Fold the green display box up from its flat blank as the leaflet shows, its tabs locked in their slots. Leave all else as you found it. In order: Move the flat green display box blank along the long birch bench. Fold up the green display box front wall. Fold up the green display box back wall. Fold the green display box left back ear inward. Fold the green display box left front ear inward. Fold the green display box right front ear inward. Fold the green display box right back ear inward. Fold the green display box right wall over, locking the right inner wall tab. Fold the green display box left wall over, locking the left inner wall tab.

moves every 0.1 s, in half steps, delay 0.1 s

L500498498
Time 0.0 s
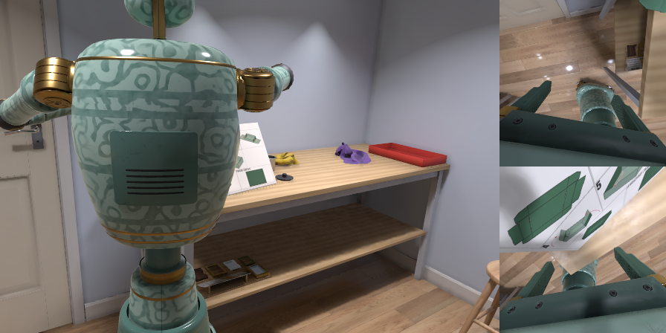C515 R464580602500600500599500515110e527502574 L363584585500600500599500516110e325536524

L496482497500504500500
R500498498 L489458494500510500497
L481434491500516500500
L475420491500520500500
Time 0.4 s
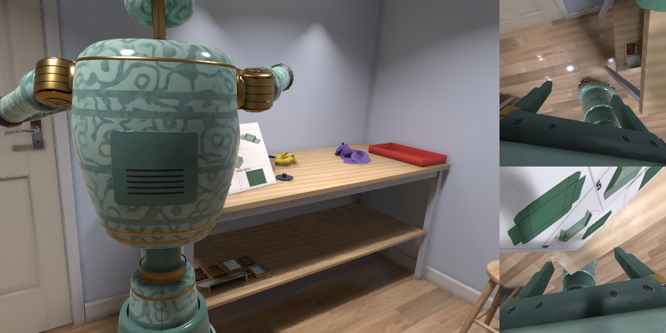C515 R464580602500600500599500515110e527502574 L361576584500600500600500509107e323531524

L475414491500520500500
L475412491500520500496
L475412489500522500500
L473412488498522502500
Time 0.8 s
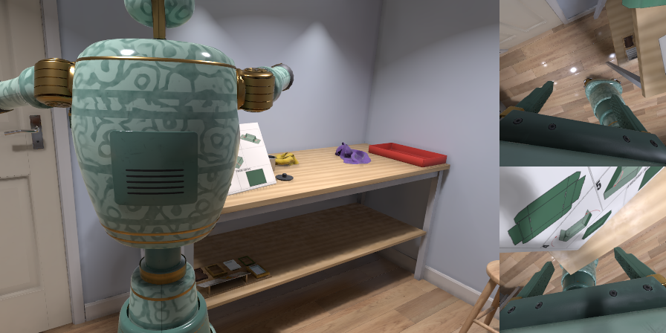C515 R464580602500600500599500515110e527502574 L356560582500600500600500496103e320522523

L477420491498518502500
L481434493500516500500
L489460494500510500500
L496484497
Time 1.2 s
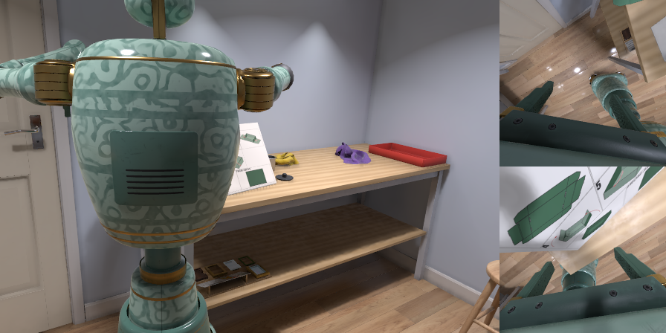C515 R464580602500600500599500515110e527502574 L352544581500600500598500482103e317512521

hold
L500500500
hold
B501499499
B503495497
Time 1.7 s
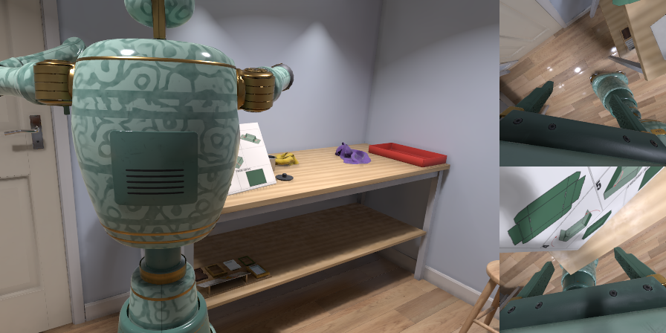C515 R464580602500600500599500515110e527502574 L352543581500600500598500482103e317511521

B506489494
B509484490
B511479486
B514474484
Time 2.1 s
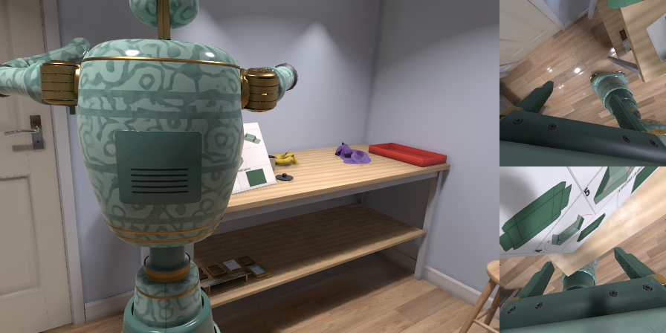C515 R470580604500600500599500514110e532502576 L357543585500600500598500480103e322511527

B516470482
B518466479
B520463476
L502498498 B522460475
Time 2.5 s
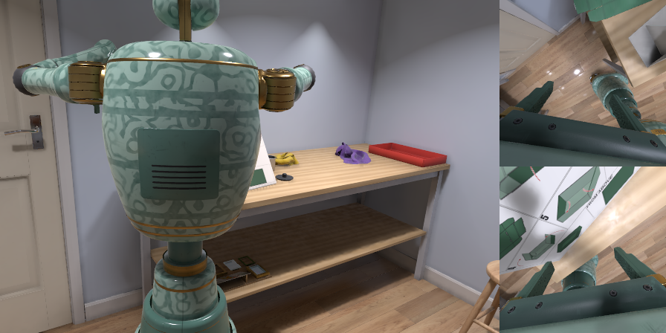C515 R492580613500600500600500507110e555502581 L377543601500600500596500474103e341511547

B523457474
B524455472
B524454471
B524453471
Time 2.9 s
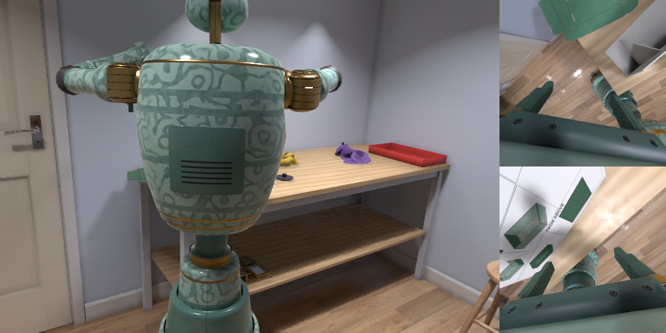C515 R516580620500600500600500500110e574502584 L401543616500600500594500467103e359511563

B525453471
B525454471
B524455472
B523457473
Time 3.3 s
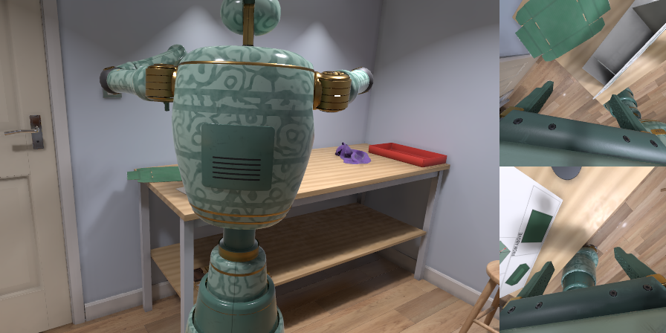C515 R551581628500600500600500490110e608502585 L437543635500600500591500458103e392511589

B522459475
B520462477
B518466479
B517469480
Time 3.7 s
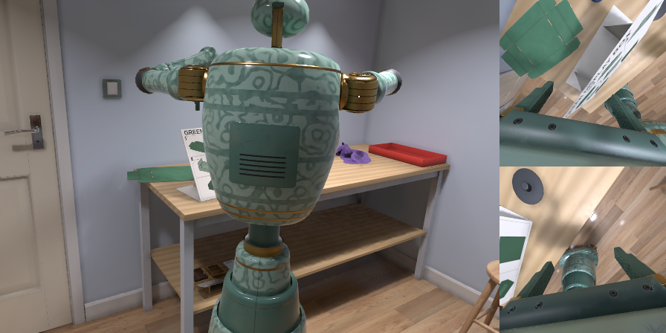C515 R578581631500600500599500483110e631502585 L464543647500600500587500451103e415511603

B514474483
B512479487
B509484490
B506489493
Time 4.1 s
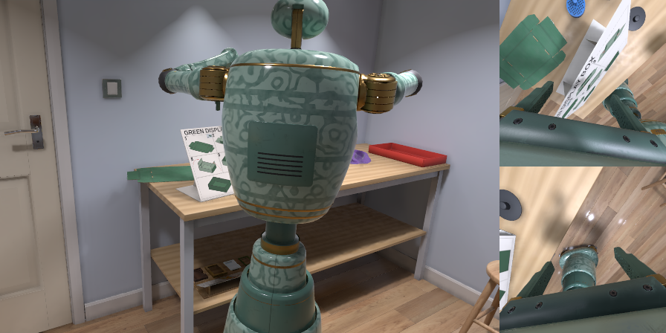C515 R594581632500600500598500479110e641502584 L481543653500600500585500447103e427511610

B503494496
hold
B502499499
B504498499
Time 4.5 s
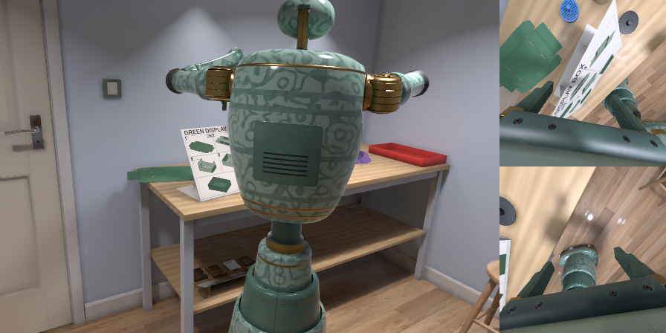C515 R599580632500600500597500477110e646502583 L486543654500600500584500446103e432511612

B506496498
B508495497
B510494496
B511493495
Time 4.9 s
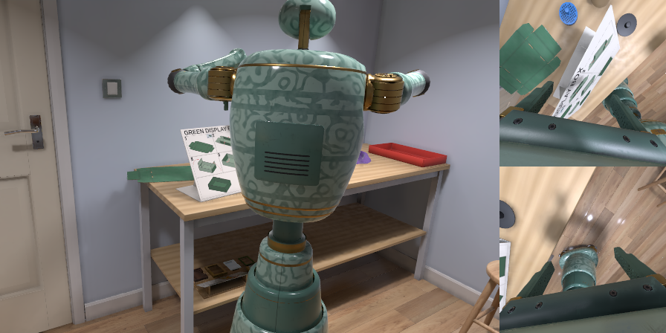C515 R601580634500600500597500477110e648502584 L488543657500600500584500446103e434511615

B513492494
B515491493
B516490493
B518489493
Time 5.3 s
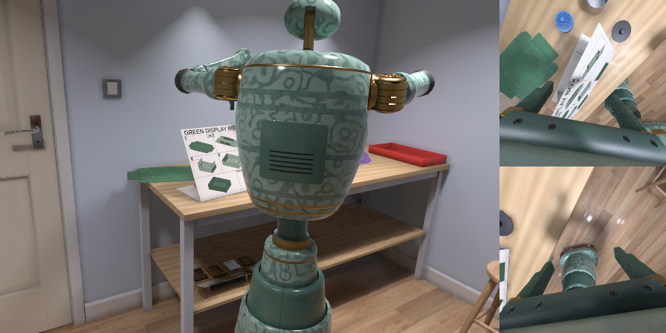C515 R607580637500600500597500475110e654502587 L495543662500600500583500444103e440511622

B519488492
B521487491
B522486490
B523486490
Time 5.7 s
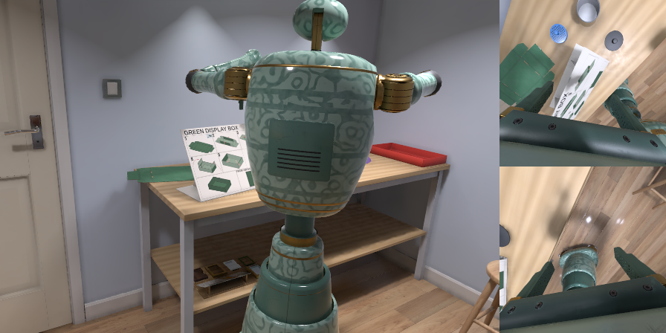C515 R617580642500600500596500473110e662502591 L505543670500600500582500442103e450511631

B524485490
B525484489
B526484489
B526484489
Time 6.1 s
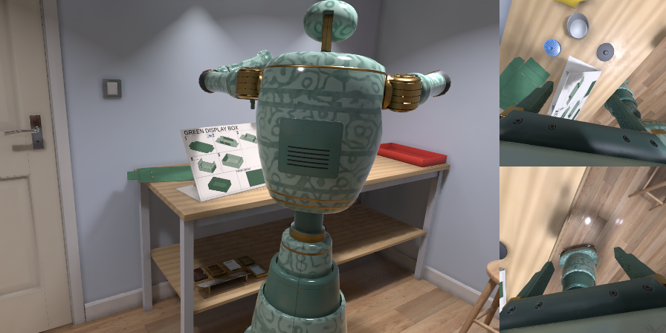C515 R629580648500600500595500469110e673502596 L519543679500600500580500440103e462511642

B527483489
B527483488
B527483488
B527483488
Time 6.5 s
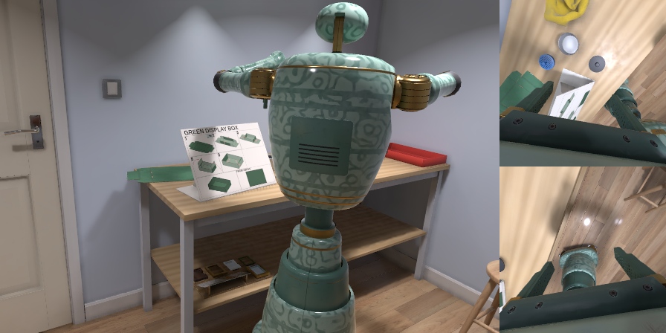C515 R644580654500600500594500466110e685502600 L534543690500600500578500437103e476511654

B527483488
B527484489
B526484489
B526484489
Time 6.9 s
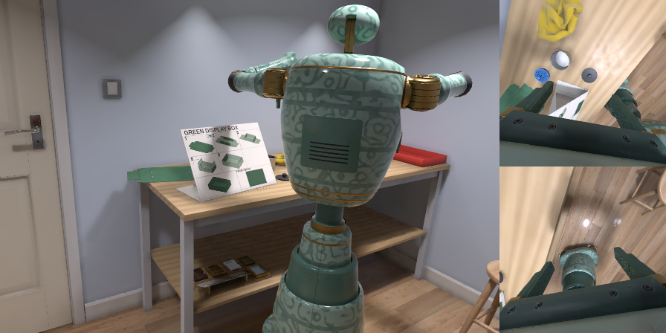C515 R658580660500600500593500463110e698502605 L550543699500600500575500434103e490511666

B525484489
B524485490
B523485490
B523486490
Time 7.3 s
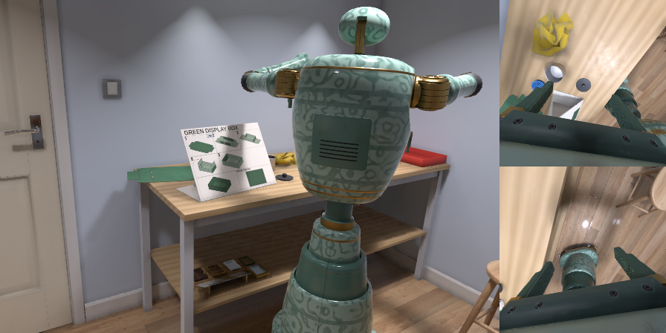C515 R672580665500600500592500460110e709502608 L565543708500600500573500432103e504511676

B521487491
B520488491
B519488492
B517489493
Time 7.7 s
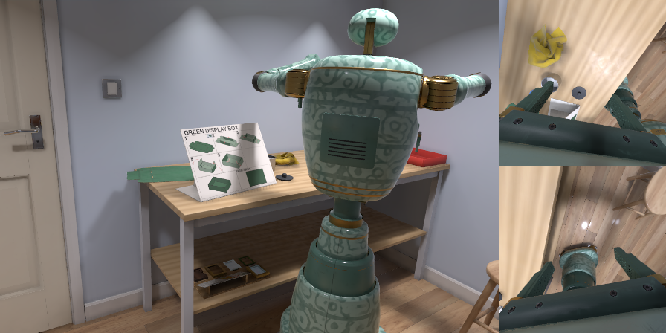C515 R683580669500600500590500457110e720502611 L578543715500600500571500430103e516511685

B515491494
B513492494
B512493495
B510494496
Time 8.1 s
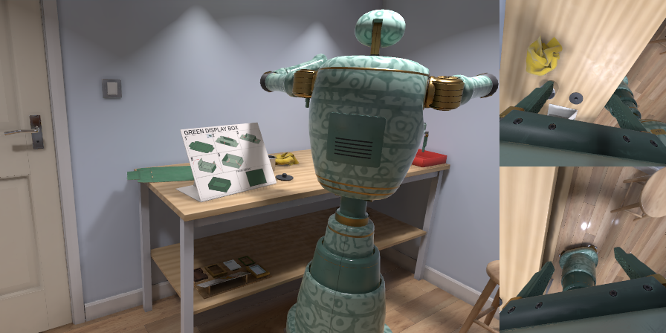C515 R693580672500600500589500455110e728502613 L588543720500600500570500428103e527511692

B508495496
B506496497
B505497498
hold
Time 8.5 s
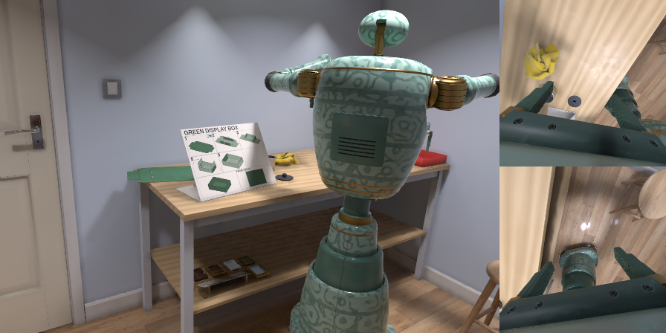C515 R697580673500600500589500454110e731502614 L593543722500600500569500427103e530511694

hold
hold
E501500
E514501
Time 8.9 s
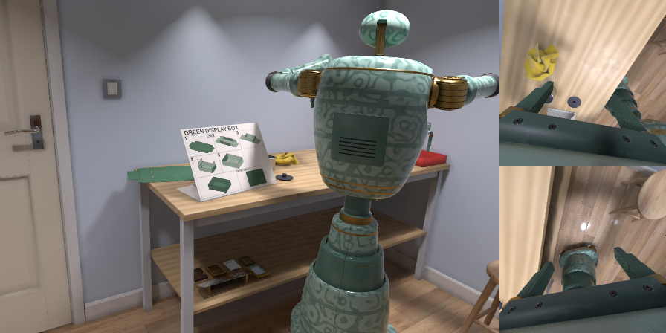C515 R697580673500600500589500454110e732502614 L593543722500600500569500427103e531511694

E541502
E574504
E606506
E628507
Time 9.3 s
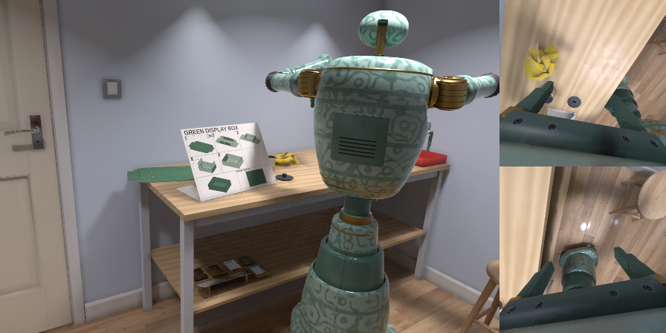C515 R697580673500600500589500454110e732502614 L593543722500600500569500427103e531511694

E639508
E636508
E619507
E590505
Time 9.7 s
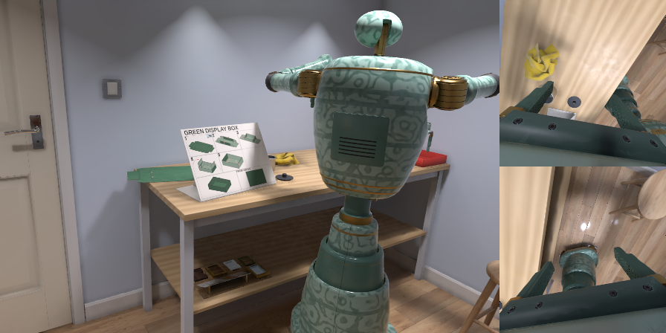C515 R697580673500600500589500454110e732502614 L593543722500600500569500427103e531511694

E555503
hold
hold
hold
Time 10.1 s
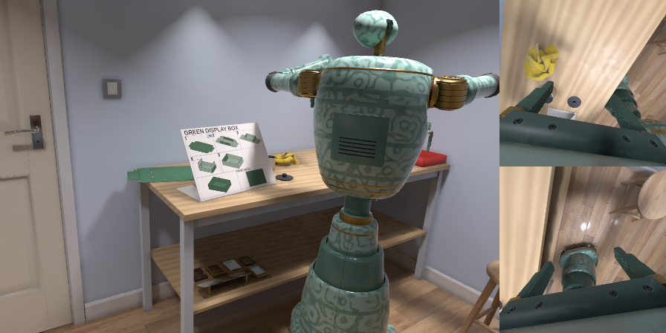C515 R697580673500600500589500454110e732502614 L593543722500600500569500427103e531511694

hold
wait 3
R497500498501502503500
R489500498501506505500
R479500499500510512500
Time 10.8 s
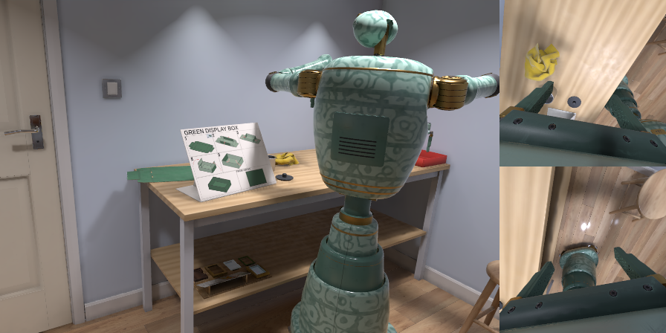C515 R697581673499600500588501453110e732502614 L593543722500600500569500427103e531511694

R469500498500516519500e507508492
R459500499502522524500e509508489
R449496500502528532500e510512487
R441490502501536538500e512516484
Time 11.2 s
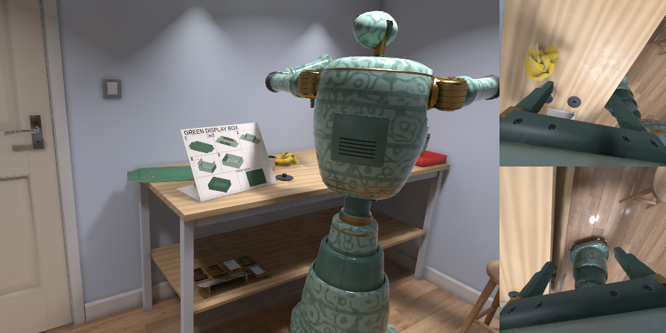C515 R689581673484599502580514442110e733504612 L593543722500600500569500427103e531511694

R435484503498544546500e514518480
R430474507495550551500e514522476
R429462514491556558500e515526474
R434450521487564565500e517526471
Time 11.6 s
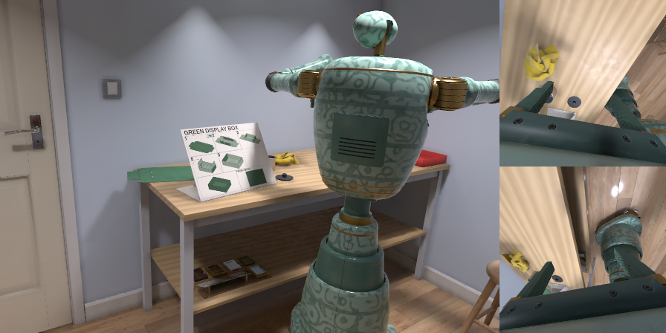C515 R677577674458590509553533422110e735507609 L593543722500600500569500427103e531511694

R444438527481570570500e518530466
R458426535477574575500e517530464
R476418544471580580500e516530461
R499414548462582587500e517532456
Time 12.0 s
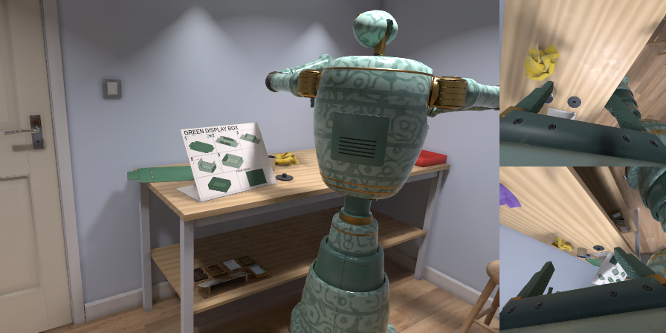C515 R665565680428563529490532406110e739513603 L593543722500600500569500427103e531511694

R527414553456584593500e516530454
R554422553452584597500
R581434551450584600500
R607452543448586604500
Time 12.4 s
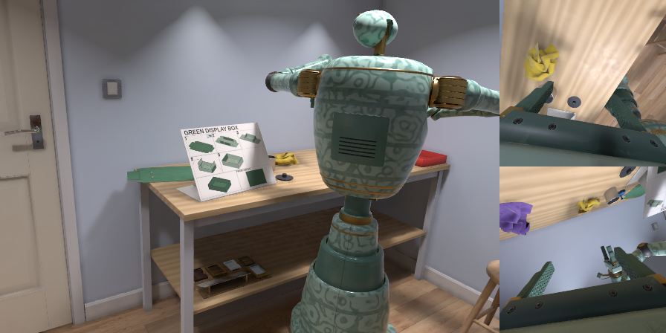C515 R669547691427527562432475431110e742518594 L593543722500600500569500427103e531511694

R626474531445584607500
R640500516446584610500
R645524498447586608500
R642544477449584605500
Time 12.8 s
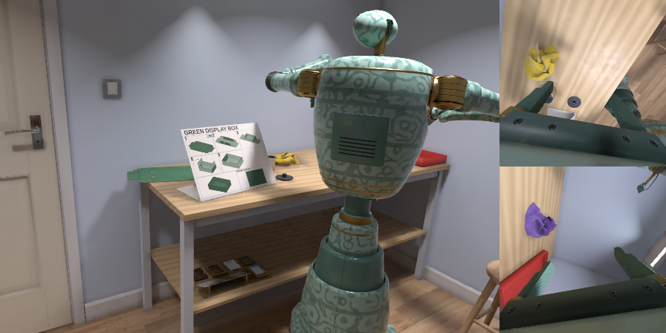C515 R699542698468515594467406504110e745523579 L593543722500600500569500427103e531511694

R631558457454582601500
R616570439455582594500
R599576424455580587500
R578574412456578578500e500502461
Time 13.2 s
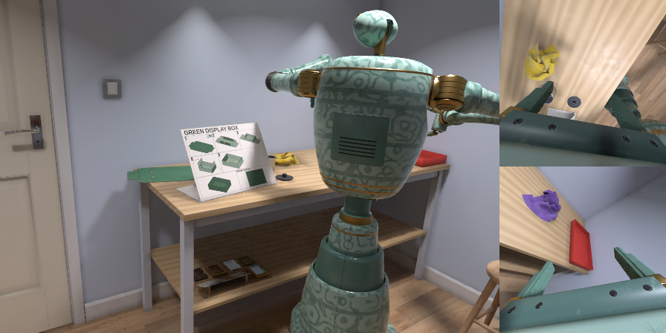C515 R726555688507540591550419532110e746524569 L593543722500600500569500427103e531511694

R556568403456572569500e499504462
R538562397459568562500e499500467
R523552395459562553500e500494469
R509542396461556546500e499494471
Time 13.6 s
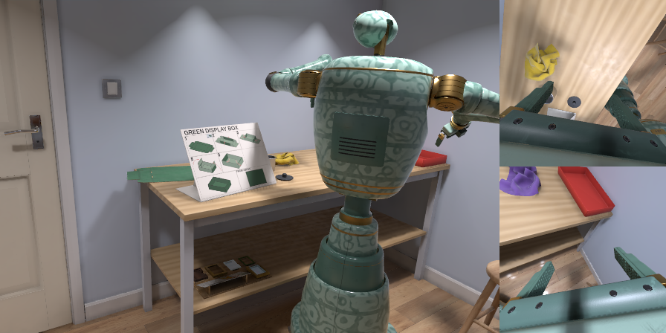C515 R736568670520569569590459515110e745525563 L593543722500600500569500427103e531511694

R498532398461550542500e498494476
R491524402462544536500e498492480
R485516407464538530500e498494480
R483508415467534524500e499492483
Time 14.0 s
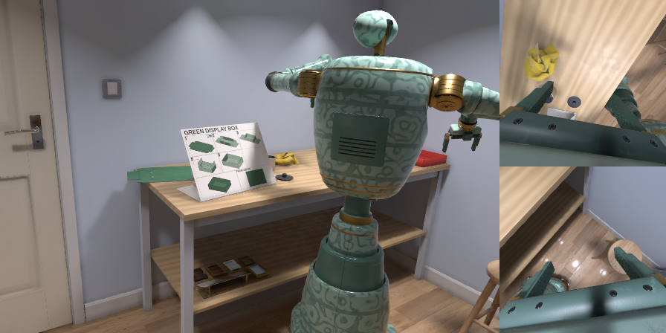C515 R736575646515592536598491482110e745522555 L593543722500600500569500427103e531511694

R483502423469528521500e498492487
R484496432471524518500e499494490
R485494440475520515500e498496492
R486494450479516511500e499496490
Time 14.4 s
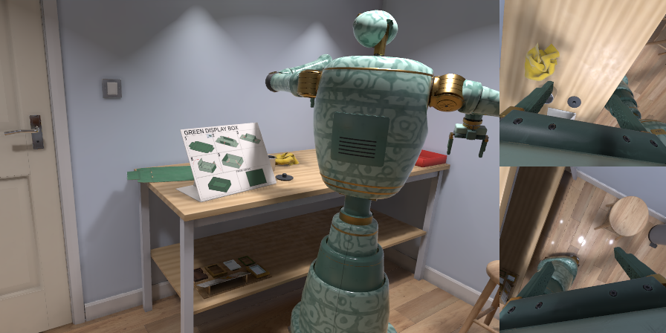C515 R733576632507599516594499465110e745521552 L593543722500600500569500427103e531511694

R488494458483512509500e499496490
R492494467487508506500
R495494476491506504500
R497496486493504503500
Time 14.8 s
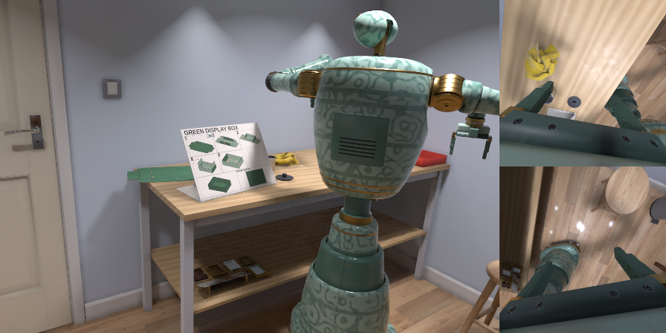C515 R731574623501600503590501456110e745520550 L593543722500600500569500427103e531511694

hold
hold
hold
B499501500
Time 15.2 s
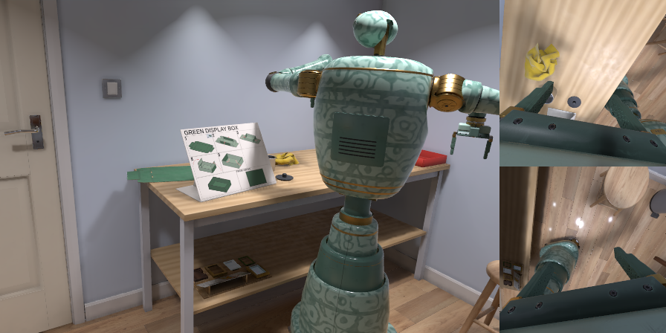C515 R730574621500600500589501455110e745519550 L593543722500600500569500427103e531511694

B496502501
B493505502
B489508502
B486510503
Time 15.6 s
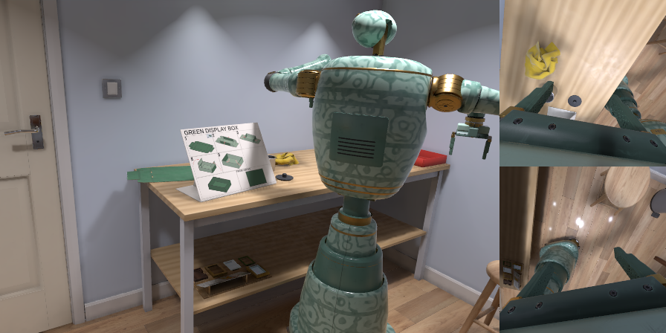C515 R728574620499600500589501455110e743519549 L591543721500600500569500428103e529511693

B482512504
B479514504
B476516505
B473518506
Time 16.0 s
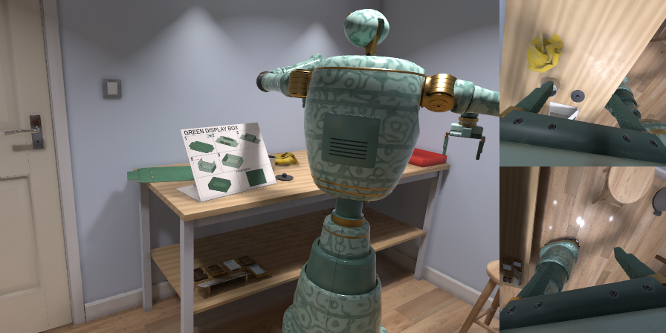C515 R719574617499600500590501456110e735519546 L581543716500600500570500428103e520511688

B470520506
B467522506
B465524507
B462526508
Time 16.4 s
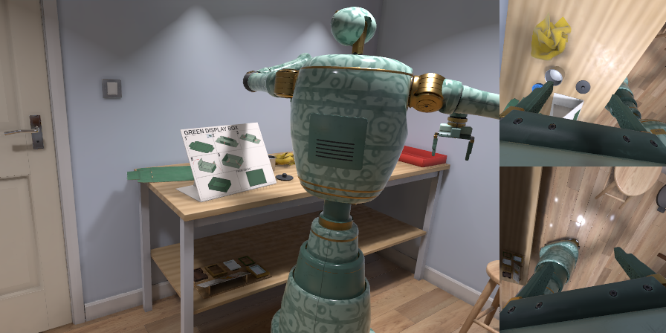C515 R704574611499600500591501458110e723519541 L564543707500600500571500430103e505511679

B460527509
B458528509
R499498497 B457529509
B455530509
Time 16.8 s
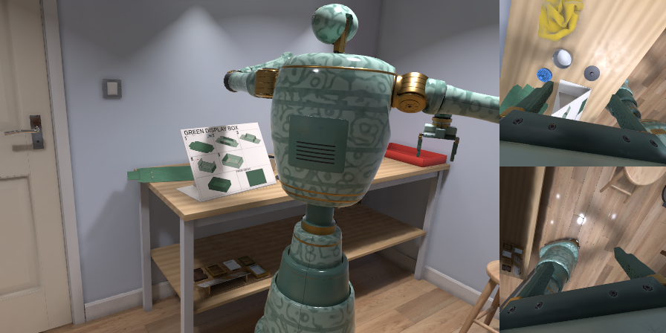C515 R682574602500600500592500461110e701519532 L539543694500600500573500432103e478511662

B453531510
B452532510
B451533510
B451533510
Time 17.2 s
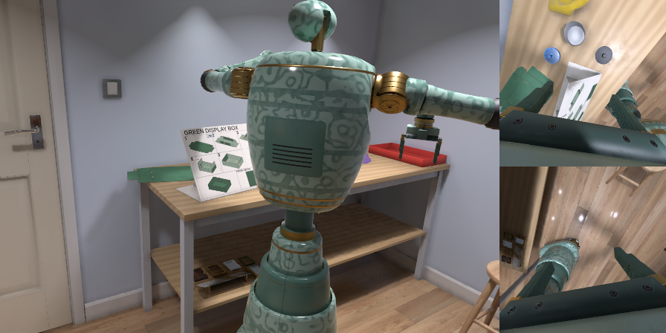C515 R663574593500600500593500463110e686519525 L517543681500600500575500434103e460511650

B451533510
B451533510
B450533511
B451532511
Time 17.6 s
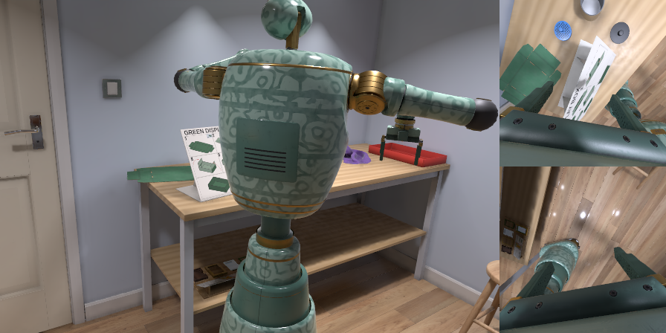C515 R640574582500600500594500466110e665519514 L492543666500600500577500436103e436511633

B452532510
B453532509
B454531509
B455530510
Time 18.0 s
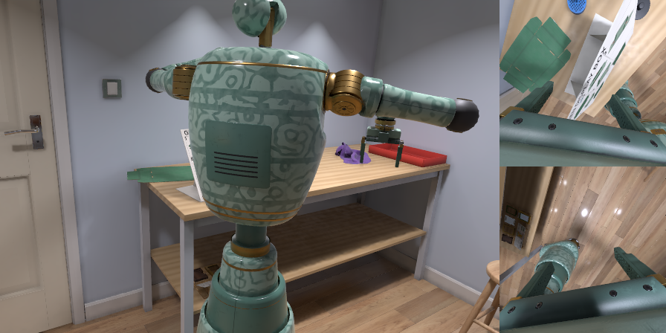C515 R618574570500600500595500469110e645519504 L467543650500600500579500439103e412511615

B457529509
B459527508
B461526508
B463525508
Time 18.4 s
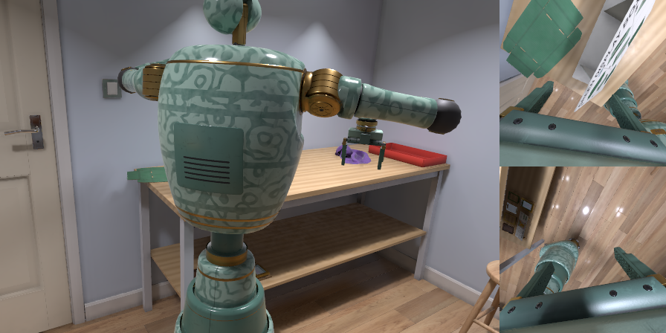C515 R599574560500600500596500471110e627519493 L446543635500600500581500441103e392511598

B466523507
B469521507
B471519506
B474517505
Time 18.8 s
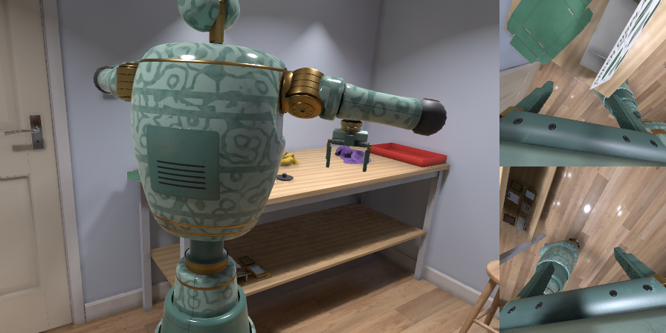C515 R584574551500600500596500473110e614519485 L430543623500600500582500442103e376511585

B478515505
B481513504
B484511503
B487509503
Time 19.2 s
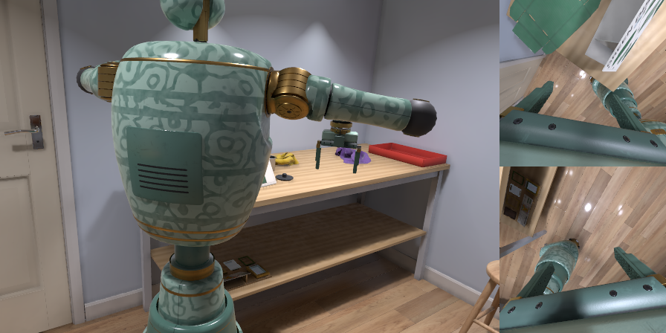C515 R574574544500600500597500475110e603519478 L418543614500600500583500444103e363511574

B491507502
B494504501
B498502501
B502506503
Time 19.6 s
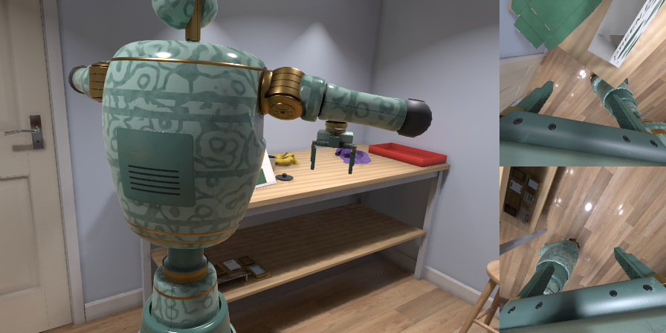C515 R571574543500600500597500475110e600519477 L415543612500600500583500444103e360511571

B506517508
B509529514
B512540520
B515549524
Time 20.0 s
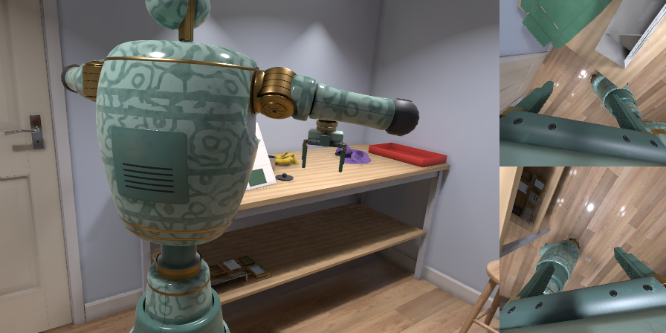C515 R559574553499600500598501479110e590519488 L400543616500600500585500447103e347511574

B517556526
B517560528
B518561529
B518560529
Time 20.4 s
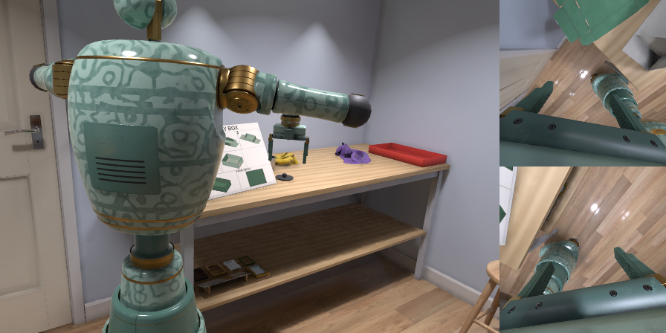C515 R533574572499600500599501486110e573519506 L371543623500600500589500454103e324511576

B516556527
B514549524
B512540519
B509529514
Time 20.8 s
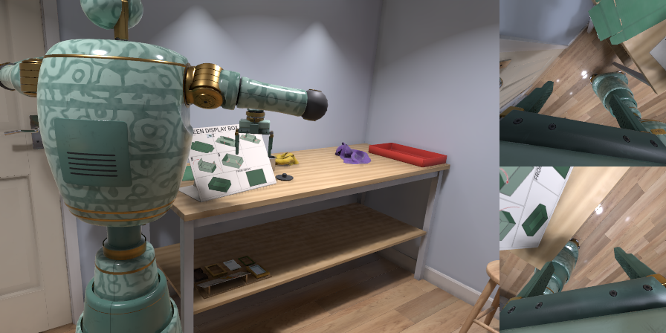C515 R502574591500600500600500494110e544519531 L336543628500600500592500461103e290511577

R504500499500500500500 B506518509
hold
R505502497
hold
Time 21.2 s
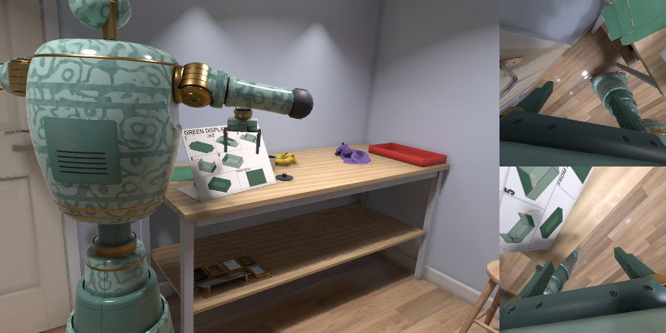C515 R497574594500600500600500496110e539520535 L330543629500600500593500463103e285511577

hold
hold
hold
hold
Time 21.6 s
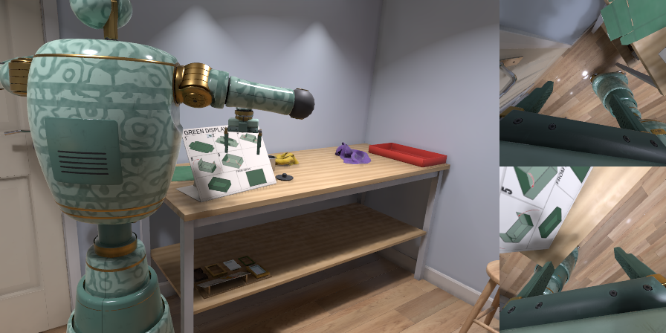C515 R497574594500600500600500496110e539519535 L330543629500600500593500463103e285511577

hold
E489501
E464503
E431506
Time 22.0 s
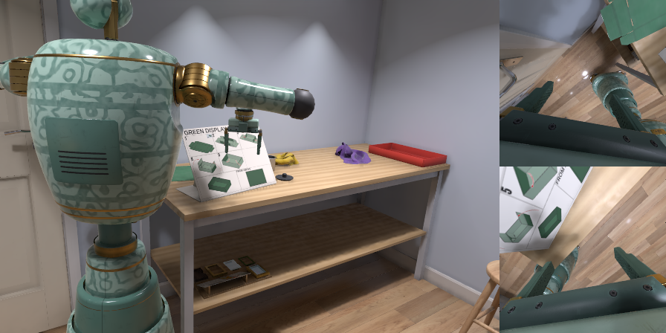C515 R497574594500600500600500496110e539519535 L330543629500600500593500463103e285511577

E398509
E375511
E366512
E371512
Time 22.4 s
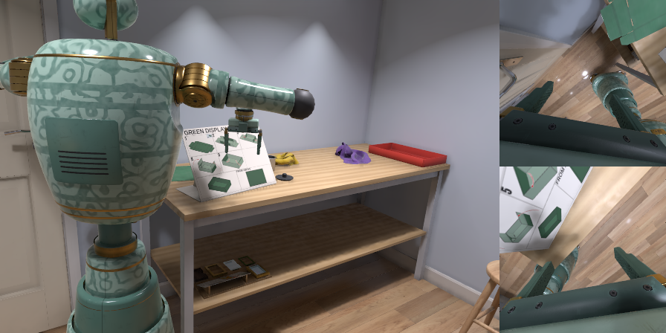C515 R497574594500600500600500496110e539519535 L330543629500600500593500463103e285511577

E390511
E422508
hold
hold
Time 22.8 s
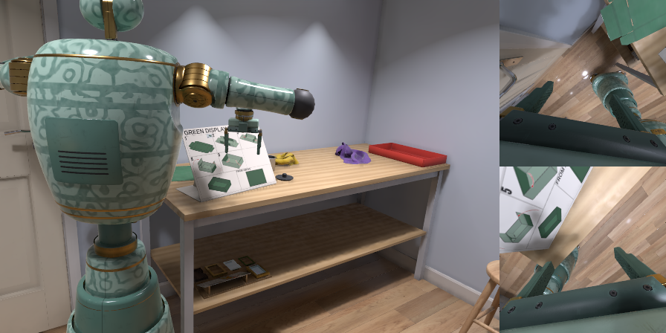C515 R497574594500600500600500496110e539519535 L330543629500600500593500463103e285511577

hold
hold
hold
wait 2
L506514500506504504460
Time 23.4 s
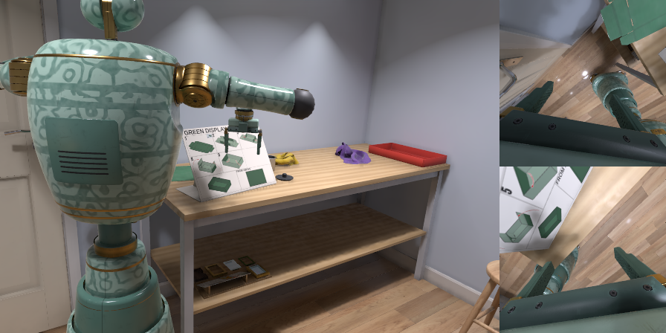C515 R497574594500600500600500496110e539519535 L330543629500600500593500463103e285511577

L514530502514510510460
L520544506520514514460
L524550509524516517476
L526554507526516517500
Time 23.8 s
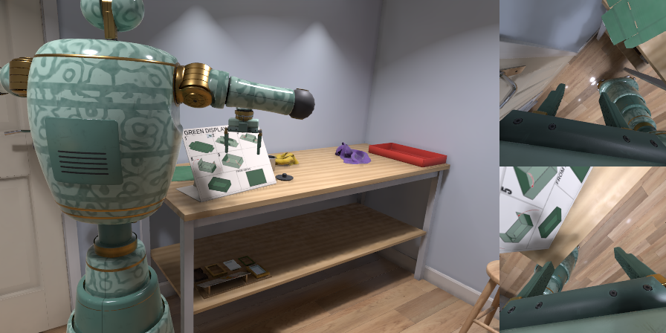C515 R497574594500600500600500496110e539519535 L334552630490599513588515455062e286518578

L526554507528516517500
L526556507528516517500
L526556507526518519500e518560498
L524554509526518519500
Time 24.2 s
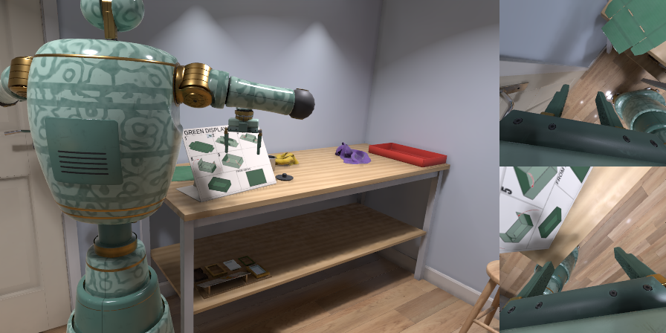C515 R497574594500600500600500496110e539520535 L340564632480592534578536449050e289529578

L526552509526516519500
L526552507526516519500
L528552507528516517500
L528552507528518517500
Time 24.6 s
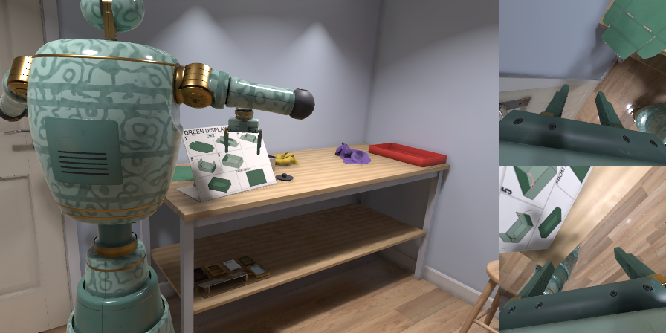C515 R497574594500600500600500496110e539520535 L345576633474580554566555449050e294541576

L528552507528518519500
L528550507526518519500
L528550507526518519500
L530550507528516519500
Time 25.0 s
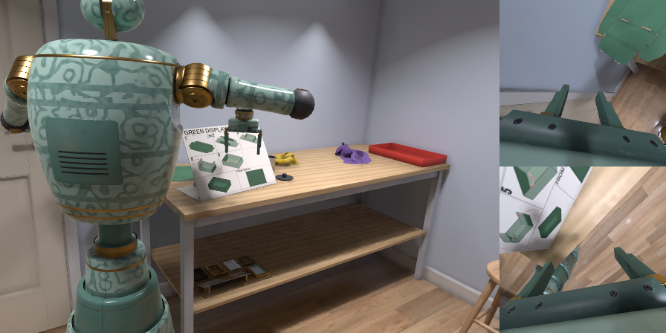C515 R497574594500600500600500496110e539520535 L351586635473567569553571453050e297548574

L530550505528516519500
L530550505526518517500
L530552505526518517500e528516505
L528552505528518519500e532518507
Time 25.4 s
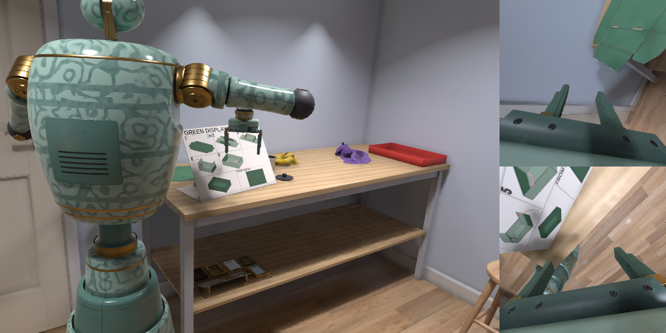C515 R497574594500600500600500496110e539519535 L358599636475546585534587464050e304555574

L528550507528518519500e536522505
L530550505526518519500e540526503
L532548503526516517500e546526501
L532550503526516517500
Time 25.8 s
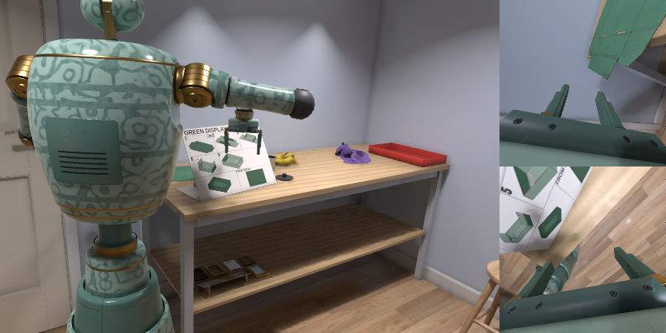C515 R497574594500600500600500496110e539519535 L364609637481527594519595477050e311559575

L530550503524516519500
L528546501522516516500
L526540501520514514500
L520532500516512510500
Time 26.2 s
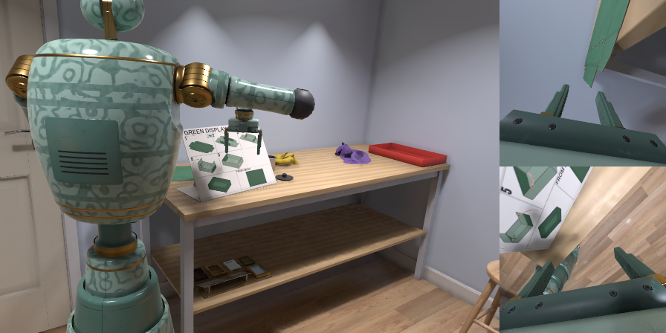C515 R497574594500600500600500496110e539519535 L371620638491505599504600495050e325567573

L516522500510508508500
L508510498506504504500
hold
hold
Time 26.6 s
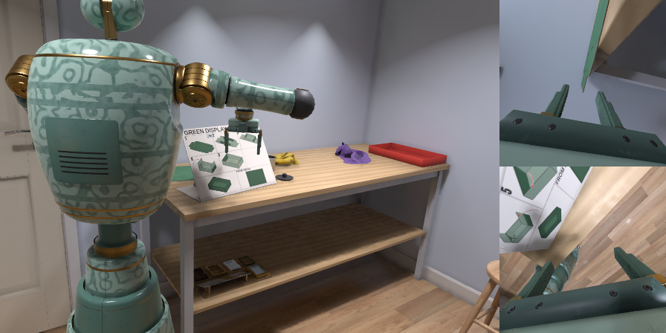C515 R497574594500600500600500496110e539519535 L373623638495499600500600501050e330569572

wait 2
L500500500
L500500516500500500496
L497502544
L495502566500500500496e529486525
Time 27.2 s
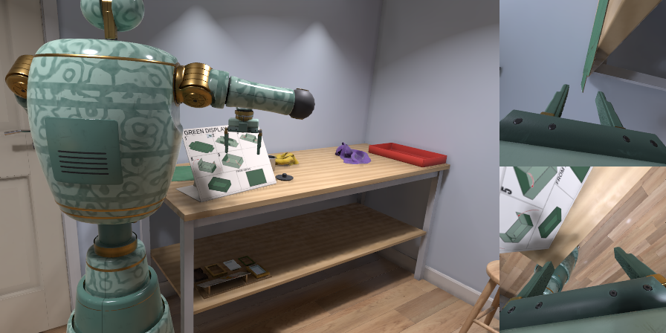C515 R497574594500600500600500496110e539519535 L373623639495499600500600501046e330569572

L496502570e535484525
L497502562498500500496
L497502544
L499500524500500500496
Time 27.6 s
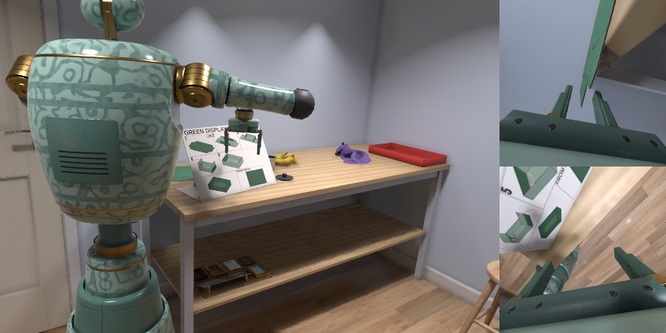C515 R497574594500600500600500496110e539519535 L372624653495499600500600501038e337567576

L500500508
L500500500498500500496
hold
L498500500500500500496
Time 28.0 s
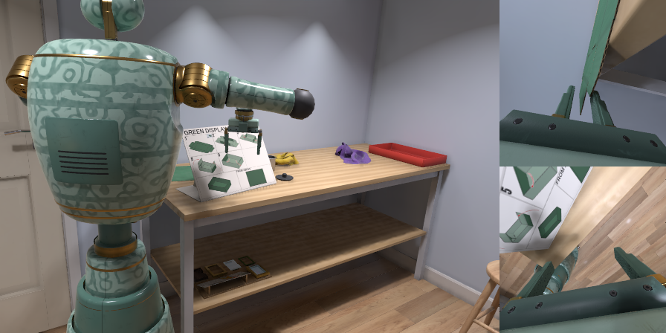C515 R497574594500600500600500496110e539519535 L372624656495500600500600500030e339566577

hold
L500500498500500500496
hold
L500498500500500500496
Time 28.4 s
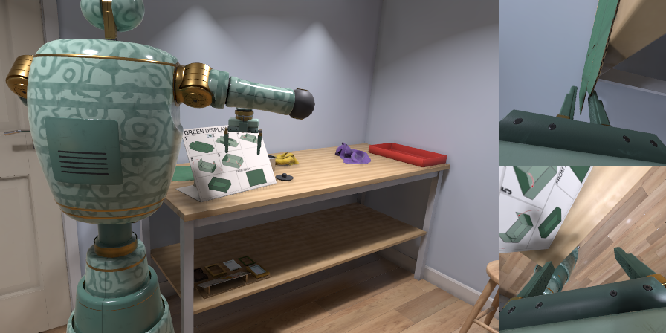C515 R497574594500600500600500496110e539519535 L372624656495500600500600500022e339566577

hold
L500498500500500500496
hold
L500500500500500500496
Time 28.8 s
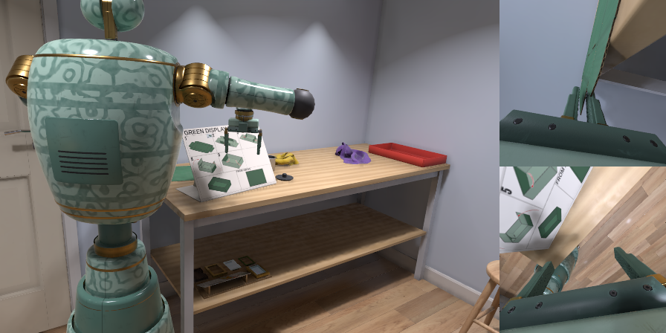C515 R497574594500600500600500496110e539519535 L372624656495500600500600500014e339566577

hold
L500500498500500500497
hold
L498498500500500500497
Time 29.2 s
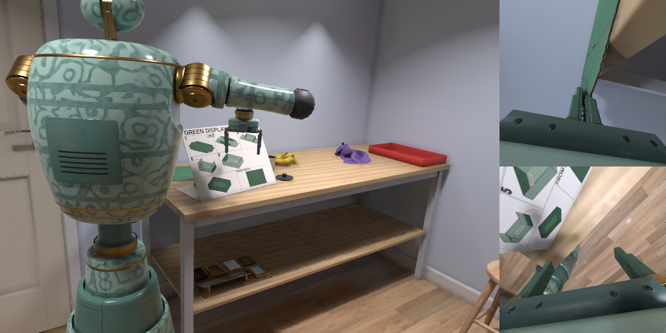C515 R497574594500600500600500496110e539519535 L372624656495500600500600500004e339566577

L500498500
hold
hold
hold
L488500490500500500506
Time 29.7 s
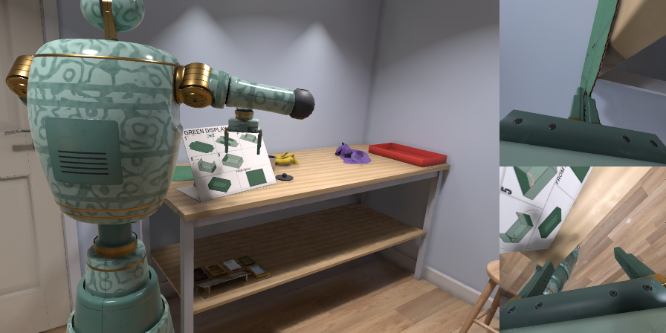C515 R497574594500600500600500496110e539519535 L372624656495500600500600500001e339566577

L476500477
L465500467
L457500459
L455498459
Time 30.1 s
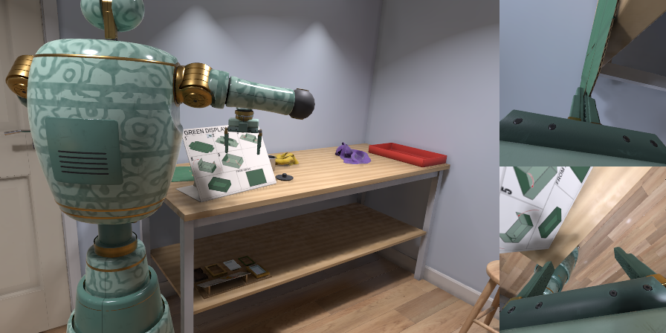C515 R497574594500600500600500496110e539519535 L367624651495500600500600500002e329566576

L461498465
L473500475e474496495
L480500482502500500525
hold
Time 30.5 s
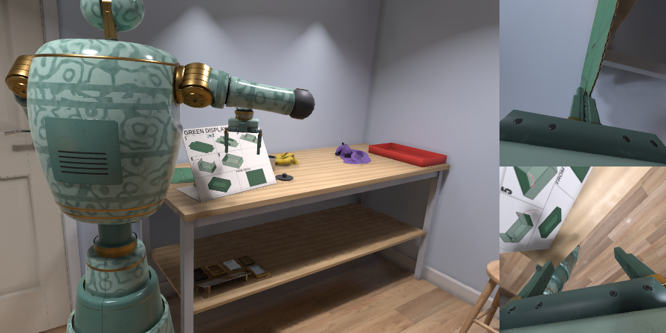C515 R497574594500600500600500496110e539519535 L360624645495500600500600500002e323566574

hold
hold
L504500498
L520500498
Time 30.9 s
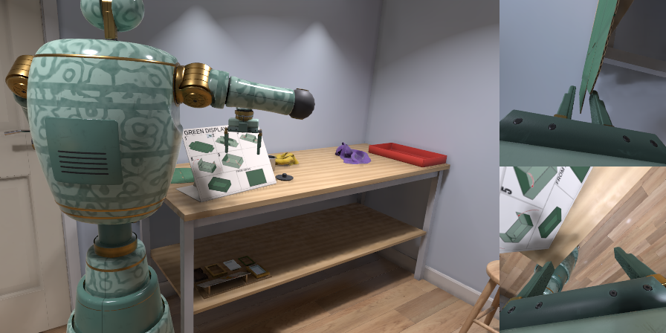C515 R497574594500600500600500496110e539519535 L359624644495500600500600500027e322566574

L540498499
L562498503
L574500508
L572500514
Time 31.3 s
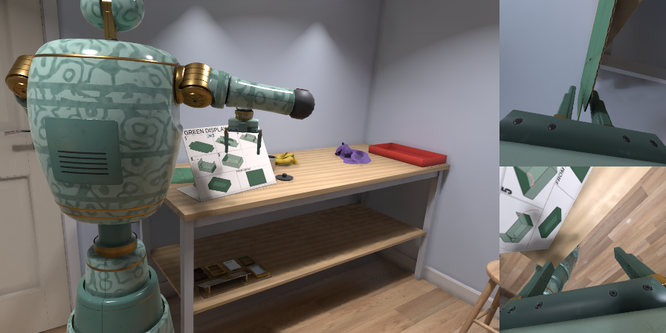C515 R497574594500600500600500496110e539519535 L367624644495500600500600500027e328567574

L560498515
L544498515e546498507
L530498511
L516498506
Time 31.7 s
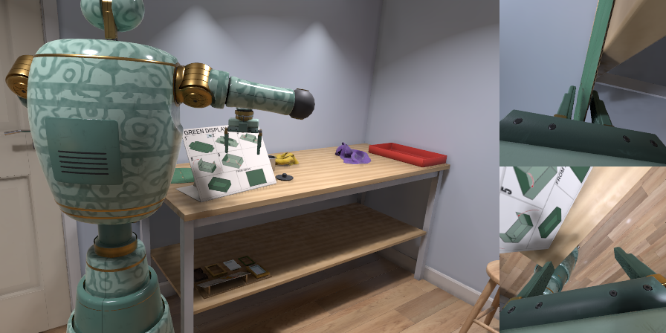C515 R497574594500600500600500496110e539520535 L381624647495499600500600501027e342569574

hold
hold
hold
hold
L500498498500500500495
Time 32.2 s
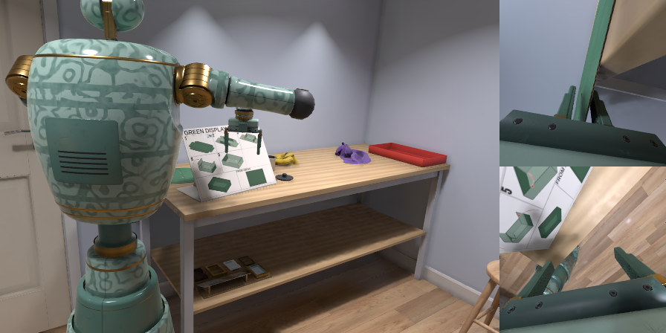C515 R497574594500600500600500496110e539520535 L382624648495500600500600500027e342569574

hold
L500500500500500500495
hold
L500500500500500500495
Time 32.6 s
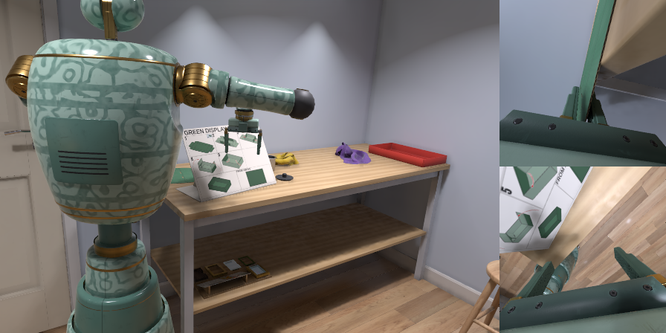C515 R497574594500600500600500496110e539520535 L382624648495500600500600500016e342569574

hold
L500498498500500500497
hold
L500500500500500500497
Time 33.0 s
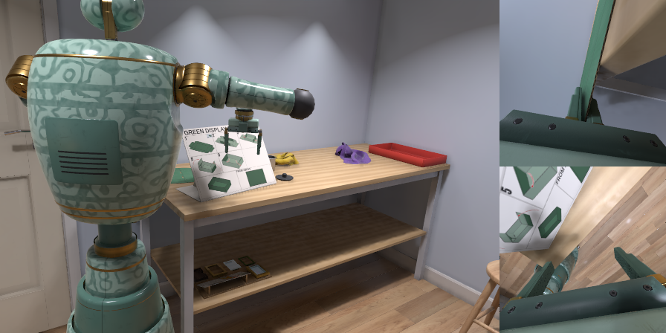C515 R497574594500600500600500496110e539520535 L382624648495500600500600500006e342569574

hold
L500496500
L500488500
L500474498
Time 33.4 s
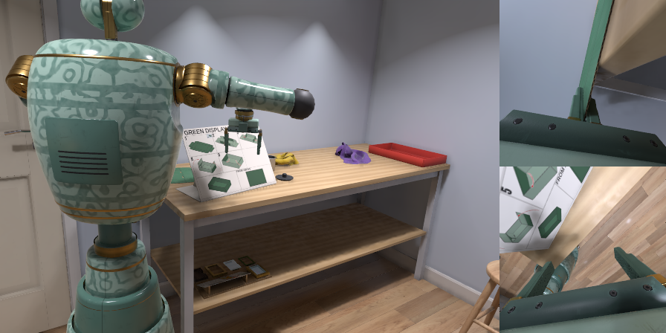C515 R497574594500600500600500496110e539520535 L382624648495500600500600500002e342569575

L502452494
L504438490
L502454494
L500482498
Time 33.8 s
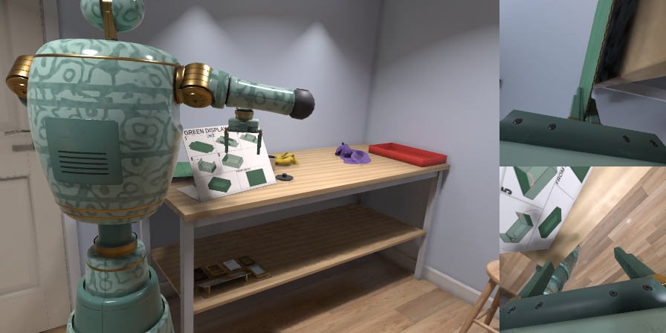C515 R497574594500600500600500496110e539519535 L383614647495500600500600500002e333565578

hold
hold
L502476494
L502452490e476480513
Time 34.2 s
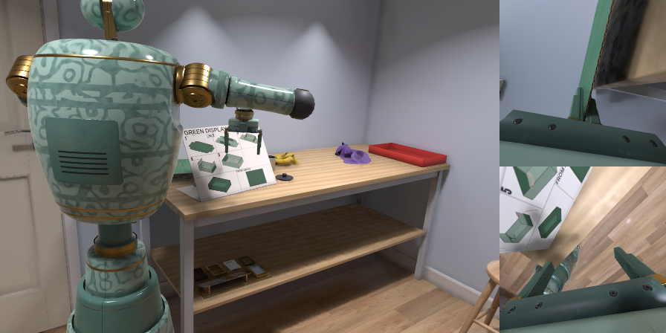C515 R497574594500600500600500496110e539520535 L383613647495500600500600500002e333565578

L504428488e466472519
L504414484e462472517
L504408484e464474513
L504406484e470476511
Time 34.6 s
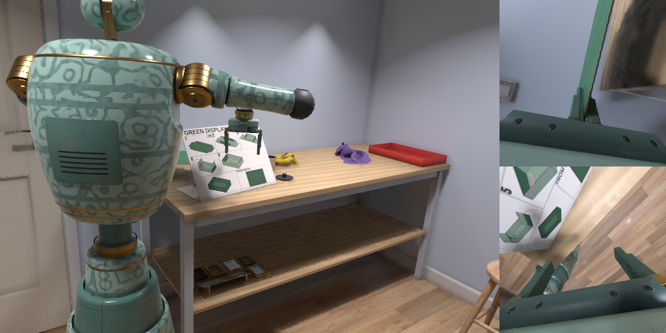C515 R497574594500600500600500496110e539519535 L384596644495500600500600500002e324558582

L506408484e474478509
L506408484e480478510
L506406484e484478510
L506406484e488480510
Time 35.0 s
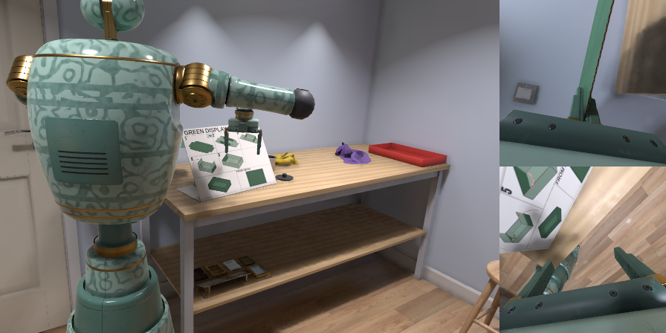C515 R497574594500600500600500496110e539519535 L385576640495500600500600500002e319553584

L506408484e492484510
L506408484e496484510
L504412484e500486510
L504418486e504488510
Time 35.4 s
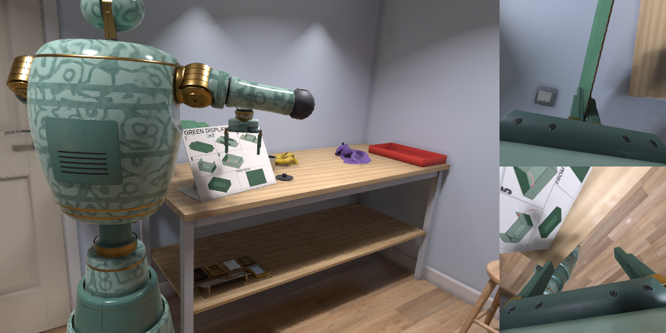C515 R497574594500600500600500496110e539520535 L387556637495500600500600500002e317549586

L504432488e506492508
L502450490e506494506
L502472494
L500488498
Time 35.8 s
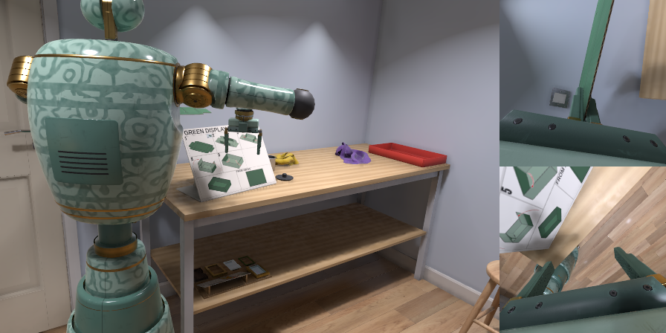C515 R497574594500600500600500496110e539520535 L387544634495500600500600500002e318548588

L500498500
hold
hold
B498497501
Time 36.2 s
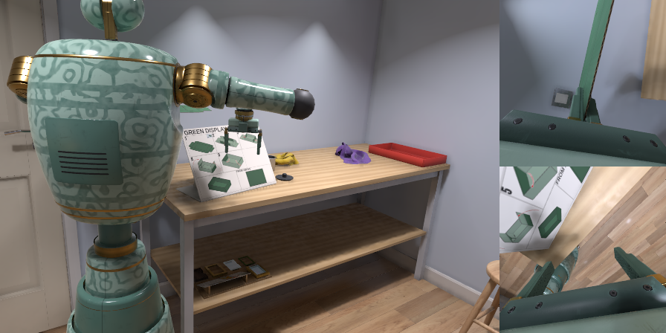C515 R497574594500600500600500496110e539520535 L387543635495500600500600500002e318548588

B493493502
B488488504
B484482505
B480478506
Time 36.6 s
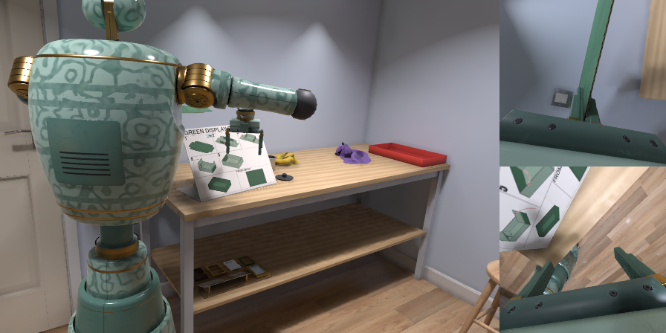C515 R499574592500600500600500497110e542520533 L389543632495500600500600500002e321548584

B476474507
B473471508
B471469509
B470468510
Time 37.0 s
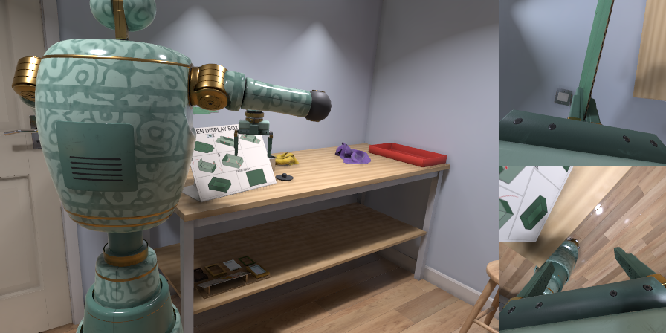C515 R509574582500600500600500499110e555520523 L398543619492500600500600500002e332548568

B470467510
B470467510
B471468509
B472470508
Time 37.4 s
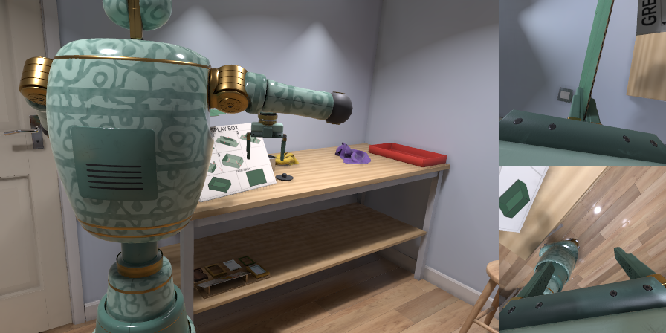C515 R520574573500600500600500502110e565520516 L408543607489500599500600500002e341548556

B475473508
B479477507
B482481506
B486485504
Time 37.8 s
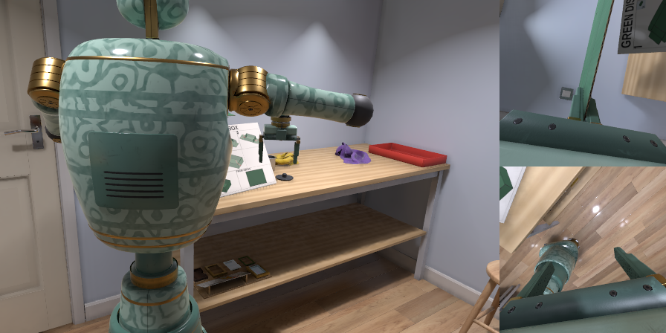C515 R530574563500600500600500504110e578520508 L418543595487500599500600500002e354548541

B491490503
hold
B500498500
B501496500
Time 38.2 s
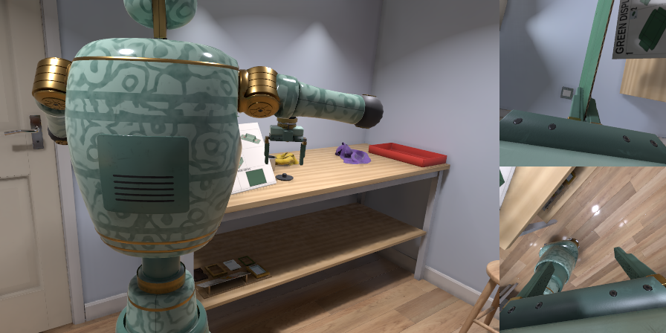C515 R534574560500600500600500505110e581520506 L421543591486500599500600500002e356548539

B502492502
B503489503
B503485503
B504482503
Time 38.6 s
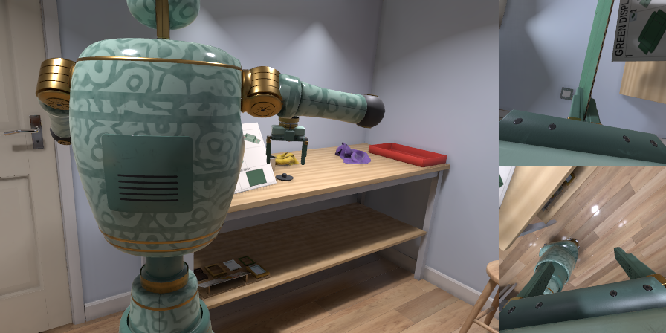C515 R537574562500600500600500506110e585520508 L423543592486500599500600500002e360548539

B505479504
B506476505
B507472506
B508469507
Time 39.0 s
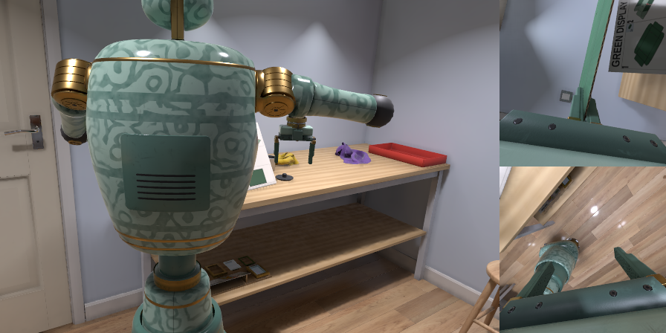C515 R545574566500600500600500507110e595520513 L431543595484500599500600500002e369548541

B509466507
B509463508
B510460508
B511458509
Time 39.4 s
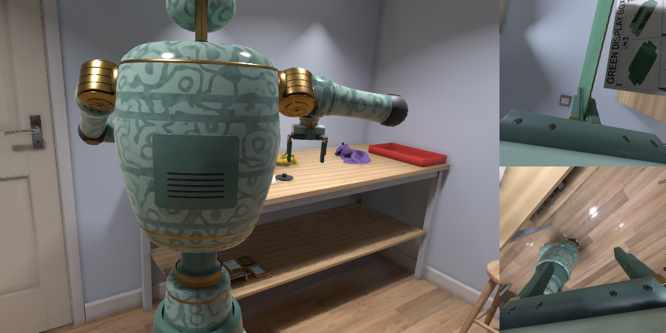C515 R556574572500600500600500509110e605520519 L442543599482500598500600500002e379548543

B511455509
B512452510
B513450511
B513448511
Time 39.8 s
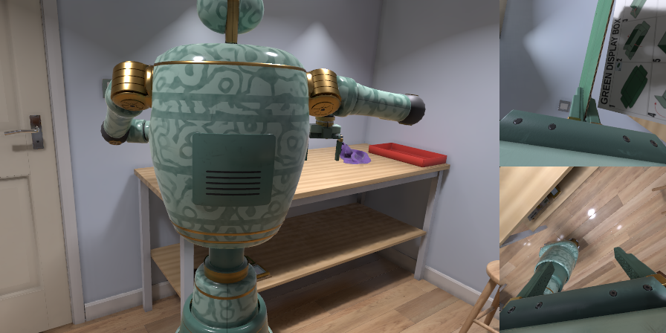C515 R574574582500600500599500512110e628520533 L459543605479500598500600500002e401548549

B514446511
B515444512
B515442512
B515440512
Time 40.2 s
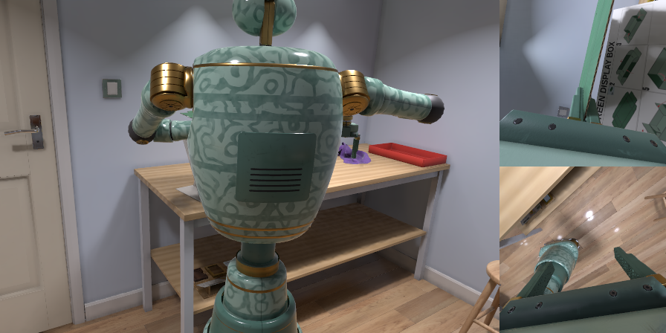C515 R591574593500600500599500515110e644520543 L476543612476500597500600500002e417548553

B515439513
B516438513
B516436513
B517436514
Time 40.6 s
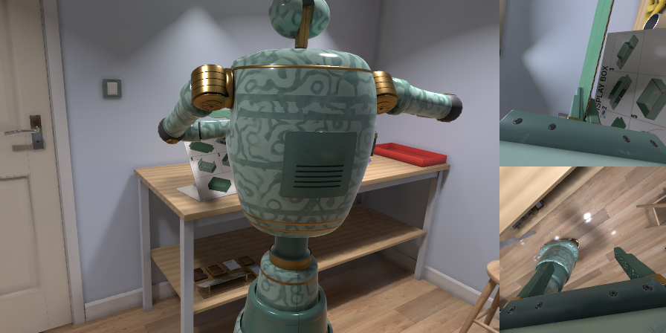C515 R612574606500600500598500519110e667520559 L496543621473500596500600500002e440548560

B517435514
B517435514
B517434514
B517434514
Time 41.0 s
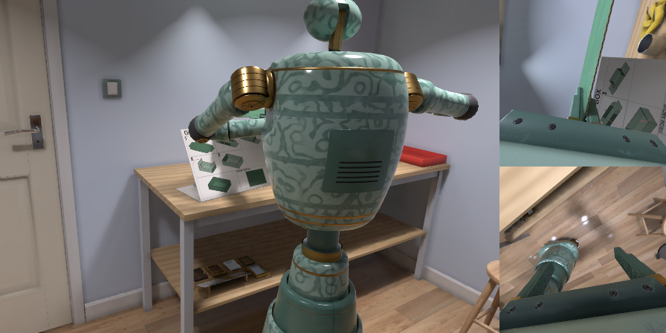C515 R634574622500600500597500523110e691520577 L518543632469500595500600500002e464548568

B517434513
B517434513
B517433514
B516434514
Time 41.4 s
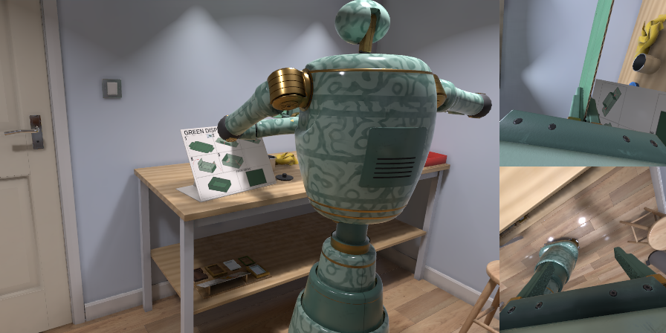C515 R656574639500600500596500527110e714520596 L539543644465500594500600500002e488548578

B516436514
B516437513
B516437513
B516439513
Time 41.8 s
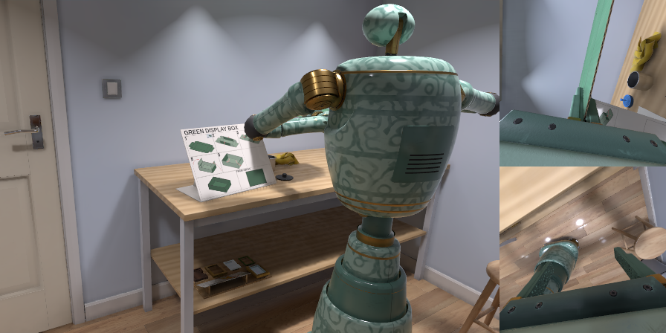C515 R677574656500600500595500531110e737520616 L560543656461500592500600500002e511548588

B516440513
B515441512
B514443512
B514445511
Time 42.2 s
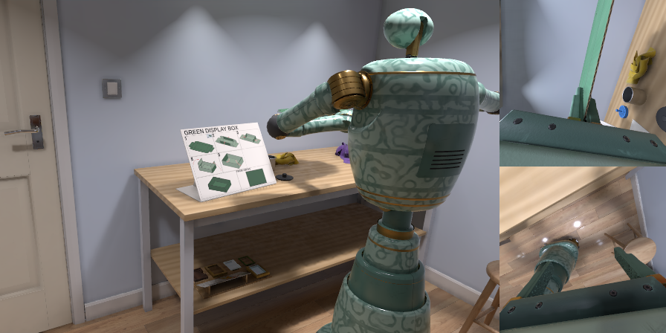C515 R695574673500600500594500535110e757520635 L578543669457500590500600500002e533548599

B514447511
B513449511
B512452510
B512454510
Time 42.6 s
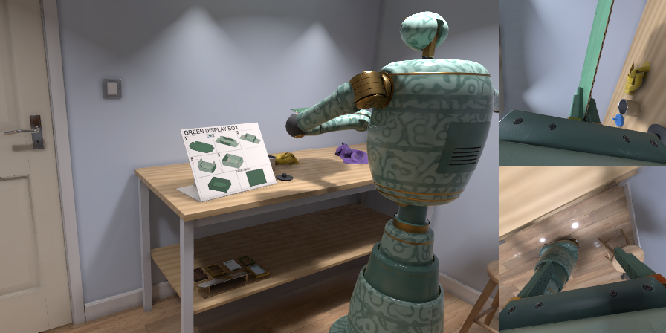C515 R711574689500600500593500538110e774520653 L594543680454500589500600500002e551548609

B511456509
B510459508
B509462508
B509465508
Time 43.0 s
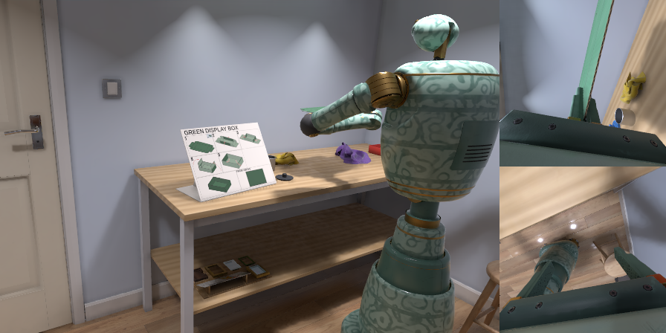C515 R725574703500600500591500541110e790520671 L609543691451500587500600500002e569548620

B508468507
B507471506
B507474505
B506477505
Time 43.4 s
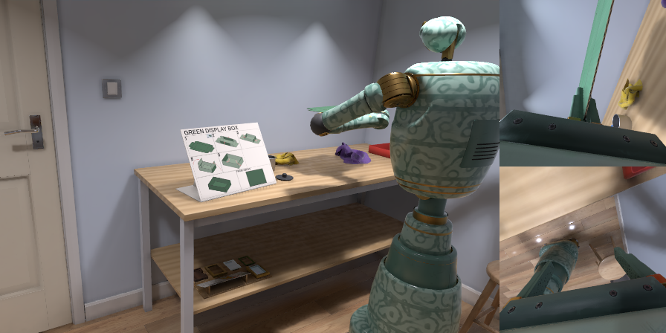C515 R733574712500600500591500542110e797520679 L617543698450500587500600500002e577548624

B505481504
B504484503
B503487502
B502491502
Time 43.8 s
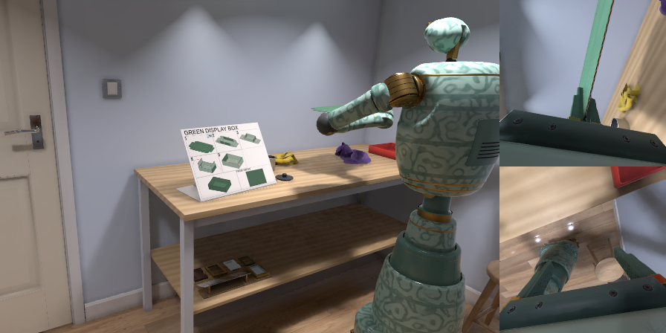C515 R738574718500600500590500543110e803520686 L622543703449500586500600500002e583548629

B501495501
hold
hold
hold
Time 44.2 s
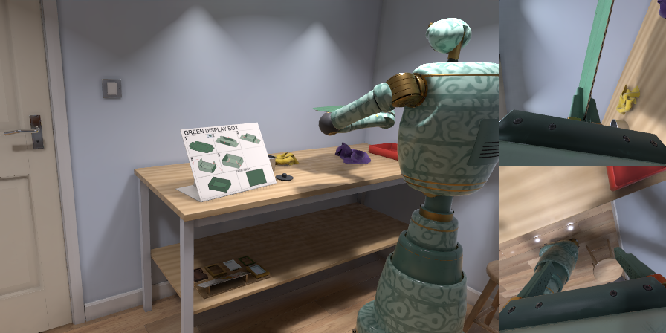C515 R740574720500600500590500544110e805520688 L624543704448500586500600500002e586548630

hold
L500520484500504500500
L497542464500506500500
L495562449500508500500
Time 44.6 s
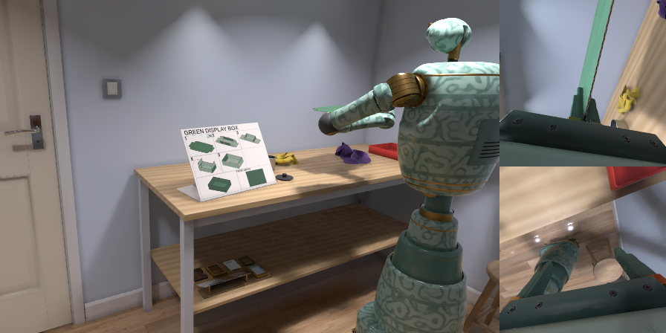C515 R740574720500600500590500544110e805520688 L624545703450500586500600500002e585548629

L495576440500510500500e473510450
L496582438500512500500
R497500498 L496582438500512500500
R479502493502500501500 L495582435500512500500
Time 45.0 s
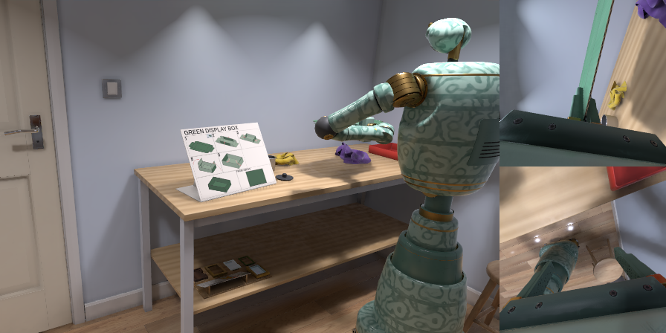C515 R740574720500600500590500544110e805520688 L623560690456500590500600500002e580551618

R457502487503498502500 L494582437500512500500e485508457
R431506480505498503500 L495584440500512500500e488506464
R413508476509498505500 L496582442500512500500e494508467
R402508474509498505500 L497586441498514499500e498512467
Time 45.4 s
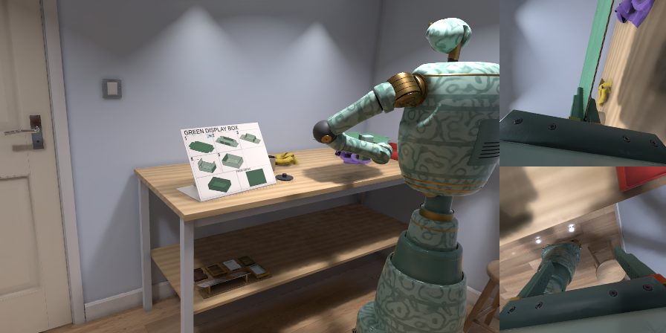C515 R731575717499600502590500544110e800524692 L623578677465499594500600501002e576553608

R401508472509498505500 L497588445498512499500e502518471
R401510472509496505500 L496592454500508500500e516528477
R403510473509496505497 L497594464e527538481
R403510473508498507500 L498588476e532540488
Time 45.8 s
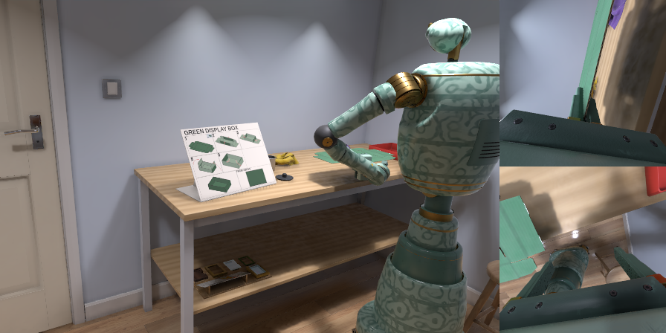C515 R710577711495600509589500546110e784534702 L622598665473499596500600501002e578557602

R404510471508498507500 L500576488e532536495
R403510473509496505500 L499558497
R403512473509496505500 L500542500
R403514473509498505500 L500522500
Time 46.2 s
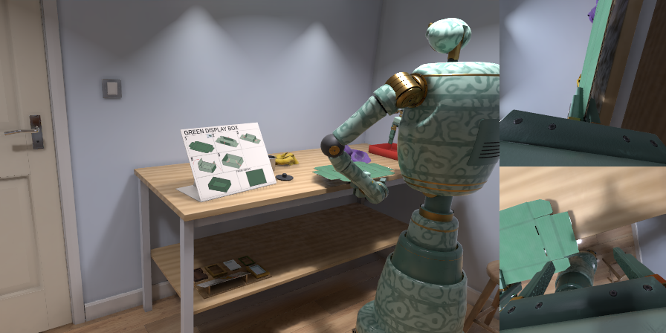C515 R686580705491598516588500548107e758541709 L621615662473499596500600501002e586566600

R403518473508498507497e407530494
R405522474509498508500e410534484
R409528474509498505500e414534477
R415540475509498505500
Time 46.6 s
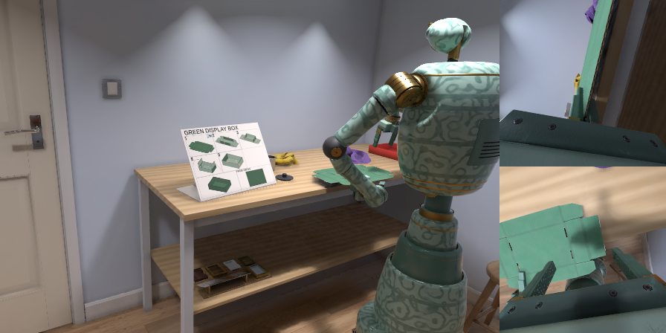C515 R667584700488597521587500549104e742545707 L621617662473500596500600500002e586566600

R425554478507498504500
R445564483504498505500
R465568489502498504500
R480560495
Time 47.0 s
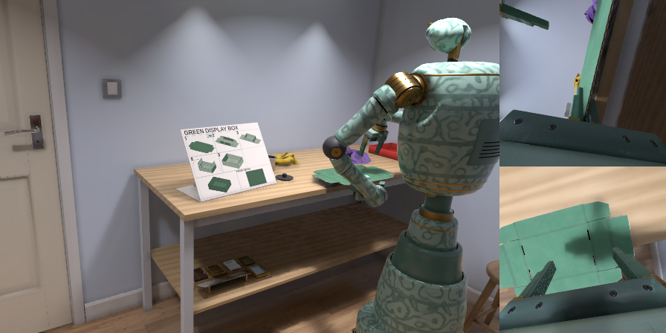C515 R651595695486596525586500550104e728553700 L621617662473500596500600500002e586566600

R489544496
R497526498502500501500
hold
hold
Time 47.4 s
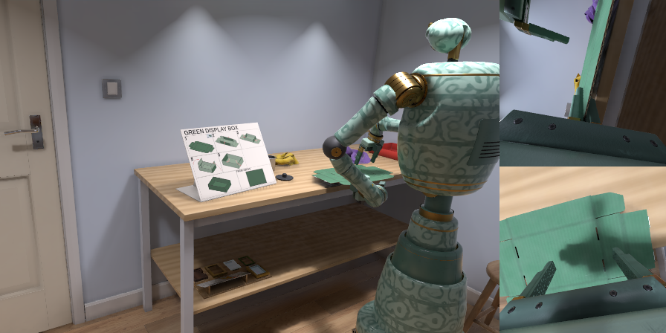C515 R648604694485595527586500551104e726558696 L621617662473500596500600500002e586566600

hold
hold
R502522501 L500516500
R502542504500498500500 L502532501
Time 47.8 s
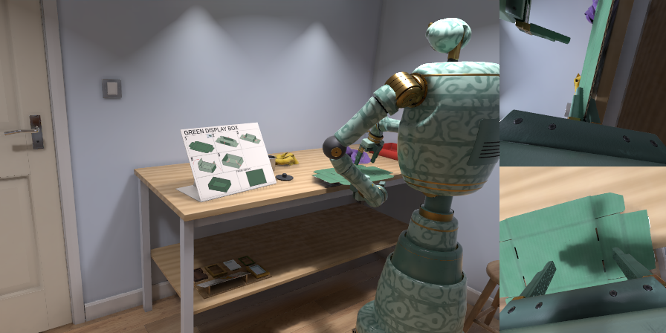C515 R648606694485595527586500551104e727559695 L621619662473500596500600500002e587567600

R504550505 L502532501
R502550504 L501522498
R502552504 L501512498
R502548504 L500506500
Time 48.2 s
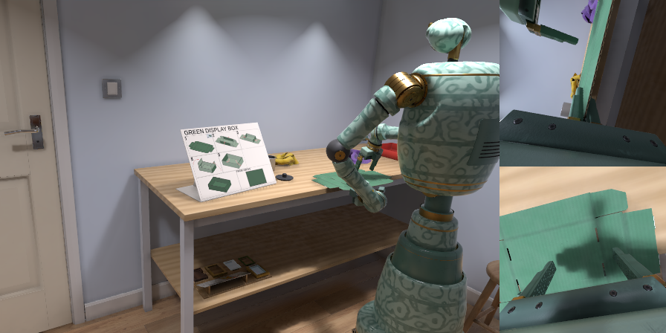C515 R648616695485595527586500551104e728561693 L622624662473499596500600500002e590569600

R502542501
R500530500
R501516498
hold
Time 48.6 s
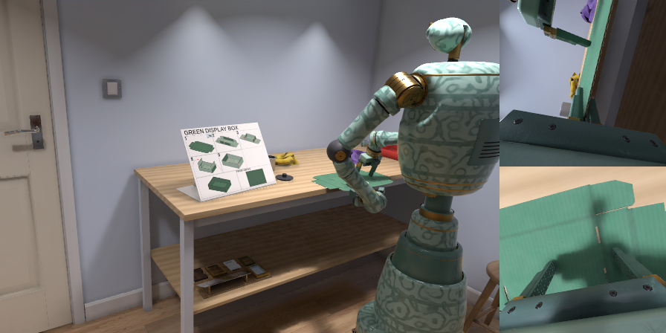C515 R649623696484595527586500552104e728564691 L621624662473500596500600500002e590569600

hold
R501512498 L501498498500500500528
hold
hold
hold
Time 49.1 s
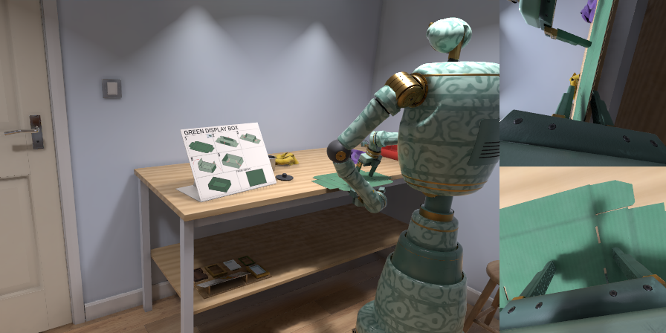C515 R649623696484595527586500552104e728564691 L622624662473500596500600500030e590569600

R498514503 L499500497
R492516514 L501500489
R481518530 L504500481
R472518549 L506502478e500504491
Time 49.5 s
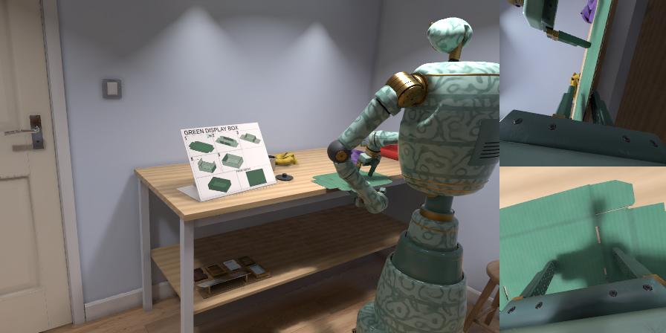C515 R647623697484595527586500552104e727563691 L622624660473500596500600500030e590570599

R470518557 L507502476e500504491
R498502503500500500500 L497502505
hold
L497498510
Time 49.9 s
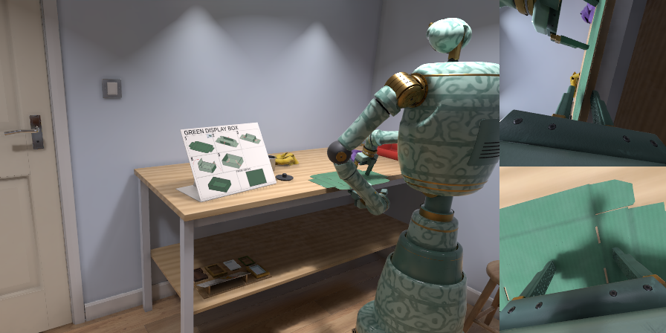C515 R645623700485595526586500552104e725562691 L622625658473500596500600500030e590570598

hold
hold
R501506498 L501500498
R500510500 L503500495
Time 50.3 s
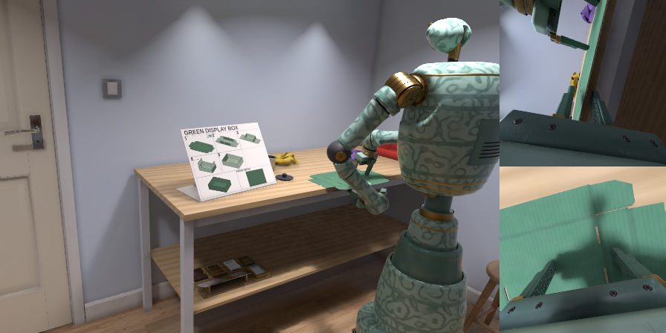C515 R645623700484595526586500552104e725562691 L622624658473500596500600500030e590570598

R496510507 L503500490
R490510517 L502500488
R487510527 L502500488
R487512532 L502500488
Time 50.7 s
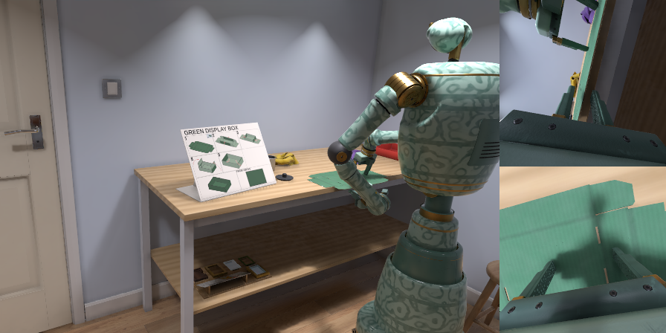C515 R644623702485595526586500552104e724562691 L623624656473500596500600500030e590570597

R487512532 L502500488
R488512530 L503500490498500499500
R493512521 L500494496490498497500
R498512512 L498484499482498492500
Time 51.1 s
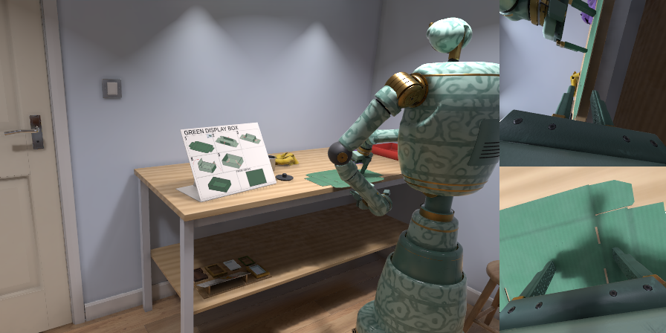C515 R641623707485595526586500552104e720560692 L624624653472503596501600497030e589570595

L499474502475496488500
L501470503468494487470
L501470503464496487500
L502470505465496485500e464458512
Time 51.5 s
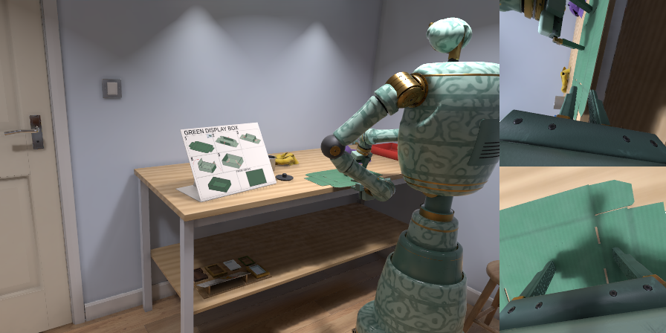C515 R641623707485595526586500552104e720560692 L624618653471524593510597478007e583564596

L502472508465494485500e471464516
L503478511467494486500
L503486511467496486500
L503490511467496486500
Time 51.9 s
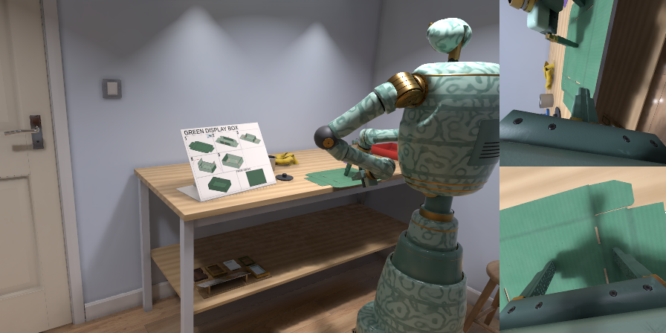C515 R641623707485595526586500552104e720560692 L625613655472553580523585452000e575555599

L503494511465494485500
L503494511465494485500e488472525
L503494511465496485500
L505494512465496485500
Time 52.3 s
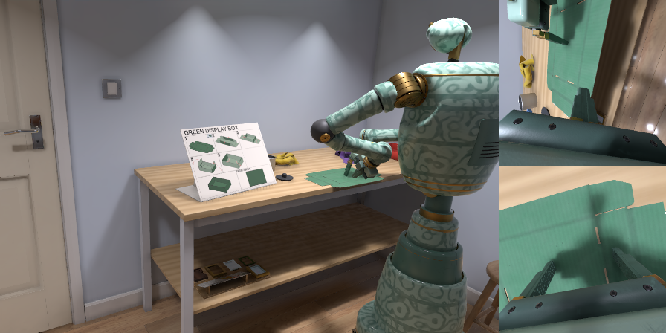C515 R641623707485595526586500552104e720560692 L626611656476572565532569435000e573551602

L506494510465494485500
L506494510465494485500
L505494512462496486500
L505492512462496486500
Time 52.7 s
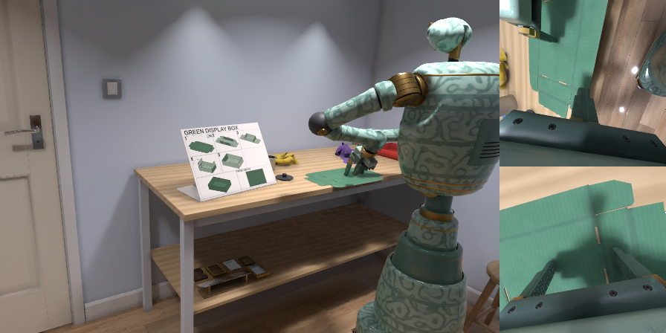C515 R641623707485595526586500552104e720560692 L627610658483589543542546422000e571545608

L507490511465494485500
L507492511465494485500e502466540
L506492510465494485500
L506490510468496487500
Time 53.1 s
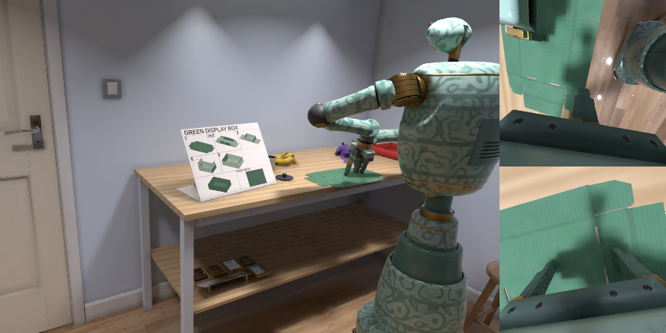C515 R641623707485595526586500552104e720560692 L628608661492598518548519415000e571538616

L505492507474496490500
L503494506480496491500
L502496504490498494500
L501498503497500498500
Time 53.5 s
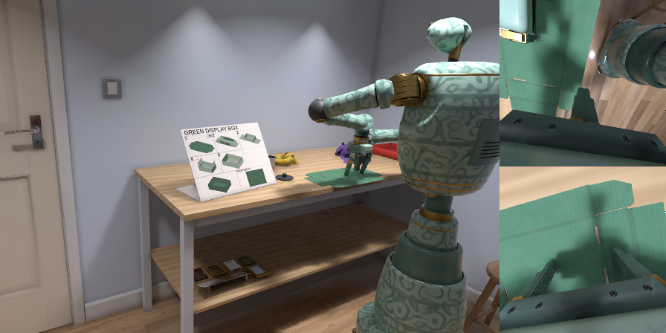C515 R641623707485595526586500552104e720560692 L629606662500600501552500415000e572534622

hold
hold
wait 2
R501516503 L504534493498500499500
R502520501 L510568487495498497500
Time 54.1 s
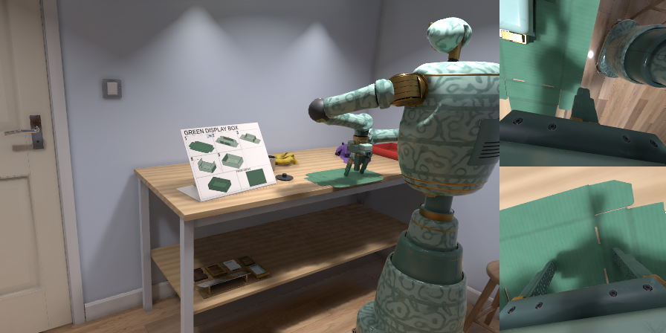C515 R641623707485595526586500552104e720560691 L630606662500600500552500414000e573535622

L513580485493498496500
R503520502499500502500 L511576485495498497500
L507558492497498498500
L503538499
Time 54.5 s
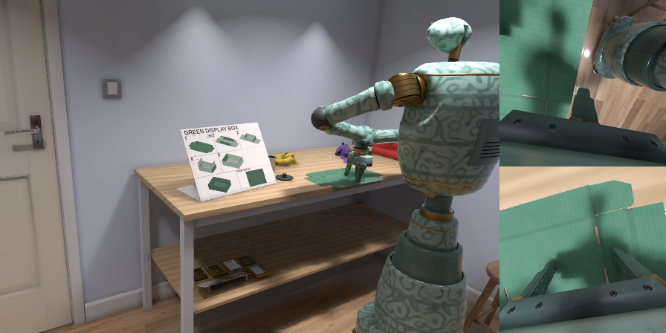C515 R641623707484595527586500552104e721560692 L632623659502600495553495415000e577544621

L499518502
hold
L499500502
hold
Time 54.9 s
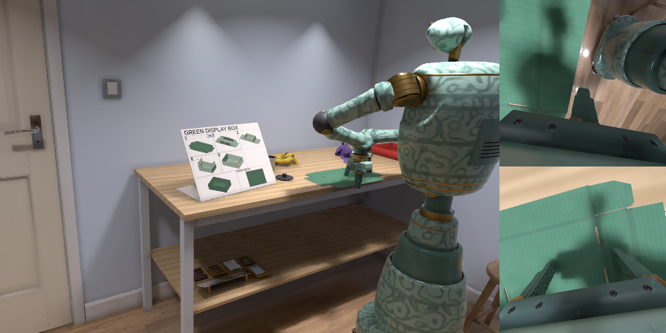C515 R641623707484595527586500552104e721560691 L632626658503600495553495415000e577545621

hold
hold
hold
L498500503
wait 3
L492500514
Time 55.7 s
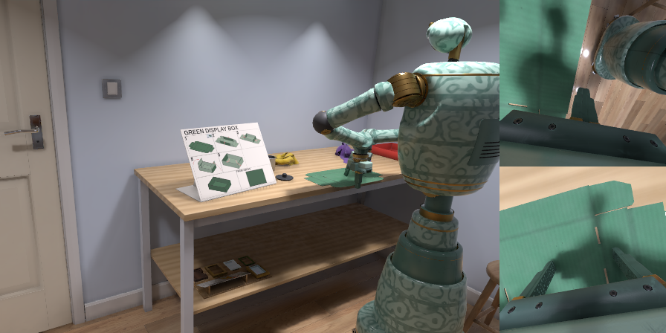C515 R641623707484595527586500552104e721560691 L632626659503600495553495415000e577545621

L484500523
L489498519
L494494510
R503520499 L494486510
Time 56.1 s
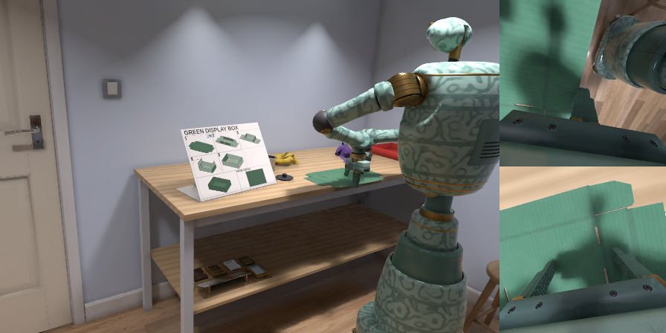C515 R641623707484595527586500551104e721560691 L631626661503600495553494415000e577545621

L493478512
L491470516505500503500
L488466521509500505500
L484466528510500506500
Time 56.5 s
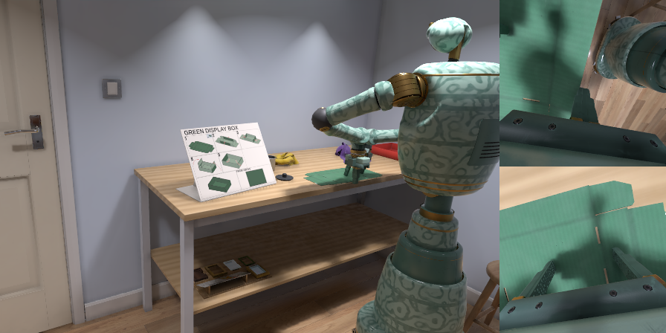C515 R640623707484595528586500551104e721560691 L630621662502600496553496415000e576542622

L481470533512498507500
L478478538512498507500
L476486542510500506500
L474500543
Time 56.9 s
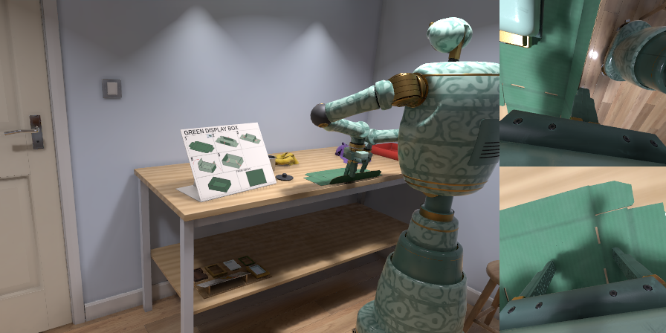C515 R640623707484595528586500551104e721560691 L626615668497600504553505415000e575539622

L475508541
L476516539
L475518536
L479498529502500501500
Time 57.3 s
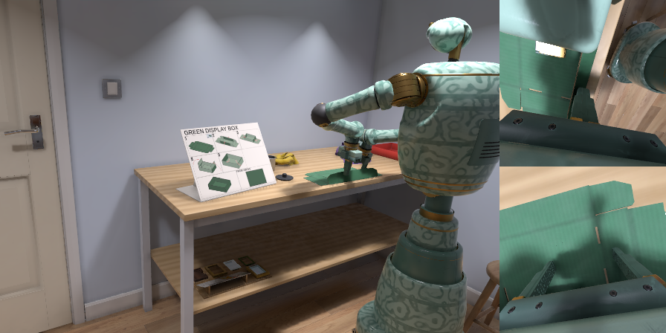C515 R640623707484595528586500551104e721560691 L621617677497600505553506415000e576539625

L482474529503500502500
L468474553507500504500
L451488578508500507500
L444500590508498507500
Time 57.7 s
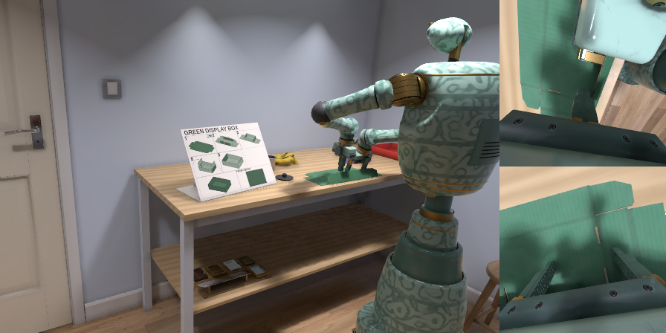C515 R640623707484595528586500551104e721560691 L615613686495600508553510416000e576537626

L442506594509498505500
L442510594509500505500
L443514592509500505500
L445520589507500504500
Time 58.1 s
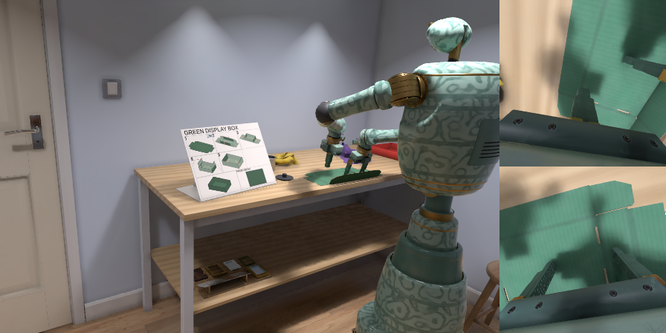C515 R640623707484595528586500551104e721560691 L603615705491599513553516417000e582537633

L453526579507500504500
L468534553
L483540530
L493538512
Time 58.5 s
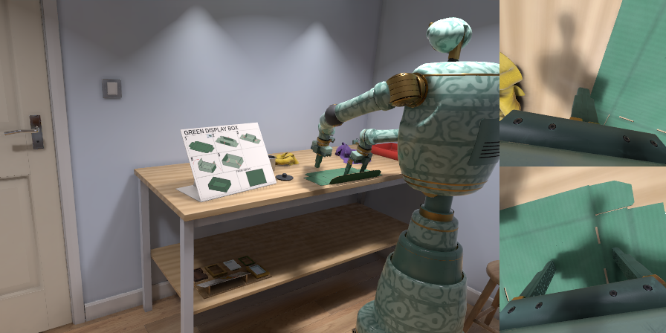C515 R640623707484595527586500551104e721560691 L594621719489598516553519417000e593540643

L498528503
L499516502
hold
hold
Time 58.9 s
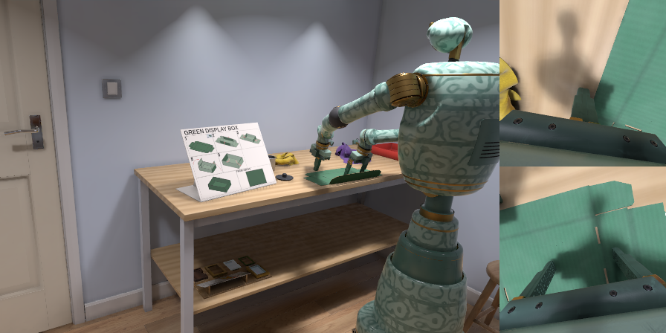C515 R640623707484595528586500551104e720560691 L593624720489598517552520417000e598543645

L512510491500504500500
L522508482
L520504481500504500500
L511498488
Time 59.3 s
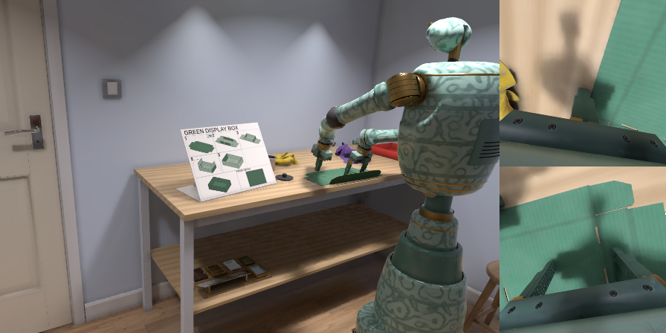C515 R640623707484595527586500551104e721560691 L596624718489598518551521417000e595543643

L506490494
L506480494
L509474489493500496500e483478497
L513470485490500494500
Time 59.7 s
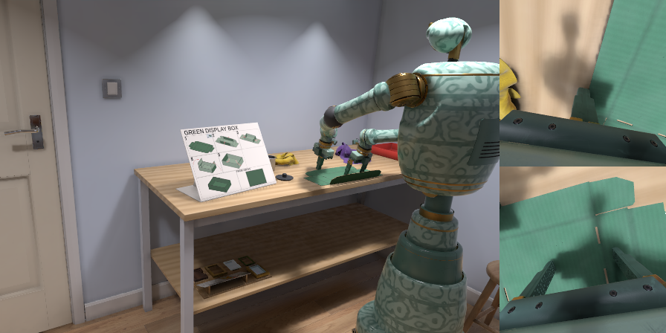C515 R641623707484595527586500552104e721560692 L596621717489598518550521416000e592542641

L519472479487502490500
L522476473485500489500
L524484465485500489500
L529494461487500490500
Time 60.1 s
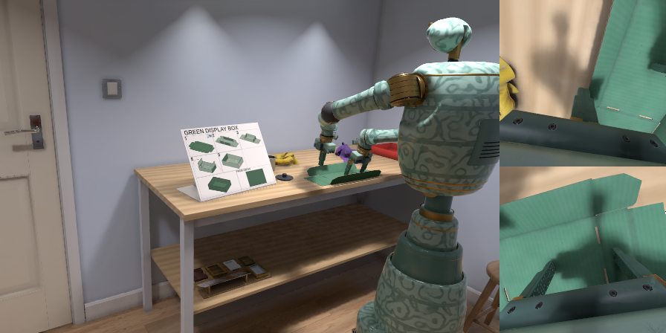C515 R641623707484595527585500552104e721560692 L599614712494599509552511415000e588537640

L528506458490502494500
L528516458491502495500
L524520461
L520526465
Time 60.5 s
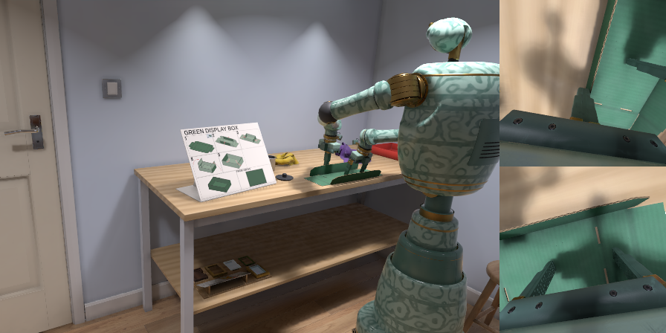C515 R641623707484595527585500552104e721560692 L604615705497600505551505414000e586537638

L500518491497500498500
L477506521495500497500
L450500540495500497500
L429498540493500496500
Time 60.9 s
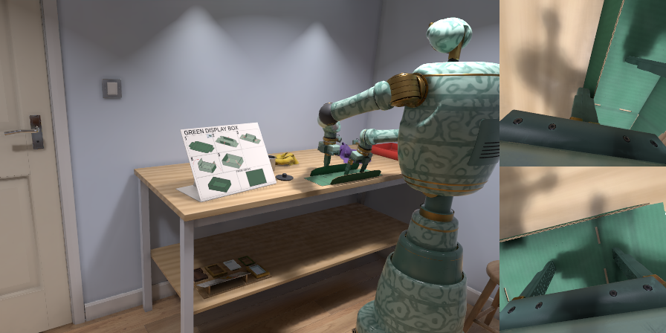C515 R641623707484595527585500552104e721560692 L602617705499600502551502414000e586539637

L415498512493500496500
L411502479
L413506462497500498500
L429506462
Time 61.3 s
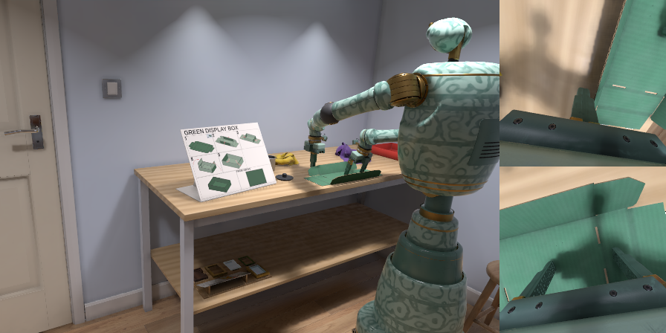C515 R641623707484595527585500552104e721560692 L584617705501600498551498414000e588538639

L460504477
hold
hold
L499502502
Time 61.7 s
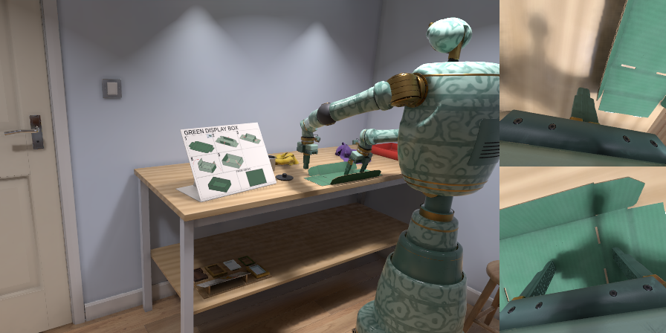C515 R641623707484595527585500552104e721560692 L577617701502600497551497414000e584538635

L501502498498500499500
L510510478495500497500
L522518457493500496500e476502470
L534520448
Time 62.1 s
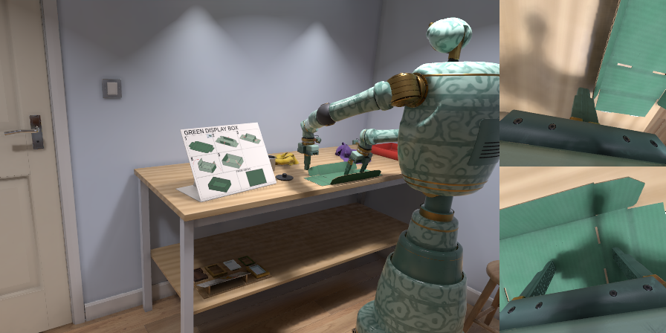C515 R641623707484595527585500552104e721560692 L579619696503600495551494414000e581539632

L543516456500500500500
L552510472509500505500
L562510492517500510500
L569510512524500514500
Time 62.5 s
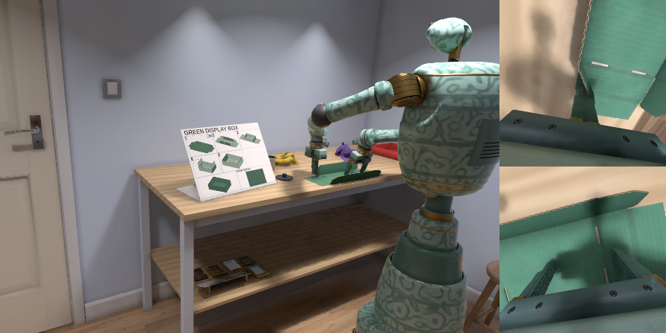C515 R641623707484595527585500552104e721560692 L588620688500600499552499414000e576539625

L567512529528500516500
L559504538526500515500
L553498541524500514500
L535500547519500511500
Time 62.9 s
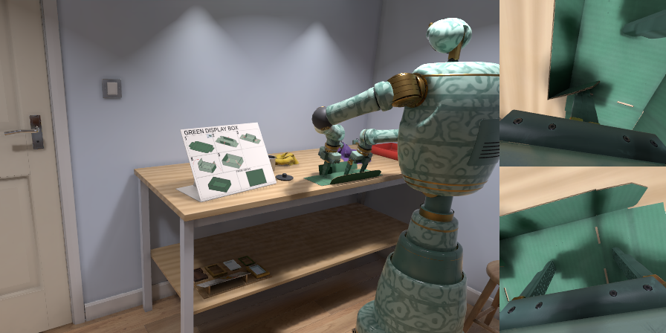C515 R641623707484595527586500552104e721560692 L602621695489598518550521416000e577542624

L516502548514500508500
L504502534
L501500514
L505492487
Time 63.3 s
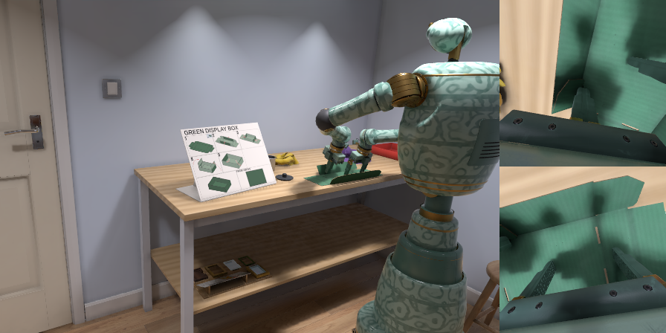C515 R641623707484595527586500552104e721560692 L605622702484595526549531418000e582544629

L508486461
L505476434
L503466414
L497460404e450470435
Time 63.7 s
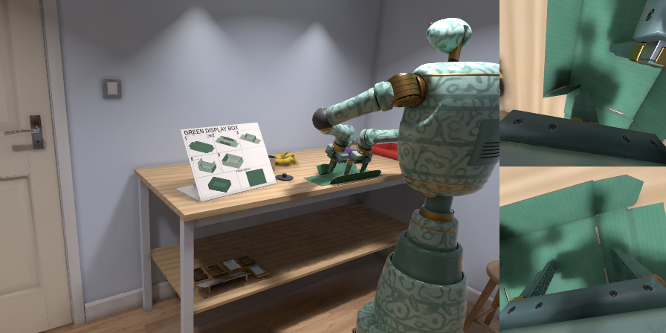C515 R641623707484595527586500552104e721560692 L607616689484595527549531419000e574542620

L491462403
L490472400
L495484399
L501496397
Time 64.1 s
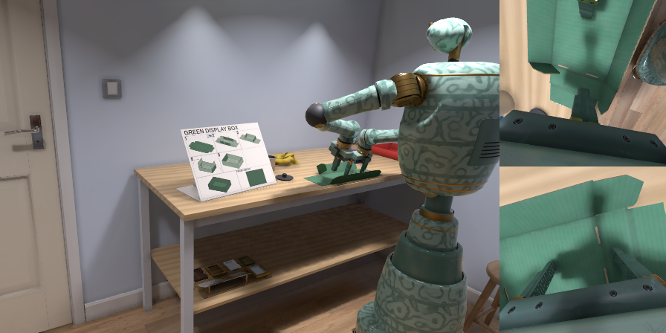C515 R641623707484595527586500552104e721560692 L606610670484595527549531419000e567537608

L504512403
L499538437
L491554479
L479548518
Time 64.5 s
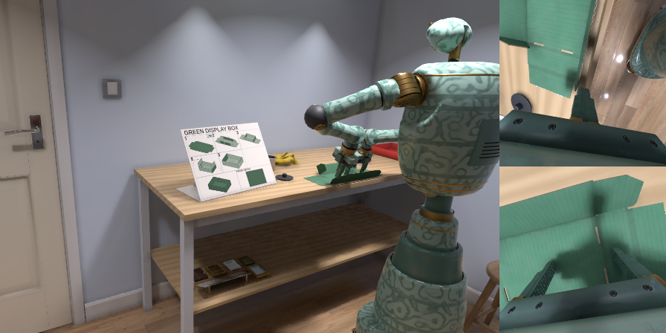C515 R641623707484595527586500552104e721560692 L606614654484595526549531419000e564537594

L468530544
L472518558
L482512561
L500508562e512504548
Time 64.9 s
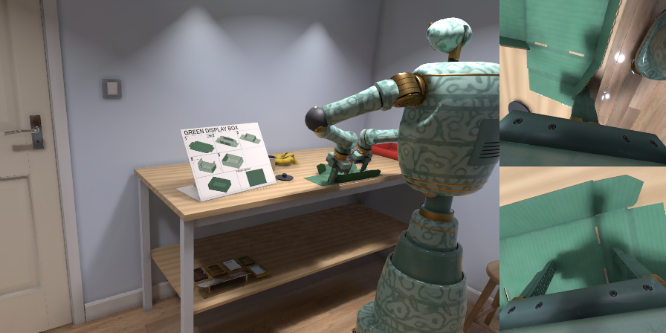C515 R641623707484595527586500552104e721560692 L600620664484595526549531418000e566539599

L518510561
L535506556
L545502546
L555498536
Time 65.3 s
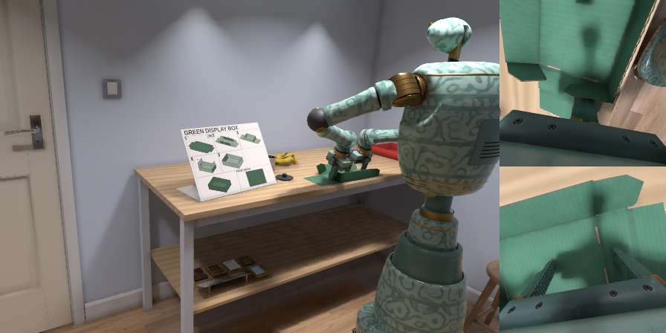C515 R641623707484595527586500552104e721560692 L606622676484595526549530418000e571542611

L561498525
L559498506
L553496488
L533498486
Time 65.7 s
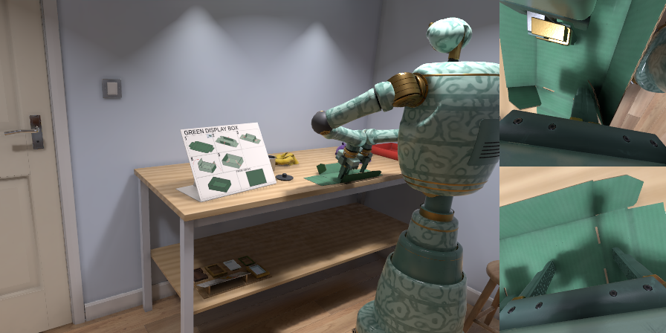C515 R641623707484595527586500552104e721560692 L618621678484595526549531418000e575545617

L512500495
L490494517495500497500
L476484539488500493540
L464464551481500489540
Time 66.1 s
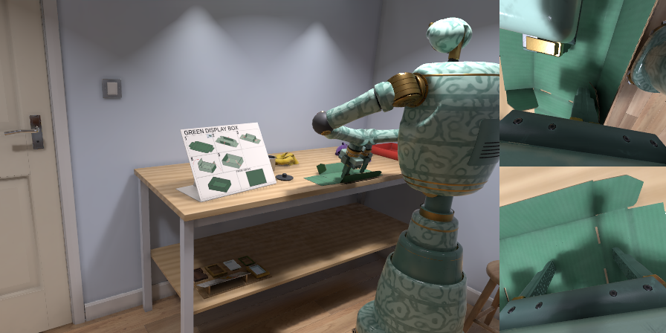C515 R641623707484595527586500552104e721560692 L618619681486596522550526417015e577544620

L457446547476500486540
L454440529475500484540
L453448506477500484540
L455466491484500488523
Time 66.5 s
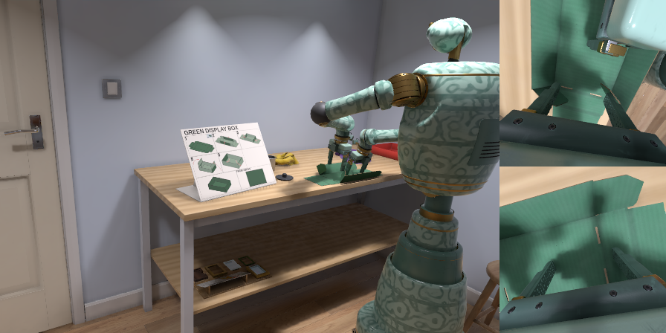C515 R641623707484595527586500552104e721560692 L610609687496600507551508415094e575537624

L463486484490500494500
L479498488
L492502498497500498500
L499502502498500499500
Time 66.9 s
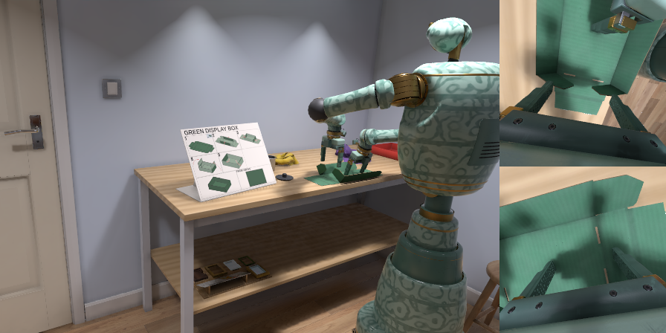C515 R641623707484595527586500552104e721560692 L604605684500600500551500414104e572533622

hold
hold
hold
L499514497500498500500
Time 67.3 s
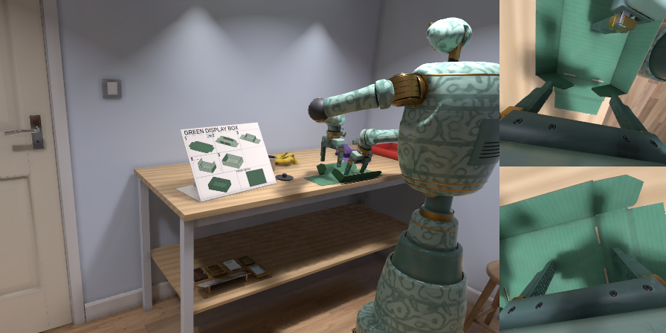C515 R641623707484595527586500552104e721560692 L604606684500600500551500414104e572533622

L499528493
L498528495500498500500
L499520497
L498522499
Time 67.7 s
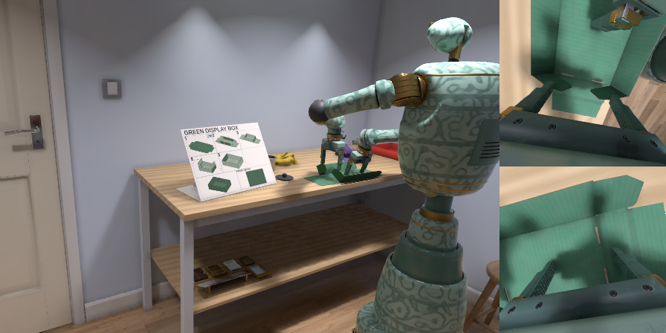C515 R641623707484595528586500552104e721560691 L604609683500600501552501415103e572535621

L500526500497500501477
L502528501
L503526502498500499476
L509530505
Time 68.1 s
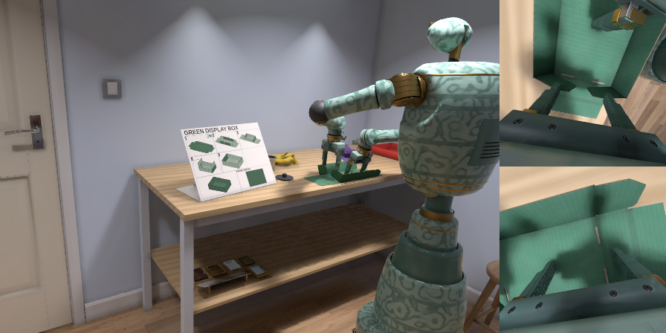C515 R641623707484595528586500552104e721560692 L604611683499600500553501415056e573536622

L512524507498500499486
L512528507
L511522509498500499491
L508526507
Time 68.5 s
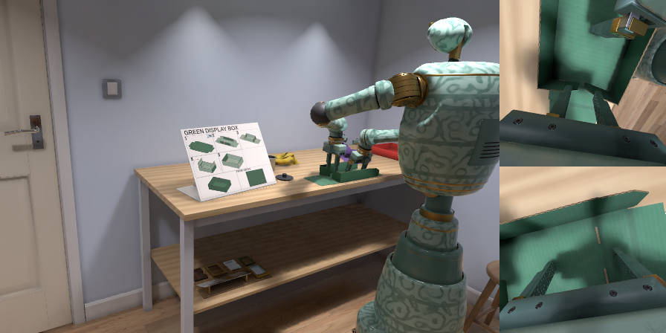C515 R641623707484595528586500552104e721560691 L607613684499600500553500415032e574537623

L507524508
L507524508
hold
hold
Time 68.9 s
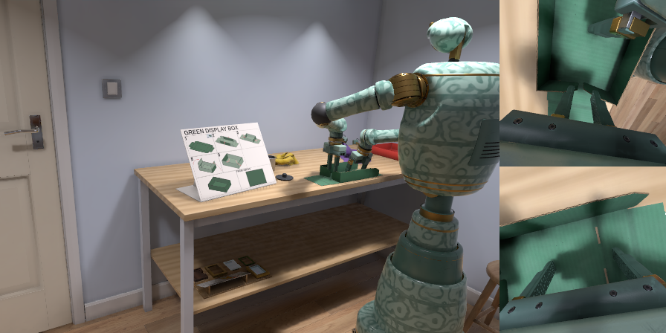C515 R641623707484595528586500552104e721560692 L607613684499600497552498415031e576538625

R503506499
R503488499497500498460
R508454502498500499460
R519424506499500502460e524476530 L502524504
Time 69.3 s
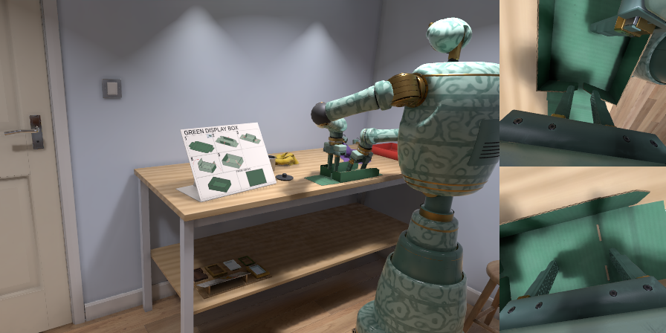C515 R641621707484595527586499552078e721560692 L607613685500600498552498415031e576538625

R544428495497500501460e549480535
R572446483498500499460
R588472474501500498476
R596494469
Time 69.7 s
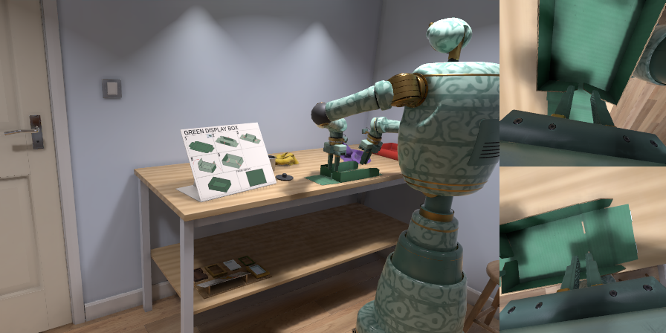C515 R653607705483595527585500552000e731557698 L608613686500600498552498415031e576538625

R597512467498500499500
R590524471
R559544485
R524558507
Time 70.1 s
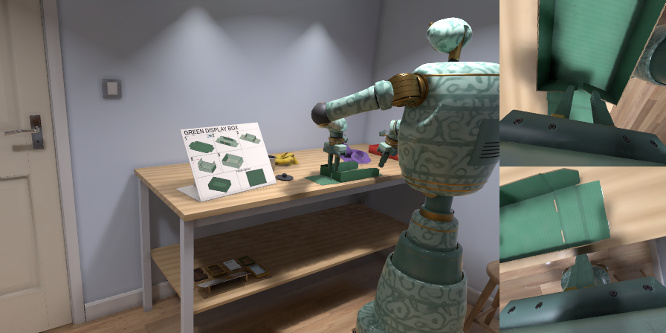C515 R673612698483595527585501552000e753560697 L608613686500600498552498415031e576538625

R495550529
R477536545
R465520545
R458512538
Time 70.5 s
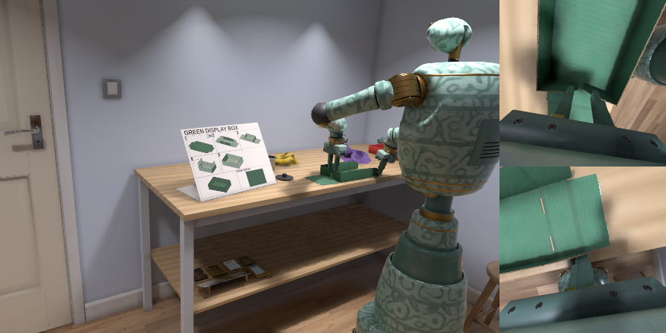C515 R669620706484595526585500552000e750561696 L608613686500600498552498415031e576538625

R449506526
R440504512
R437502497
R439500486e442498493
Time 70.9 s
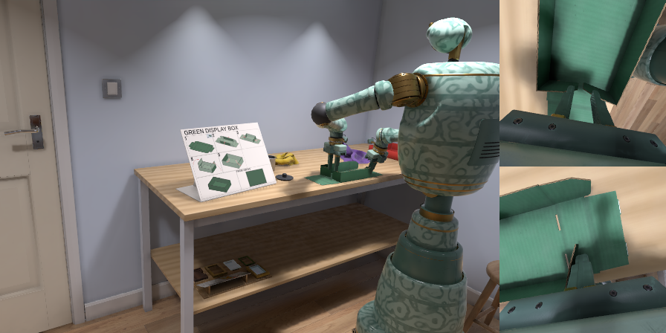C515 R658621709484595527586500551000e738561696 L607613686500600498552498415031e576538625

R437502469
R437502457
R450502446
R463502443
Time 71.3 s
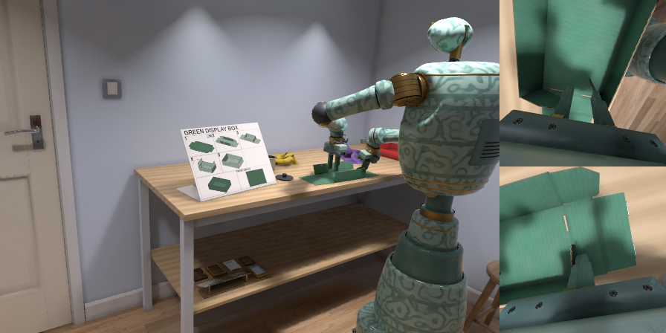C515 R649621704484595527586500551000e730561694 L608613685500600497552497414031e576537625

R488500473
R501498489
hold
hold
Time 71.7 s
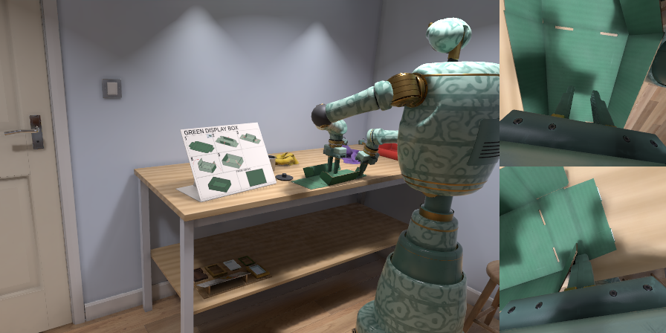C515 R646621698484595526586500552000e726563691 L608616685500600499553499415031e576539625

hold
hold
hold
hold
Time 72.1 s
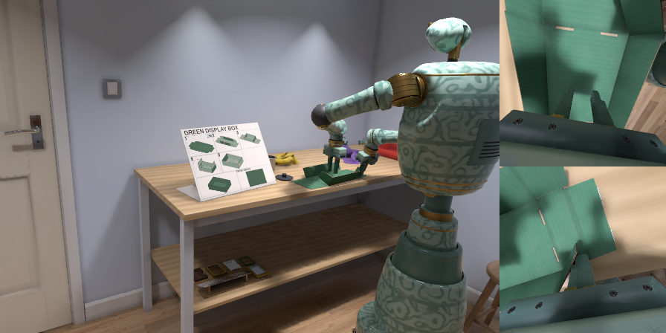C515 R646621698484595526585500552000e726563691 L608616686500600499553500415031e576539625

hold
R496492516
R494484536
R497472558
R504464574
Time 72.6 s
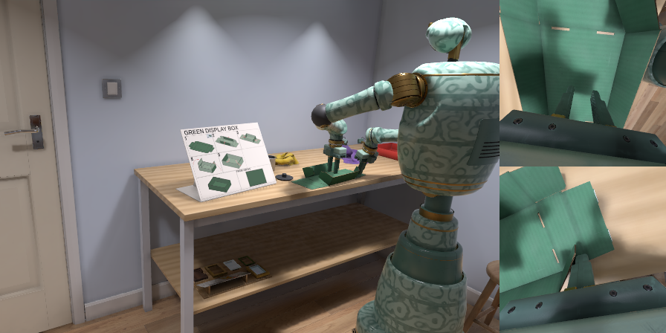C515 R645619703484595526585500552000e726560694 L608616686500600499553500415031e576539625

R512460580
R517460581
R516470582
R511480587
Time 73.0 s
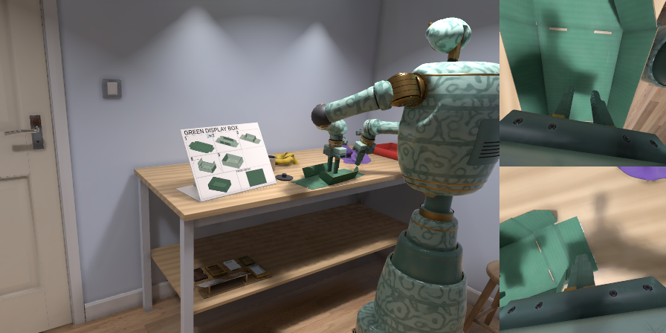C515 R647610721484595526585500552000e728554699 L608616686500600499553500415031e576539625

R506496586e490474517
R502514582
R500534557
R499548527
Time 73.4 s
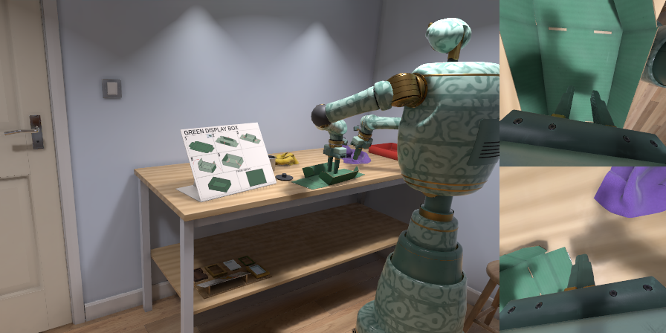C515 R648611737484595526586500552000e726550702 L608616686500600499553500415031e576539625

R511546493
R521534466
R521520455
R512512450
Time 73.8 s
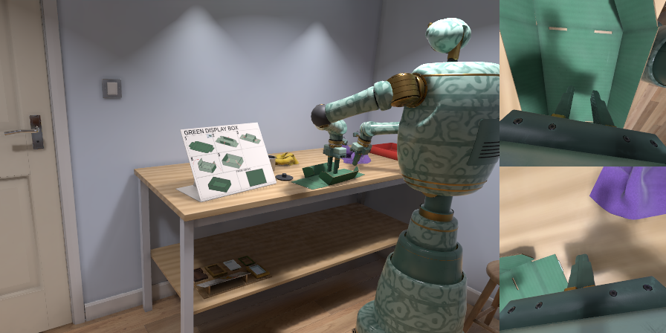C515 R651620737484595526585500552000e728555699 L608616686500600499553500415031e576539625

R494508446
R479506444
R467500449
R459498454
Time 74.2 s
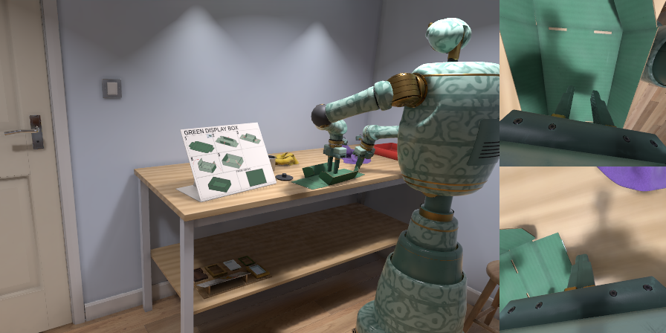C515 R649621725484595527585500552000e727558696 L607616686500600499553500415031e576539625

R453500462e453496485
R448500470
R451498486
R458498497
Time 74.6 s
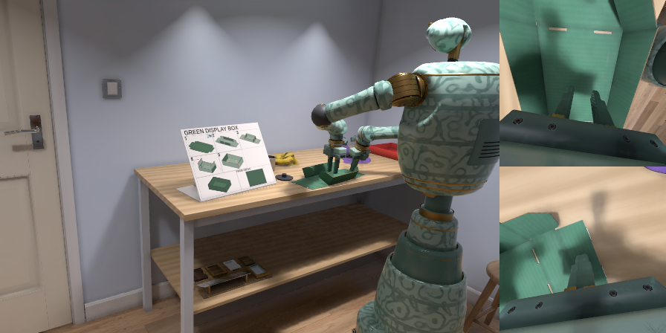C515 R640621718484595526585500552000e719557694 L608616686500600499553500415031e576539625

R473498503
R489496503
R499480502
R503458499500500500500
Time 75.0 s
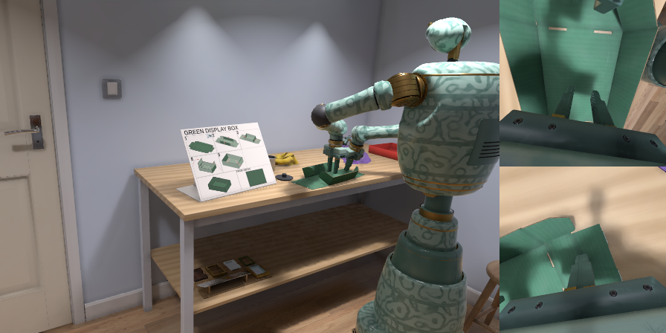C515 R634621719484595526586500552000e713555692 L608616686500600499553500415031e576539625

R517440503497500498500
R536432506491500495536
R562448512486500492500
R583474515484500488500e561488534
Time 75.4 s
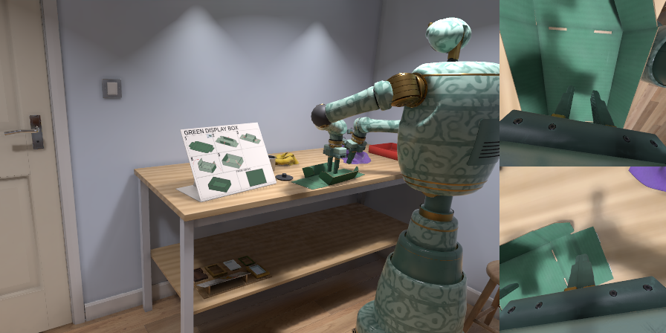C515 R639608719486596522585501552018e720553697 L607616686500600499553500415031e576539625

R594492516480500486500
R596500517480500486500
R596506517480500486500
R595510519482500487500
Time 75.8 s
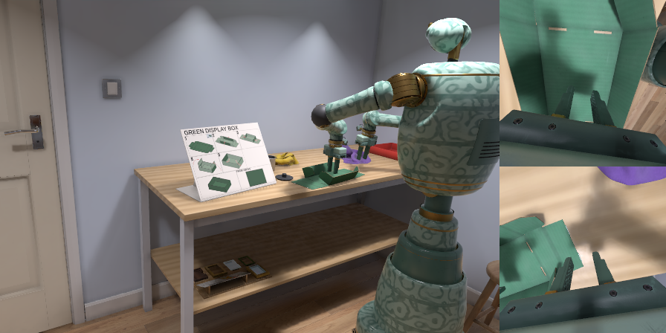C515 R658606723494599509585500552036e734551703 L608616686500600499553500415031e576539625

R589518525488500489500
R577524530494500490500
R560524527498500492500
R543522522501500494500
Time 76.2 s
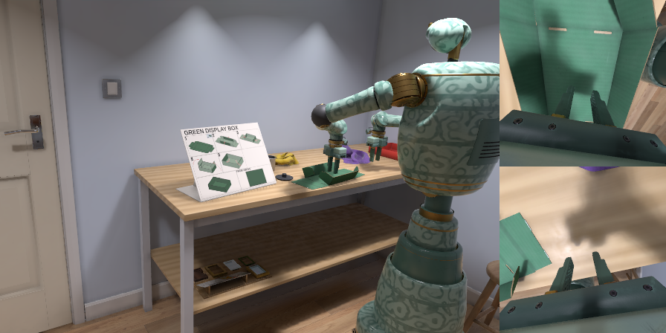C515 R676610729502600502585497552036e744551704 L608616686500600499553500415031e576539625

R524512511
hold
hold
R500500500
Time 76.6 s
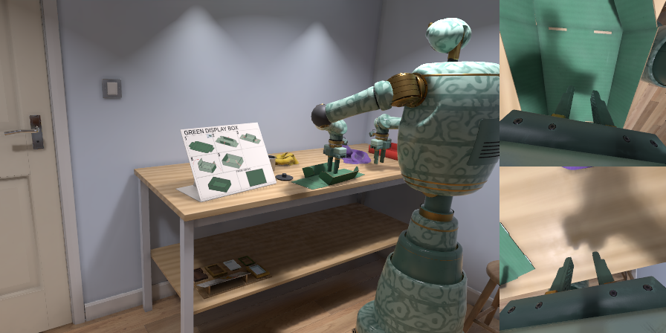C515 R680613731504600503585495552036e745551704 L608616686500600499553500415031e576539625

R498500499500500500464 L499500497500500500540
R492500498500492500500 L494500494500498500540
R486498497500482500500 L485500489500494500540
R479498493500474500500 L475500484500490500515
R473500491501468503500 L466502479500488500500
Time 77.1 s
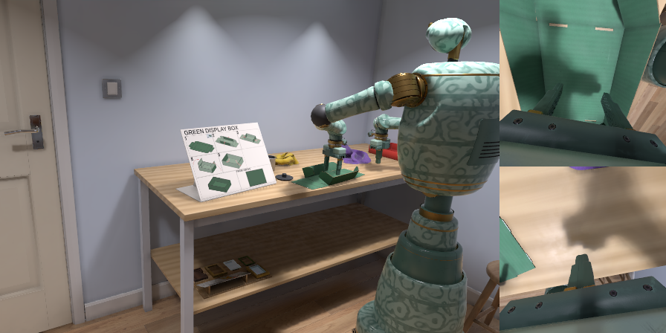C515 R679613731504600503582495557000e744551704 L606617684500600499554499416078e575539623

R473500491501464503500 L465502476500488500500
R473498491501464503500 L465502476500488500500
R473498491502466501500 L465504476500490500500
R473500491502466501500 L467508477500490500500
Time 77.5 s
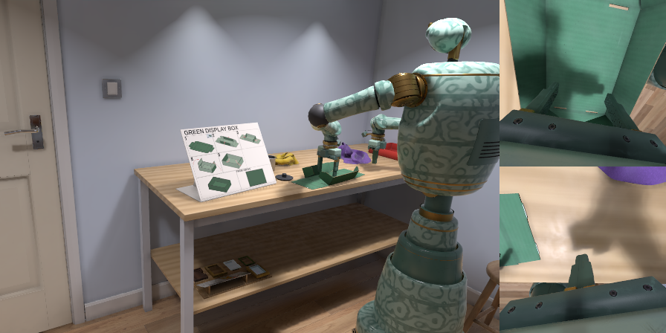C515 R673613729502600504564496576000e740552703 L599617680500600499562500421085e572538617

R471500490501464503500 L472514480500492500500
R473500491501464503500 L479518484
R473500491502466501500 L488518489
R473500491502466501500 L492516491
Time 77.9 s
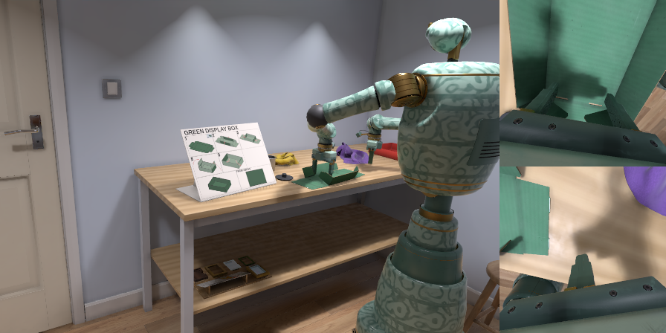C515 R667613727499600505542496591000e735552703 L593620675500600499566499425085e570539613

R471500490503466502500 L496520495
R473500491503466502500 L498524499
R473500491502464501500 L502516501
R472500493502464501500 L501510498
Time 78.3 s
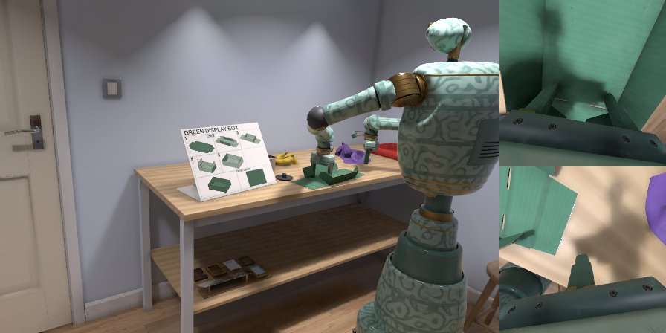C515 R660613726497600506517495598000e731552702 L591624674500600499566500425084e570540612

R469502494503466502500
R470502492504466500500
R473504491504466500500
R472504493504466500500
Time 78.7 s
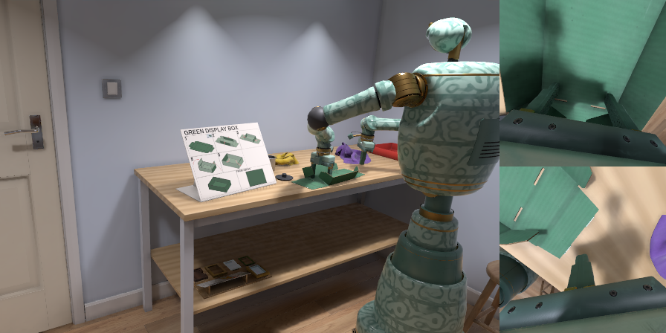C515 R654614724495600507491493599000e726552700 L591624674500600500566500425084e570540612

R471506490503466499500
R471508490503464499500
R471512490504464500500
R473516491506466501500
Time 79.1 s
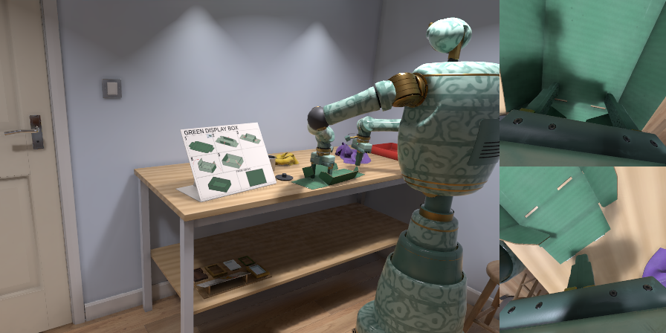C515 R648615722494599508465490593000e721552699 L591624674500600500566500425084e570540612

R474520490504468500500
R475520491504470500500
R478518490504474500500
R485516494503482499500
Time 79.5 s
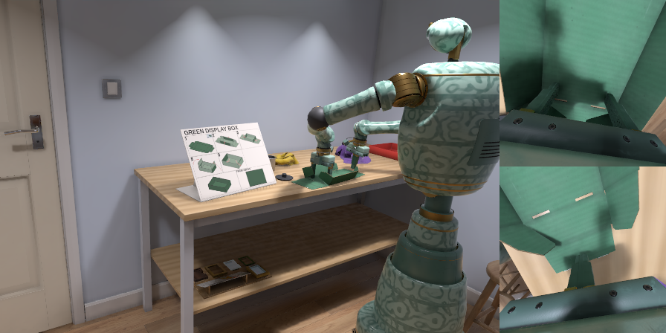C515 R642619720492599510443487581000e716552696 L591624674500600500566500425084e570540612

R492520498502490501500
R497524501
R498516499500500500500
hold
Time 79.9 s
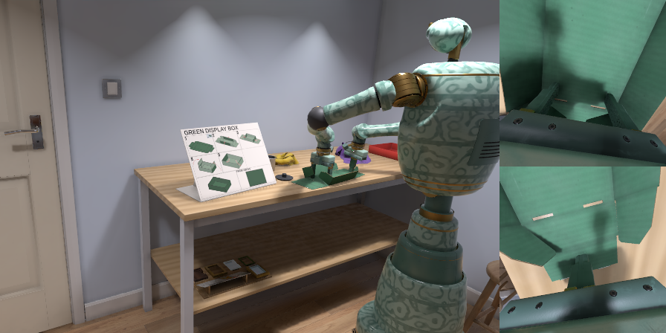C515 R640623719491599510436486575000e713553694 L591624674500600500566500425084e570540612

hold
R511506501500502500500 L509510505
R526506503500506500500 L519510511500504500500e508502518
R546506508500510500500 L536510522501508498500
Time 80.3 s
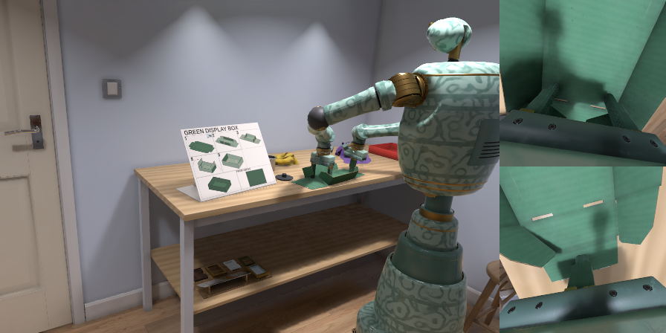C515 R641623719491599511436486576000e715554694 L592624675500600499566500424085e571540613

R562508512498512499500 L547510531500512500500
R573508514498512499500 L555510533500512500500
R577508514499514497500 L557510537500514500500
R578508512499516497500 L557510537500514500500
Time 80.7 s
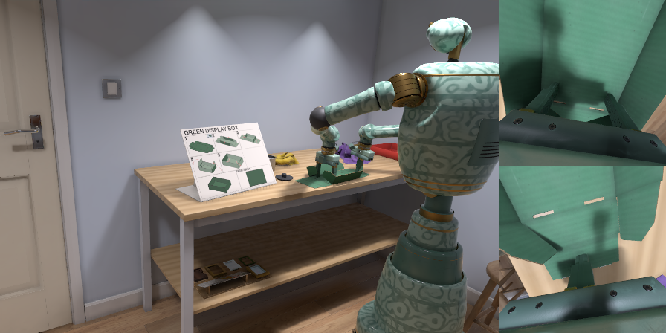C515 R653623721491599512443485581000e729556698 L601624681500600500559500419085e576542621

R574508512498514499500 L555510536500514500500
R568508511498512499500 L551510531500512500500
R555508508499510497500 L543510526500510500500
R534508505499506497500 L525510517
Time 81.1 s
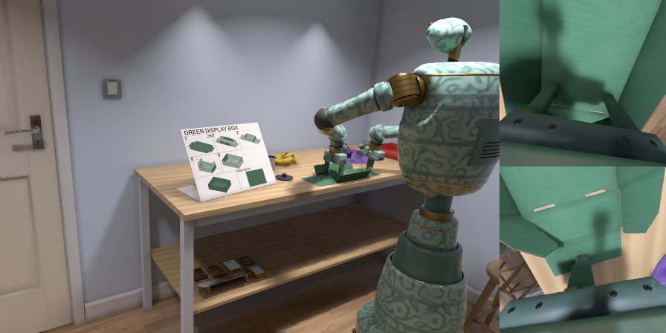C515 R667623723492599512450486586000e742557700 L611624688500600499551500414085e582544629

hold
hold
R506506501
R506504501
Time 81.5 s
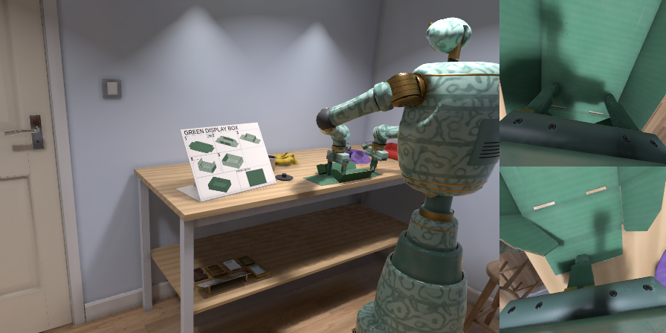C515 R669623723493599512452486586000e743557700 L613624690500600499550500413085e583544630

R506496501 L503512499
R506486497503502499500 L501516498
R507482472509498505500
R506486444516492509500
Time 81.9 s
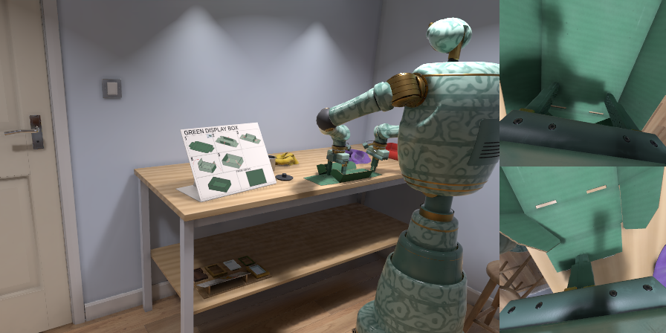C515 R670621722492599514452484586000e744556700 L613624690500600499550500413085e583544630

R489494434519492511500
R468500443517496510500
R449502469510498506500
R439504493503498502500
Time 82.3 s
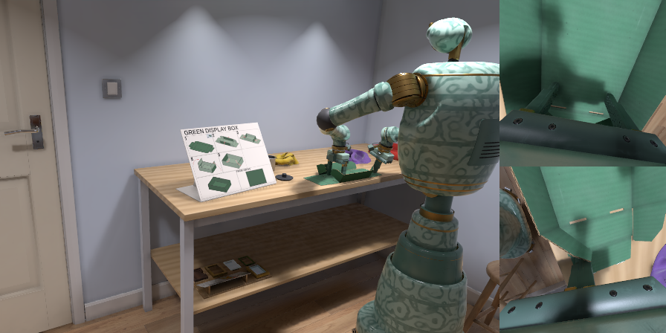C515 R665620709484595526450469581000e746561696 L613624690500600499550500413085e583544630

R437502494
R439502482
R444500469
R450498458
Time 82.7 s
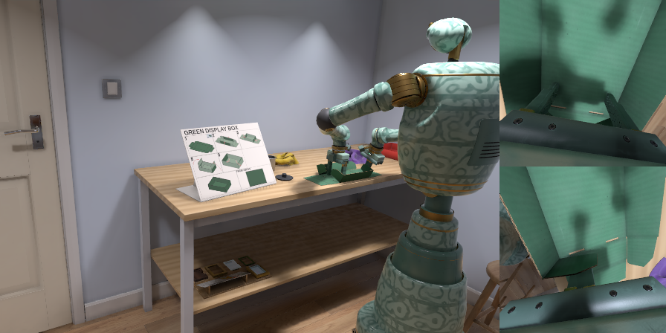C515 R654621706484595526449469580000e736562695 L613624690500600499550500413085e583544630

R467496449e468504487
R487496449
R499496465
hold
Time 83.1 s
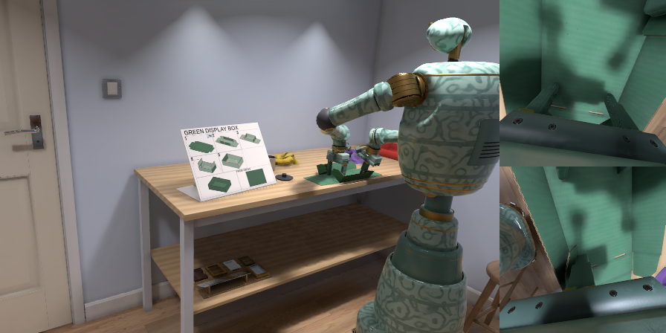C515 R648620696484595526449469580000e728563692 L613624690500600500550500413085e583544630

R493498512
R487494536
R483484559498500499500
R484476576
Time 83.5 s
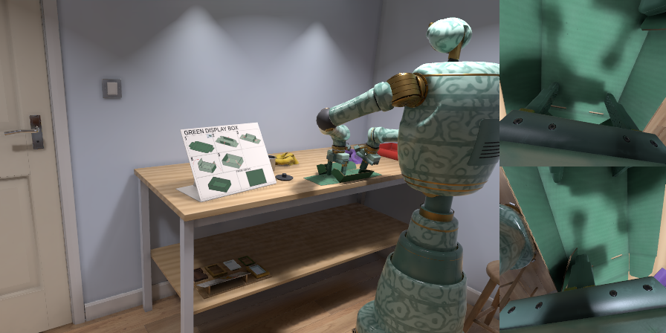C515 R646619700484595526449469580000e727562692 L613624690500600500550500413085e583544630

R495468582495500497500
R507462582493500496500
R511464582493500496500
R509470586493500496500
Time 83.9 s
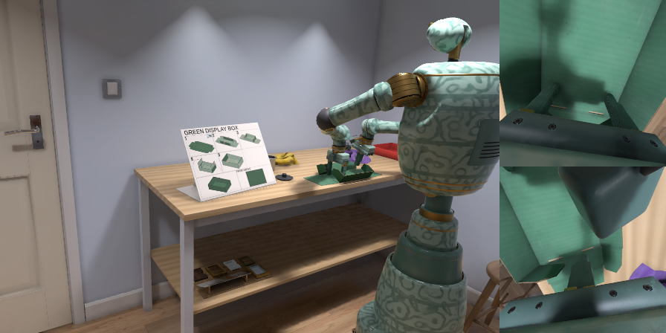C515 R646611720486597522448474582000e725554699 L613624690500600500550500413085e583544630

R504480587493500496500
R497490586493500496500
R494506588493500496500
R490520582495500497500
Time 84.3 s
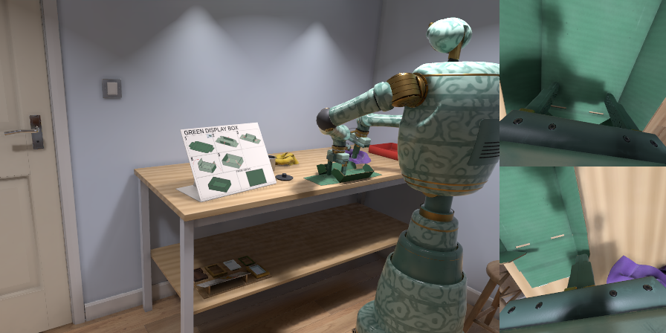C515 R646608736489598517448480583000e721548701 L613624690500600499550500413085e583544630

R494538552497500498500
R499550522
R501536507
hold
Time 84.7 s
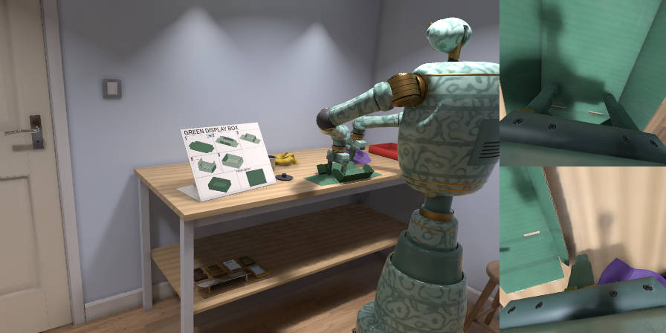C515 R646616745491599514447483583000e708544697 L613624690500600500550500413085e583544630

hold
R500502500
hold
R501504498
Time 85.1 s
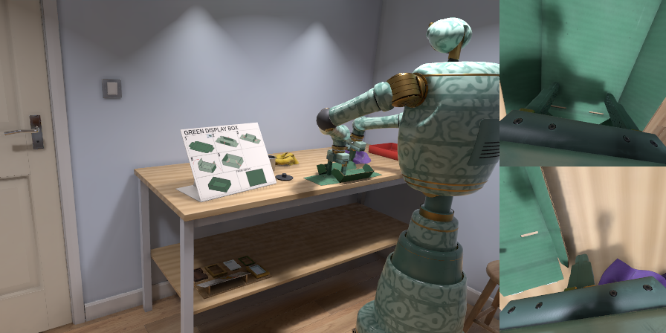C515 R646616745490598515447483583000e708544697 L613624690500600499550500413085e583544630

R514512483496502495500
R530522464491504492500
R531520449490502494500
R520516440491500495500
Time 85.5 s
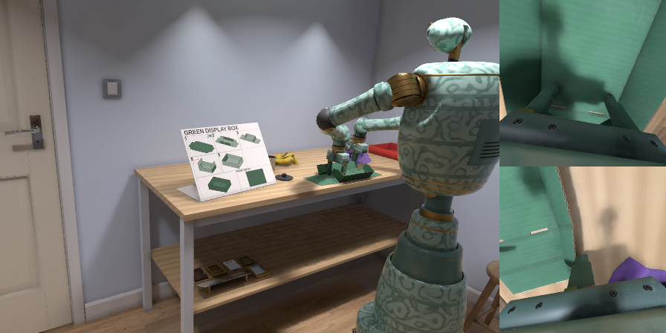C515 R650619740494599511448488585000e712547697 L613624690500600499550500413085e583544630

R500510438495500497500
R481508436
R460510441504500505500e495512488 L500516500501500498500
R447510452511500509500
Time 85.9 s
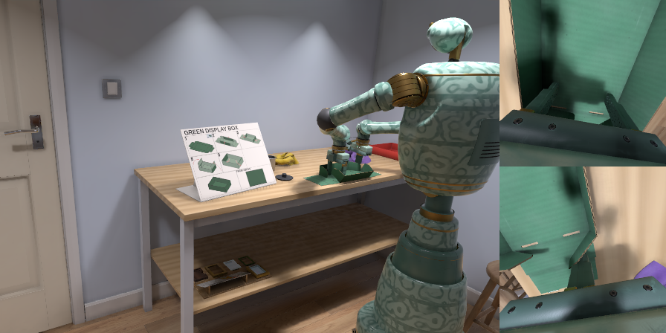C515 R650620727495600509448490585000e719553697 L613624690500600500550500414084e583544630

R440508464519500511500
R437500473521500512500 L499516497
R440498492518500513500
R449500508513500510500
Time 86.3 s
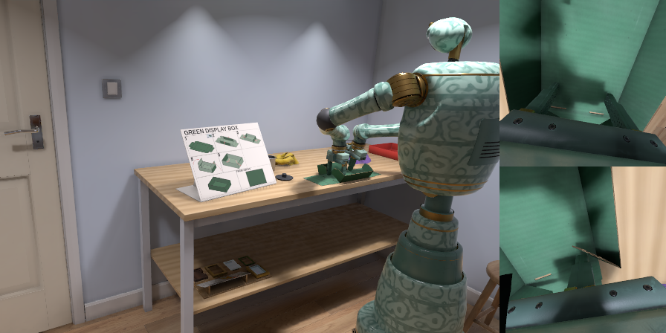C515 R637621720487597522449475582000e715555693 L613624690500600500550500414084e583544630

R468502512507500504500
R485500506503502502500
R500500496501508503500
R510500487497514505500
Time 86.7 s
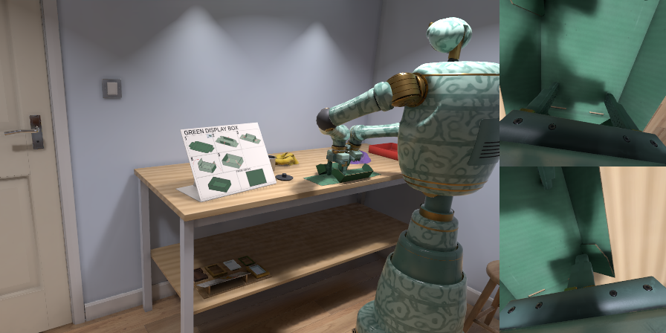C515 R632621721484595527453469582000e710554690 L613624690500600500550500414084e583544630

R513500477494520506500
R515500469494526506500
R516502468496528507500
R516502468496526507500
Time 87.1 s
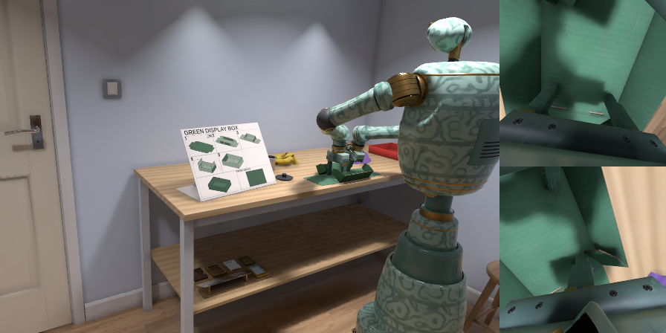C515 R635621715484595527470469590000e715558690 L613624690500600500550500414084e583544630

R516502472494526506500
R512504475494524506500
R509504480497520505500
R506506485498514503500 L499514497
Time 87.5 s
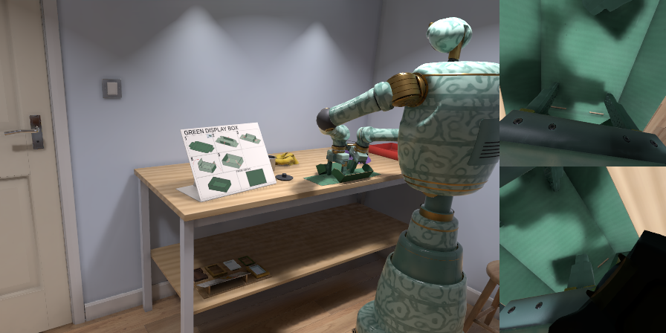C515 R638621709484595527488471595000e719562688 L613624690500600500550500414084e583544630

R503514495497508501500 L499502497
R501522498 L499482497500500500513
R501516498500500500500 L497446498
R501512498 L492418498500496500515
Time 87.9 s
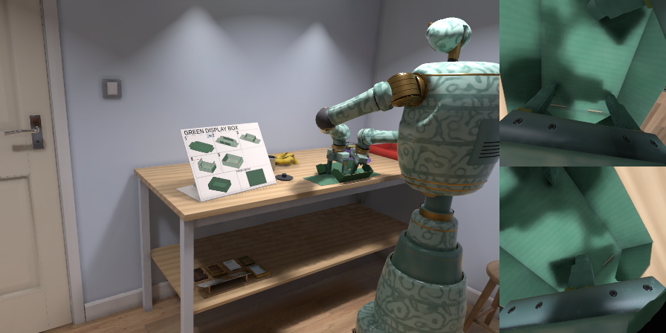C515 R638623708484595526491472596000e719563687 L613621689500600500551499414098e582543629

L479420488
L462436481500496500500
L458464476
L463486479
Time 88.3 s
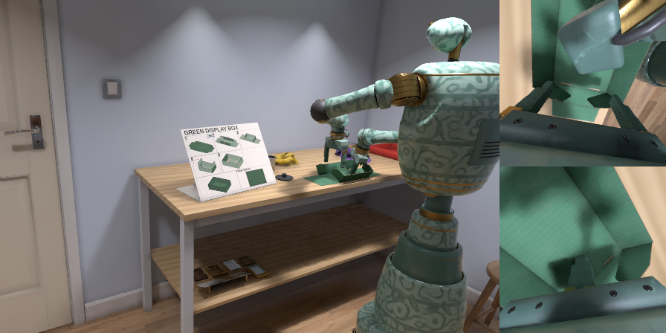C515 R638623708484595527491471595000e719563687 L606606686500600500553500415104e573533624

L479496488
hold
L498500499
hold
hold
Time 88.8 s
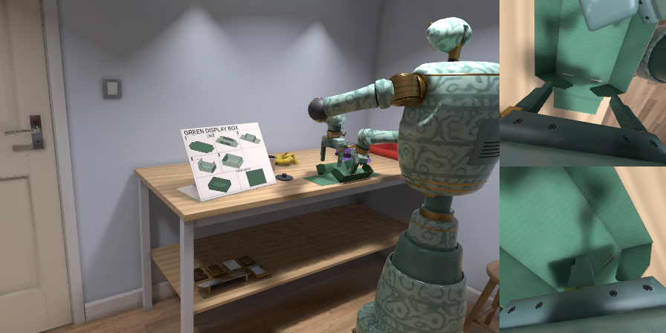C515 R638623708484595527491472595000e719563687 L604605684500600500553500415104e572533622

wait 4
L498514496500498500500
L494528494500496500500
L495528497
L498518499500498500500
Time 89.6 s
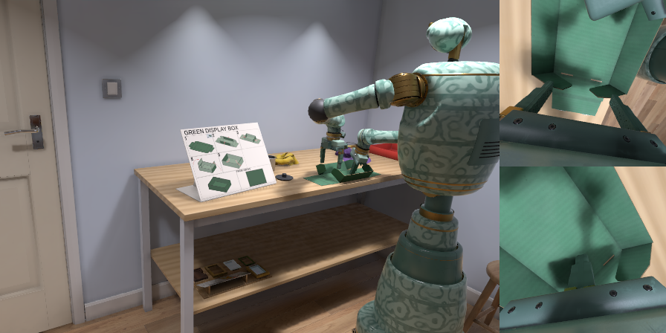C515 R638623708484595527491471595000e719563687 L603609683500600500554500416104e572535621

L500518500
L501522498498500499477
L503526499
L504530500498500499460
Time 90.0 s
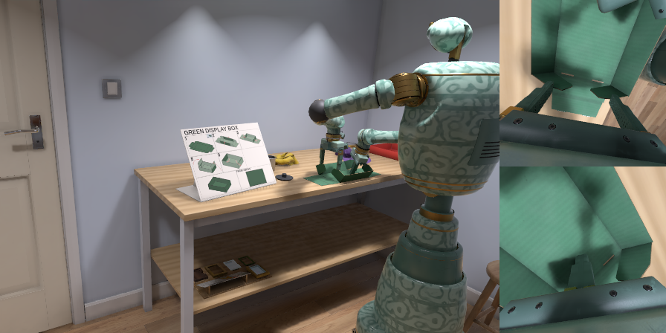C515 R638623708484595527491471595000e719563687 L603609684500600501555501416103e572535621

L509526505500500500480
L512522507500500500481
L515526506
L514520508498500499490
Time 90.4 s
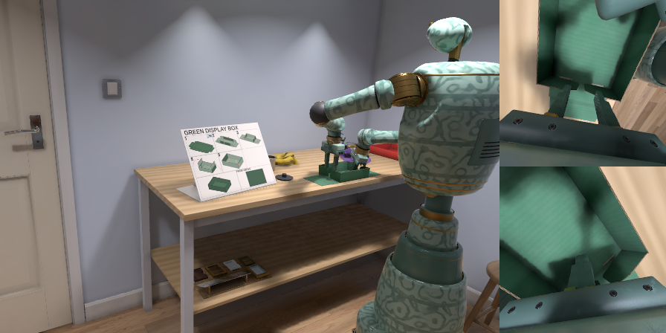C515 R638623708484595527491471595000e719563687 L605612685500600500555500416041e574537623

L510524506
L508520509
hold
hold
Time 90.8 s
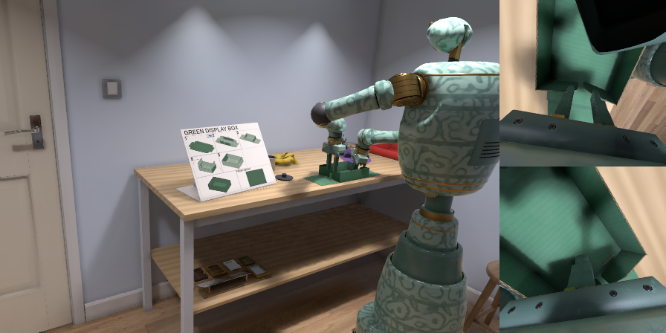C515 R638623708484595528491471595000e719563687 L606613685500600498554498416031e576537625

R499500497 L507520508504498500500
R499486497
R498470499e504492514
R502454504e505486519
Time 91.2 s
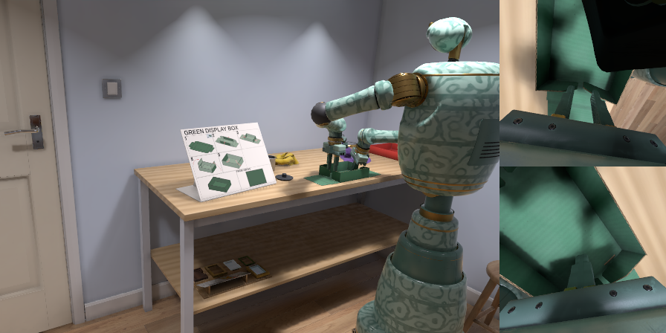C515 R639621708484595527491472596000e719562688 L607613686500600498554498416031e576538625

R511440509496508500500
R520434518490518501536
R530454524487524499500
R537476528485528498500
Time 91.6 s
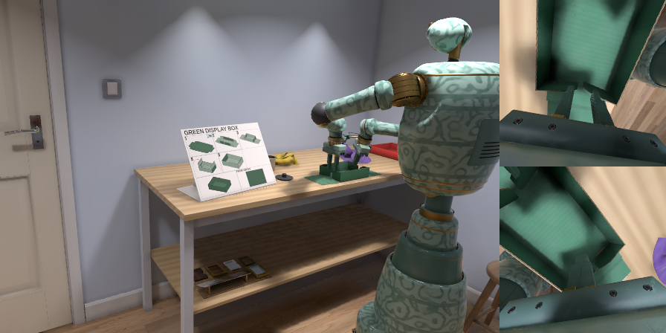C515 R641610709485596524498475597012e721560692 L607613686501600499554498416031e576538625

R541490530485530498500
R541496530485532498500
R541500530485532498500
R541502530488530498500
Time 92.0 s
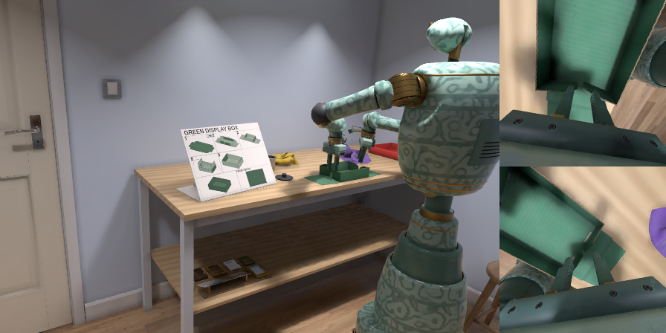C515 R650606715490598516519486597036e726559694 L607613686501600499554499416031e576538625

R541504530488532498500
R542504528489532496500
R542504528489532496500
R539506529489532496500
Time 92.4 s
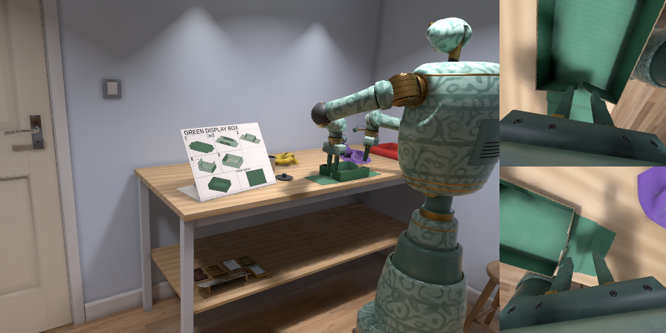C515 R660607722495600508544495589036e732558697 L607613686501600499554498416031e576538625

R539508529491532495500
R539508529492532493500
R540512527494532494500
R536514525498534495500
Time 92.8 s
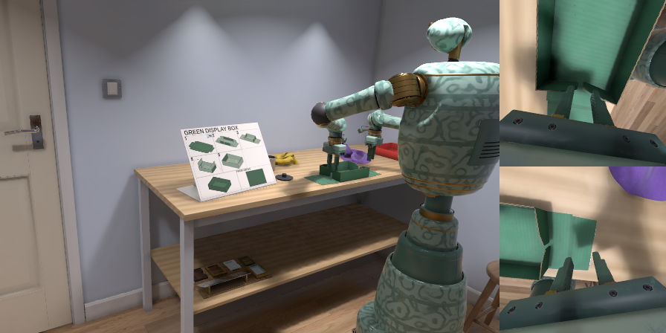C515 R668608727499600503563498578036e734557698 L607613686501600499554499416031e576538625

R535518524500532496500
R531518522502530497500
R527516517502524497500
R520512514502518497500
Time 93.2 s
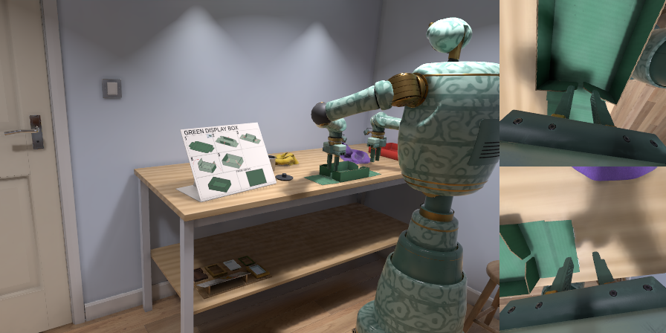C515 R676612733503600502581496559036e739558699 L607613686501600499555499416031e576538625

R509508508501510498500
hold
hold
hold
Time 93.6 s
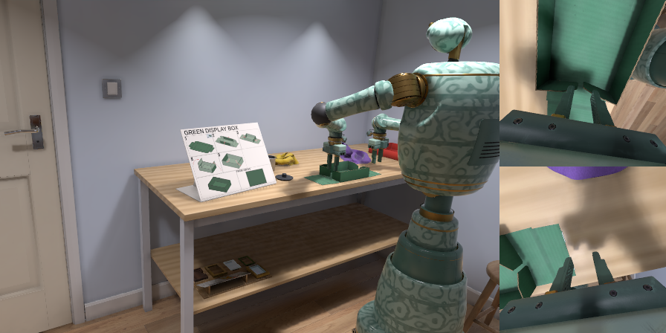C515 R678613734504600502584495554036e739558699 L607613686501600499555499416031e576538625

hold
hold
R496502502
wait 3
R506536506
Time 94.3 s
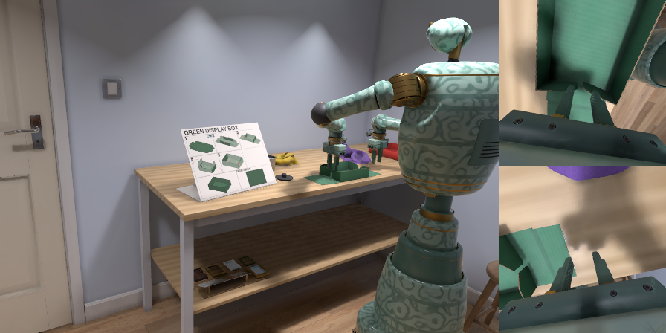C515 R678613734504600502584495554036e739558699 L607613686501600499555499416031e576538625

R511566509
R509562505
R500540500
R488520493
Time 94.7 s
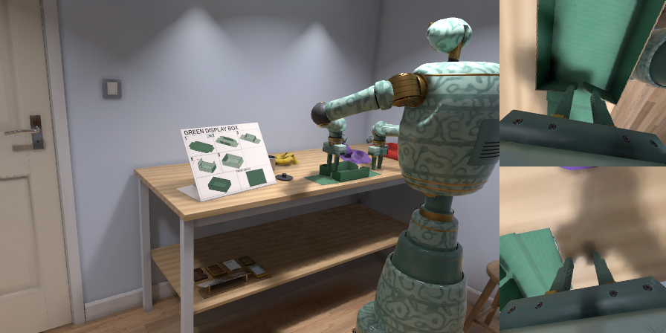C515 R680624735505600502584495554036e738560697 L607613686501600499555498416031e576538625

R481510489
R479506488500502500500
R483500490499500502500
R489492496497500505500
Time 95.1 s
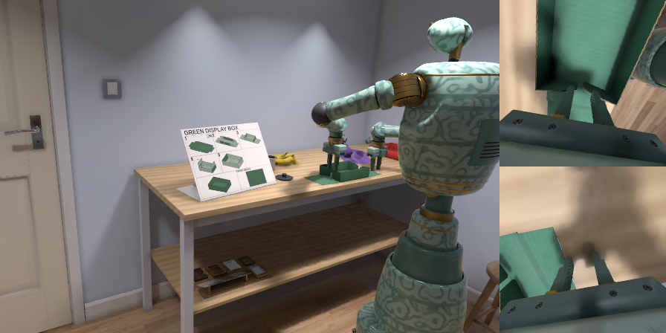C515 R677624733504600503584495553035e737561696 L607613686501600499554499416031e576538625

R492482498491500511500
R487476495487500518500
R482474492487500523500
R477476487485500526500
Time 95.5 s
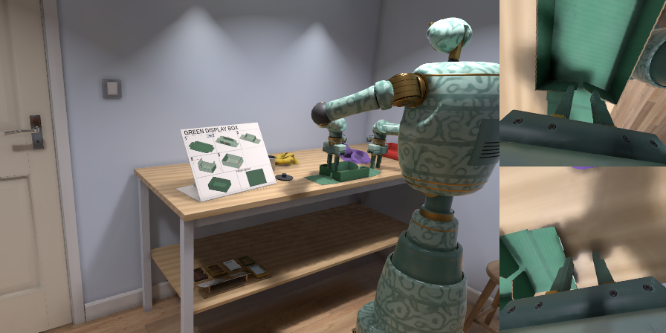C515 R676619733494600496584507553035e740560696 L607613686500600499555499416031e576538625

R472480484482500529500
R469486482482500529500
R467492481484500525500
R467494481488500516500
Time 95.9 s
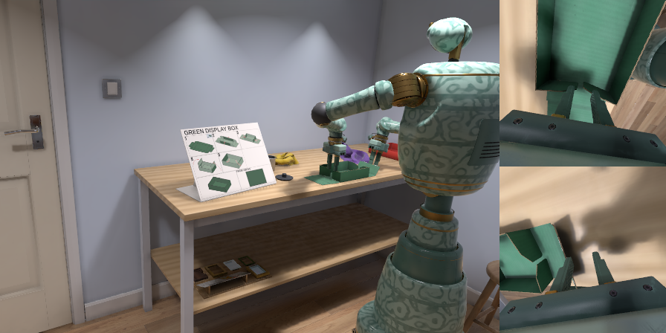C515 R672616730476596485581528551036e743561696 L607613686501600499555499416031e576538625

R465496480495500509500
R460502477
R460512477501500498500
R475522495506500490500
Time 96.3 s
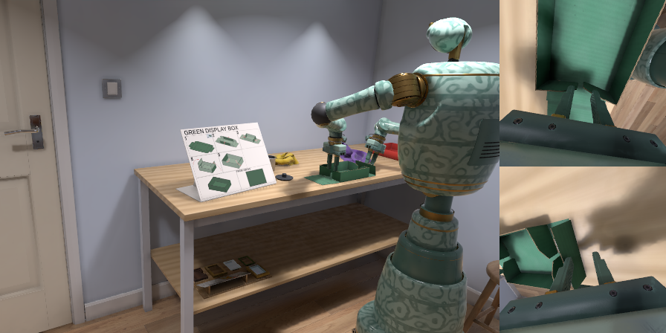C515 R664616725471594482579534550036e740562695 L607613686501600499555499416031e576538625

R496530516511500481500
R504528530513500477500
R505524532516502477500
R504520534516502475500
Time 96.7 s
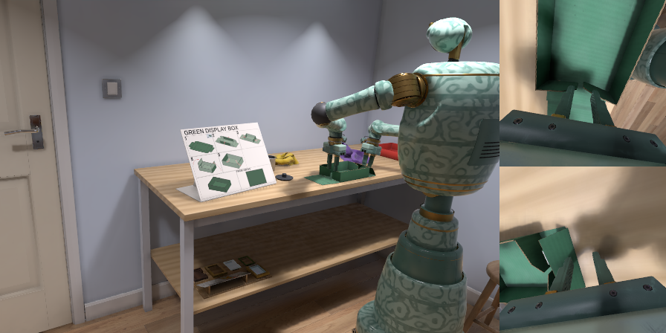C515 R663621729484598489583519553036e732561695 L607613686501600499555499416031e576538625

R506516533516500477500
R505514524515500478500
R502514513514500480500
R500508504509500489500
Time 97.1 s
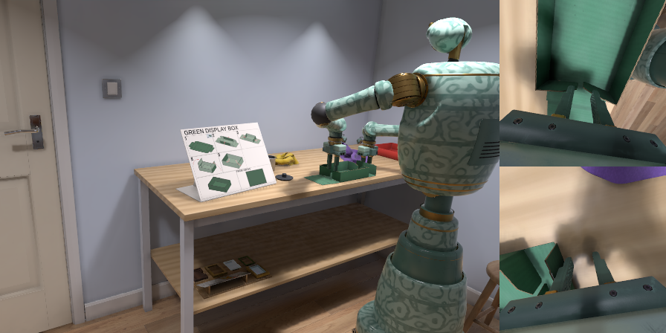C515 R664624734502600501585497553036e722557695 L607613686501600499555499416031e576538625

hold
R501508503501500498500
hold
hold
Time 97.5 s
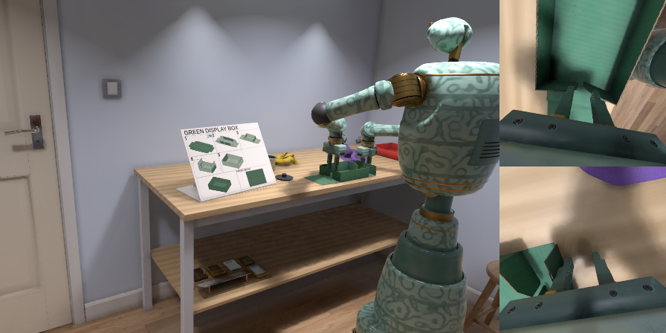C515 R664624734504600503584495554036e722557695 L607613686501600499555499416031e576538625

R494506499
R487504495
R485502494
R489496496
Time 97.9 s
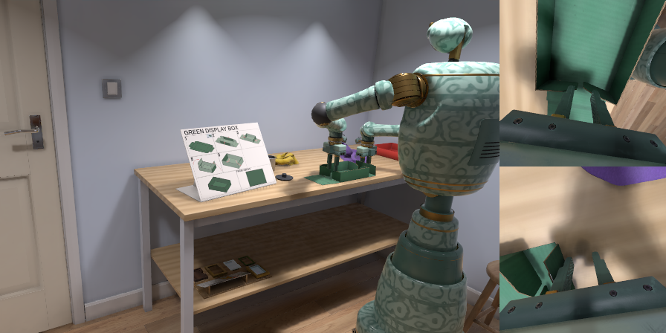C515 R663624733504600503584495553035e721557695 L607613686500600499555499416031e576538625

R493486496
R493478496498500503500
R489474496492500509500
R484472491488500516500
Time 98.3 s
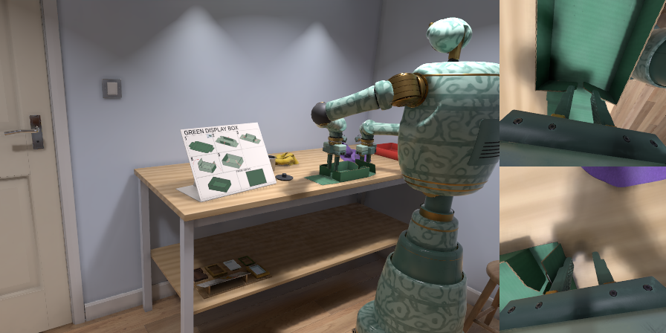C515 R662621733504600503584496553035e721557695 L607613686501600498554498416031e576538625

R472468484484500523500
R463468479482500529500
R458476476481500530500
R460488477480500532505
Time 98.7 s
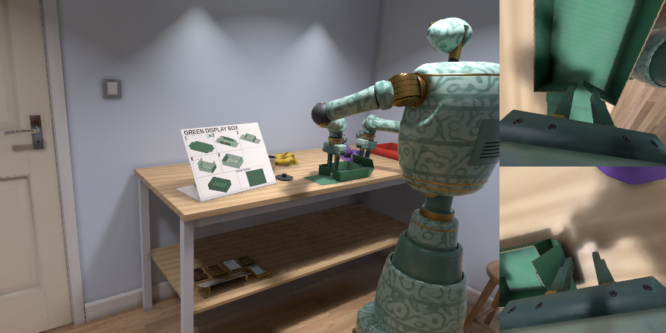C515 R657614730487599492583516553036e725557696 L607613686501600499554498416031e576538625

R493498496479502534500
R527504517480502532500
R514498512481500530500 L498520499
R482490492484500528500
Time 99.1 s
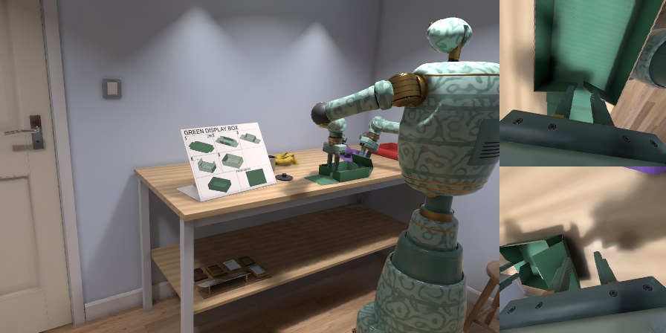C515 R657613730464591477577542548041e731560695 L607613686501600499554499416031e576538625

R458492476489500519500
R456498473496502507500
R458500476512506500497
R461498480527512497496
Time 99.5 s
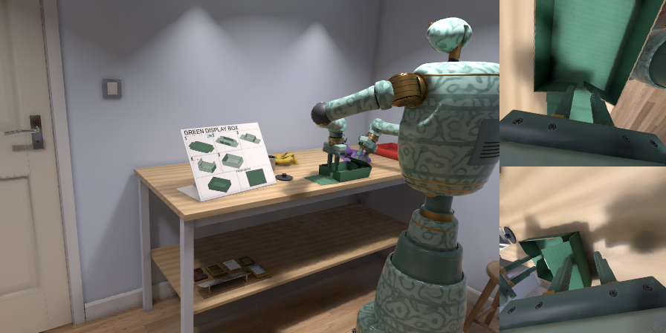C515 R649612725454585473572553545040e730561694 L607613686501600499555499416031e576538625

R466498483534516496500
R471498486536516497500
R480504491537512496500
R487510495536510493496
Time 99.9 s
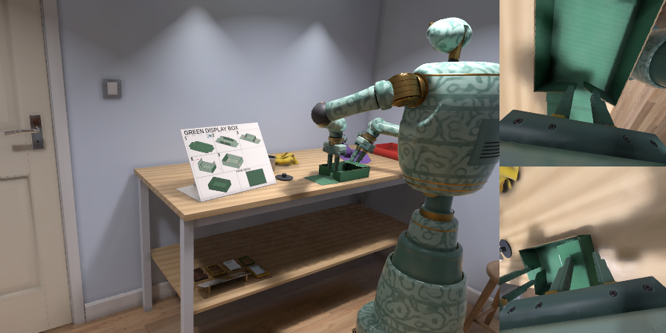C515 R642611721455589504579537550037e732567688 L607613686501600499555499416031e576538625

R493514501536508493500
R496520502537508491497
R500522504537508491500
R500524504537506496496
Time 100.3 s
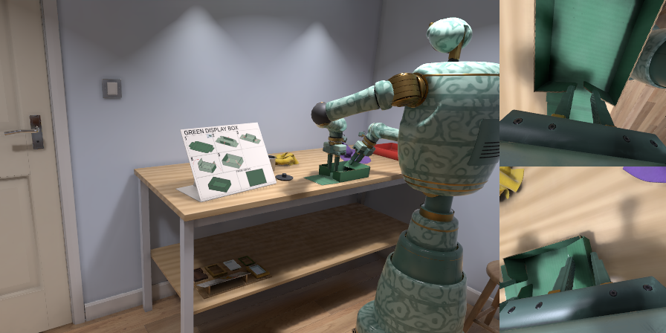C515 R641615721461587531583518552030e732571683 L607613686501600499555499416031e576538625

R502522505538504498500
R503518506537504500497
R503514506537502503500
R503510506535502504496
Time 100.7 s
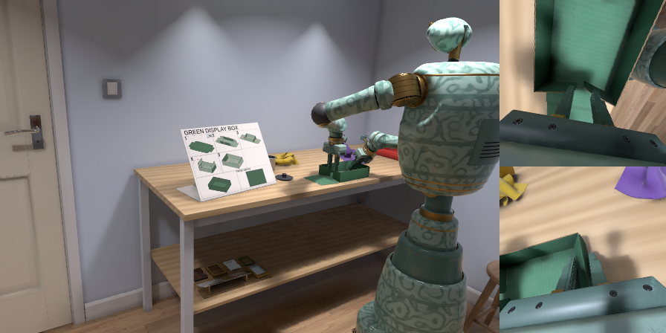C515 R642618722462576552585506553023e733574679 L607613686501600499555498416031e576538625

R508506509525502505500
R514500512516500504496
R512498511508500502500
R508494509503500499496
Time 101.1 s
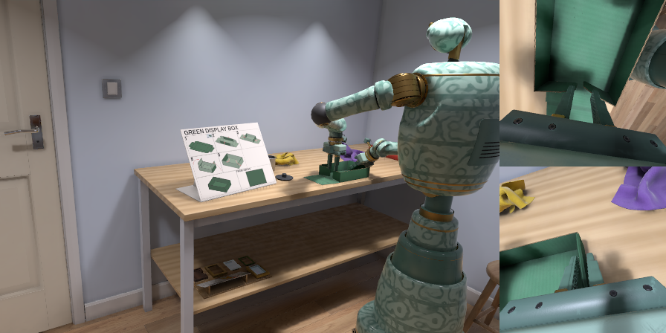C515 R643618722459565564584501554017e736576676 L607613686501600499555498416030e576538625

hold
R504494509501502498496
hold
R504498509500502500497
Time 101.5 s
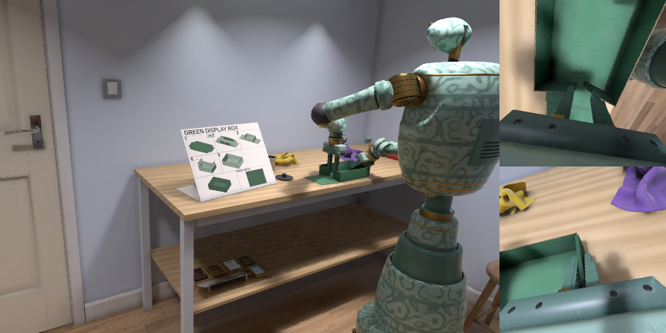C515 R643617722459564564584501554009e737576676 L607613686501600499555498416030e576538625

hold
R504498509
hold
R504498509501500498497
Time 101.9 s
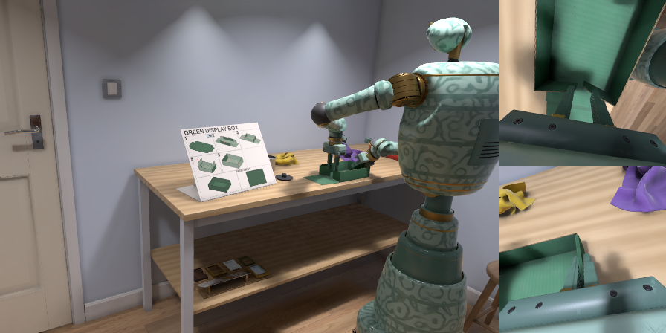C515 R643617722459564564585501553006e737576676 L607613686501600499555498416030e576538625

hold
hold
R500506504499500502509 L497508498
R496518502e497498505 L497496498
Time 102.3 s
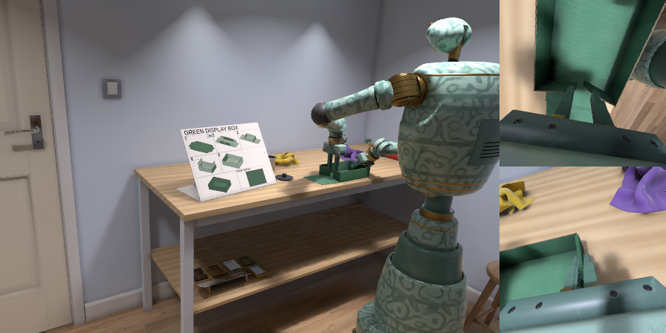C515 R643618722459564565584499554005e737576676 L607613686501600499555498416030e576538625

R496524503500502500509 L495480497501498503500
R499528502498502499509 L493466496502492501500
R500530500 L485468494502480501500
R499532502 L479480488500470500505
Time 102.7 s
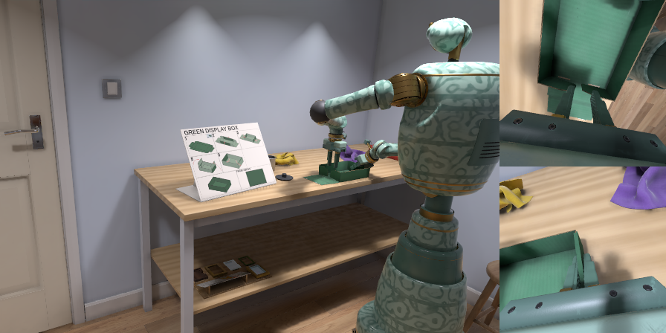C515 R643620723460565565585500553007e736576676 L606607685500600500561500421031e573534623

R499530502 L473490487500466500500
R499528502503500504509 L473498487500464500500
L472500489500464500500
L473500487498464499500
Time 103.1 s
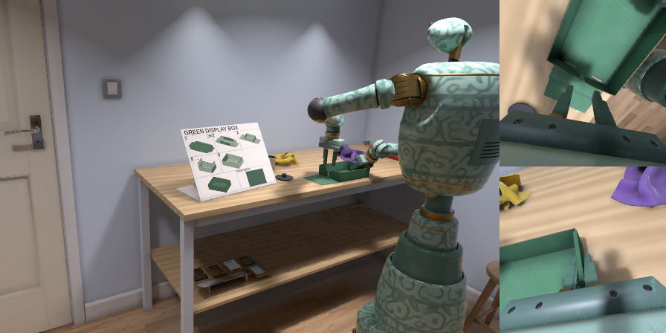C515 R643621722460567563585500553007e735576677 L601606682500600500578500437036e571533620

R500516504 L473502487498464499500
R500508504 L473502487500466500500
R500506504507500504500 L473502487500466500500
L474502485500464500500
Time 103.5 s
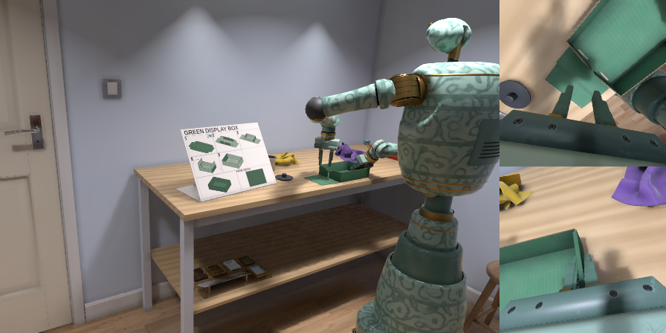C515 R643621722460567563584500554007e736576677 L595606679500600500592500460036e568532616

L472502484500464500500
L474502485500464500500
L474504485500464500500
L474506485499466502500e492490486
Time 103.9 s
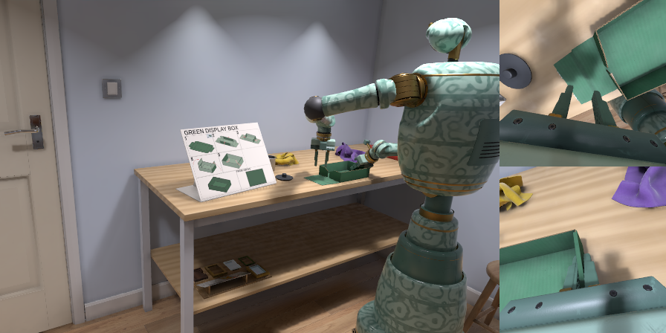C515 R643621722459566563584500554007e736576677 L589607675500600500599500490036e566530610

L474506485499466502500
L476506486500464500500
L472508484499464502500
L472510484499466502500
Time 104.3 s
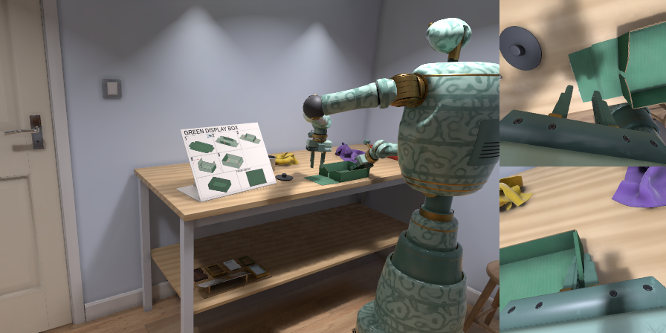C515 R643621722459566563584500554007e736576677 L584608672499600499599501513036e564529608

L474512485499466502500
L473512483498464503500
L475514484498466503500
L477514484500470504500
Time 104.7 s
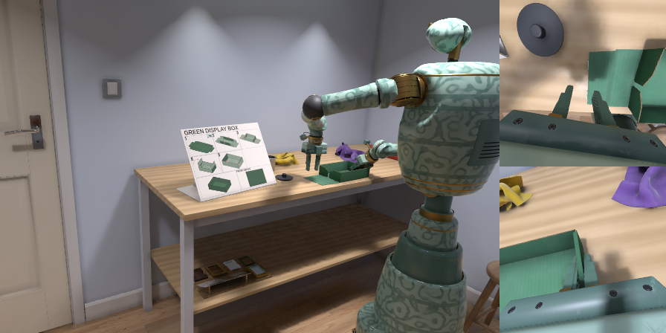C515 R643621722459566563584500554007e736576677 L578610668497600498592503539036e564529605

L479512488501474503500
L484508491499480502500
L493504496499490502500
hold
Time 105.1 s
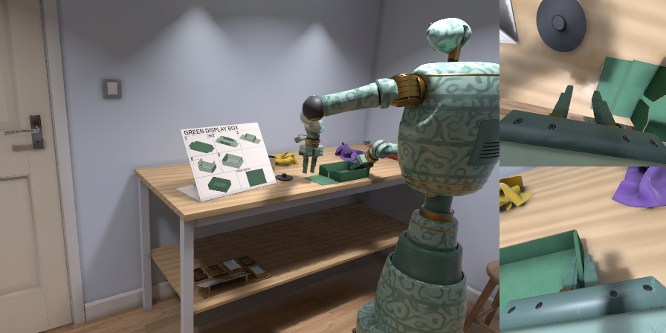C515 R643621722459566563584500554007e736576677 L574613666496600497584505554036e563530602

hold
hold
L497536501500498500500
L496568500500496500500
L498564499500496500500
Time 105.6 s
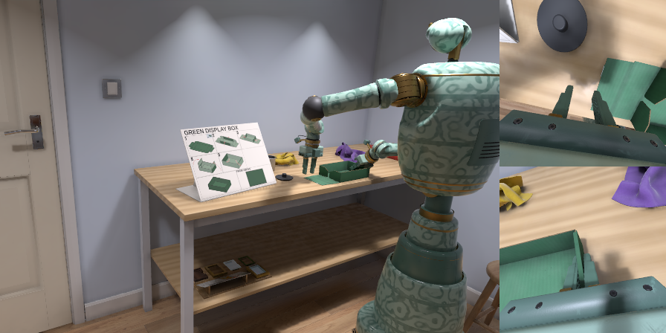C515 R643621722459566563584500554007e736576677 L574618666496600497583506555036e565533604

L502540501
L509518508
L516506512
L518502513
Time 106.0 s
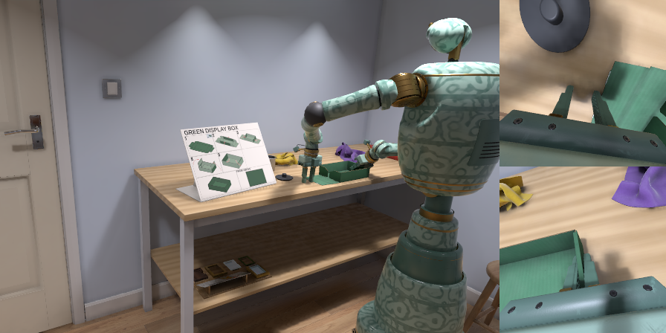C515 R643621722459566564584500554007e736576677 L574624666495600497582506556034e566536605

L515496511501500498500
L509488508504500493500
L509480508509500489500
L515476511513500482500
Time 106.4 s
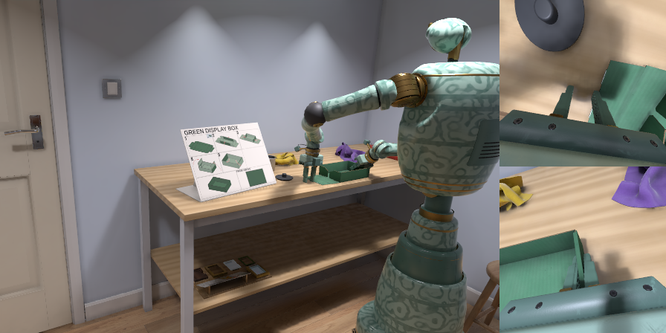C515 R643620722459566564584500554007e736576677 L576623667497600498582503556034e565535604

L518474513516500477500
L523476516517500473500
L529480518518500471500
L530484519518500471500
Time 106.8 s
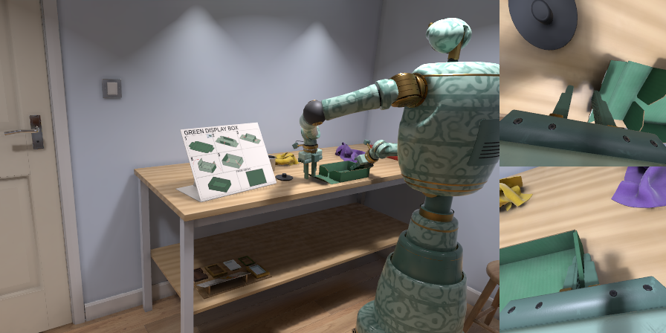C515 R643620722459566564584500554007e736576677 L578618668511599507582487556034e564533600

L529490521517500475500
L529494521512500484500
L533496523
L538502526
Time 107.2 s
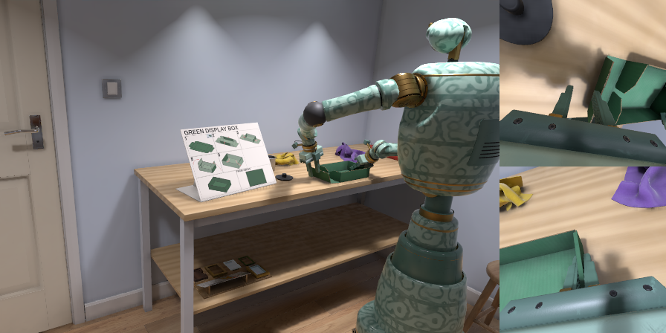C515 R643620722459566564584500554007e736576677 L584616673527594518578467553035e564535597

L539510529e509506533
L514520520495500509500
L487528511487500518500
L473528508484500523500
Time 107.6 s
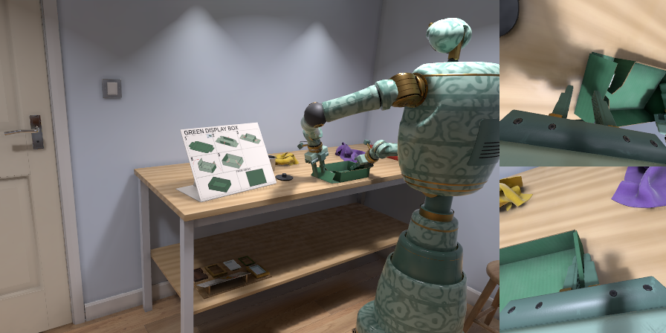C515 R643620722459566564584500554007e736576677 L590618678524596516579471554036e566536605

L467524509484500523500
L466518508484500523500
L467516506484500523500
L477514503485498522500
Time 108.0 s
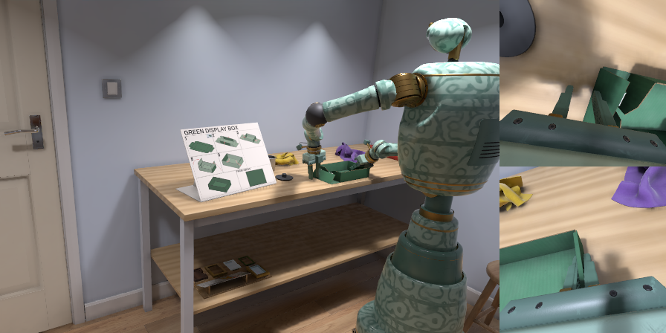C515 R643620722459566564584500554007e736576677 L584623679509599506582489556036e568537612

L490512501488498521500
L496506502492500514500
hold
hold
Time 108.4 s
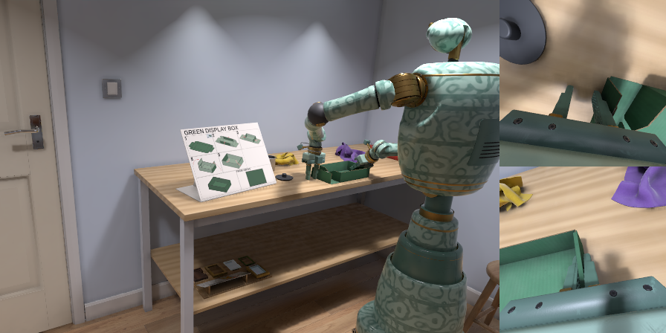C515 R643620722459566564584500554007e736576677 L581624679496600497582505556035e571537618

L506506506
L511504509
L513500510
L509496508
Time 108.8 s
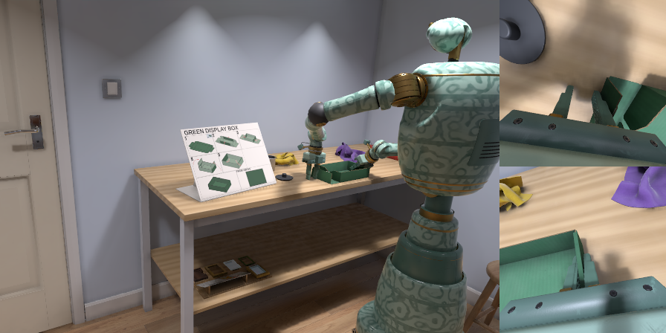C515 R643620722459566564584500554007e736576677 L581624680495600496582506556034e572537619

L508486507
L509476505502500497500
L514472508508500491500
L517474510513500482500
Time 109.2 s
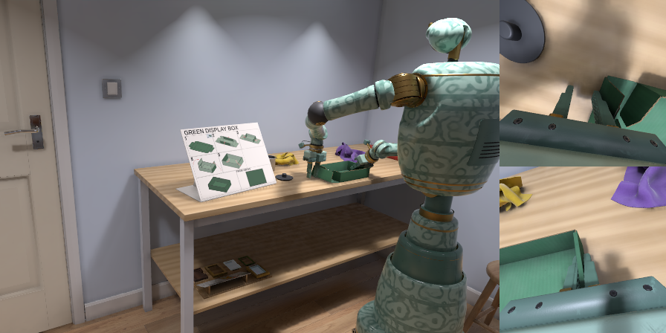C515 R643620722460566564585500553007e736576676 L582621680496600497583505556035e570535618

L527472517516500475500
L536472522518500471500
L546478528520500468500
L541490525520500468505
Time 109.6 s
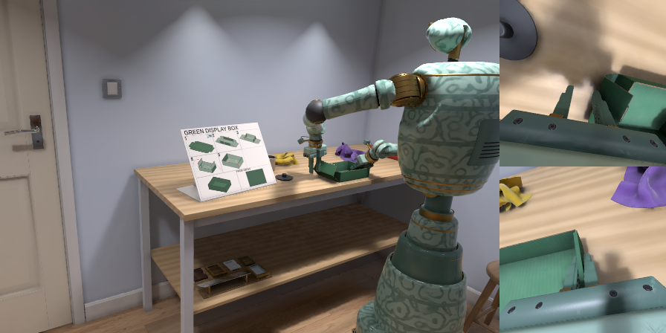C515 R643620722460566564585500553007e736576677 L586615683510599507582488556035e568534613

L503498502520500468500
L471502482520500468500
L484496491522500469500
L517488514520500472500
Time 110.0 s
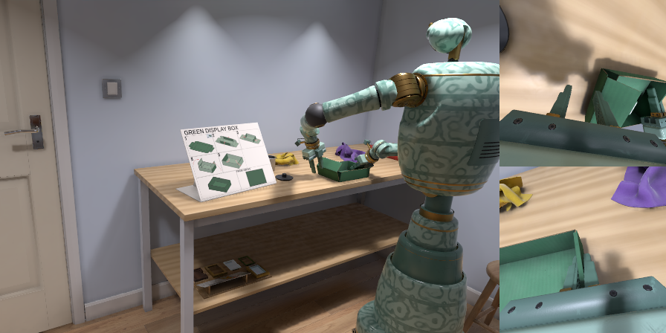C515 R643620722459566564584500554007e736576677 L588614684533592521576461552040e567537605

L537490528512500484500
L542498531506498494497
L539500529505492512500
L535498524508488527500
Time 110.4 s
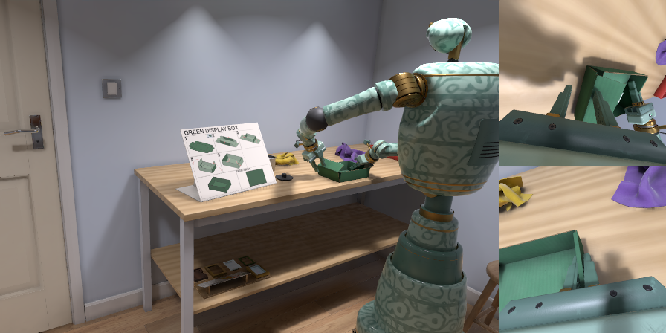C515 R643620722459566564584500554007e736576677 L594612688544584531570446547038e568540605

L531498522512486532500
L525498521514484533497
L517502514511486534500
L508508509509490537500
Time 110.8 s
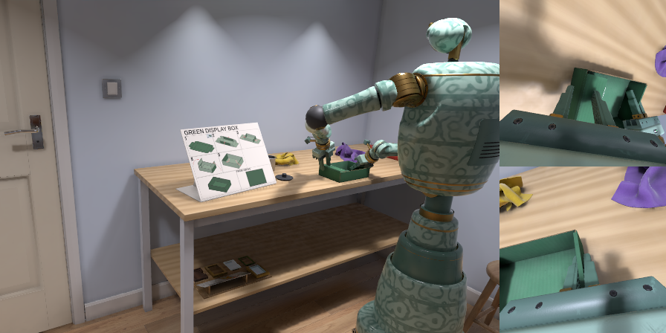C515 R643620722459566564584500554007e736576677 L601612694518589542576460552034e568539607

L502514505508492539500
L498518503508492539495
L496522502509492537500e521526519
L496526502510494535496
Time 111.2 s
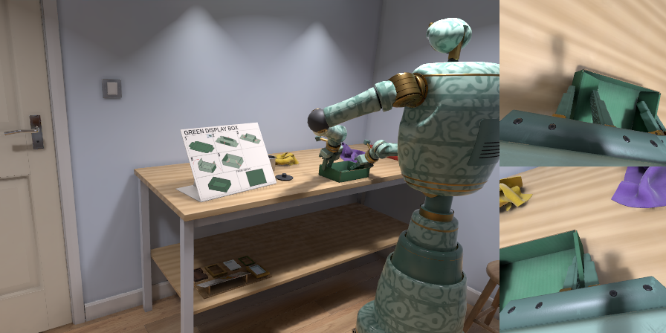C515 R643620722460566564584500554007e736576677 L601614694493588547581478555030e571543610

L496522502513496535500
L497520501516498532497
L496516500519498531500
L496512500518498529496
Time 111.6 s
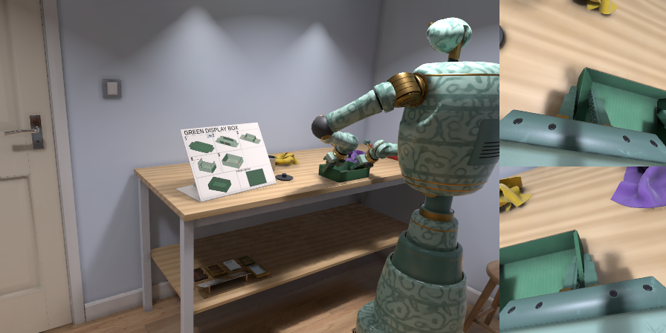C515 R643620723460566564585500553007e736576676 L601618694469578554583494556023e576550612

L490506497516500521500
L488504493512500511496
L488500493
L490496497501498503496
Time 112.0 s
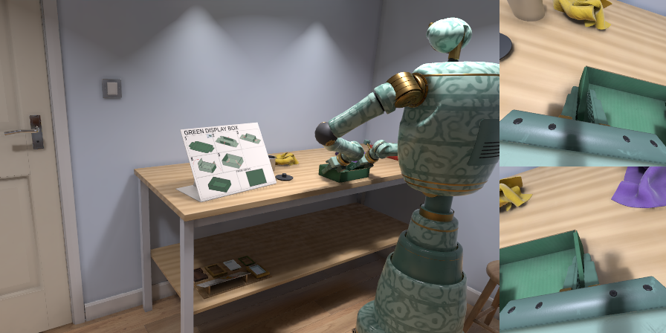C515 R643620722459566564584500554007e736576677 L600619694458565563583499556017e579555610

L491496500
L492496498499500502496
hold
L494500499499500502497
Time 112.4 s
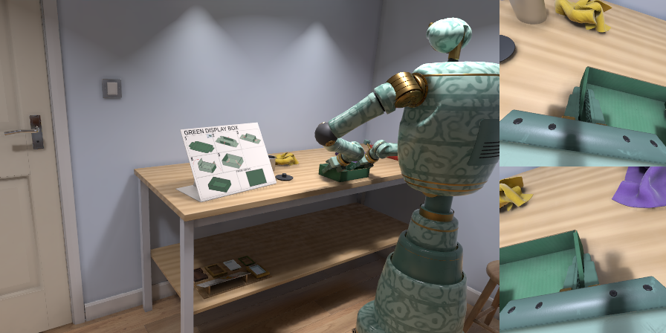C515 R643620722459565563584501554007e736576677 L599618693457564564583499556012e578555609

hold
L496500500498498499497
hold
hold
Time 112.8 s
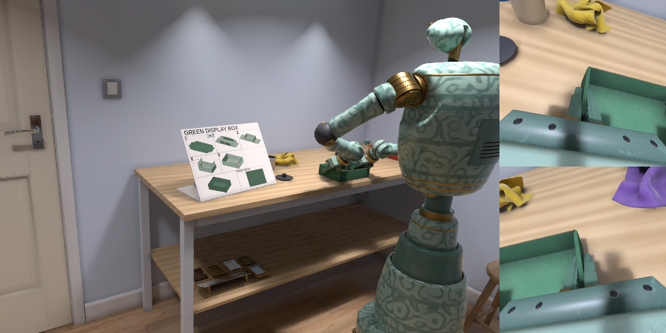C515 R643620722459565563584501554007e736576677 L599618693457565563583500556006e578555609

hold
L499500502500500500497
hold
hold
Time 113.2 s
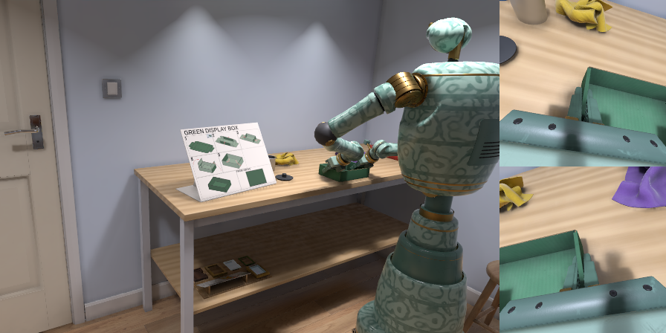C515 R643620722459565563584500554007e736576677 L599618693457565563583501556006e578555609

L499498502503498499505
L499504502503498499509
L499514502e504502505
L500524500500498500509
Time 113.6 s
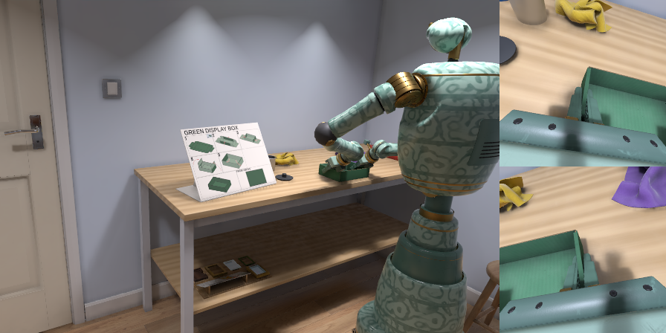C515 R643620722459565564584500554007e736576677 L599618693457564563583500556006e578555609

L500526500
L500530500497498501509
L500532500
L499532502502500504509
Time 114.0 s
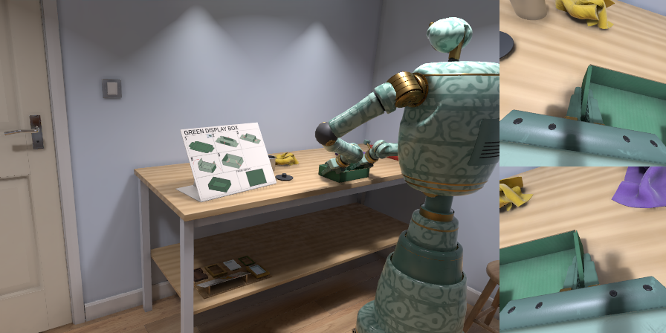C515 R643620722459565564584500554007e736576677 L599621693458566563583500556008e579555610

L499528502
hold
hold
hold
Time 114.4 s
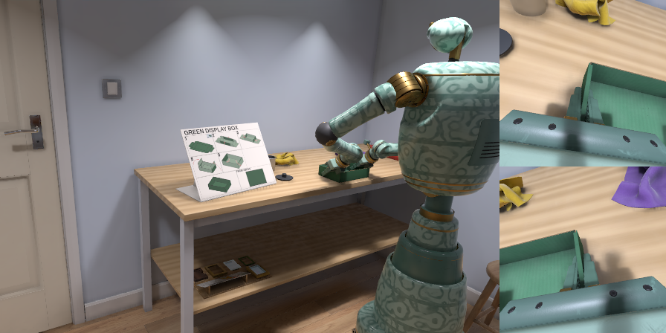C515 R643620722459565564584500554007e736576677 L599622693459567561583500556008e579555610

hold
hold
hold
hold
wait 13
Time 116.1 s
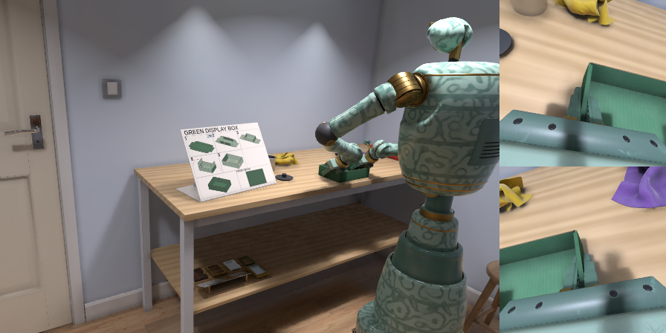C515 R643620722459565564584500554007e736576677 L599622693459567562583500556008e579555610

hold
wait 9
R501506503503502502523 L499510502507498504522
R501500503 L499496502
R501490503502500501500 L498486503
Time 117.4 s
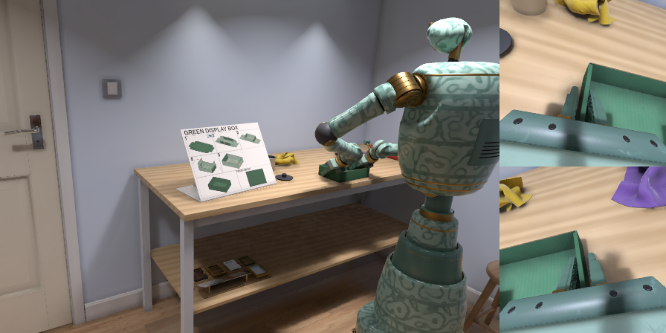C515 R643620722460565564585500553030e736576676 L599621693459567561583499556030e579555610

R502476501500500500500 L499474502504500505500e495492502
R503450502497500498500 L499452497497500501500e484478500
R507434499492500493500 L498432492491500495500e477468496
R520424493484500488500e499490513 L498424478484500488500e469456489
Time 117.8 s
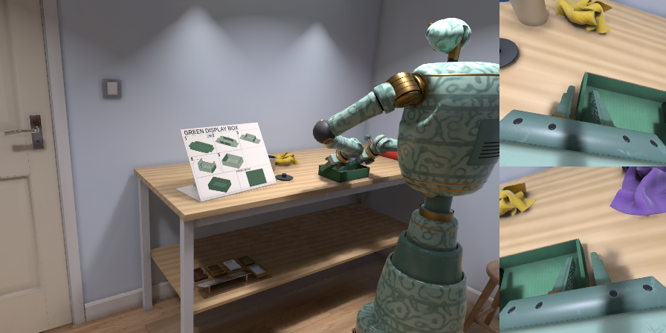C515 R643613723460567562584500553030e737576677 L599613693458568561583500556030e577553609

R535424487475500484500e494492510 L498424462475498484500e464448487
R541432484471500482500e488496505 L498432455471500482500
R541444484471500482500 L498444455471500482500
R535456487477500484500 L498458462477500484500
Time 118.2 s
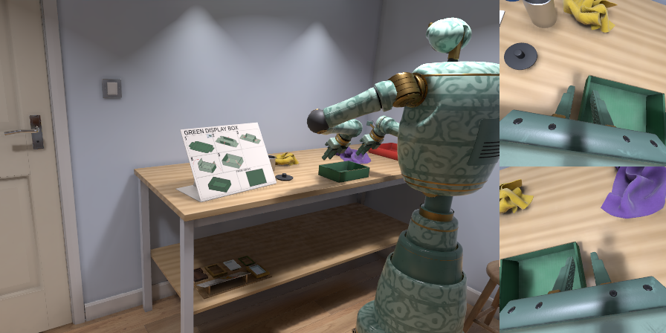C515 R651596719470583547584500554030e735574679 L598596684469583546583500556030e568540606

R526468491482500487500 L498470471482500487500
R515484494 L500484484488500493500
R505496498495500497500
R501500498498500499500
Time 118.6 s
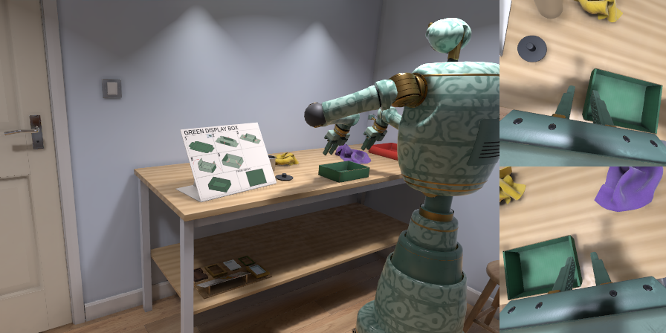C515 R655592718475588540584500554030e732574678 L598592681474588539583500556030e566536605

hold
hold
hold
hold
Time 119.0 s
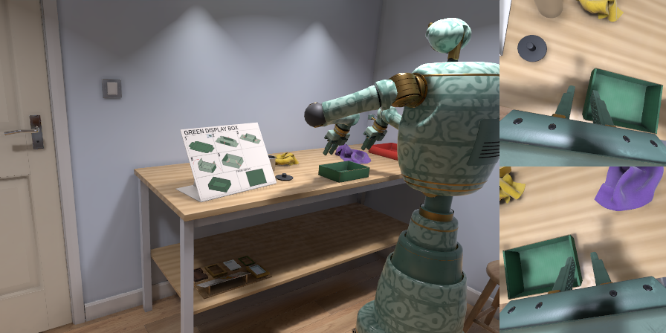C515 R655592718475588540584500554030e731574678 L598592681474588538583500556030e566536605

hold
hold
R500500500
hold
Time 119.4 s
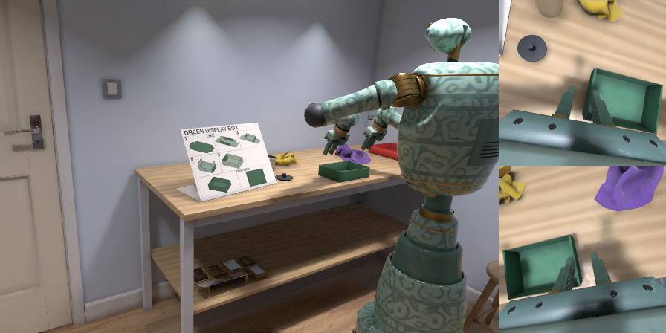C515 R655592718475588540584500554030e731574678 L598592681474588538583500556030e566536605

hold
hold
hold
hold
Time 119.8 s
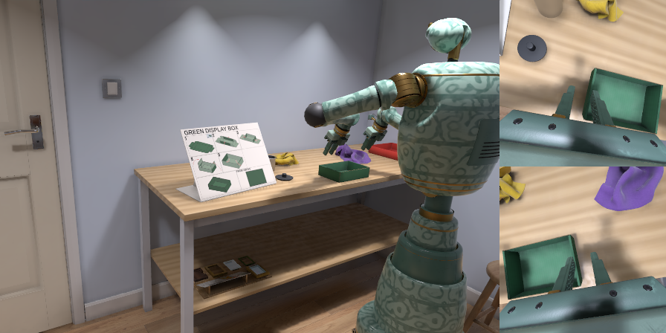C515 R655592718475588540584500554030e731574678 L598592681474588538583500556030e566536605

done
